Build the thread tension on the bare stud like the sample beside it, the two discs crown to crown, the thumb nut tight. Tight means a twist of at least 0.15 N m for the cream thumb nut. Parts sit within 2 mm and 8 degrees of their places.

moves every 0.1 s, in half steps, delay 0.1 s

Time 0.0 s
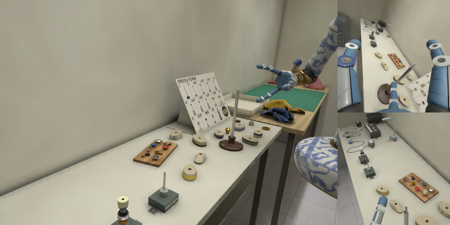C517 R601542495411510456457507590142t500418647i571541647m429541647e665467477

hold
B501503500
B504511500
B509521500
B513531500
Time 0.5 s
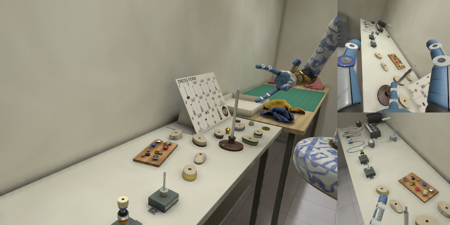C517 R598542493411510456457507590142t500418647i571541647m429541647e663467476

B516540499
B519548499
B521554499
B523558499
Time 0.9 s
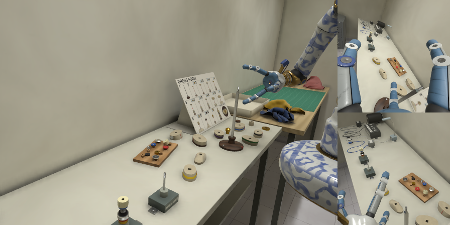C517 R581542483411510456457507590142t500418647i571541647m429541647e647467468

B524560499
B525561500
B524559500
B522556499
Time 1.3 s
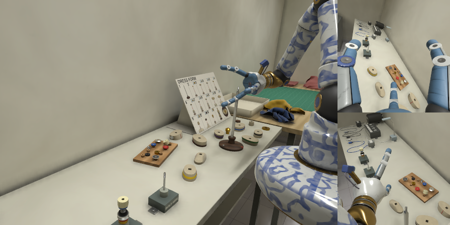C517 R556542470411510456457507590142t500418647i571541647m429541647e623467454

B520550499
B518544499
B514536500
B510526500
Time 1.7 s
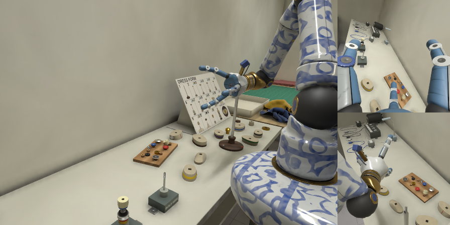C517 R535542459411511457457507590142t500418647i571541647m429541647e602467443

B506516500
hold
hold
hold
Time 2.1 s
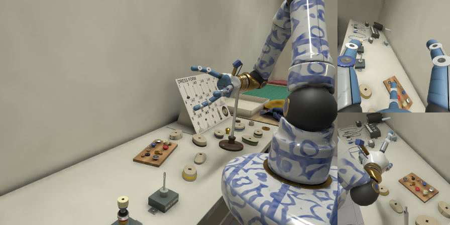C517 R530542456411511457457507590142t500418647i571541647m429541647e594467438

hold
hold
hold
hold
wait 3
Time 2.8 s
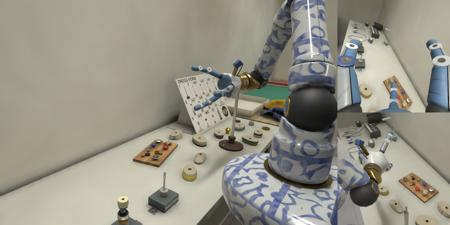C517 R530542456411511457457507590142t500418647i571541647m429541647e594467439

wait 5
R498500501500500497500
R484500505502498489500t500506500i495497500m505497500
R467502510503494478500t500512500i490494500m510494500
R460508513506494471500i490494500m510494500
R460512513507494467500t500509499i491495499m509495499
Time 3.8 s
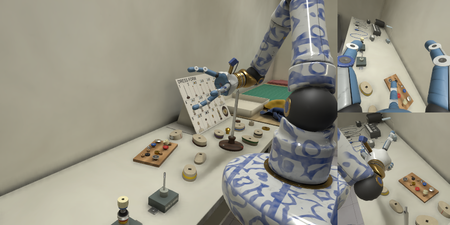C517 R527543457413519455456510589136t500424647i566538647m434538647e592465437

R461514512509494468500t500506500i491495500m509495500
R463516511510494467500t500506500i490495500m510495500
R465520514510494467500t500506500i490494500m510494500
R467522513511494469500t500507500i490494500m510494500
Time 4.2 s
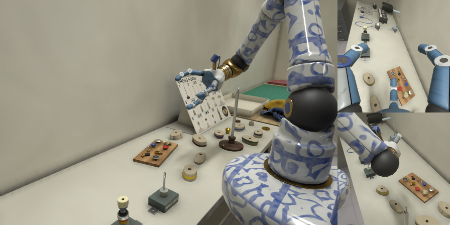C517 R519547460423542452454515587111t500434647i554531647m446531647e585463433

R470526513514494469500t500507500i490494500m510494500
R470528513516494471500t500508500i490494500m510494500
R472528513516494471500t500508500i490494496m510494496
R475530514517494472500t500509500i490494492m510494492
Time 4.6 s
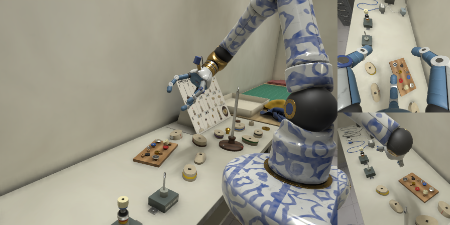C517 R512554463438563454453517587088t500443647i543525647m457525647e579463433

R474530512516494475500t500509500i490494488m510494488
R475532514516494475500t500509498i490494489m510494489
R476532515516494475500t500511493i491495493m509495493
R478532514518494477500t500512489i496498497m504498497
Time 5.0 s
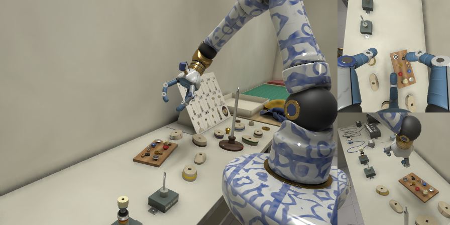C517 R507561466454579459452517586060t500454646i529517636m471517636e572465434

R477534512519496478500t500513488i497498499m503498499
R477534512518496481500t500511492
R480534513518494481500t500506499i496498498m504498498
R480534513518494481500t500505502i487493493m513493493
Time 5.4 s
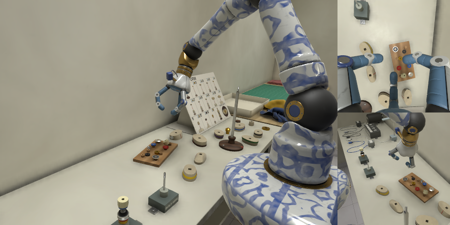C517 R502569469470590469450513586042t500469634i524514633m476514633e564467434

R477534512518496481500t500495502i499500500m501500500
R477534512518496484500t500499498i503501502m497501502
R478534511519496486500t500504496i504502502m497502502
R480534510518496484500t500504498i504502502m496502502
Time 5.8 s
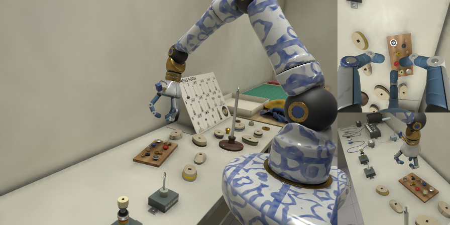C517 R498577472484597480448509585035t500469635i520512631m480512631e555470434

R477534510519496486500t500502499m498501501
R476536511518496487500
R479534508516496488500
R480528507516496491500
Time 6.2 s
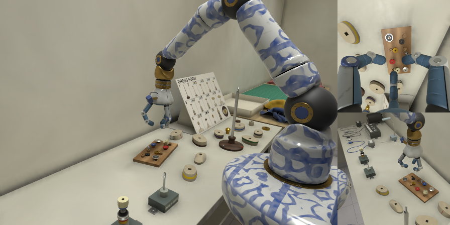C517 R493585474495600493446504584038t500473633i523513633m477513633e546475433

R488516504511498494500
R496506501
hold
hold
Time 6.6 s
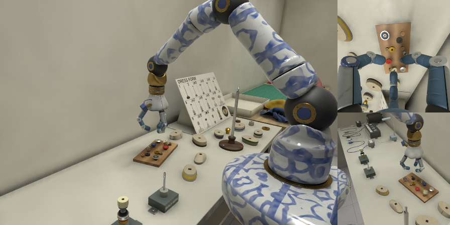C517 R491589476500600500445500583038t500473632i524513633m477513633e541477432

R501516502
R501534504
R502544506
R501548504
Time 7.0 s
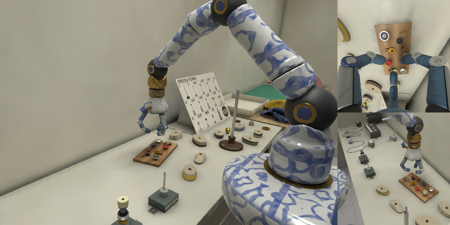C517 R491593476500600500445500583038t500473632i524513633m477513633e539479433

R501548504
R501548504
R502548503
R501546502t500503500i497499500m503499500
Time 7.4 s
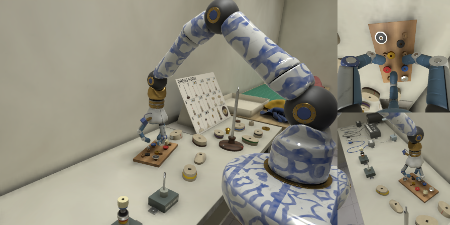C517 R491604477500600500445500583038t500473632i524513633m477513633e536485436

R498540501t500505500i495497500m505498500
R500532500t500505500m505497500
R500516500t500504500i495497500m505497500
Rt500503500i495497500m504497500
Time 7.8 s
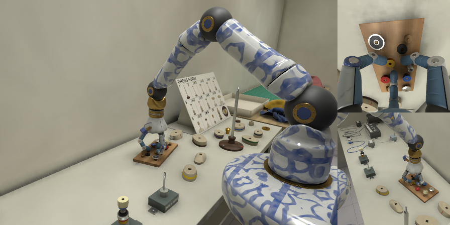C517 R491613477500600500445500583030t500477632i520511633m480512633e533490439

Ri495497500m505497500
Rt500503500i495497500m505497500
R500500500t500499500i495497500m501500500
Ri495497500
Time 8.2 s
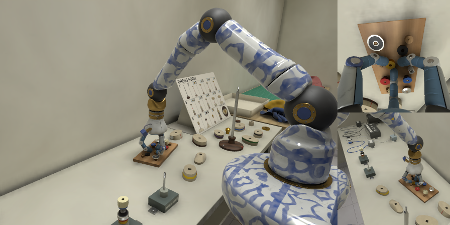C517 R491613477500600500445500583021t500480633i515508633m485510633e533490439

Ri495497500
Ri495497499
Ri495497499
Ri495497500
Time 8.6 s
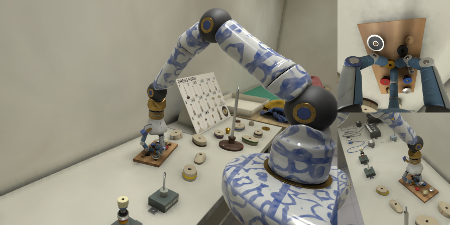C517 R491614477500600500445500583017t500479633i509505633m485509633e533490439

Rt500502500i499500500m501499499
Rt500504498i497499497m504497497
Rt500505498i498499497m505497497
Rt500504499i498499498m504497498
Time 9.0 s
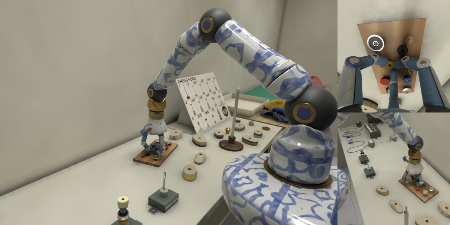C517 R491613477500600500445500583014t500479633i506504632m485510633e533490439

Ri499499499
Rm503496498
hold
hold
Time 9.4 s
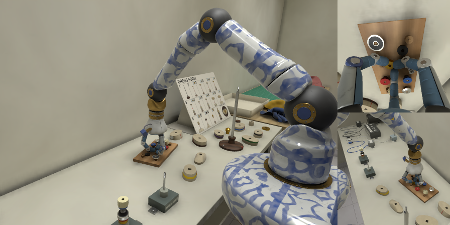C517 R491613477500600500445500583013t500480633i506503632m486510633e533490439

R500492500
R500480500
R500462497
R502444493
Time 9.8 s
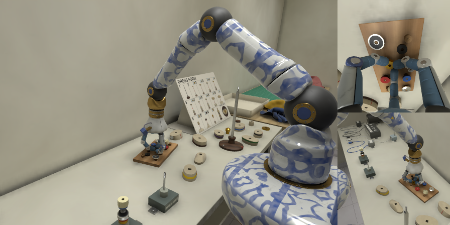C517 R491611477500600500445500583013t500480633i506503632m485510633e534489439

R505430476t500503498i499500500m503495497
R507428450
R511442424m504495497
R511462409t500504497
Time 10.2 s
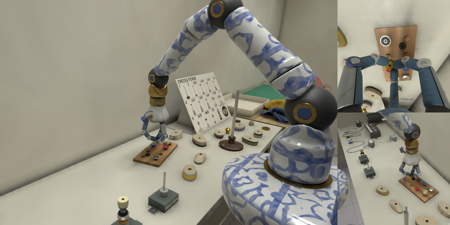C517 R492598472499600500445499583013t500480633i505503632m485510633e539479432

R512476400
R513480398
R513480398
R513478398
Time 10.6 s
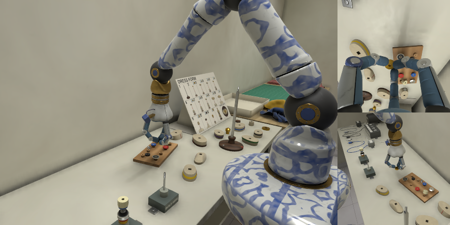C517 R495591451499600501445499583013t500480633i505504632m486510633e544469419

R511478399
R512480400
R512482403
R511484409
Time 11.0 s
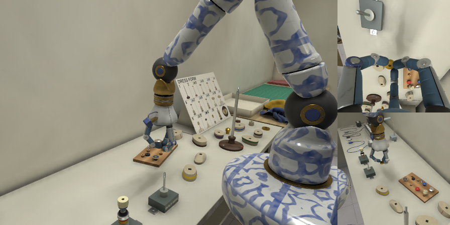C517 R498586428500600501445499583013t500480633i505504632m486510633e550462407

R509490426
R506496448
R503498470497500500500
hold
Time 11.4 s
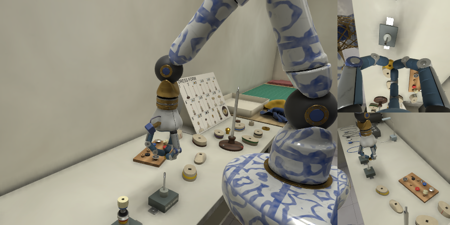C517 R500584412500600501445499583013t500480633i505504632m486510633e554459400

hold
hold
R500504493513500498500
R501508484528500494500
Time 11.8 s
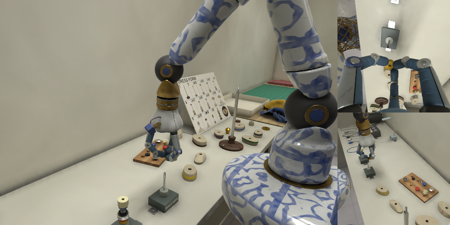C517 R500583411500600500445500583013t500480633i505504632m486510633e554459400

R501508482534500495500
R499506486534500495500t500505497m504494496
R499506486534500495500
R498506484534500495500
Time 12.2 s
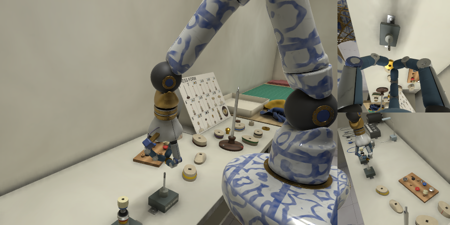C517 R501585408504597522444484581013t500480633i505504632m486510633e550460391

R499508486534500495500
R499510486534500495500
R499514486528500497500
R500516487519500498500
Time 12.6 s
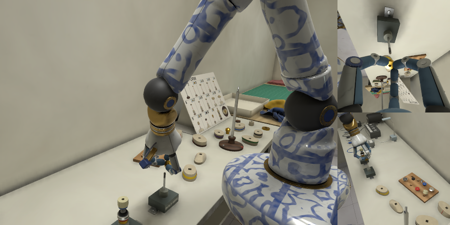C517 R500587406507588546443466575013t500480633i505504632m486510633e544464380

R500512493510500500500
hold
hold
hold
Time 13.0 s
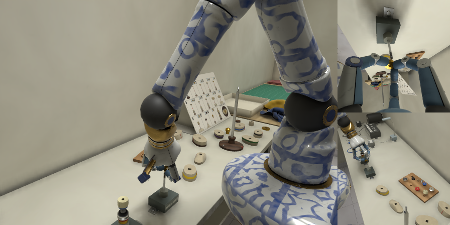C517 R500589404508584554442459571013t500480633i505504632m486510633e541467375

R498498501484500502500
R497498502468500504500
R499496506462500506500
R498496504462500506500
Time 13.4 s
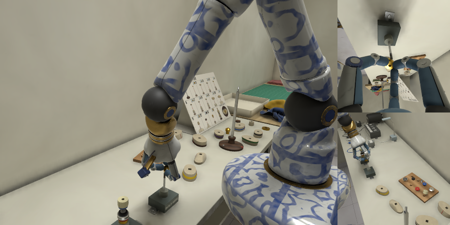C517 R500589404507590544443467575013t500480633i505504632m486510633e543465380

R498498504462500506500
R496498505462500506500
R496498505462500506500
R498498504464498505500
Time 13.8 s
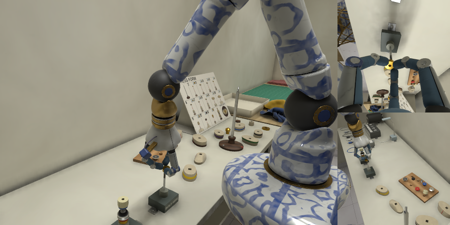C517 R499589404502599517444487582013t500480633i505504632m486510633e548461392

R498498504477498502500
hold
hold
hold
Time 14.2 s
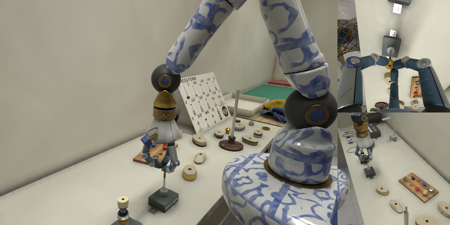C517 R498589404500600500444500583013t500480633i505504632m486510633e549461400

hold
R500504497
R500508497
R499510498
R500510500
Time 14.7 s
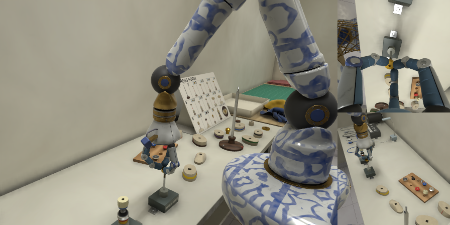C517 R499589404500600500444500583013t500480633i505504632m486510633e549461400

R500512500
R500510500
R500506500
hold
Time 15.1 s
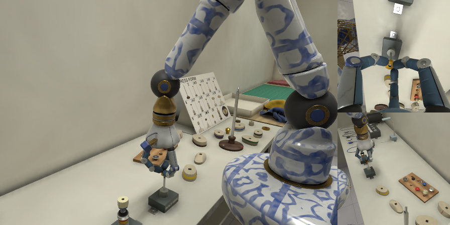C517 R498592404500600500444500583013t500480633i505504632m486510633e547462400

hold
hold
R500516500
R500532500
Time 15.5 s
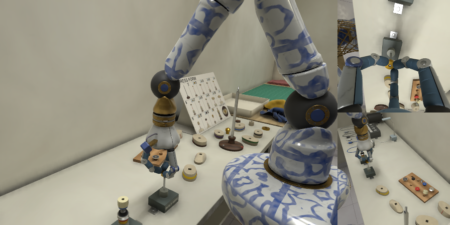C517 R498593404500600500444500583013t500480633i505504632m486510633e546462400

R498540501
R500540500
R500536500
R500528500t500503498m503495497
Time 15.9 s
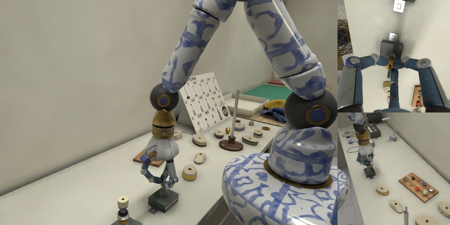C517 R499601404500600500444500583013t500480633i505504632m486510633e540466401

R500516500t500501499m501498499
Rt500499500i501500500m499500500
Rt500498500i502501500m499501500
Rt500498500m498501500
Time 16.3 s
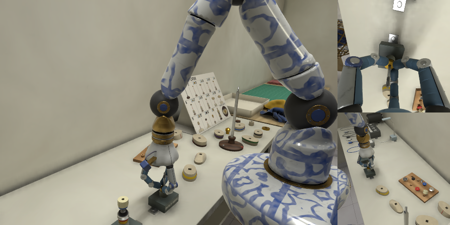C517 R498604404500600500444500583014t500480633i505504632m485510633e537469401

R500500500t500496500i507504500m495502500
Rt500493500i515509501m492504500
Rt500495500m494502500
Rt500499500
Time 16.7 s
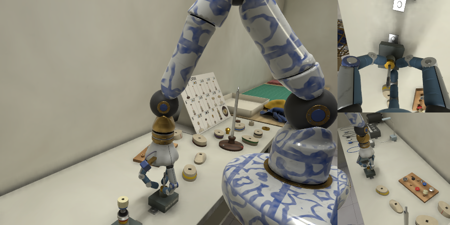C517 R498605404500600500444500583028t500474633i514509632m480513633e537469401

hold
Ri502501500
hold
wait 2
R500474500
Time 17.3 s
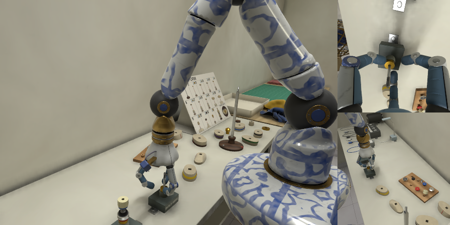C517 R498604404500600500444500583035t500474633i522513633m478513633e537469401

R501448502
R503424508500502500500
R503416520
R504442555500504500500
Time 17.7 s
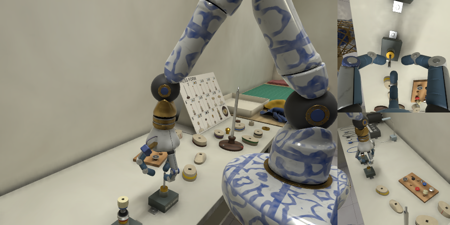C517 R499592405500600500445500583035t500474633i522513633m478513633e545463400

R505478589500506500500
R504502608500508500500
R505512609502508499500t500501500i500499500m501499500
R506514608502510499500
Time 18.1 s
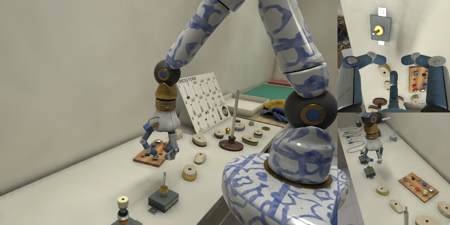C517 R499588424500600500449500586035t500474633i522513633m478513633e550461406

R506512608500510500500
R506512608500510500500
R506512608503510500500
R505512609503510500500
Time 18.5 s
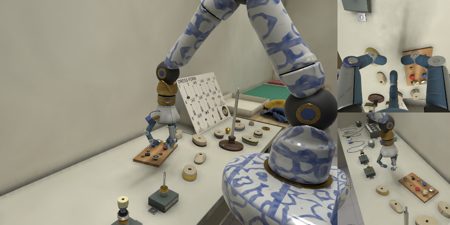C517 R500591448500600499455501589033t500475633i522512633m479512633e547466417

R505512609503508500500
R506514608500508500500
R506518604500508500500
R505528596503508500500
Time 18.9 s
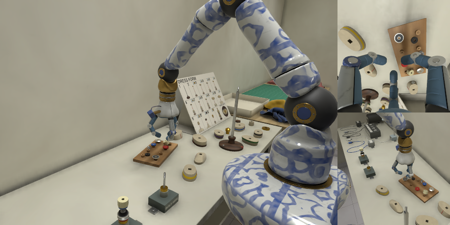C517 R501594472500600499461501592033t500475633i522512633m479512633e545473429

R504540582503506500500
R501542552503504500500
R501538524
R500524507
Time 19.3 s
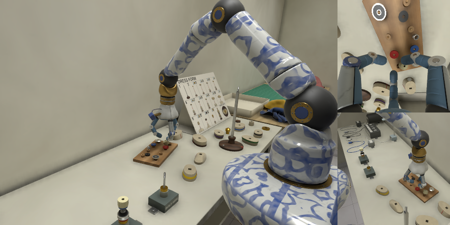C517 R502602486501600499465501594033t500475633i522512633m479512633e542483440

R500508503501500502500
hold
hold
hold
R499516498
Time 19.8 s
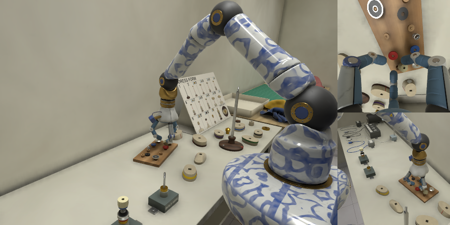C517 R502604487500600500465500594033t500475633i522512633m479512633e541485441

R500534497t500503500i497499500m503498500
R500538500t500505500i495498500m505497500
R500530500i495498500
R500518500t500504500i495497500m505497500
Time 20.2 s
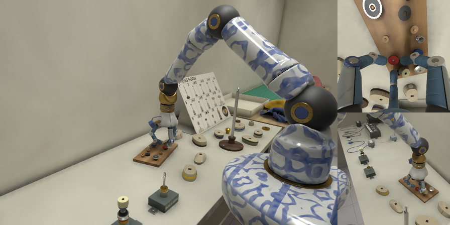C517 R502610487500600500465500594029t500478633i520511633m481511633e539488443

Rt500503500i495497500m505497500
Rt500503500i495497500m505497500
Rt500498500i498499500m501500500
Rt500501498i497498497m503498497
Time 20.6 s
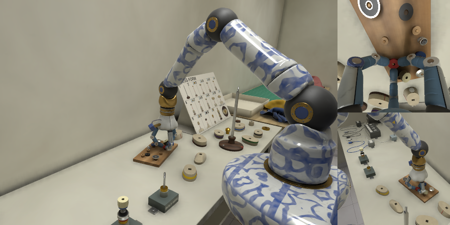C517 R502612487500600500465500594019t500481633i515509634m485508634e539489444

Rt500502497i496498496m504498496
Rt500504498i496498497m505497497
Rt500503499m504498498
hold
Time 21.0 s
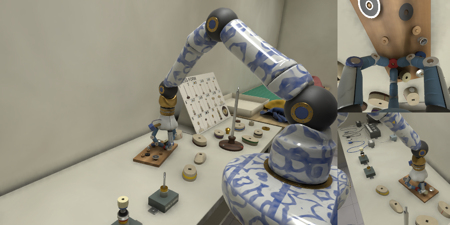C517 R502612487500600500465500594019t500481632i514508632m486508632e539489444

hold
R500488500
R502472499
R501450494
R501434484
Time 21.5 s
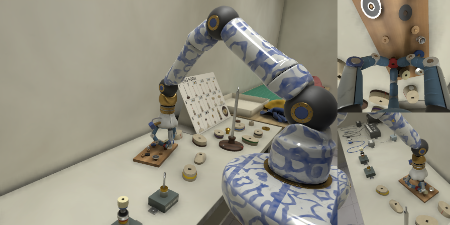C517 R502610487500600500465500594018t500481633i514508632m486508633e540487443

R501432454
R498440424
R498460404
R496476395
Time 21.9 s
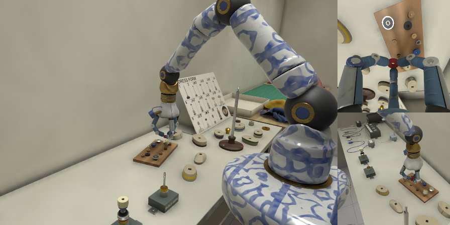C517 R502596477500600501465499594018t500481633i514508632m486508633e544476433

R496482392
R498482391
R498482391
R498482391
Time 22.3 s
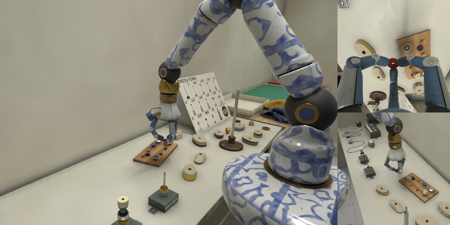C517 R501591454500600501465499594018t500481633i514508632m486508633e546467419

R497482390
R497482390497500500500
R496482392
R498482394
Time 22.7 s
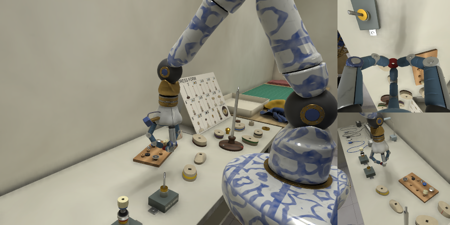C517 R501587430500600501465499594018t500481633i514508632m486508633e551461407

R496490398
R497502410
R499520438
R498530471
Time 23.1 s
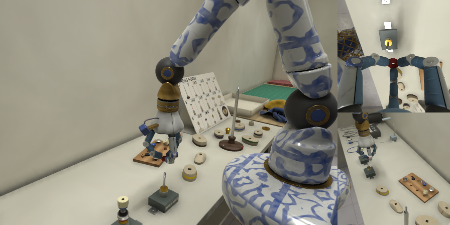C517 R501585408500600501465499594018t500481633i514508632m486508633e553459398

R498522491
R500508497
Rt500504498i497498499m504497498
hold
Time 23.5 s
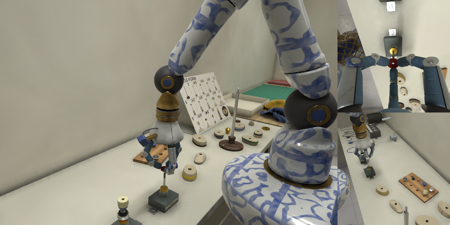C517 R501589404500600500465500594018t500481633i514508632m486508633e550460397

hold
R500504503
R500508503
R498508501
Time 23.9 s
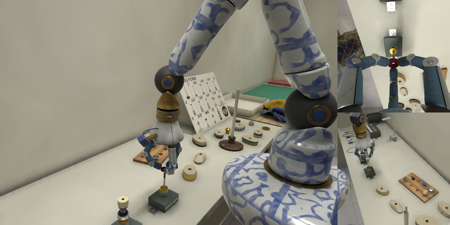C517 R501590404500600500465500594018t500482632i515508633m486508633e550461398

R500508500
R500508500
R500508500
R500508500
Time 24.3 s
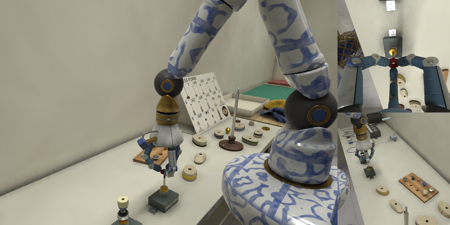C517 R501591404500600500465500594018t500482632i515508633m486508633e548461398

R500508500
hold
R500502500
hold
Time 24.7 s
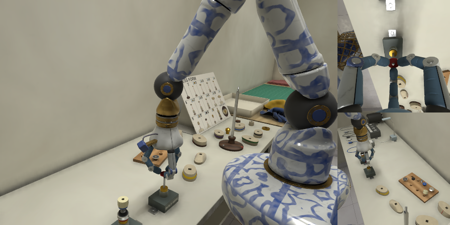C517 R501593404500600500465500594018t500482632i515508633m486508633e547462398

hold
R500512500
R500526500
R498534501
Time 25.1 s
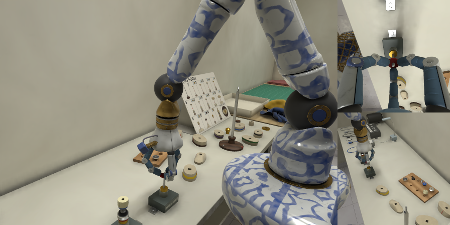C517 R501595404500600500465500594018t500482632i515508633m486508633e546463398

R498536501
R500532500
R500526500t500502498i497499498m503498498
R500514500t500501499i499500499m501499499
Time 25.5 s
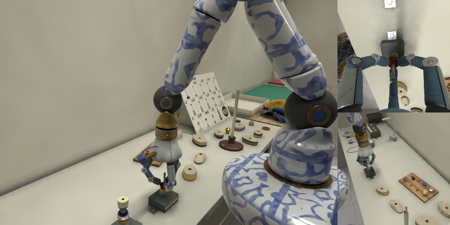C517 R501602404500600500465500594018t500482633i515508633m486508633e539466399

Rt500499500i501500500m499500500
Rt500499500i502501500m499501500
Rt500498500m498502500
Rt500496500i504503500m495503500
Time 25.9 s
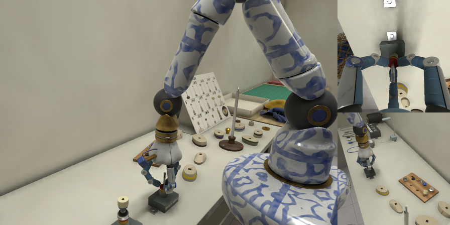C517 R501604404500600500465500594020t500481632i516509633m485508633e538467399

Rt500494500i506504500m493504500
Rt500496500i505503500
hold
hold
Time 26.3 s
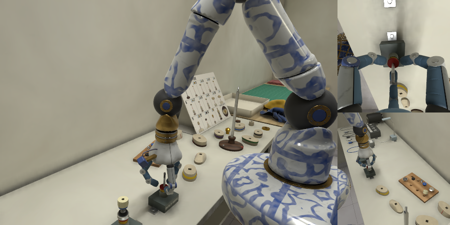C517 R501604404500600500465500594032t500475632i521512633m479511633e538467399

hold
hold
R500478500t500499500i501501499m499501499
R501452502
R502430506m499501500
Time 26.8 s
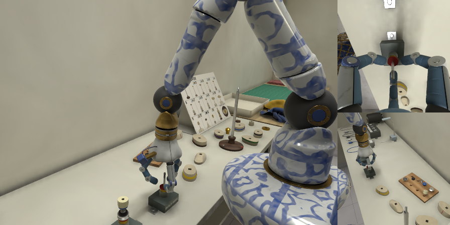C517 R501600404500600500465500594034t500475632i522513633m478512633e540466399

R500422517i501500500
R497444550
R494474582
R492498599500502500500
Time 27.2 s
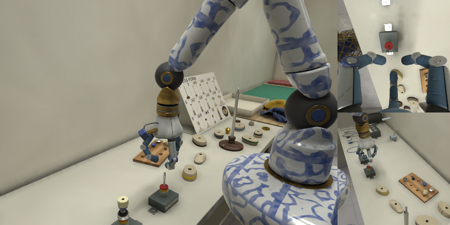C517 R500587412500600500465500594036t500474632i522513632m477513633e551460399

R494508602
R497510602
R496510604e485520554
R494510602502502499500
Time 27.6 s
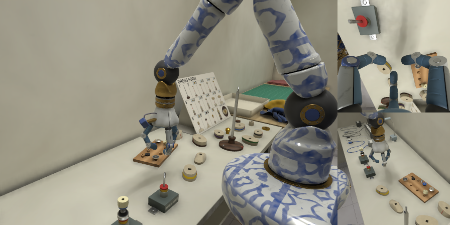C517 R499589434500600499466501594036t500474632i523513632m477513633e548463409

R494510602
R493510600
R493510600
R494510602
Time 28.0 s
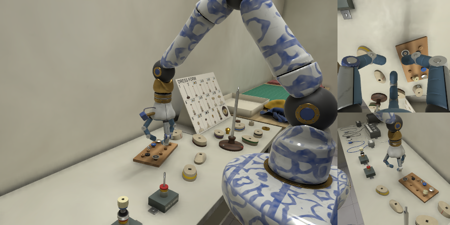C517 R497591456500600499466501594036t500474632i523513632m477513633e544469421

R496510601503502500500
R496510601
R493510600
R493514600501502502500
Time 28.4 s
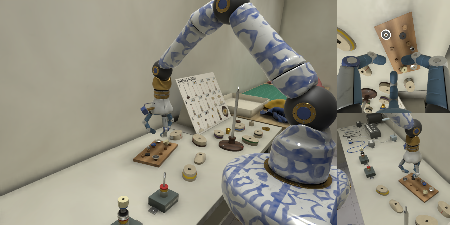C517 R495593479501600500467501594036t500474632i523513632m477513633e541477433

R494518598
R493528588
R495538574
R497540545
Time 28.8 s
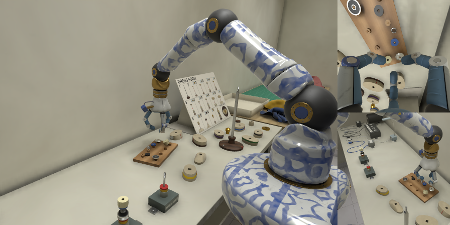C517 R494599499500600499468501595036t500474632i523513632m477513633e539490445

R497536520
R499520506
R500506503
hold
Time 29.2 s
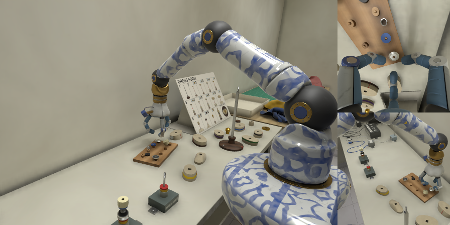C517 R494605503500600500468500595036t500474632i523513632m477513633e537498449

hold
R500518500
R501536502t500503500i498499500m503499500
R500538503t500505500i496498500m505497500
R500532500
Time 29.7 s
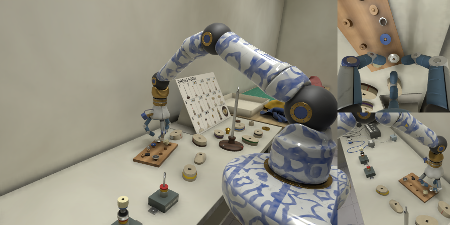C517 R494609504500600500468500595035t500475632i522513632m477513633e537500450

R502520499t500504500i496498500m505497499
Rt500503500i496498500m505497499
Rt500503500i496498500m504498500
Rt500500501i496498500m504498500
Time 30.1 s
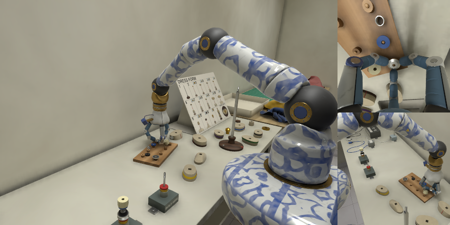C517 R494614504500600500468500595024t500480632i518510632m483510632e536503451

Rt500499500i499499500m501500500
Rt500501498i497498498m503498497
R500500500t500502498i498498498
R500490500t500504498i497498498m503498498
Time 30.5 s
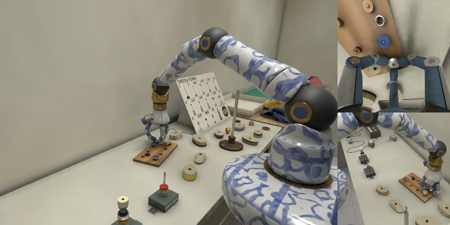C517 R494613504500600500468500595021t500480633i516510632m485508632e536502451

R500474500t500503499
R500454497
R502438489i497497499
R502432463
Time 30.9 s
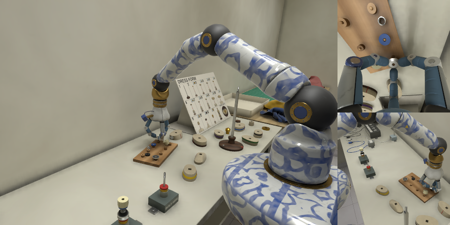C517 R494608504500600500468500595020t500480632i516510632m486508632e537499450

R505434436
R505454414
R505476401
R504486396
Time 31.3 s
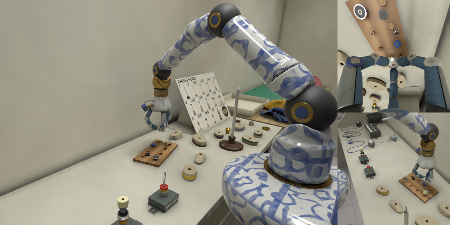C517 R495595491499600501468499595020t500480632i516510633m486508632e540485440

R506486395
R508486394
R508486394
R506486395i498496497m502498499
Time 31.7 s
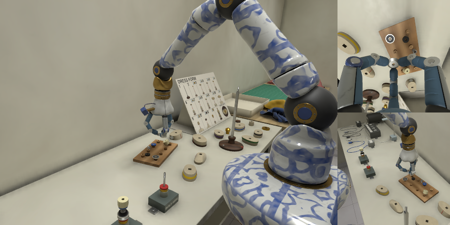C517 R496592468500600501468499595020t500480632i516510633m486508632e543473427

R504486396
R504486396
R506486395
R506486395497500500500
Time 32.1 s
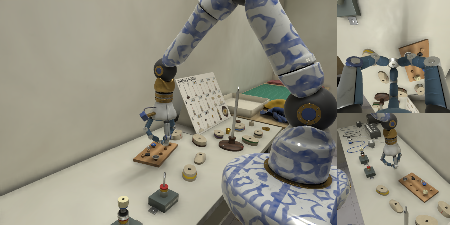C517 R498588446500600501468499595020t500480633i516509632m486508632e546466415

R506486395
R506486395
R506488398
R506498405
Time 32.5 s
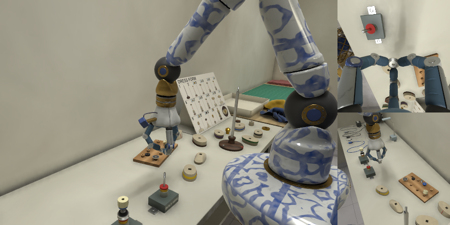C517 R499585422500600501468499595020t500480633i516509632m486508632e551460404

R505510416
R503522445
R501530474
R500522493i498497498m501498499
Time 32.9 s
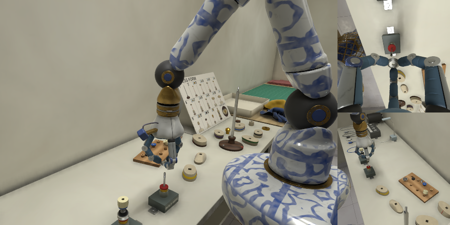C517 R501587405500600501468499595020t500480633i516509632m486508632e552460398

hold
hold
R500498500
hold
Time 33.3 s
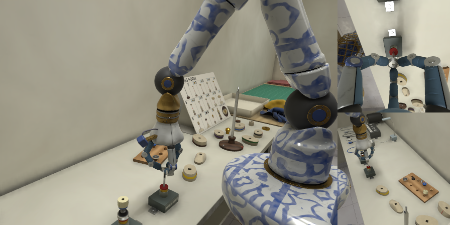C517 R501590404500600500468500595020t500480633i516509632m486508632e549461398

hold
R501502502
R501506502
R501508502
R501508502
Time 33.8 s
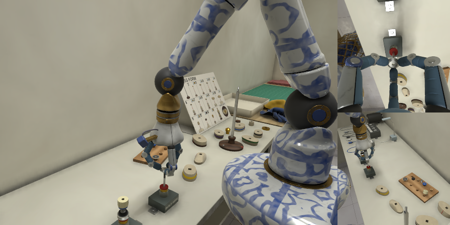C517 R501590404500600500468500595020t500480633i516509632m486508632e549461398

R501508502
R500510500
R500510500
R500508500
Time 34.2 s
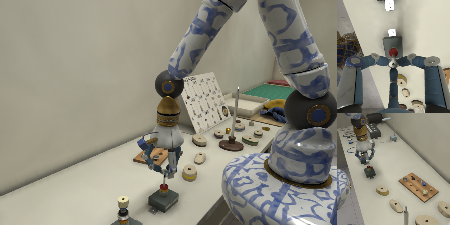C517 R501592404500600500468500595020t500480633i516509632m486508632e547462398

R498506501
hold
R500500500
hold
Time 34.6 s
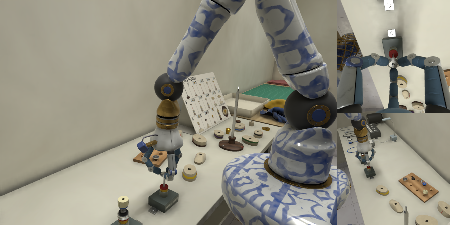C517 R501594404500600500468500595020t500480633i516509632m486508632e546462398

hold
R500512500
R500524500
R500532500
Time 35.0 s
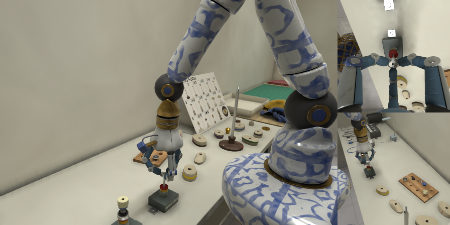C517 R501595404500600500468500595020t500480633i516509632m486507632e545463398

R500532500
R500528500
R500522500i498498499
R498512501t500501500i499499500m500499500
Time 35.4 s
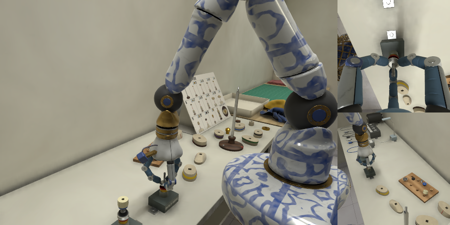C517 R501602404500600500468500595020t500480633i516509632m485507632e540466399

Rt500499500i501500500m499500500
Rt500498500i502501500m499501500
R500500500t500497500m498502500
Rt500497500i503502500m497502500
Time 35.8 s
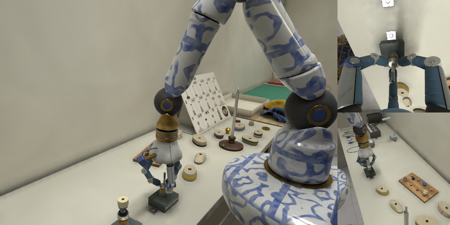C517 R501603404500600500468500595022t500479633i517509632m485507632e538467399

Rt500495500i505503500m493505500
hold
Rt500498500
hold
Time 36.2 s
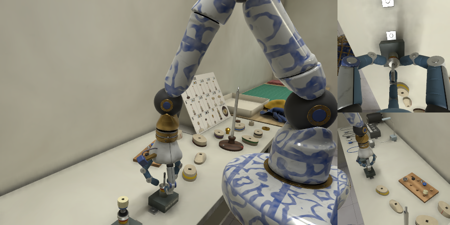C517 R501603404500600500468500595033t500474633i521512632m480511632e538467399

hold
hold
R500476500
R501452502
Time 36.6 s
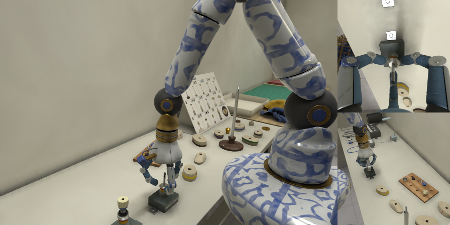C517 R501603404500600500468500595036t500474633i522512632m477512632e538467399

R502430506500496500500
R499422518500488500500
R494448552500478500500
R490484583502470499500
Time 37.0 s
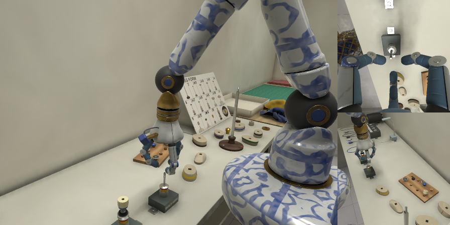C517 R500588407499600500462500592036t500474633i522512632m477512632e550461399

R488508594500466497500
R490514590502464499500
R491514587501464502500
R489514586500466500500e488522557
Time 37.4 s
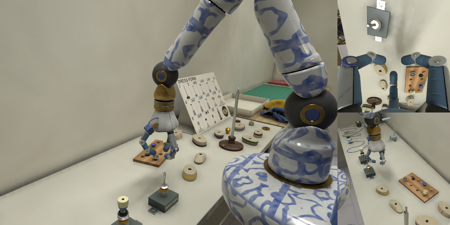C517 R498589427500600500439500580036t500474633i522512632m477512632e548463408

R491516584502466499500e489524558
R489516586503464500500
R489516586503464500500
R491522587500466500500
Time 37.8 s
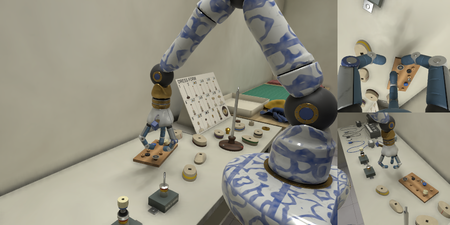C517 R495593446500600500420500561036t500474633i522512632m477512632e546468420

R490532580500468500500
R492542569503472500500
R494544545503480500500
R497538522501490502500
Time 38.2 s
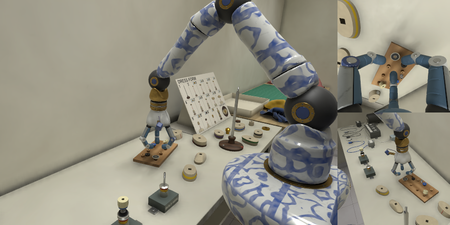C517 R493601462500600500409501541036t500474633i522512632m477512632e543477433

R499522506
R500506500
hold
hold
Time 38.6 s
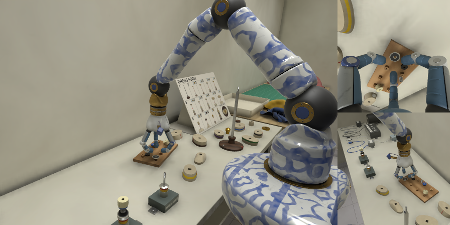C517 R493605463500600500408500539036t500474633i522512632m477512632e541480436

R497516500
R493532500t500504500i498499501m502499501
R494534502t500506500i496498501m504498501
R498528501i496498500
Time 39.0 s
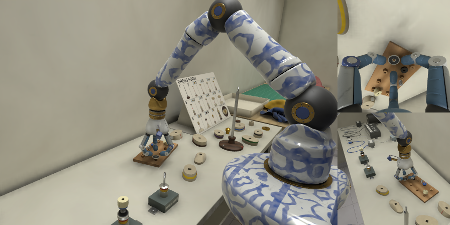C517 R492609463500600500408500539034t500476633i522512633m478512633e539483437

R500516500t500504500i495498500m505498500
Rt500503500i495497500m505497500
Rt500503500m505497500
Rt500498500i500500499m505497500
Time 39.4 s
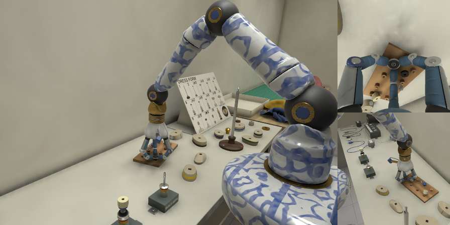C517 R492612464500600500408500539023t500480633i517510633m483509633e537485438

Rt500500499i498499498m502499498
Rt500502498i495497497m504498497
R502498499i496498498m502499497
R502490499i497498499m501500499
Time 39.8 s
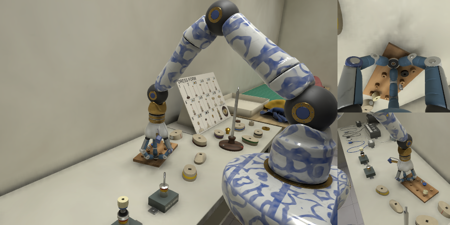C517 R492612464500600500408500539021t500480632i516509632m485508632e537485438

R500478500t500502499
R500460497
R501442492i498497499
R504434469
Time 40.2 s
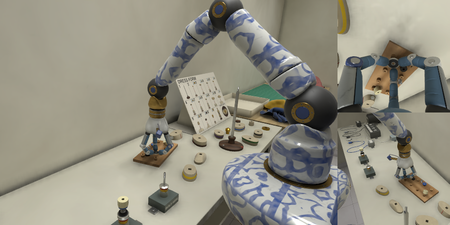C517 R492606463500600500408500539021t500480632i516510633m485509632e539482437

R508434444
R509450423
R513466410m501499499
R513474405i497497498m501498499
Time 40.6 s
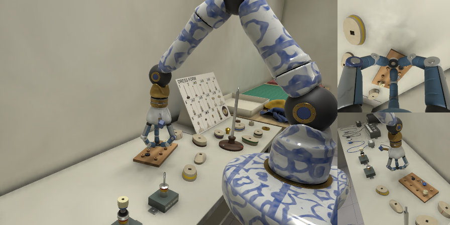C517 R494593450499600500408499539021t500480632i516509633m485509632e545471427

R512478403
R512478403
R512478403
R512478403
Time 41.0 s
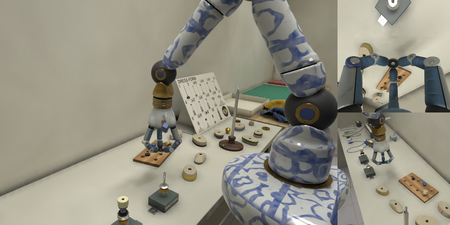C517 R497588429500600501408499539021t500480633i516509633m485508632e549464415

R512480406
R511490412
R509502423
R505518451i498497498m501500500
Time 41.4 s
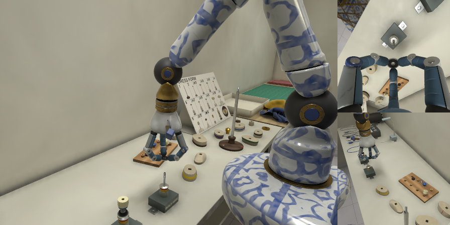C517 R500585409500600501408500539021t500480633i516509633m485508632e553460405

R503528478
R500520493
Rm500499500
hold
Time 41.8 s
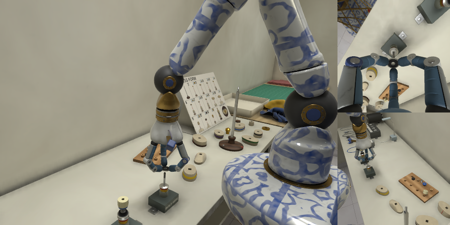C517 R501589404500600500408500539021t500480633i516509633m485508632e551461403

hold
R500500500m502500499
R500504500
R498508501
R498508501
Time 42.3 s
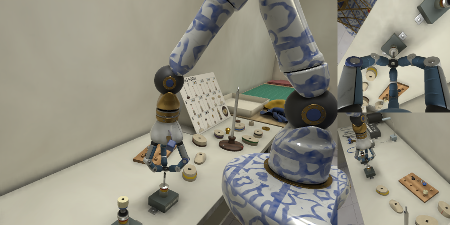C517 R501589404500600500408500539021t500480633i516509633m485508632e550461403

R500508500
R500508500
R500508500
R500508500
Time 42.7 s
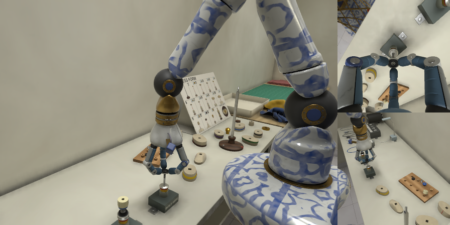C517 R500591404500600500408500539021t500480633i516509633m485508632e548462404

R500508500i498498499m501498499
hold
hold
hold
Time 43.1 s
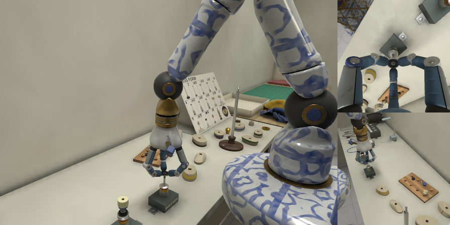C517 R500593404500600500408500539021t500480633i516509633m485508632e547462404

R500518500
R500534500
R498538501
R500532500i499498499m501499499
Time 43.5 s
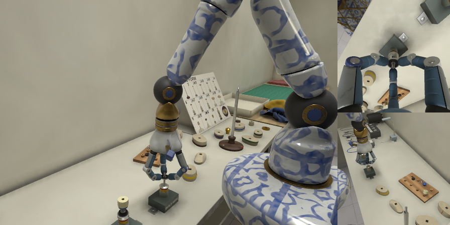C517 R500597404500600500408500539021t500480633i516509633m485507632e544464404

R500518500t500501500i500499500m501500500
R499506498t500499500i501500500m499500500
Rt500498500i501501500m499501500
R500500500t500498500i502502500m498501500
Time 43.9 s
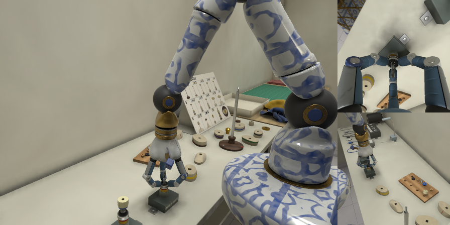C517 R500601404500600500408500539021t500480633i516509633m485507632e540466405

Rt500497500i503502500m497502500
Rt500495500i506503500m493505500
Rt500496500i505503500
hold
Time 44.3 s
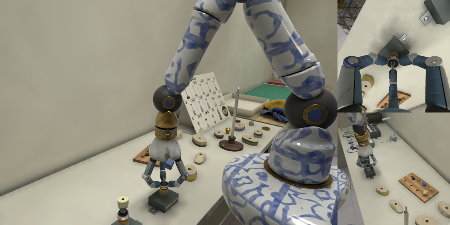C517 R500601404500600500408500539028t500476633i519511633m482509632e540466405

hold
hold
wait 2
R500476500
R500450503
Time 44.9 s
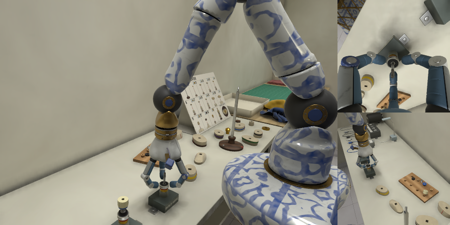C517 R500601404500600500408500539037t500473633i523513633m477512632e540466405

R498432517500504500500
R493430538500510500500
R486460568500520500500
R479498591500528500500
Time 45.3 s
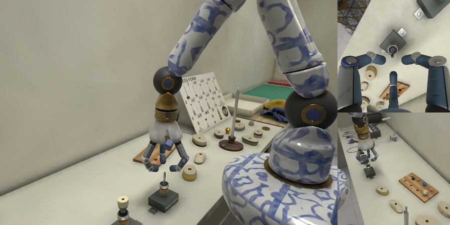C517 R499588408500600500409500542037t500473633i523513633m477513632e551461404

R474516602500534500500
R477518602500536500500t500504500i497498500m502499501
R478516600500538500500t500503499i498499499m502500500
R478516600501538502500t500504499i496497498m504499499
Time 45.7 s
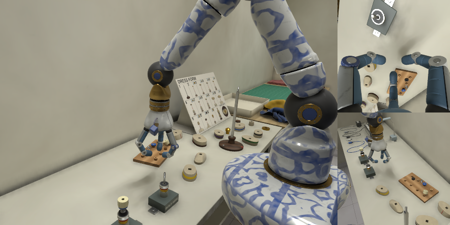C517 R494590429500600500422501562036t500474633i522513633m477512632e546465413

R478516597501536502500t500499500i499500500m501500500
R480516596501536502500t500501500i497498499m503498499
R478520600501538502500i500500501m501499501
R478524600503536500500t500501499i498499499m502499499
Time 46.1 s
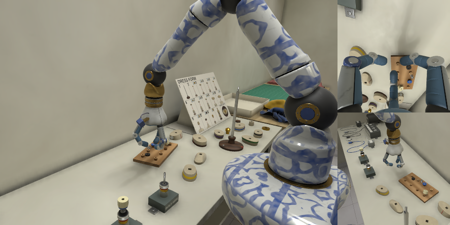C517 R489593450500600499442501582031t500476632i520511632m480512632e540472423

R477534590503532500500t500500501i501501501m500500501
R481542574501526502500t500500501
R489544548501518502500
R495540524501510502500
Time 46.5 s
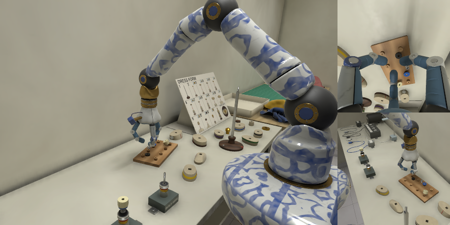C517 R484601470501600499464501593029t500477633i519511632m481511633e534484432

R498524507
hold
hold
hold
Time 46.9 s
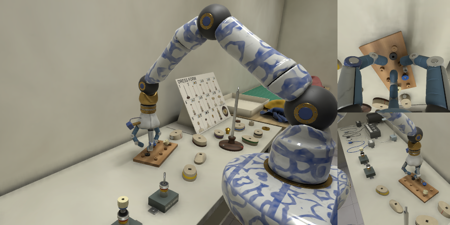C517 R484607473500600500468500595029t500477633i520512633m481511633e532488435

hold
R500516500
R503534500t500503500i497498500m503498500
R503538500t500506500i496497500m505497500
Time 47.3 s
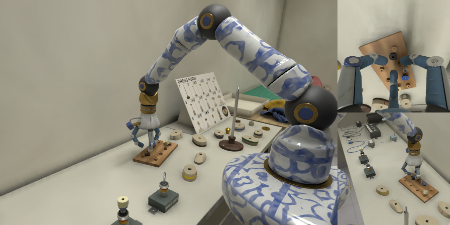C517 R484608473500600500468500595029t500477633i520512633m481511633e531489435

R501532502i496497500
R500518500t500504500i495497500m505497500
Rt500504500i495497500m505497500
Rt500504500i495497500m505497500
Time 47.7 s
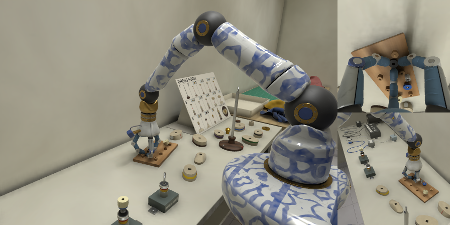C517 R484615473500600500468500595019t500483633i516509633m485508633e529493437

Rt500500499i499500499m501499499
Rt500501498i497498497m503498497
Rt500502497
R500498500
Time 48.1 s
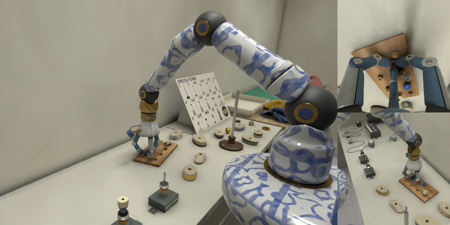C517 R484614473500600500468500595015t500484633i513508633m488507633e529492437

R500490500
R500476500t500502499m503498498
R502458499
R502442493
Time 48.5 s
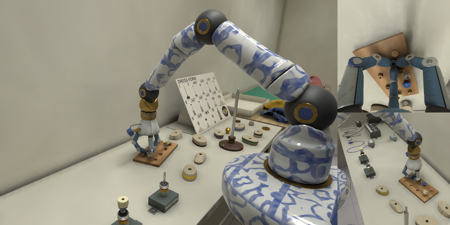C517 R484612473500600500468500595015t500484632i513508632m488507633e530491436

R506428475
R512426453
R517444430e532444456
R519466413
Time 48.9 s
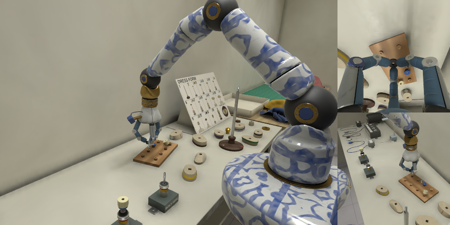C517 R485598467499600500468500595015t500484632i513508632m488507633e535480430

R520476404
R524478402
R524480402
R522482403
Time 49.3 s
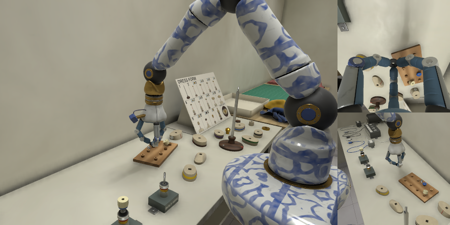C517 R490591447499600501468499595015t500484632i513508632m488507633e542470418

R522482403
R522480403
R522480403
R523482405
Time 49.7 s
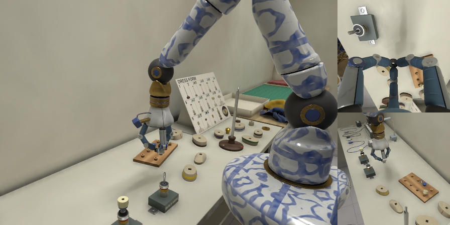C517 R495587426500600501468499595015t500484632i513508632m488507633e548463407

R521492412
R517504422
R510520450
R506530475
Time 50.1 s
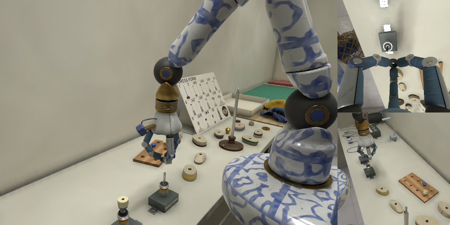C517 R500585407500600501468499595015t500484632i513508632m488507633e553459399

R501520492
hold
hold
hold
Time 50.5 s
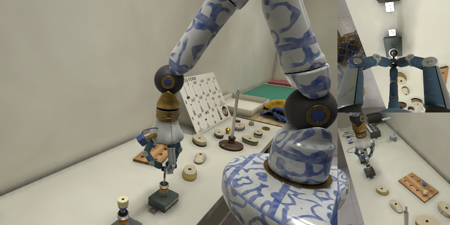C517 R501589404500600500468500595015t500484632i513508632m488507633e550460398

Ri498497498m502497498
R501504502
R500508503
R500510503
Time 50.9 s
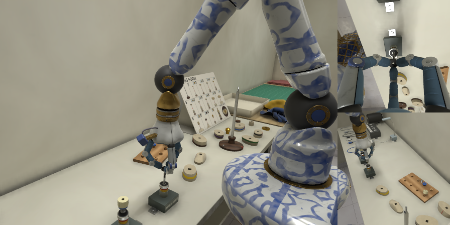C517 R501589404500600500468500595015t500484633i514507632m487507632e550460398

R501510502
R500508500
R500508500
R500510500
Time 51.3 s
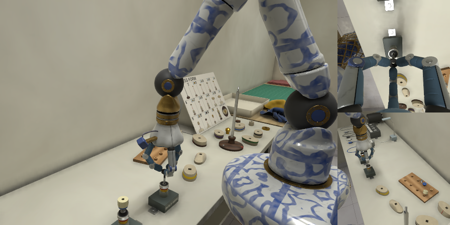C517 R501591404500600500468500595015t500484633i514506632m487506632e548461399

R500510500
hold
hold
hold
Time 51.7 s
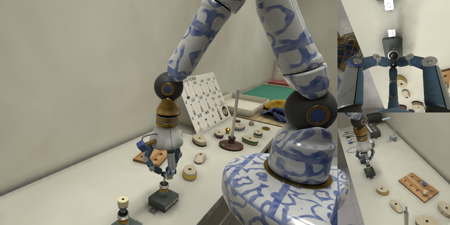C517 R501593404500600500468500595015t500484633i514506632m487506632e547462399

R500514500
R500530500
R498532501
R500526500t500502499i498499499m502499499
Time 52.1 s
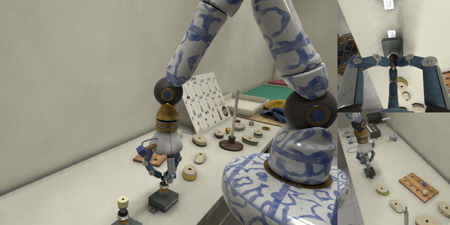C517 R501597404500600500468500595015t500484633i514506632m487506632e544464399

R500514500t500501500i499500500m501500500
Rt500499500i501500500m499500500
R500500500t500498500i501501500m499501500
Rt500497500i502501500m498501500
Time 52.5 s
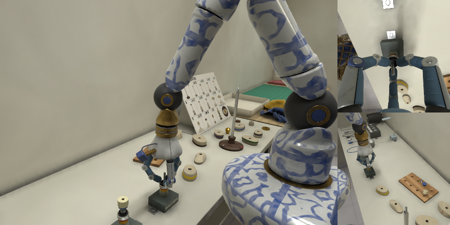C517 R501600404500600500468500595015t500483633i514507632m487506633e541465400

Rt500494500i505504500m494504500
Ri505504500m494504500
Rt500497500m495504500
R500500500
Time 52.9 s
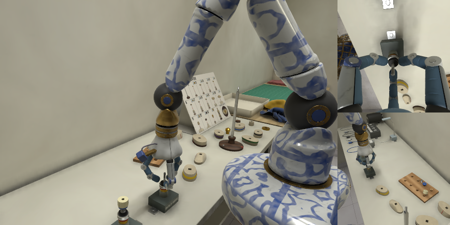C517 R501600404500600500468500595027t500478633i518510632m482509632e541465400

hold
hold
hold
R500476500
R501452504
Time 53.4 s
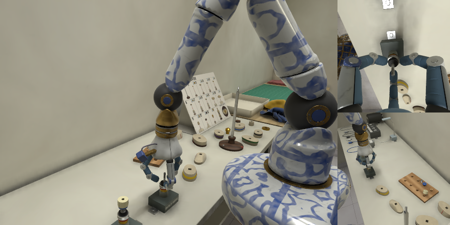C517 R501600404500600500468500595029t500477633i519511632m480511633e541465400

R498436521500498500500
R494436542500494500500
R487464570500484500500
R483496593500476500500
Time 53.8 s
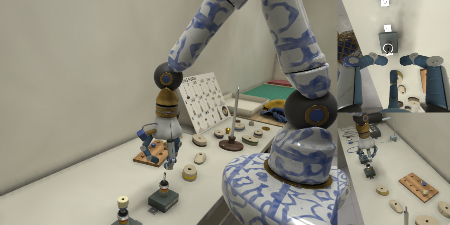C517 R499587411499600500465500594029t500477633i519511632m480511633e551460400

R478514604502470499500
R480516606502466499500t500504500i498499500m503499500
R483514603502464499500t500502499i498499499m502499499
R482514602500464500500t500504498i496498498m504498498
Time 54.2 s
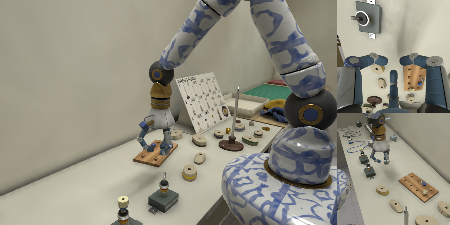C517 R495589433500600500444501583027t500479633i519511632m481511633e547464411

R480514600501464502500t500499500i500501500m501500500
R482514599503464500500t500501499i498499499m502499499
R483512600503464500500t500501500i498499499m502499499
R482514602503464500500t500500501i500500501m500500501
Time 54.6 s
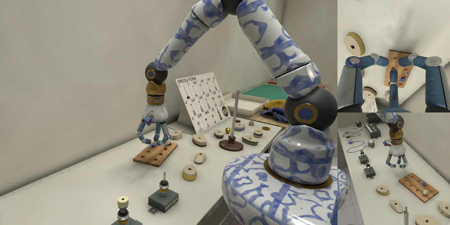C517 R491593455501600500423501564023t500480632i517510631m483510632e543472424

R482516602501464502500t500501500i498499500m502499500
R480520600500466500500t500500501i500500502m500500502
R483530590502470499500t500502499i498499499m502499499
R485540576503476500500t500500501i501500501m499500501
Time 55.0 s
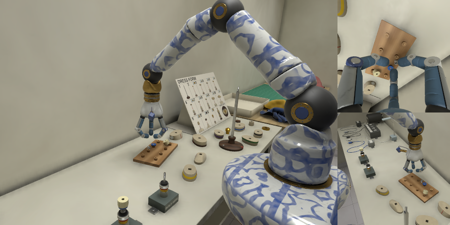C517 R486597477501600499409501542021t500481632i516509632m484509632e540483438

R491542547501484502500
R494538522501492502500
R498522507
hold
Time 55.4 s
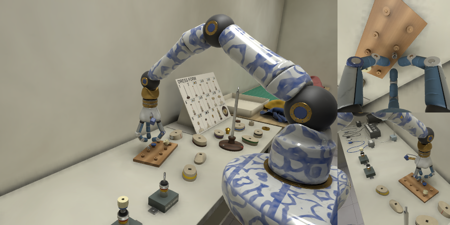C517 R484606486500600499405501532021t500481633i516509633m484509633e538493446

hold
R499500498
R499504498
R499518498e499510508
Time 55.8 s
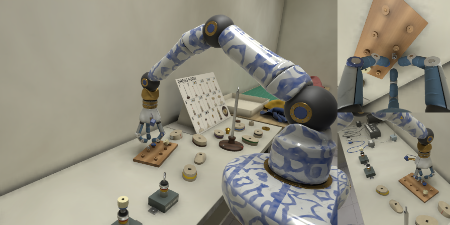C517 R484606486500600500405500532022t500481633i516509633m484509633e538494447

R496532498t500503500i498499500m503499500e496520511
R496536501t500505500i496498500m505498500
R499532498t500505500
R500518500t500505500i496498500m505497500
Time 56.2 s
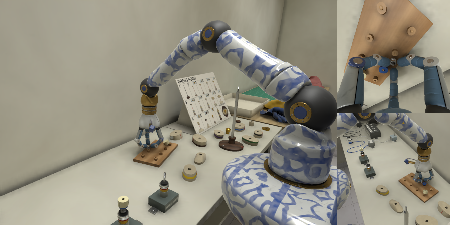C517 R484613486500600500405500533016t500484633i514508633m487508633e536498448

Rt500505500i496498500m504497500
Ri496498500m504497500
Rt500501499i499499499m501499499
Rt500502497i496498497m504497496
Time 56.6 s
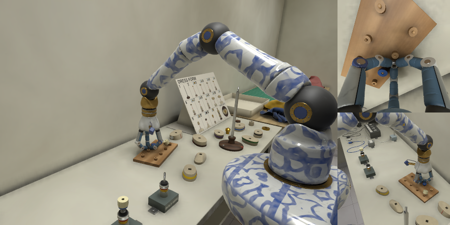C517 R484614486500600500405500533009t500488634i511507634m489506634e536499449

hold
R500498500
R500488500i497498498m504498498
R502476499
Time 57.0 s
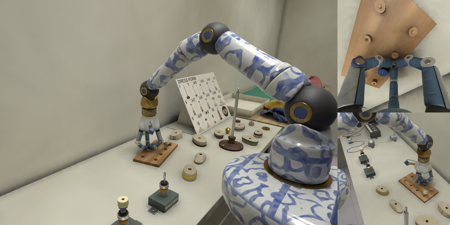C517 R484614486500600500405500533009t500488632i511507633m490506632e536499449

R503456498
R502440493
R507432472
R510430447
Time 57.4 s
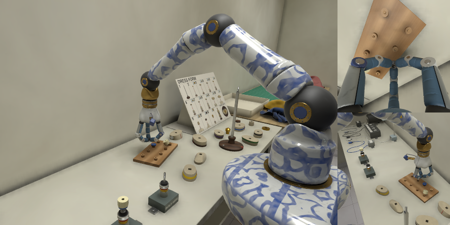C517 R484603484500600500405500533009t500488632i511506633m490506633e538493446

R515446424
R519468408
R518480401
R518482401
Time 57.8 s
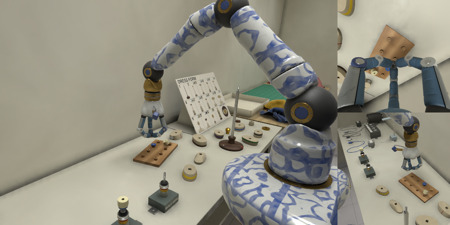C517 R488593467500600500405500532009t500488632i511506633m490506633e543479436

R518484401
R520484400
R520482400
R518482401
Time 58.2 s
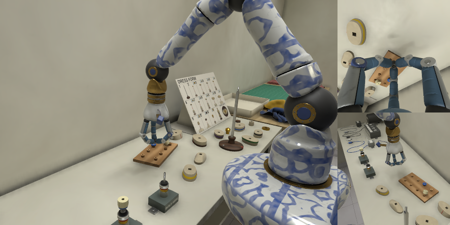C517 R492589446500600500405500532009t500488632i511506633m490506633e546469425

R518482401
R518482401
R519482403
R519486403
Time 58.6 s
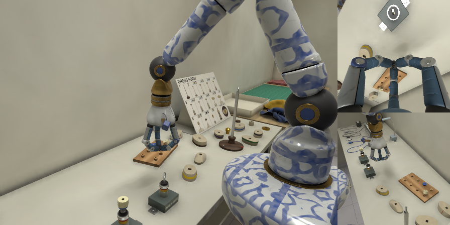C517 R496585424500600501405500532009t500488632i511506633m490506633e551463413

R519496408
R515506421
R509520448
R504528475498500501500
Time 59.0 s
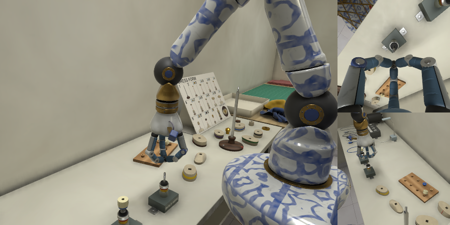C517 R500585406500600501405500532009t500488632i511506633m490506633e554459404

R500520493
hold
hold
hold
R500502500
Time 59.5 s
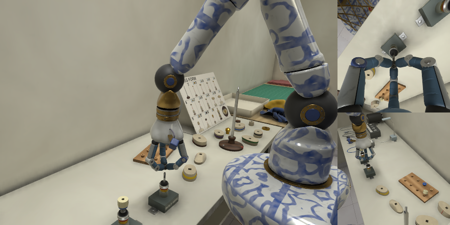C517 R501588404500600500405500532009t500488632i511506633m490506633e552460404

R502506499
R502510499
R500510500
R501510502
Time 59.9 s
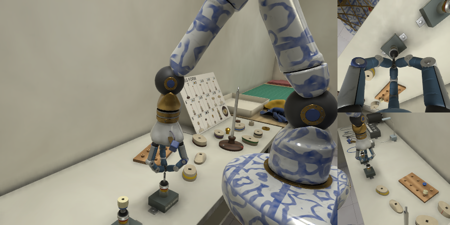C517 R501590403500600500405500532009t500488632i511506633m490506633e551461404

R501508502
R500508500
R499510498t500501499i496498497m503498497
R500508500
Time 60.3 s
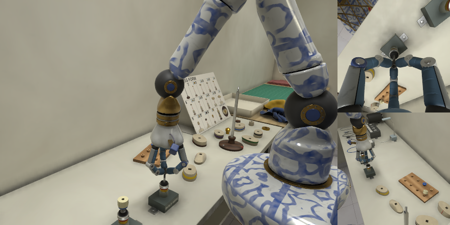C517 R501592403500600500405500533009t500488632i511506633m490506633e549462405

hold
hold
hold
R500512500
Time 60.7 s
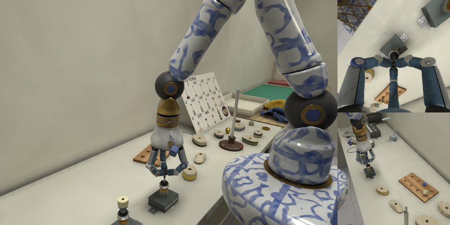C517 R501593404500600500405500532009t500487632i511506632m490506632e548462405

R500524500
R500526500i498498499m503499499
R500522500t500501500i499499499m502499499
R500514500i499500500m501500500
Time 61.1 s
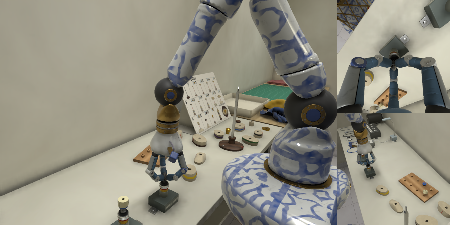C517 R501597404500600500405500533009t500487632i511506632m490506632e545464405

Rt500499500i500501500m500500499
Rt500499500i501501500m499501500
Rt500498499i502501499m498501499
Rt500497500m498501500
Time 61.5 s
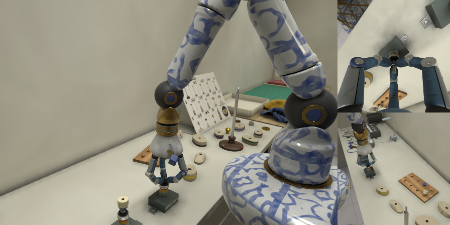C517 R501599403500600500405500532012t500486633i512507632m489506632e543465405

Rt500496500i503502500m496502500
hold
Rm497502500
hold
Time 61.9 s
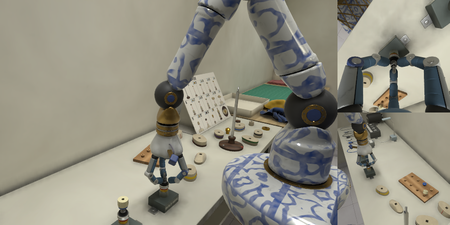C517 R501599404500600500405500532019t500482633i515509632m485508632e543465405

Ri501501501
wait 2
R500474500t500495500i504503500m496502500
R501450504
R499442528i504502500
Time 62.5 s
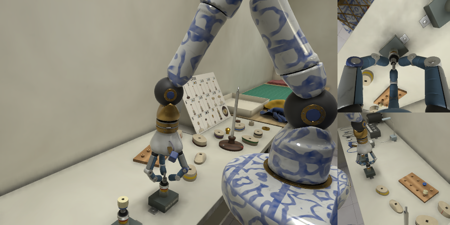C517 R501595404500600500405500532025t500479633i517510633m483510632e545464405

R492448556
R490474583499502498500
R488500600
R486512608502504499500
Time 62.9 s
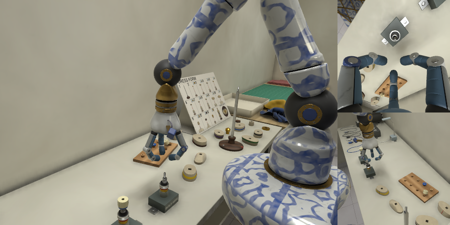C517 R499587418500600499406500533030t500477633i520512633m480511632e553461408

R486512608
R488512607503504500500
R488514607501504502500
R488514607500504500500
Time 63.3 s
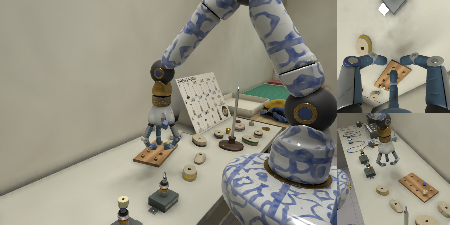C517 R496590441500600500407500536030t500476633i520512633m480511632e549466419

R488512607502506499500
R485510606
R485512606501504502500e493542560
R488514607501504502500
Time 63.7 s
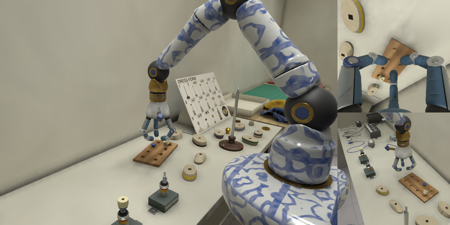C517 R492593465501600499408501539030t500476633i520512633m480511632e545474431

R487518605501504502500
R487528595503504500500
R489538581
R491542552
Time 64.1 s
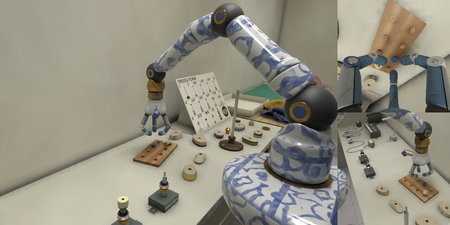C517 R490598487501600499409501541030t500476633i520512633m480511632e543486444

R495540524501502502500
R498524507
hold
hold
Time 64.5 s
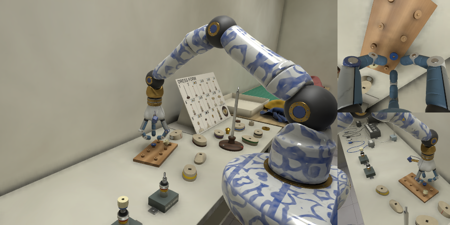C517 R489605492500600499409501542030t500476633i520512633m480511632e540494449

hold
R500516500
R500534503t500504500i497498500m502499501
R500538503t500506500i495497500m504498501
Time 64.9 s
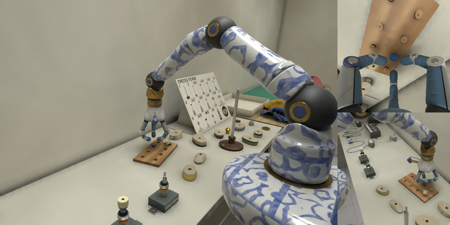C517 R489607492500600500409500542030t500477633i520512633m480511632e540495449

R500532500m504498500
R500516500t500504500i495497500m505497500
R500506500t500503500i495497500m505497500
Rt500503500i495497500m505497500
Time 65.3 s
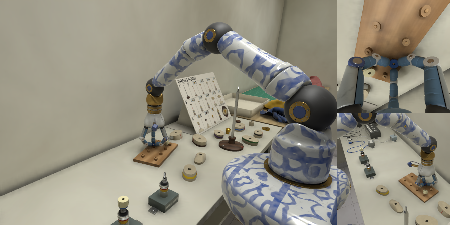C517 R489613492500600500409500542019t500483633i515509633m485509633e539499451

Rt500498500i500500499m505497500
Rt500500499i498499498m502499499
Rt500503497i495497496m504498496
R500500500t500504498m503499497
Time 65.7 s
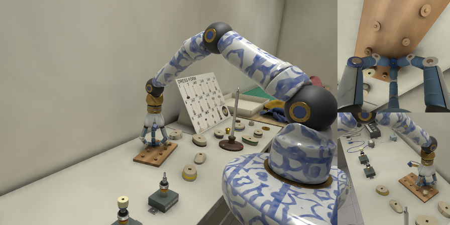C517 R489613492500600500409500542016t500482633i514508633m488506633e539499451

R502490499i495497498
R500476497t500503499i496497499m502500499
R501454494i497497499
R502436489i497497498
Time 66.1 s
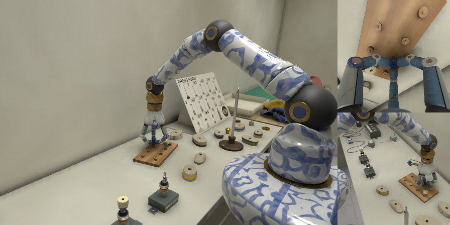C517 R489609492500600500409500542015t500483633i513508633m488507632e539497450

R505432464t500502499
R509438433
R511456412
R512474400i496498497m502498499
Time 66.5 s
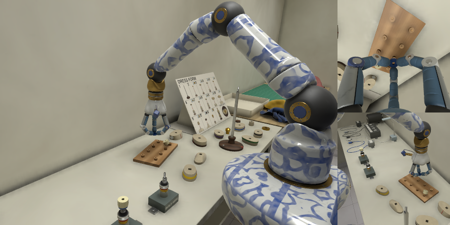C517 R490595482500600500409500542015t500483633i514507634m488507633e543485443

R513482398m503498498
R513484398
R513484398t500503498
R512484396
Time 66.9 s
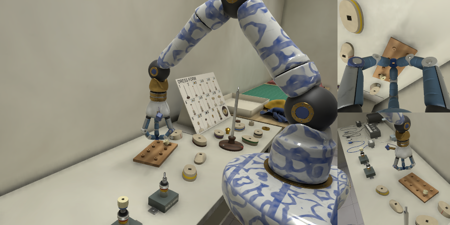C517 R493591459500600501409500542015t500483633i514507633m487507633e546473431

R513484395
R513484395
R512484396
R513484398
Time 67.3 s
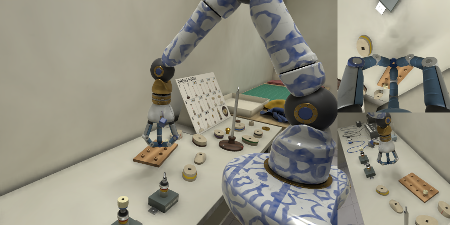C517 R496587436500600501409500542015t500483633i514507633m487507633e549465419

R513484398
R513486398498500501500
R510494404
R510506417
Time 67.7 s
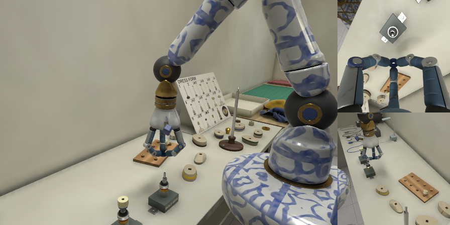C517 R499584414499600501409499542015t500483633i514507633m487507633e554460407

R505522444
R502530473t500502499m502498499
R501520492
hold
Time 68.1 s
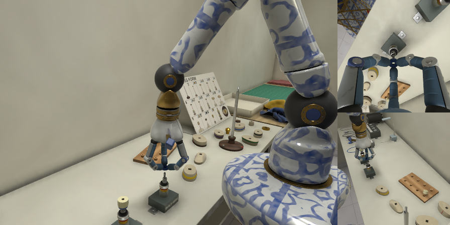C517 R501589404500600500409500542015t500483633i513507633m487507633e551460403

R500500500i497498498
hold
hold
hold
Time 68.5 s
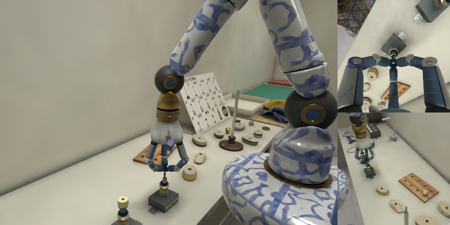C517 R501589404500600500409500542015t500483633i513507633m487507633e551461404

R500502500
R498506501
R498508501
R500508500
R500508500
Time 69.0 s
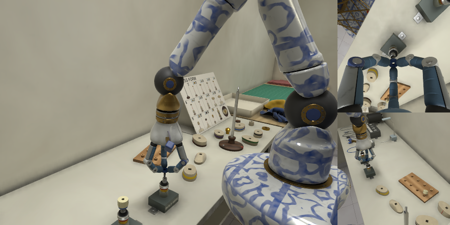C517 R500590404500600500409500542015t500483633i513507633m487507633e550461404

R501510502
R500510500
R500508500
R500506500
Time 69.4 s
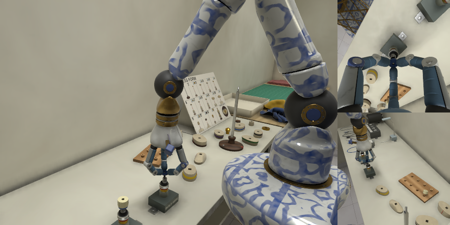C517 R500592404500600500409500542015t500483633i513507633m487507633e548462404

hold
hold
hold
R500508500
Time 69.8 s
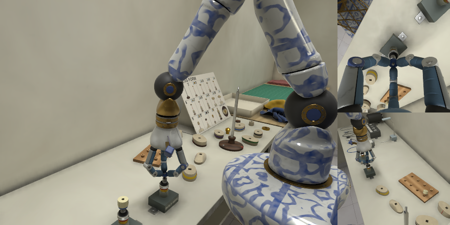C517 R500593404500600500409500542015t500483633i513507633m487507633e547462404

R500516500i498498499
R500512500t500501500i499499500m501499500
R500504500t500499500i501500500m499500500
Rt500498500i501501500m498501500
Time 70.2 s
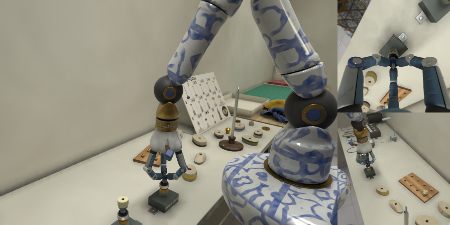C517 R500595404500600500409500542015t500483633i513507633m487507633e546463405

Rt500497500i502502500
Rt500495500i505504500m494504500
Rt500495500i506504500m494504500
Rt500497500
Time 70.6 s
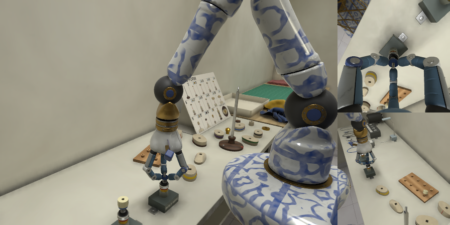C517 R500596404500600500409500542023t500479633i516510633m484509633e545463405

hold
hold
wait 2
R501478502t500499499i501500499m499501499
R502456509
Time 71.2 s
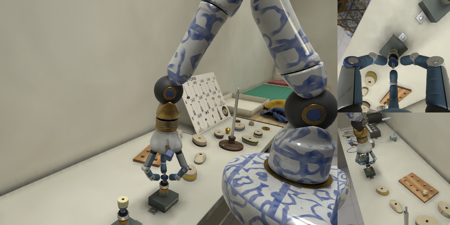C517 R500595404500600500409500542030t500477633i520512633m480511633e545463405

R501454534t500499500
R500466563499498498500
R498486587500494493500
R498502597499490488500
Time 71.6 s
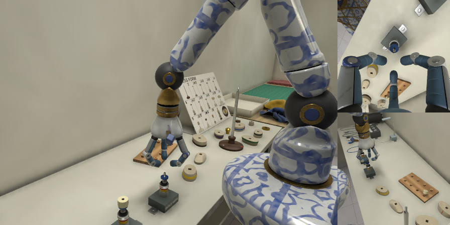C517 R500587411500600500409500542032t500476632i521512632m479512632e552460406

R496510601498488484500
R497512602497486482500
R498512600497484482500e474540562
R498512600497484482500e473542560
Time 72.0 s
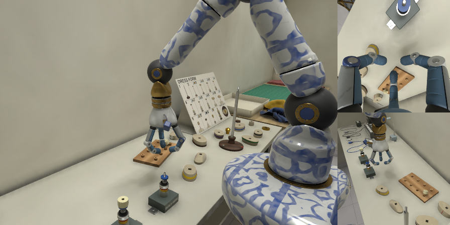C517 R500588433511599498406511533033t500476633i521512632m479512632e547466418

R497512602498484481500e471546554
R496512601498484481500
R498512600498484481500
R498510600498484481500
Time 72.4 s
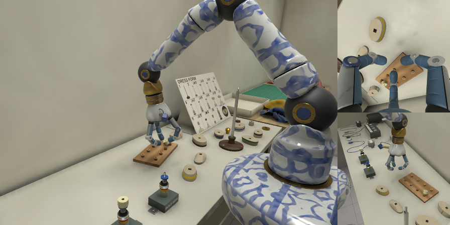C517 R499591455525597497405525521033t500476633i521512632m479512632e541477431

R498510600498484481500
R496512598497484482500
R496516598498484484500
R495520596499484486500
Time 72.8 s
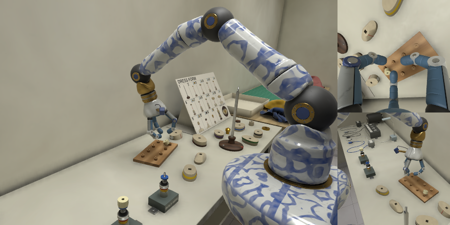C517 R499594477538592497408539508033t500476633i521512632m479512632e534492441

R495530586499486486500
R496540571500488487500
R498542544
R497536520502496499500
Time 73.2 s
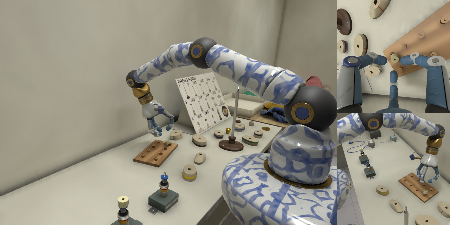C517 R499600496548587500413548498033t500476633i521512632m479512632e528513449

R498520507502498499500
R498508501
hold
hold
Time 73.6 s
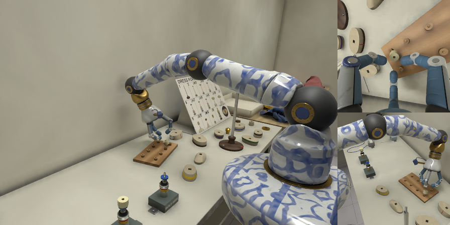C517 R499605499550587501413550497033t500476633i521512632m479512632e526520450

R509516498504498509500
R519534498508498517500t500503500i498499500m502499500
R522536499504498512500t500505500i496498500m504498500
R517530500t500505500
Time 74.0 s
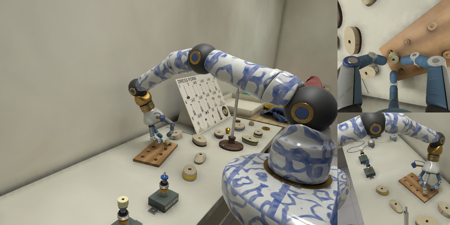C517 R501609498544590504410544498032t500476633i521512632m479512632e529514450

R508520501t500504500i496498500m504498500
Rt500503500i496498500m504498500
Rt500503500i496498500m504498500
Rt500499500i500499500m500499500
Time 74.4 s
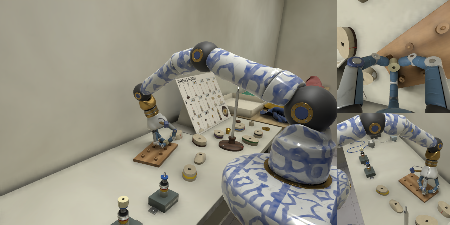C517 R503613498543590504410543497022t500482633i516510632m483510632e530513451

Rt500501498i498498498m502498498
Ri497498497m503498497
R502498499t500503498i496498498m504498498
R502488499
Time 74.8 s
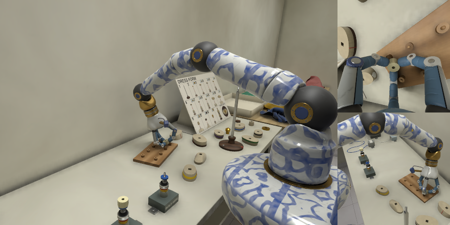C517 R503613498543590504410543497020t500482632i516509632m484509632e530513451

R500474500
R500452497500498503500
R500434490498492501500
R501432469495482504500
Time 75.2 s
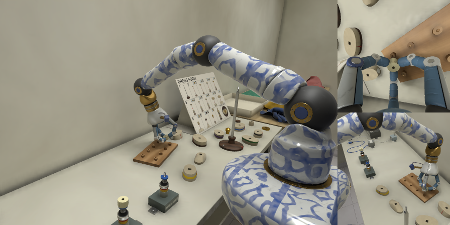C517 R503606498541591505409542496020t500482632i515509632m484509632e531508450

R500440447494472505500
R499458433491466504500
R499476426491464504500
R499486426489464506500
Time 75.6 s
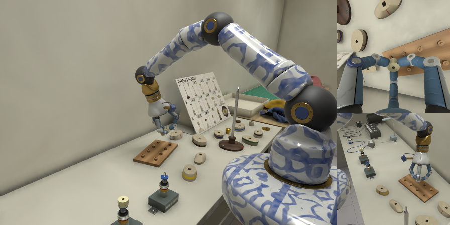C517 R502595486537593509411538474020t500482632i515509632m484509632e536492444

R500488427489464506500
R500490430491466504500
R498490431492466506500
R498488434490466507500
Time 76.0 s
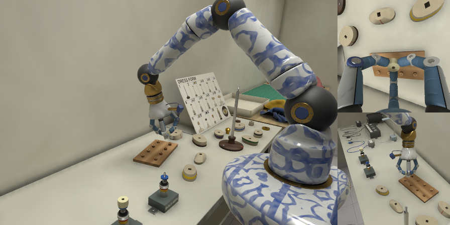C517 R502592470530595512420531448020t500482632i515509632m484509632e541481437

R499488436489466506500
R499490436489464506500e524472485
R499490436491464504500e524474485
R499490436491466504500
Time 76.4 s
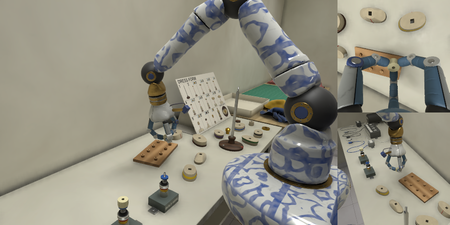C517 R502590456521597512436523427020t500482632i515509632m484509632e546473431

R498492434489466506500
R501490434490466507500
R501488434490466507500
R499490433491464504500
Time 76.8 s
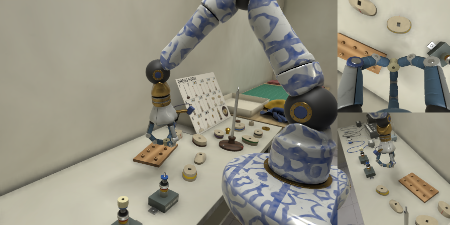C517 R502587441513599511457516411020t500482632i515509632m484509632e550468427

R498490434491464504500
R498490431489466506500
R499490428489466506500
R499490426490464507500
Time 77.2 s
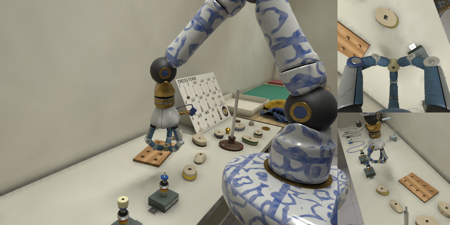C517 R501585426507600507482508402020t500482632i515509632m484509632e554464422

R499490423492464506500
R498496421491468504500t500502500i497497498m503498498
R496506425491472504500
R497522447495482504500
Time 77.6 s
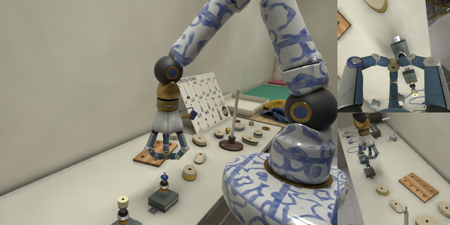C517 R501584409501600502507502400020t500482632i516508632m485509632e556462418

R500530473
R500522490
hold
hold
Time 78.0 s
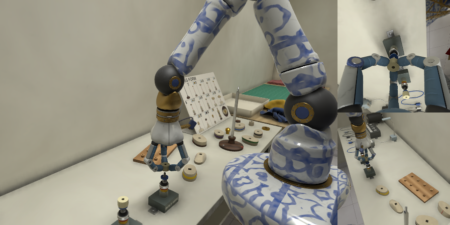C517 R501589403500600501512501401020t500482633i516508632m485509632e552463417

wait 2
R499502498
R498506497
R498508497
R499508498
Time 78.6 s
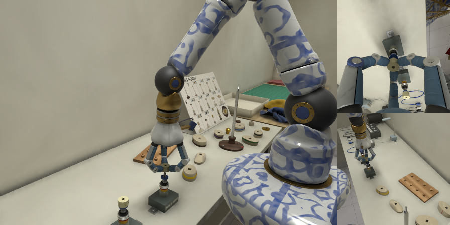C517 R501589403500600500512500401020t500482633i516508632m485509632e552464417

R500510500
R500510500
R500508500
R500508500
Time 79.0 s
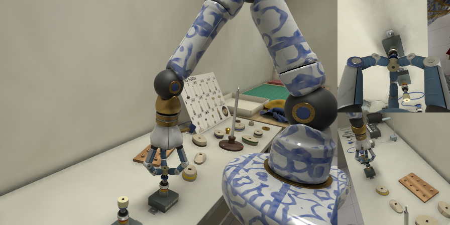C517 R500591403500600500512500401020t500482633i516508632m485508632e550465418

R500508500
R500508500
R500506500
Rt500503498m501498499
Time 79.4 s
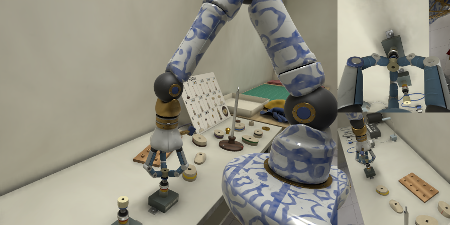C517 R500593403500600501512500401020t500481633i516508632m485508632e548465418

hold
hold
R499500498498544501500t500505497i494497496m504497498
R499500498498588501500t500506496i492496495m506496497
R499500498498602501500
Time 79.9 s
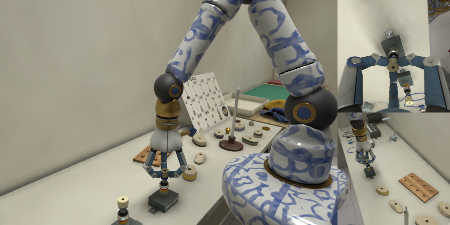C517 R500593403500600500499500400019t500481633i515507632m485508631e548465417

R499500498500604503500t500507497
R499498498500604503500t500506497
R499498498498602501500
R499500498498602501500
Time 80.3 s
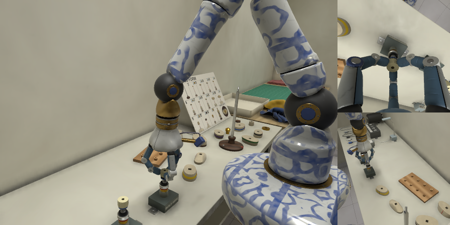C517 R500594403500600500429500430018t500481633i514507631m485508632e548464411

R499498496498604501500
R499498496498604501500i494496496
R499498496500602500500
R499498496500604500500
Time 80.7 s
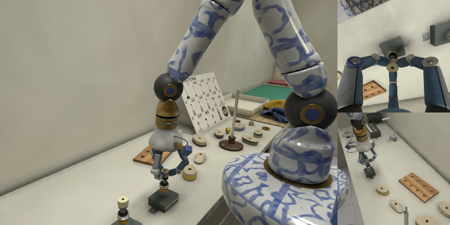C517 R500594403500600500400500501019t500481633i513508631m484507632e547463405

R499500496498604501500
R499500496498602501500t500506496i496495496m508496495
R501498494498602501500
R500498493498604501500
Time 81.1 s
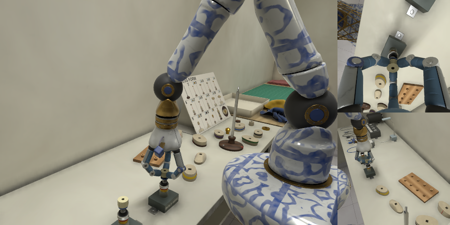C517 R500594403500600500430500571019t500482632i513508631m483508632e546462400

R500498493500604500500
R500500493500602500500
R500500493498602501500t500504498i495494496m507492495
R500498493498604501500
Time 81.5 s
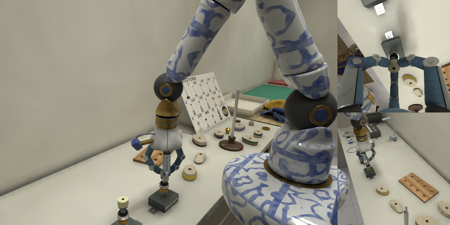C517 R500594404500600500500500600019t500484631i514509632m484511632e546462395

R500498493499604498500
R498500491499604498500i493494495m507491495
R498500494500602500500t500502498i493496496m505495496
R499500496500602500500t500500499i496499499m502499499
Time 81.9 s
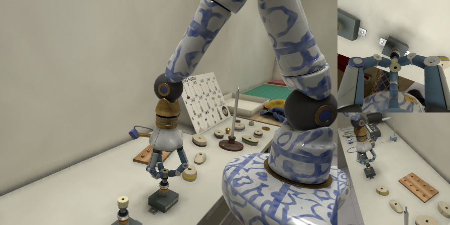C517 R500594403500600500571500570018t500485631i518508633m485508632e545463390

R500500493499596498500t500499500i498501500m499502500
R501500494499560498500t500498501i499501500m498503501
R502502496500520500500t500497500i498502499m497503500
R502502496t500497500i499502499m497502500
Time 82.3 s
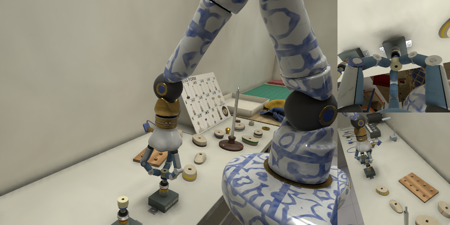C517 R500593403500600500599500513021t500484631i521508634m485509632e544463385

Rt500496500i500503499m496502500
hold
R502500499500470500500i499503498
R501500502502426499500t500499500i498502498
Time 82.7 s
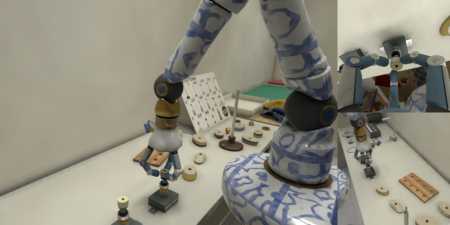C517 R500594403500600500599500512029t500480631i522511633m481512632e544463385

R501500502502400499500
R500500500501392502500
R498498501501392502500i499499500
R498498501500390500500
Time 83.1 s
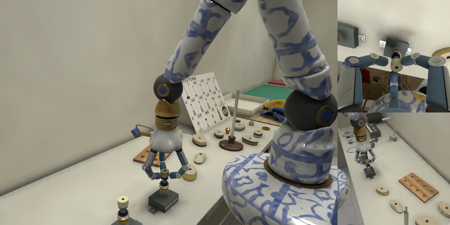C517 R500594403500600500570500571030t500479631i521513632m480512632e545463389

R500500503502390499500t500498501i500499501
R501500502502392499500
R500500500500392500500
R498500501500392500500
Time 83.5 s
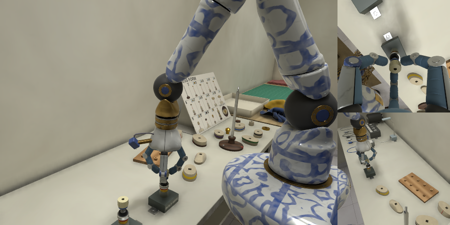C517 R500594403500600500495500600030t500478632i521512632m480512632e546462394

R501500502500392500500
R500500500502392499500
R500500500502392499500
R501500502502392499500t500499500
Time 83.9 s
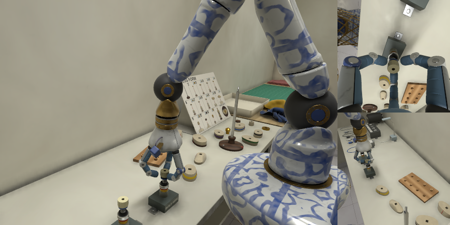C517 R500594403500600500423500564031t500477632i521512632m480512632e546462400

R501500502502392499500
R500500500502392499500e504504535
R500500500499390498500
R501500502500390497500
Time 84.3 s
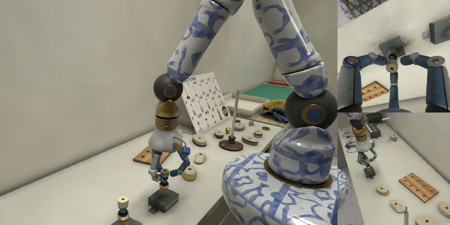C517 R500594402500600501401500487032t500476632i521512632m480512632e547463406

R501500502502392499500m500499500
R500500500502392499500
R501500502500392497500
R501500502500392497500
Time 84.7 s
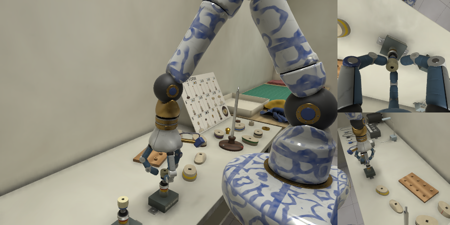C517 R500594402500600500443500418032t500476632i521512632m480512632e547464413

R501502502499392498500
R503500500502392499500
R503500500502392499500
R500500500500390497500
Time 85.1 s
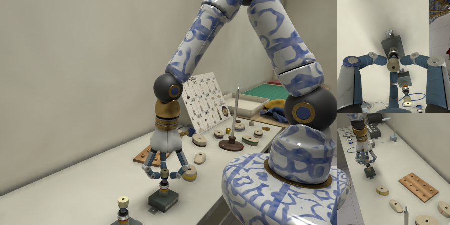C517 R500594403500600500522500402031t500476632i521512632m480512632e548466420

R498502501500390497500t500506500i495497500m505497500
R501502502500392497500t500511500i491495500m509495500
R503500500500422500500t500502500i497499499m502499499
R500500500500464500500t500498500i499499500m501500500
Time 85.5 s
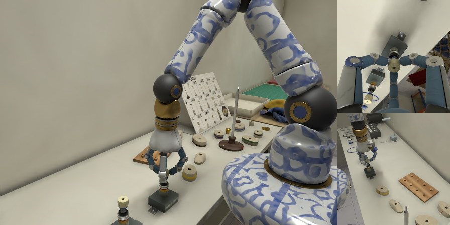C517 R500594403500600500587500450023t500481632i517510633m483510632e549470428

R500500500t500500499i498498499m502499499
Rt500504498i494496497m506497497
Rt500506497i491495495m509495495
R500500500500518500500i493496496m507496496
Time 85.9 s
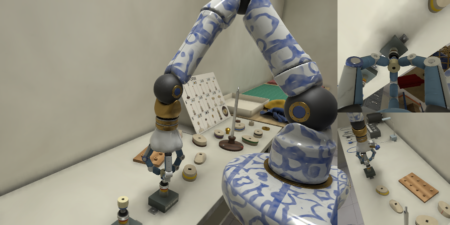C517 R500594403500600500594500465020t500481632i516509633m485509632e549471430

R500498500498560501500t500503498i495497496m505497497
R500498500500596503500i495497497
R499498498500608503500i494497496m506497497
R499498498500608503500t500504498i493496496m507497496
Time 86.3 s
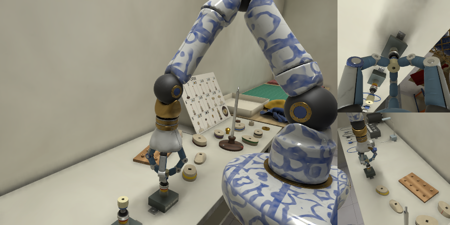C517 R500594403500600500572500431019t500482632i515509632m485508632e548468425

R499498498498608501500t500505497i492496495
R499498498498610501500
R500496497500610503500i492497495
R500496497500608503500m506496496
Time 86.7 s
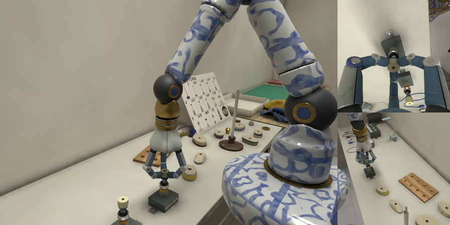C517 R500594403500600500498500400019t500481632i515508632m486508632e548466417

R500496497498608501500
R500496497498608501500
R499496496498610501500
R499496496498608501500
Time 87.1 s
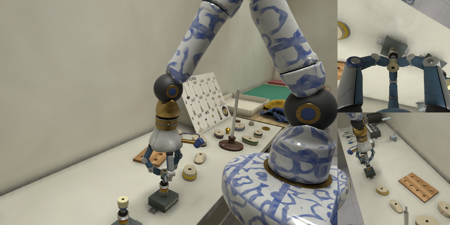C517 R500594403500600500425500434019t500481632i514508632m485507632e547464410

R499498496500608500500
R499496496500608500500i495497497m509498495
R501496494498608501500
R501496494498608501500
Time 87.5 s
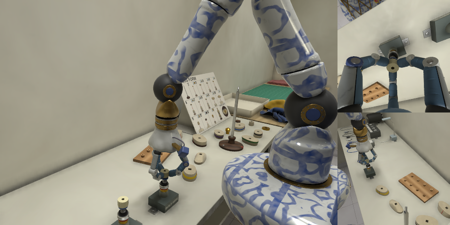C517 R500594403500600500401500511019t500481632i513508632m484507633e546463405

R498496494500610500500
R498498494500610500500
R498498494498608501500m509495493
R499498496498608501500m509492493
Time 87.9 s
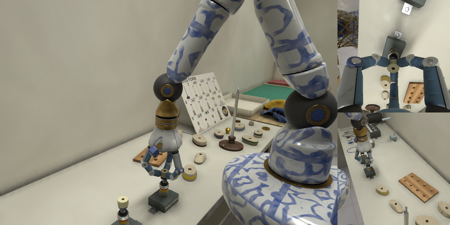C517 R500594403500600500441500581019t500483631i514507632m485511633e546462399

R501498494500608500500t500502499m508490493
R501498494500608500500i494499497
R502498493499608498500i494499496m508489492
R501500492499608498500
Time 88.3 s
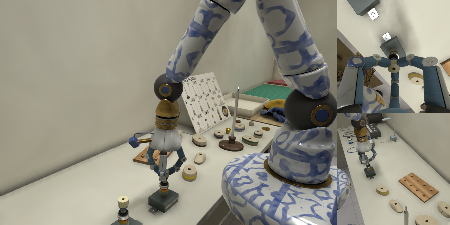C517 R500594404500600500519500598019t500484631i514508632m485512633e545462394

R501500492499610498500i492498495
R501500492500610500500t500501500i495498497m505494496
R500500493500608500500t500501500i498498499m501501500
R500500493499590498500t500499500i499498500m499504501
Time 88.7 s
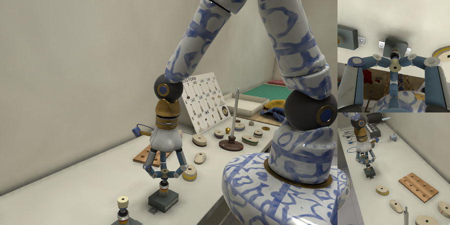C517 R500594403500600500586500552019t500484631i516511633m485508632e545463388

R501500494499550498500t500498500i499499499m497504501
Rt500497500i498500499m496503501
Rt500496500i498501499m496502501
Rt500495500i500502498m496502500
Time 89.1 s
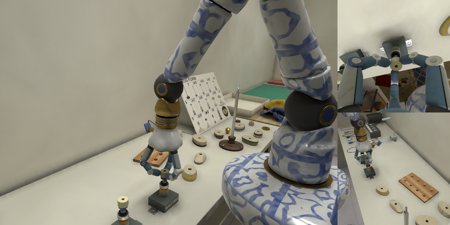C517 R500594403499600500599501511024t500483631i521510634m484512633e544463384

R503502498500490500500t500496501m497500500
R502502499502452499500t500497502i499502498
R501500502502412499500m499499500
R500500500500394500500t500499501
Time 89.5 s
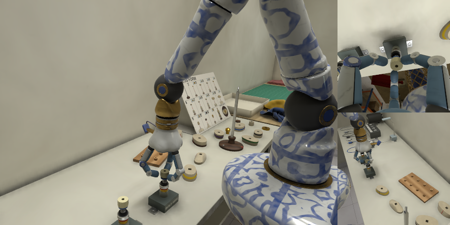C517 R500594403500600500596500527031t500478632i522512633m480513633e544463385

R501500502501390502500i499500499
R501500502503390500500
R500500500502390499500i500499500
R498500501500392500500i500499501
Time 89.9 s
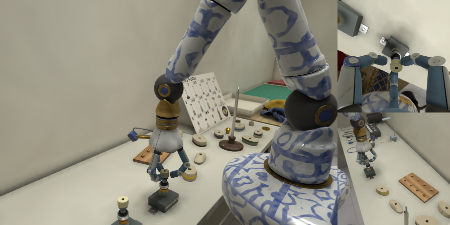C517 R500594403500600500546500589031t500477633i520513632m480512633e545463391

R500498503500392500500
R501498502502392499500
R500500500502390499500
R500500500500390500500
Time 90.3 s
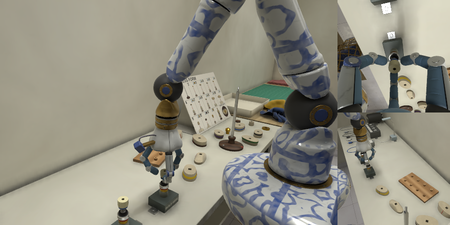C517 R500594403500600500466500594031t500477633i520512633m480512633e546462396

R500500500500392500500
R501500502502392499500
R501500502502390499500e504504532
R500500500502392499500
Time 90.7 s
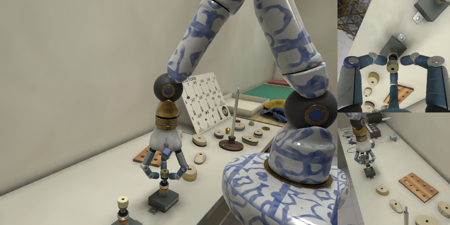C517 R500594403500600500408500538031t500477633i520512633m479512633e546462402

R500500500502392499500
R500500500500390497500
R501500502500392497500
R501500502502392499500
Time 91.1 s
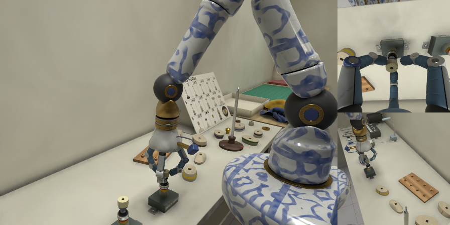C517 R500594402500600500410500457031t500477633i520512633m479512633e547463408

R503502500502390499500
R501502502500392497500
R501500502500392497500
R500500500499392498500e506512541
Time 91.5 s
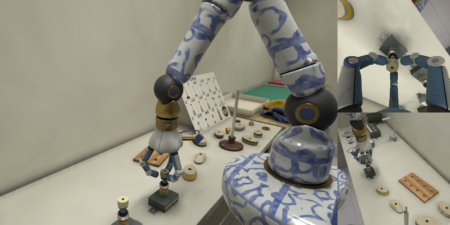C517 R500594403500600500470500405031t500477633i520512633m479512633e547465414

R500500500500390497500
R501500502502390499500
R501500502502392499500t500503500i498498500m503498500
R501500502500392497500t500508500i493496500m507495500
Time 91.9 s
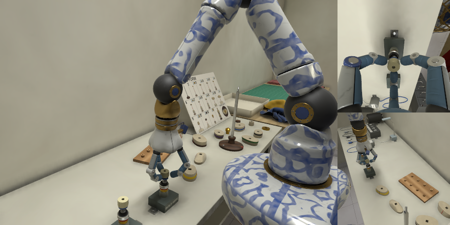C517 R500594403500600500551500414031t500477633i520512633m479512633e548468423

R501502502500398497500t500501499i499499499m501499499
R500500500499438498500t500503498i496498497m504497497
R502500499500478500500t500503497i494497496m505497496
R500500500t500506497i492496496m508496496
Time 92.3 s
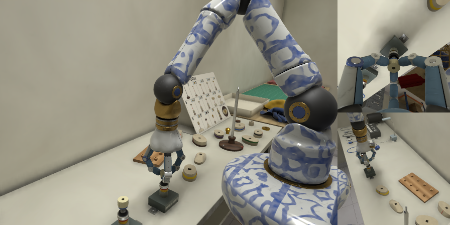C517 R500594403500600500594500465023t500480632i517510632m483510632e549471430

hold
R500500500500510500500
R500500500498548501500i494496497
R500498500498588501500
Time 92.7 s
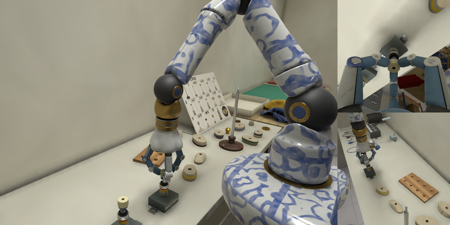C517 R500594403500600500593500464019t500482631i515509631m485509631e549471429

R500498497500606503500
R500498497500608503500
R500498497498608501500
R499498498498610501500
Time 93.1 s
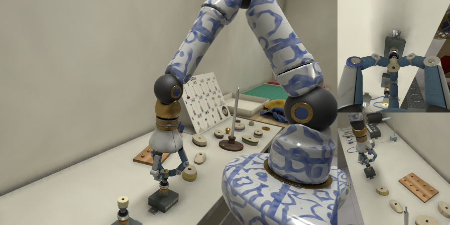C517 R500594403500600500545500411019t500482632i516508631m486508631e548467422

R499498498500610503500
R500498497500608503500
R500498497498608501500
R500498497498608501500
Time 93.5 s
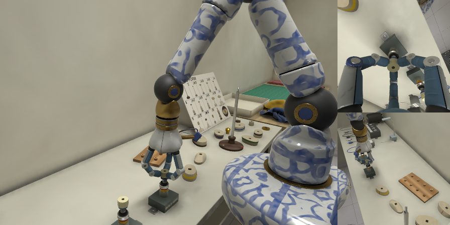C517 R500594403500600500465500406019t500481632i515507631m485508631e548465414

R499498496500608500500
R499498496500610500500
R499498496498610501500
R499498496500608503500
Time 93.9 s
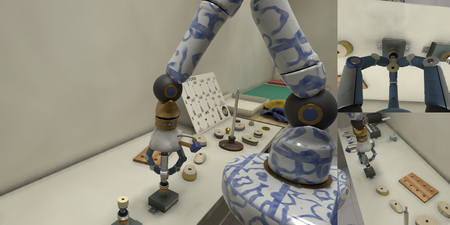C517 R500594403500600500407500463019t500481632i514508631m485508632e547464408

R499498496498608501500
R498498494498608501500
R498498494500608500500i496498497m507496495
R498498494500608500500
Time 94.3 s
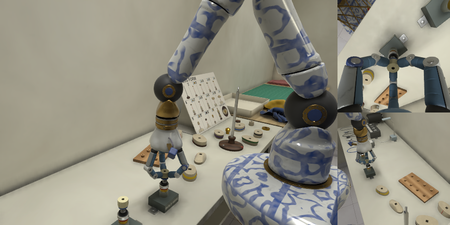C517 R500594403500600500410500543019t500482632i514508631m484508632e546463402

R498498494498610501500
R499498496498610501500
R499498496500608500500
R501498494500608500500
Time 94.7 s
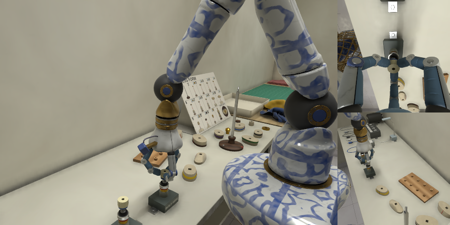C517 R500594403500600499471501596019t500483631i514508631m484511632e546463397

R501498494500608500500t500502499m507492494
R501498494499608498500i495498497m507491494
R501500494499608498500m507491494
R501500492500610500500i495498497m505494496
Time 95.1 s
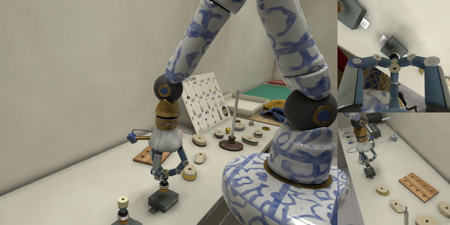C517 R500594404500600500550500587019t500484630i515509631m484511632e545463391

R501500492500610500500t500501500i498499499m502499499
R501500494499600498500t500499500i499499500m499502501
R501502494499562498500t500498500i499499499m497504501
R502502496500522500500t500497500i498500499
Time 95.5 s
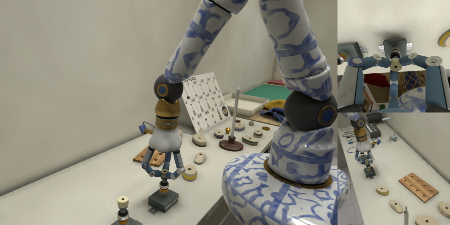C517 R500594403500600500597500524020t500484631i519510633m486509631e544463385

Rt500497500i498501499m496503500
Rt500497500i499502499
R502502496499490498500i498503499
R502502499502452499500i498503498
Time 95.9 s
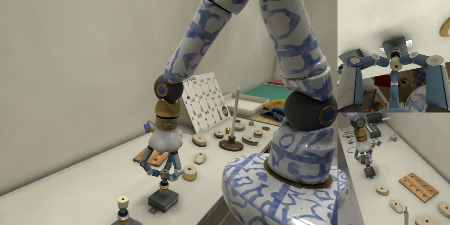C517 R500594403499600500599501513027t500481631i521510632m482513632e544464384

R503500500502412499500t500499500i497502498
R502500499500394500500
R500500500501390502500i498499499
R498500501503390500500
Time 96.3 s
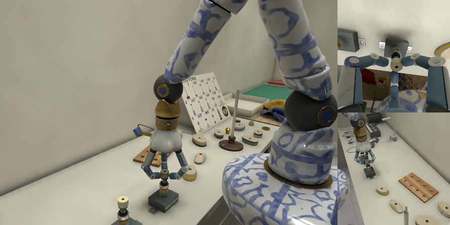C517 R500594403500600500578500563029t500480630i520514631m481513632e545463388

R498498501502390499500i499498500
R500500503500390500500t500499501
R501500502500392500500t500498501i501499501m500499500
R501500502502392499500
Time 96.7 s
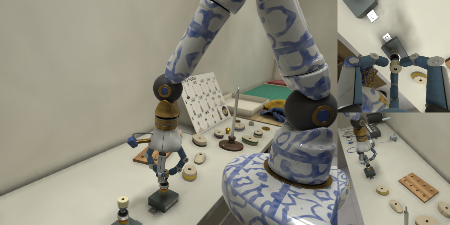C517 R500594403500600500505500600028t500479631i519512631m480513632e545463394

R500500500502392499500i501500501m500499501
R500500500500392500500t500499501i501500501
R500500500500390500500
R501500502502390499500e503502533
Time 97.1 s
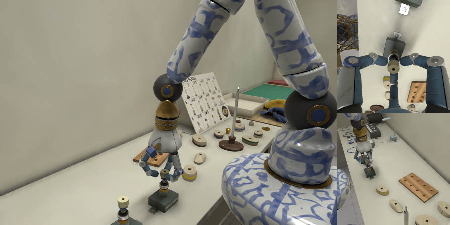C517 R500594403500600500430500571030t500477631i520512632m480512633e546463399

R501500502502392499500
R500500500502392499500
R500500500502390499500
R501500502502392499500m499500500
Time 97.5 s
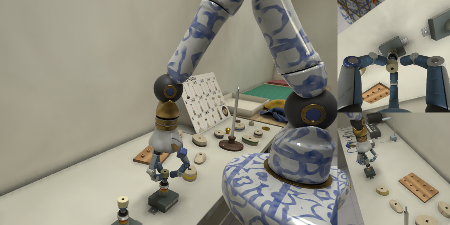C517 R500594403500600500400500496030t500477632i520511632m480512633e546463406

R501500502500392497500t500499500
R500500500500392497500
R500500500502392499500
R501500502502390499500
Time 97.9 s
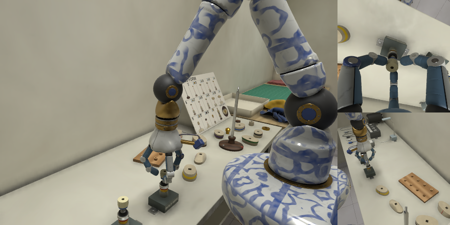C517 R500594402500600500435500424031t500476632i520511632m479512633e547464412

R503500500500390497500
R501500502500392497500
R501500502500392497500
R500502500500392497500e504518545
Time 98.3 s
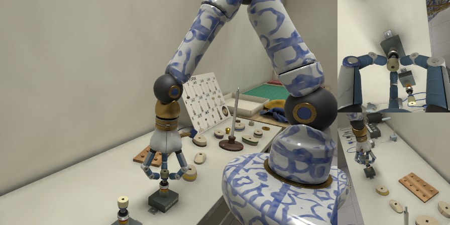C517 R500594403500600500513500401031t500476632i520511632m479512633e548466419

R501502502500392497500t500503501i498499501m503498500
R501500502499392498500t500509501i493496501m507495500
R500500500500398500500t500501500i499500500m501499499
R501500502500436500500t500503498i496498497m504498497
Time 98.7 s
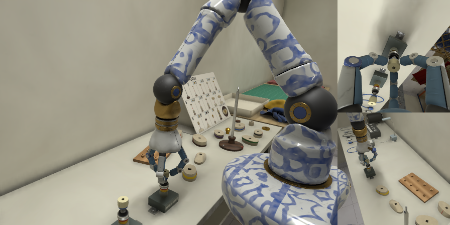C517 R500594403500600500582500442026t500479633i518511633m481511633e549470428

R500500500t500503497i494496495m506497496
Rt500507497i491495495m508495496
R500500500t500504498i494496497m506497497
R500500500500508500500t500502499i496497498m504498498
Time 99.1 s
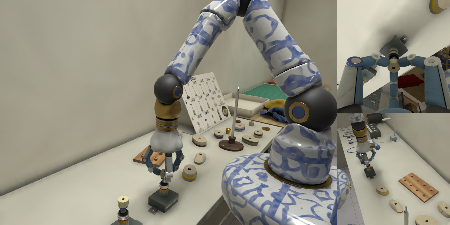C517 R500594403500600500595500467019t500482631i515509631m485508631e549472431

R500500500500546500500
R500498500501588502500
R499498498500606503500i495498497
R499500498500608503500t500504498i494498497m504497498
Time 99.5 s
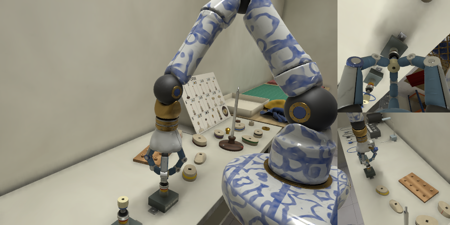C517 R500594403500600500578500438019t500482632i516508631m485509631e549470427

R500498500498608501500i493498496m505497497
R499498498498610501500t500505497i493497496
R500498497500610503500
R500498497500608503500
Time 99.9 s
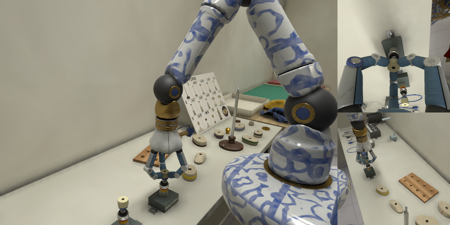C517 R500594403500600500507500400019t500482632i515508631m485508631e548466419

R500498497498608501500
R500498497498608501500
R499498496498608501500
R499498496498610501500
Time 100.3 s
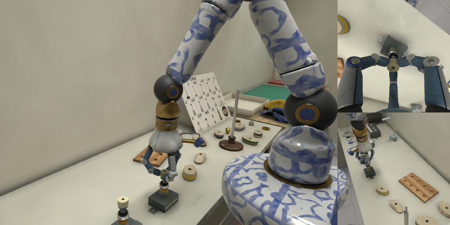C517 R500594403500600500431500427019t500481632i515508631m485508631e547464412

R499498496500610500500
R499498496500608500500
R499496496498608501500
R498496494498608501500i495498497m508498495
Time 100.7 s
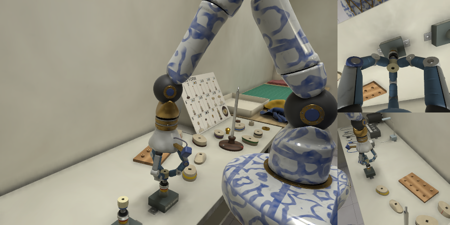C517 R500595403500600500400500502019t500481632i514508631m484508631e546463406

R498498494500608500500
R498498494500608500500
R498498494498608501500
R499498496498608501500i496497498m508494495
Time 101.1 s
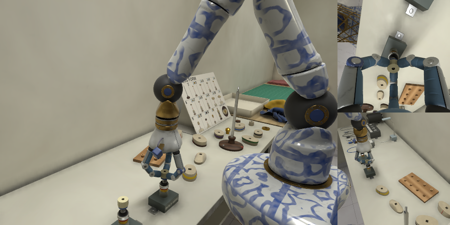C517 R500594403500600500433500575019t500483631i513508631m484510632e546463400

R500498497500608500500t500502499i496498498
R501498494500608500500m507491494
R502500493500610500500i495499497m508490494
R502500493499610498500m507490494
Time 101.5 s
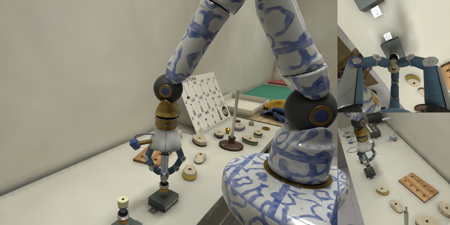C517 R500594403500600500510500600019t500484631i514508632m484513632e545463395

R501500492499608498500i494498496m508490493
R500500493499608498500t500501500i494498497m506493496
R501500492499608498500i497498499m502499499
R501500494499600498500t500499500i499499500m499503501
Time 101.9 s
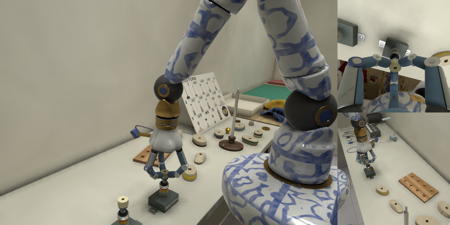C517 R500594403500600500580500560019t500484631i516511632m485509632e544463389

R501502494500562500500t500498500i499499499m498503501
R501502494500522500500t500497500i499500499m497503501
Rt500497500m497502500
Rt500496500i499501499m497502500
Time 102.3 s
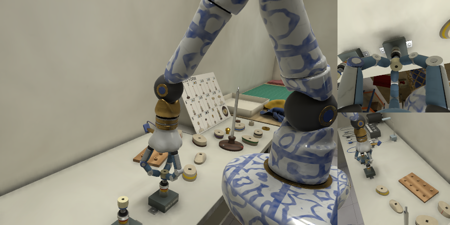C517 R500594403499600500599501515024t500483631i520510633m484512632e544464385

Ri498501498
R503502498502466499500i498501498
R504502499502420499500i497501498
R503502500502396499500
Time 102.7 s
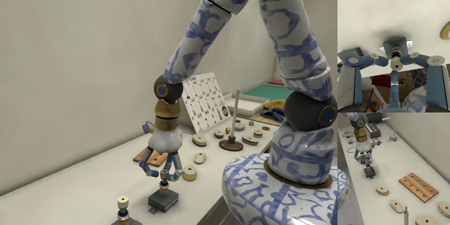C517 R500594403499600500597500524029t500479631i521512632m481513632e544464385

R498500501502390499500i497500499
R498498501500390500500i498499499
R501500502500390500500i498498499
R501500502501390502500i501499500
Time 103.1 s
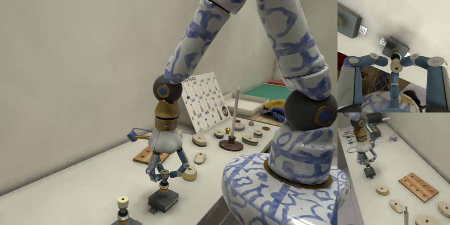C517 R500594403500600500549500587029t500479631i518513631m481514632e545463391

R500500500503392500500t500499501i502499501m499499500
R500500500502392499500
R500500500502392499500
R500500503500390500500
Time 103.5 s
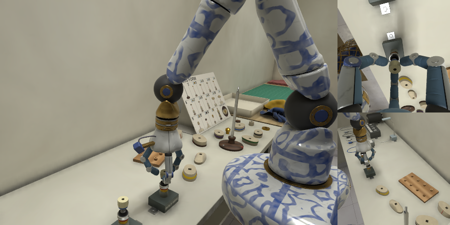C517 R500594403500600500469500595029t500478631i519511632m480513632e545463396

R500500500500390500500
R501500502502392499500
R501500502502392499500t500499501
R500500500500392497500i501501501m500499500
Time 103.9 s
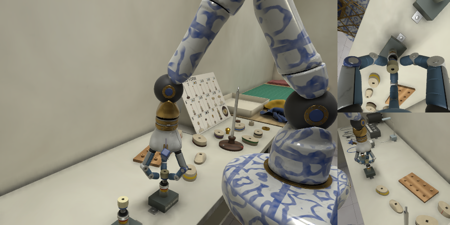C517 R500594403500600500409500541030t500478632i520511632m480513632e546463402

R500500500502392499500
R500500500502392499500e504504535
R501500502502390499500t500499500
R501500502500390497500
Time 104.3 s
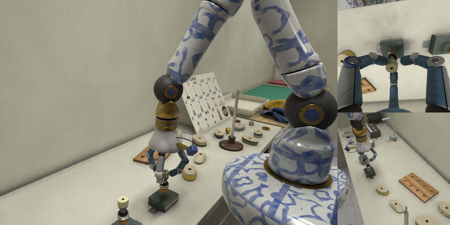C517 R500594402500600500408500461031t500477632i520512633m480512632e547464408

R501500502500392497500
R501500502502392499500
R501500502502392499500
R500500500500392497500
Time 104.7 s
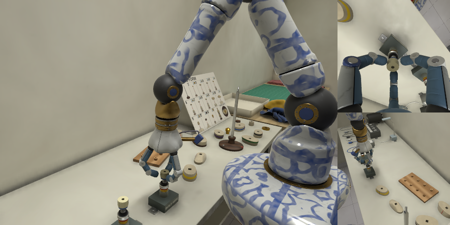C517 R500594403500600500467500406031t500476632i521512633m480512632e547465415

R500502500500392497500
R501502502499392498500
R503500500500390497500t500501500i499499500m501499500
R501500502502390499500t500507500i494496500m506497500
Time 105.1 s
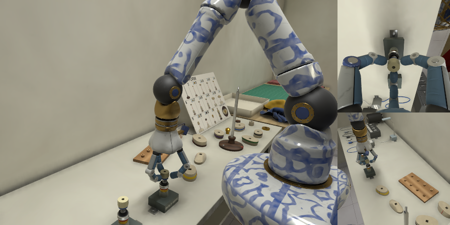C517 R500594403500600500547500412031t500476632i521512633m480512632e548468423

R501500502502392499500t500506500i495497500m505497500
R500500500499426498500t500503498i495497497m505497497
R500500500499470498500t500498500i498499500m502499500
R500500500500494500500t500500499i497498498m503499498
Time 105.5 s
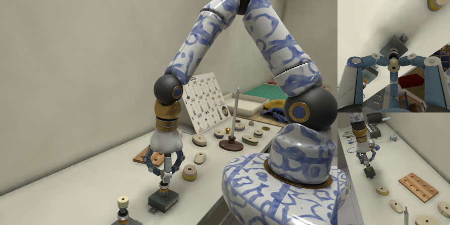C517 R500594403500600500594500466021t500481632i516509633m484509632e549471430

Rt500505498i492495496m508496496
Rt500510495i487492491m513493491
R500500500500522500500t500510494i485491489m514492490
R500498500498564501500
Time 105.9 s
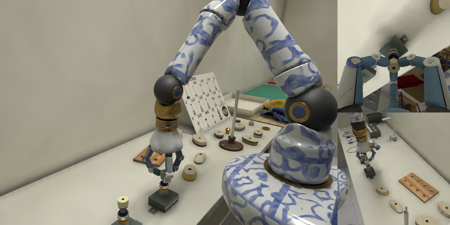C517 R500594403500600500595500469019t500482631i515509632m485508632e549471431

R500498500500596503500
R499498498501608502500
R499498498500610503500i486492490
R499498498500608503500
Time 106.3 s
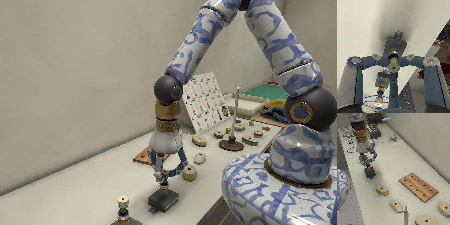C517 R500595403500600500558500419018t500482631i515508632m486508631e548468424

R500498497498608501500
R500498497498608501500
R500496497498610501500
R500496497500610503500
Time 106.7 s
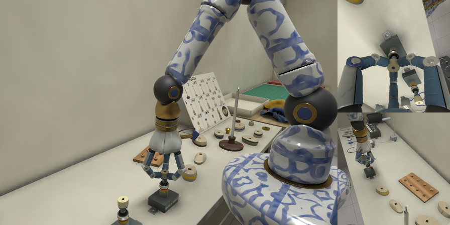C517 R500595403500600500480500402018t500482631i515508632m486507632e547466416

R499496496500608503500
R499496496498608501500
R499496496498608501500
R499496496498608501500
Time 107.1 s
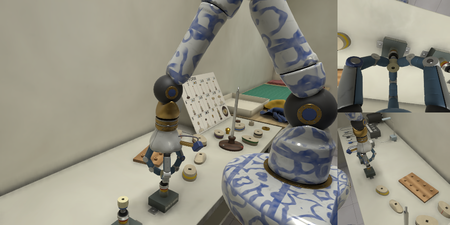C517 R500595403500600500414500449018t500481632i514508632m485507632e547464409

R498496494498608501500
R498496494498610501500
R500496493500610500500i487493490m515495489
R500496493500608500500
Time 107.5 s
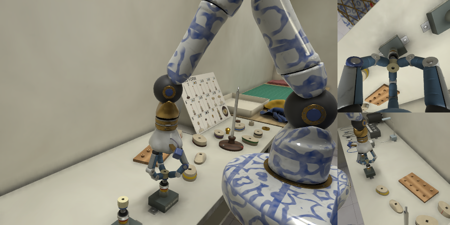C517 R500595404500600499404500529018t500481632i514508632m484507632e546463404

R497496492500608503500
R497496492500608503500
R497496492498608501500
R497496492497608500500
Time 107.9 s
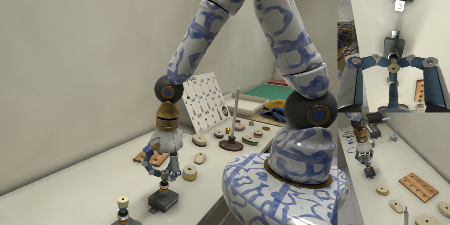C517 R501595404500600500456500590018t500483631i513509632m484509632e545463398

R497496492499608498500
R497496492500608500500t500507495m516491488
R497498492500608500500
R498498494498610501500t500506496m515489487
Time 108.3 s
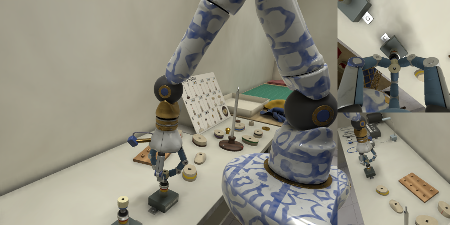C517 R501595404500600500537500593018t500484631i515510633m485511632e545463392

R500498493497610500500i485491489m514488488
R498498491499608498500i484492489
R498498491499588498500i482494488
R498498491499546498500m511488489
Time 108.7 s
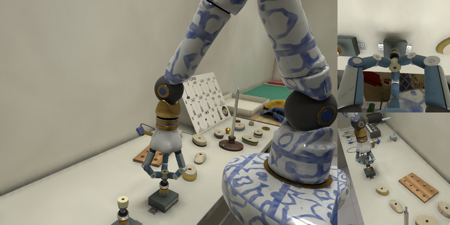C517 R501595404500600500593500536019t500484631i518508633m488512632e544464386

Ri480497488m510487489
R500500493500500500500i479498487m509486489
hold
R499500498500500500500i478498487
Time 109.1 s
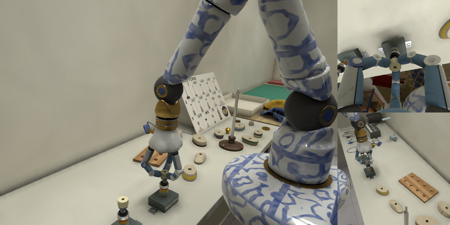C517 R501595404500600500599500516019t500484631i519506633m489512632e544464385

Ri478499487
Ri477498486m509486489
Rt500505497i478498486m509485489
hold
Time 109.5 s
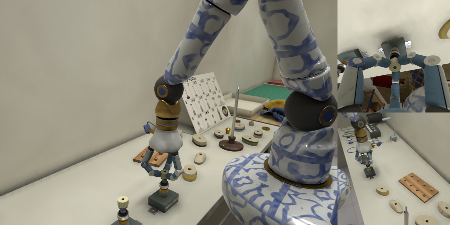C517 R500595404500600500599500516019t500484631i518507633m488512632e544464385

R500500500500500500500i478499486
hold
hold
hold
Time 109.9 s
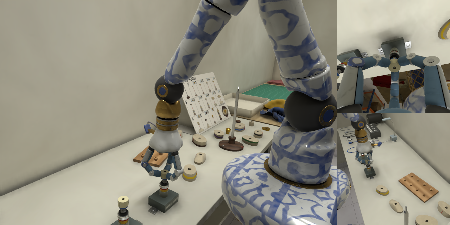C517 R501595404499600500599500516018t500484631i516508633m487511632e544464385

R500500500
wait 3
Rt500505497i485496490m509489492
Rt500502499i494500497m503496498
Rt500499500i501500500m500501500
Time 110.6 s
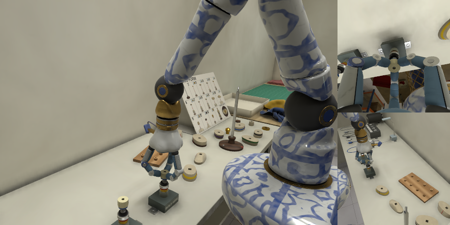C517 R501595404499600500599501516018t500483631i516508633m486510632e544464385

Rt500498500i501501500m499501500
Rt500498500i502501500m498500500
Rt500497500i502502500m498500500
Rt500496500i503503500m496501500
hold
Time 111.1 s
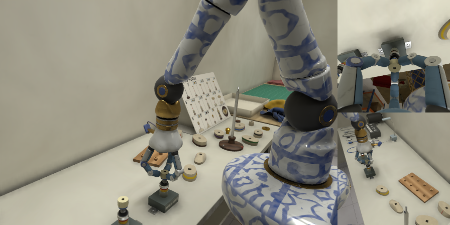C517 R500595404499600500599500516023t500481631i518509633m484511632e544464385

Rm497501500
Rt500498501m498500500
R500500500500492500500
R500498497500454500500
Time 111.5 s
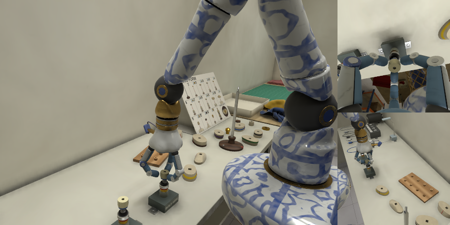C517 R500595404500600500599500516030t500478631i521511633m481513632e544464385

R500498497502414499500
R499498498502396499500m499500500
R500500500500394500500
R501500502500394500500
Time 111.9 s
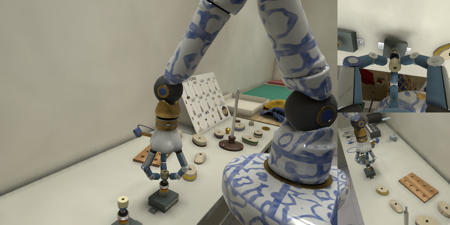C517 R500595403500600501576499565031t500477632i521512633m480512632e544463388

R500498503500392500500
R498498501502394499500
R500500500502394499500
R500500500500394500500
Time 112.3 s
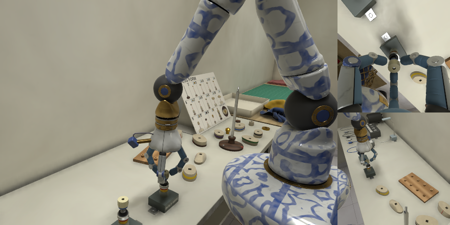C517 R500595404501600500506500600031t500476632i521512633m479512632e545463394

R501500502500394500500t500503500i497499499m502498500
R501500502500392500500t500508500i492496499m507496500
R500500500502400499500t500501500i498499499m501499500
R500500500502438499500t500503498i494496497m506497497
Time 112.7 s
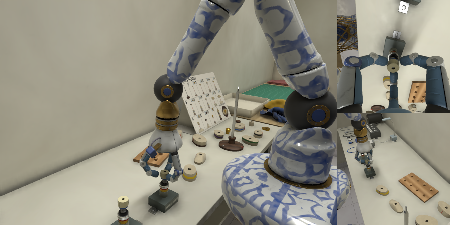C517 R500595403500600500431500572026t500479632i518511633m481511632e546463399

Rt500498500i498498500m503498500
Ri497498501
Ri500500501m501500500
R500500500500508500500t500505498i494497496m506497496
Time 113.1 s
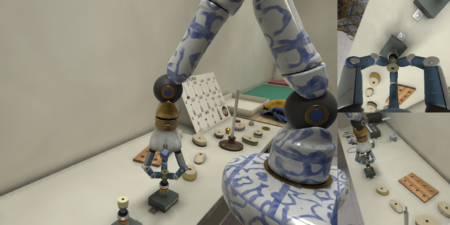C517 R500595403500600501414500551021t500480632i515508632m484509633e546463401

R500500500498546501500t500509495i489494491m512494491
R500500500498586501500t500511494i487493490m514492490
R502500499498602501500t500508495i488495492m511492492
R500498497498606501500t500505497i490499495m507491494
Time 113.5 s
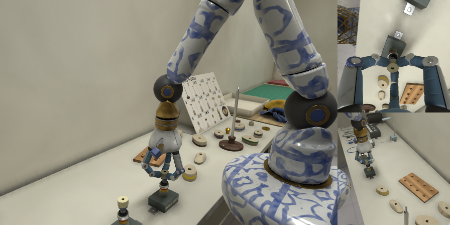C517 R500595404500600500435500576018t500482631i515505631m486511631e545463399

R500498497498608501500t500506496i488500493m507487493
R500500497499608498500t500507495i487500493m507484491
R505500496499608498500t500508495i487500492m507481490
R506500495498604501500i486502493m505479490
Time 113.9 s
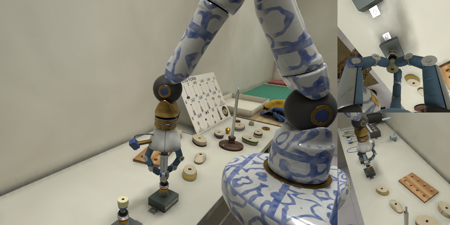C517 R500595404500600500510500600018t500483631i514503630m490517631e544463394

R505500494498580501500i486504493m503477490
R507498492500552500500i486507494m501476491
R508498491502538499500i487509495m500475491
R502498499500498500500i489503494m503483492
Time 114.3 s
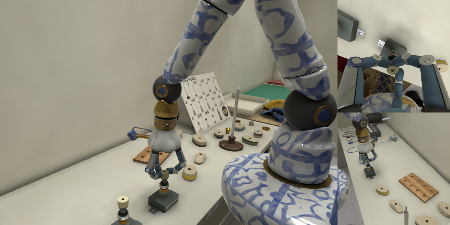C517 R499595405500600500564500577015t500485630i513498629m494518630e544464390

Rm502483493
R502498496m503484493
Ri490503495
hold
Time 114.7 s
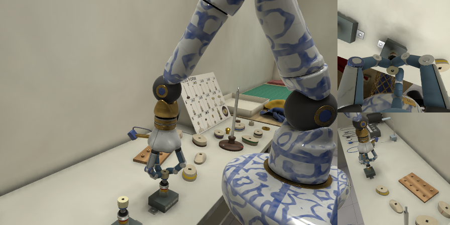C517 R499595405499600500564501577015t500485630i512498628m494518629e543464390

R504498495500502500500i490503494m504484492
R504498495500532500500t500507496i489502494m505483492
R504498495500574500500
R502498493499570498500i489503494
R502498493499532498500t500511495i486502493m505480493
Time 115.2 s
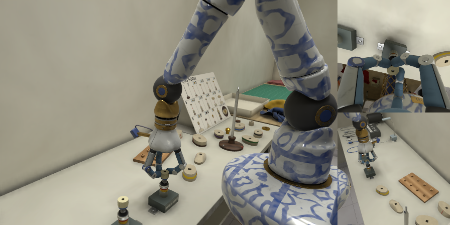C517 R499595405499600500582501557014t500485630i511496628m497518628e543464388

R502496493502508499500t500511495
Rt500511495m502479494
Ri487503494m501480494
R502500499500500500500t500507496i491505497m497481496
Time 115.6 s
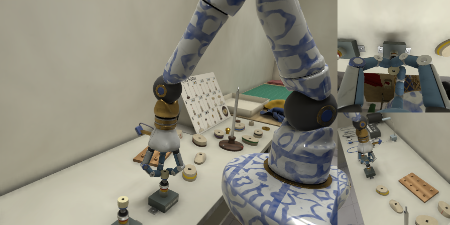C517 R499595405499600500590501544013t500486631i510496628m500518629e543464387

Rm496481497
R500500497
Rt500509496i491505498m499480496
hold
R500500500500500500500
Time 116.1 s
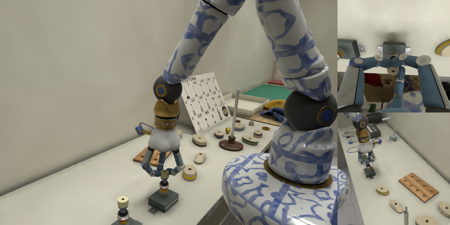C517 R499595406499600499590501544012t500487631i509495629m499518630e543464388

Rt500509495i491504497m499479495
Rt500510494i490503495
hold
Rt500509494i493499495m503484494
Rt500504498i496501498m502494498
Rt500499500i501500500m500499500
Rm499500500
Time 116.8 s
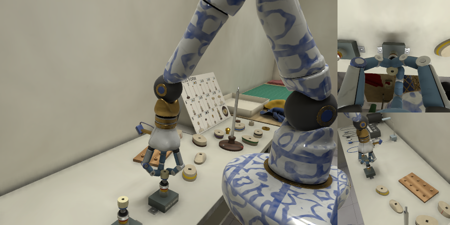C517 R499595406499600499590502544010t500487632i508497630m498517631e543464388

Rt500498500i502501500m498500500
Rt500497500i502502500m496500500
R500500497t500496500i503503500m495500501
Rt500491500i510510502m487501502
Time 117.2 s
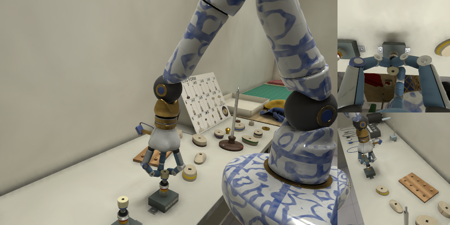C517 R499595406499600499590501544014t500485632i510498630m498519630e543464388

Rt500492500i510511502m481497502
Rt500495500i508510502m481496502
Ri504506501m482491501
Ri501504501m490493500
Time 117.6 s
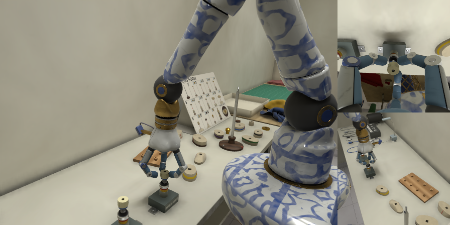C517 R499595405499600499590501544031t500476632i519508632m482518632e543464388

Rm500496500
Rm506499500
hold
R504500495
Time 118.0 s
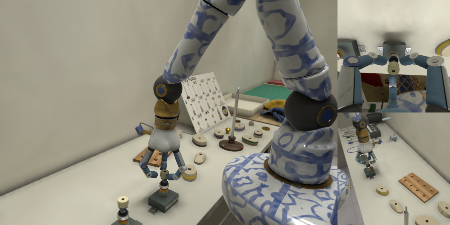C517 R499595405499600499590501544033t500476632i520512633m475512632e543464388

R506500488500498497500m503500500
R508498487502498496500
R507496490m501500500
R506496491
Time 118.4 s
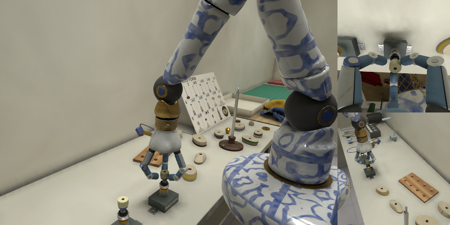C517 R500595403500600500589500545031t500476633i520512633m479512633e544464386

hold
hold
R500500500500454500500i499500499
R501500502500410500500
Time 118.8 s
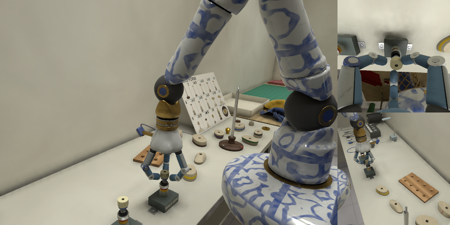C517 R501594402501600500589499545032t500476632i522512633m480512633e544463386

R500500503501394502500i498499499
R498498501501392502500
R498498501500392500500i498498499
R498500501502394499500i500499500
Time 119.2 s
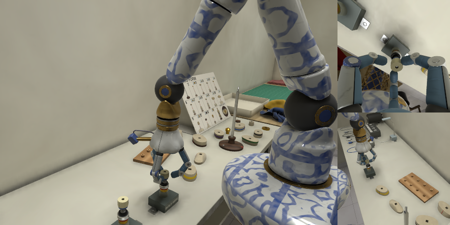C517 R501594403500600500535500594032t500476632i521513633m480512633e545463391

R498500501502394499500
R500500500500394500500
R501500502500394500500
R500500503502394499500t500502500i498499500m502498500
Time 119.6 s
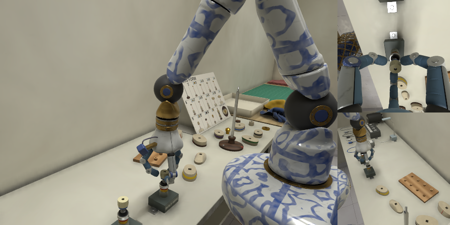C517 R501594402500600500456500590031t500476632i520512633m480512633e546463396

R498500501502392499500t500508500i493496500m500499500
R500500500500400497500t500501499i498499499m502499499
R500500500499438498500t500503497i495497496m506497496
Rt500504496i492495493m512494493
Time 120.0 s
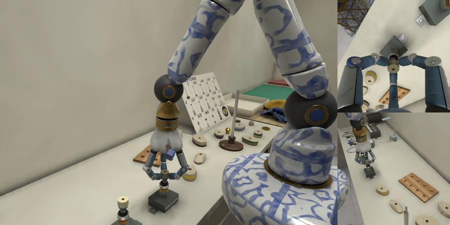C517 R501594403501600501405500532024t500481632i516509633m480511633e546463401

R500500500500498500500t500508495i488493491m515492490
R500498497i491495494
R500498497500508500500t500508496i490495494m515492491
R500498497500544500500
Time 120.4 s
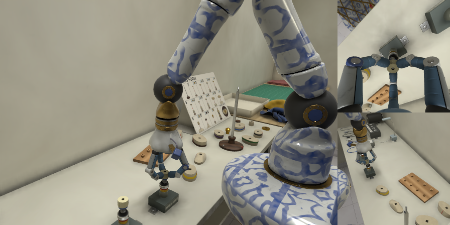C517 R501595403501600500403501522019t500482630i513507629m482509631e546463402

R500498497501584502500
R502498496501602502500
R502498496498606501500i488498494m513489490
R503500498498606501500m512486490
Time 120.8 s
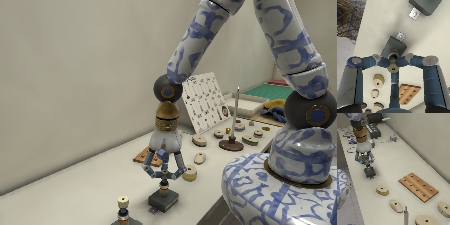C517 R500594403500600501426500567018t500484630i515504629m485514632e546463399

R503500498500606500500t500505497i486502493m510482489
R505500496500608500500i486504493m508479489
R508498497498604501500i486507494m505476489
R509498496498578501500i487510495m503474490
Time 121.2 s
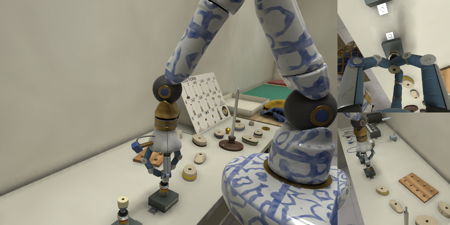C517 R500595403500600501494499600017t500486629i513498628m490520631e545463393

R509498496499552498500i487512496m501473490
R502498499500478500500t500508497i484512495m504471489
R503498498
hold
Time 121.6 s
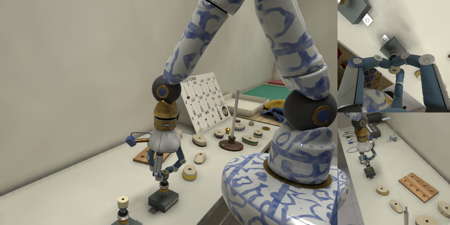C517 R500595403501600500519500598016t500486629i512497628m491520631e544463392

hold
Ri484511493
R506502498500526500500t501509495i483511492m508470486
R506502498498568501500t501509495i482511492m508470485
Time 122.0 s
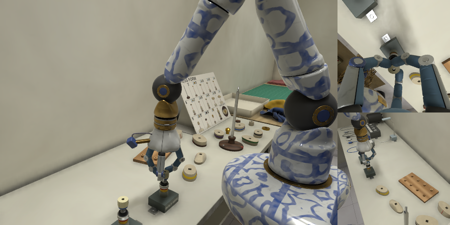C517 R499594403500600501513499599016t500487630i512498629m490520632e545463392

R506500498498574501500t501509495
R508500497498542501500t501510494i482511492m507468485
R509500496500516500500t501510495i483511493m505468487
Rt501509495i485511494m503469489
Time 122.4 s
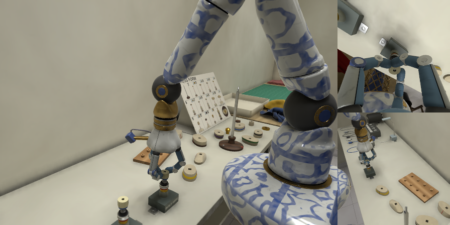C517 R499595404499600500549500587014t500488630i510496628m495521630e544463390

Rt501508496i487511495m501471491
R508500497500518500500t501512493i481511491m505466485
R509500496500544500500t501513491i479511489m506465482
R509500496500548500500t501514491m507464482
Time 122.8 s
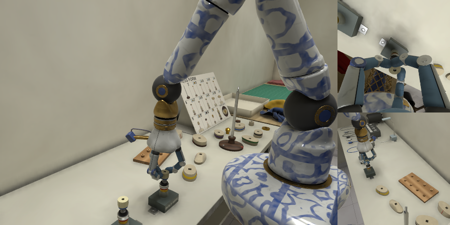C517 R499595404500600500554500584014t500488631i510496628m497521630e544463390

Ri481512492
R509498496502510499500i482499488m506470486
Rt500514492m505470486
Ri485506493m502464484
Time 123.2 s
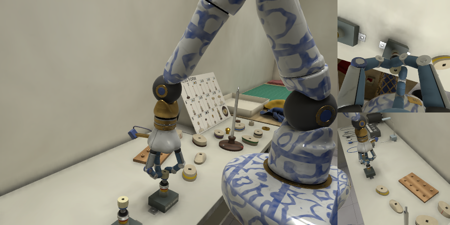C517 R499595404499600500570501572012t500489630i509495629m502521629e544463388

R508500494502510499500t500515491i481500487m507474486
R508500494499536498500
R508500494499550498500
R507500492502534499500m505475487
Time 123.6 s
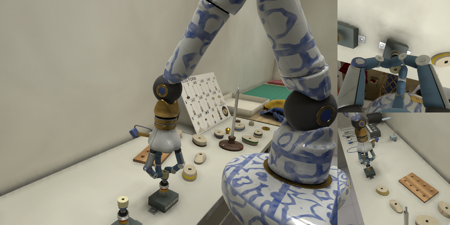C517 R499594404499600500577501563013t500489631i509494630m505520629e544463388

Ri481501486
hold
hold
R502498499500500500500t500516490
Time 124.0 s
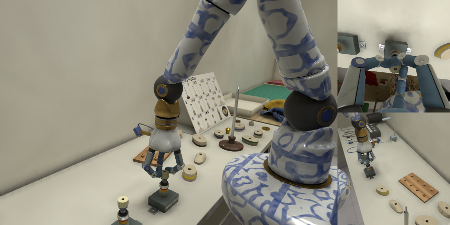C517 R500594404499600500585501552013t500488631i509492630m507519629e544463387

hold
hold
hold
R500500500500500500500
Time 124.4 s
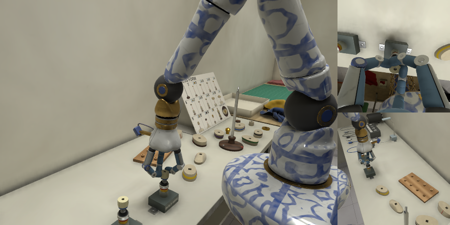C517 R499594404498600499585502553013t500488631i509493630m507519629e544463388

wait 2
Rt500515490i482503485
Rt500514490i484502485m504477487
Rt500509493i488504489m500480490
Rt500495498i501512497m488487498
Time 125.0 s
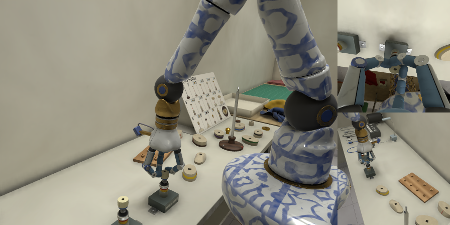C517 R499594404498600499584503554012t500488631i509493630m506519629e544463388

Rt500484503i514520502m475494503
Rt500481503i518522504m472497505
Rt500485503i518520504m471497504
Rt500495500i508509502m477497502
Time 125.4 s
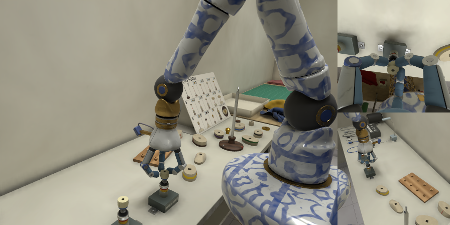C517 R500595405498600498585502553027t500476633i518508631m492519630e544463388

R499500498i501502500m490497500
Rt500502499m500498500
Rt500502500i498498500m505498500
hold
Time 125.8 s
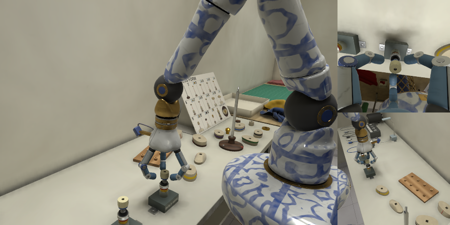C517 R499594404498600499585502553045t500471633i526516632m472514632e544463388

Ri499499500
R500498500i499499500
R503486498503504498500t500501500i499499500
R505468494
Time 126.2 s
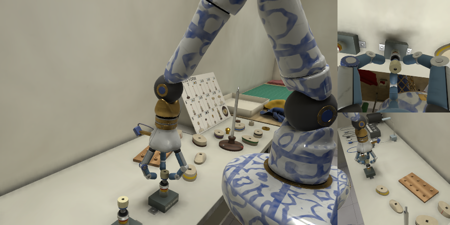C517 R499594404498600499585502553040t500472633i525515632m476513632e544463388

R502450493504494505500
R497438500504482512500
R491434502506476515500
R482436503508474517500
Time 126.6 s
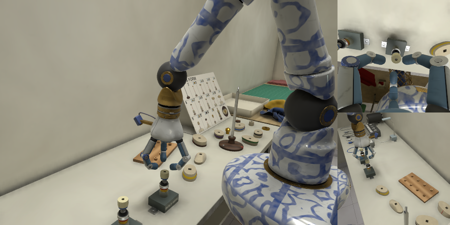C517 R499584403494600502582504557038t500473633i524514632m476513632e554459387

R474440502508474517500
R469444506506474518500
R469454506506478515500
R475464504504486509500
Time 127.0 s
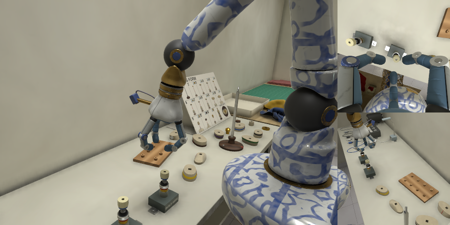C517 R494571404481598504568510573038t500473633i524514632m476513632e566455390

R486480501502492506500
hold
hold
R500500500
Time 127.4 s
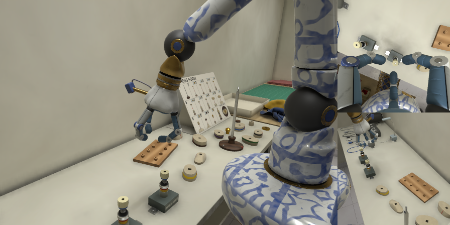C517 R490566404475597505562512578038t500473633i524514632m477513632e569454391

hold
hold
hold
hold
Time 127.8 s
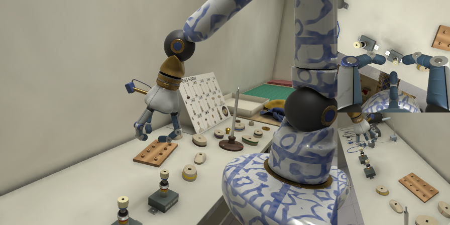C517 R490566404475597505562512578038t500473633i524514632m477513632e569454391

hold
hold
hold
hold
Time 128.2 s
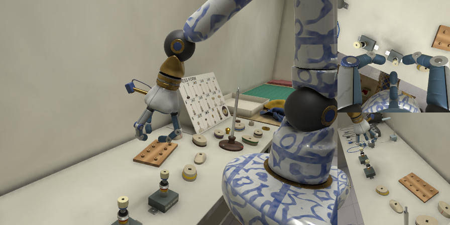C517 R490566404475597505562512578038t500473633i524514632m477513632e569454391

done
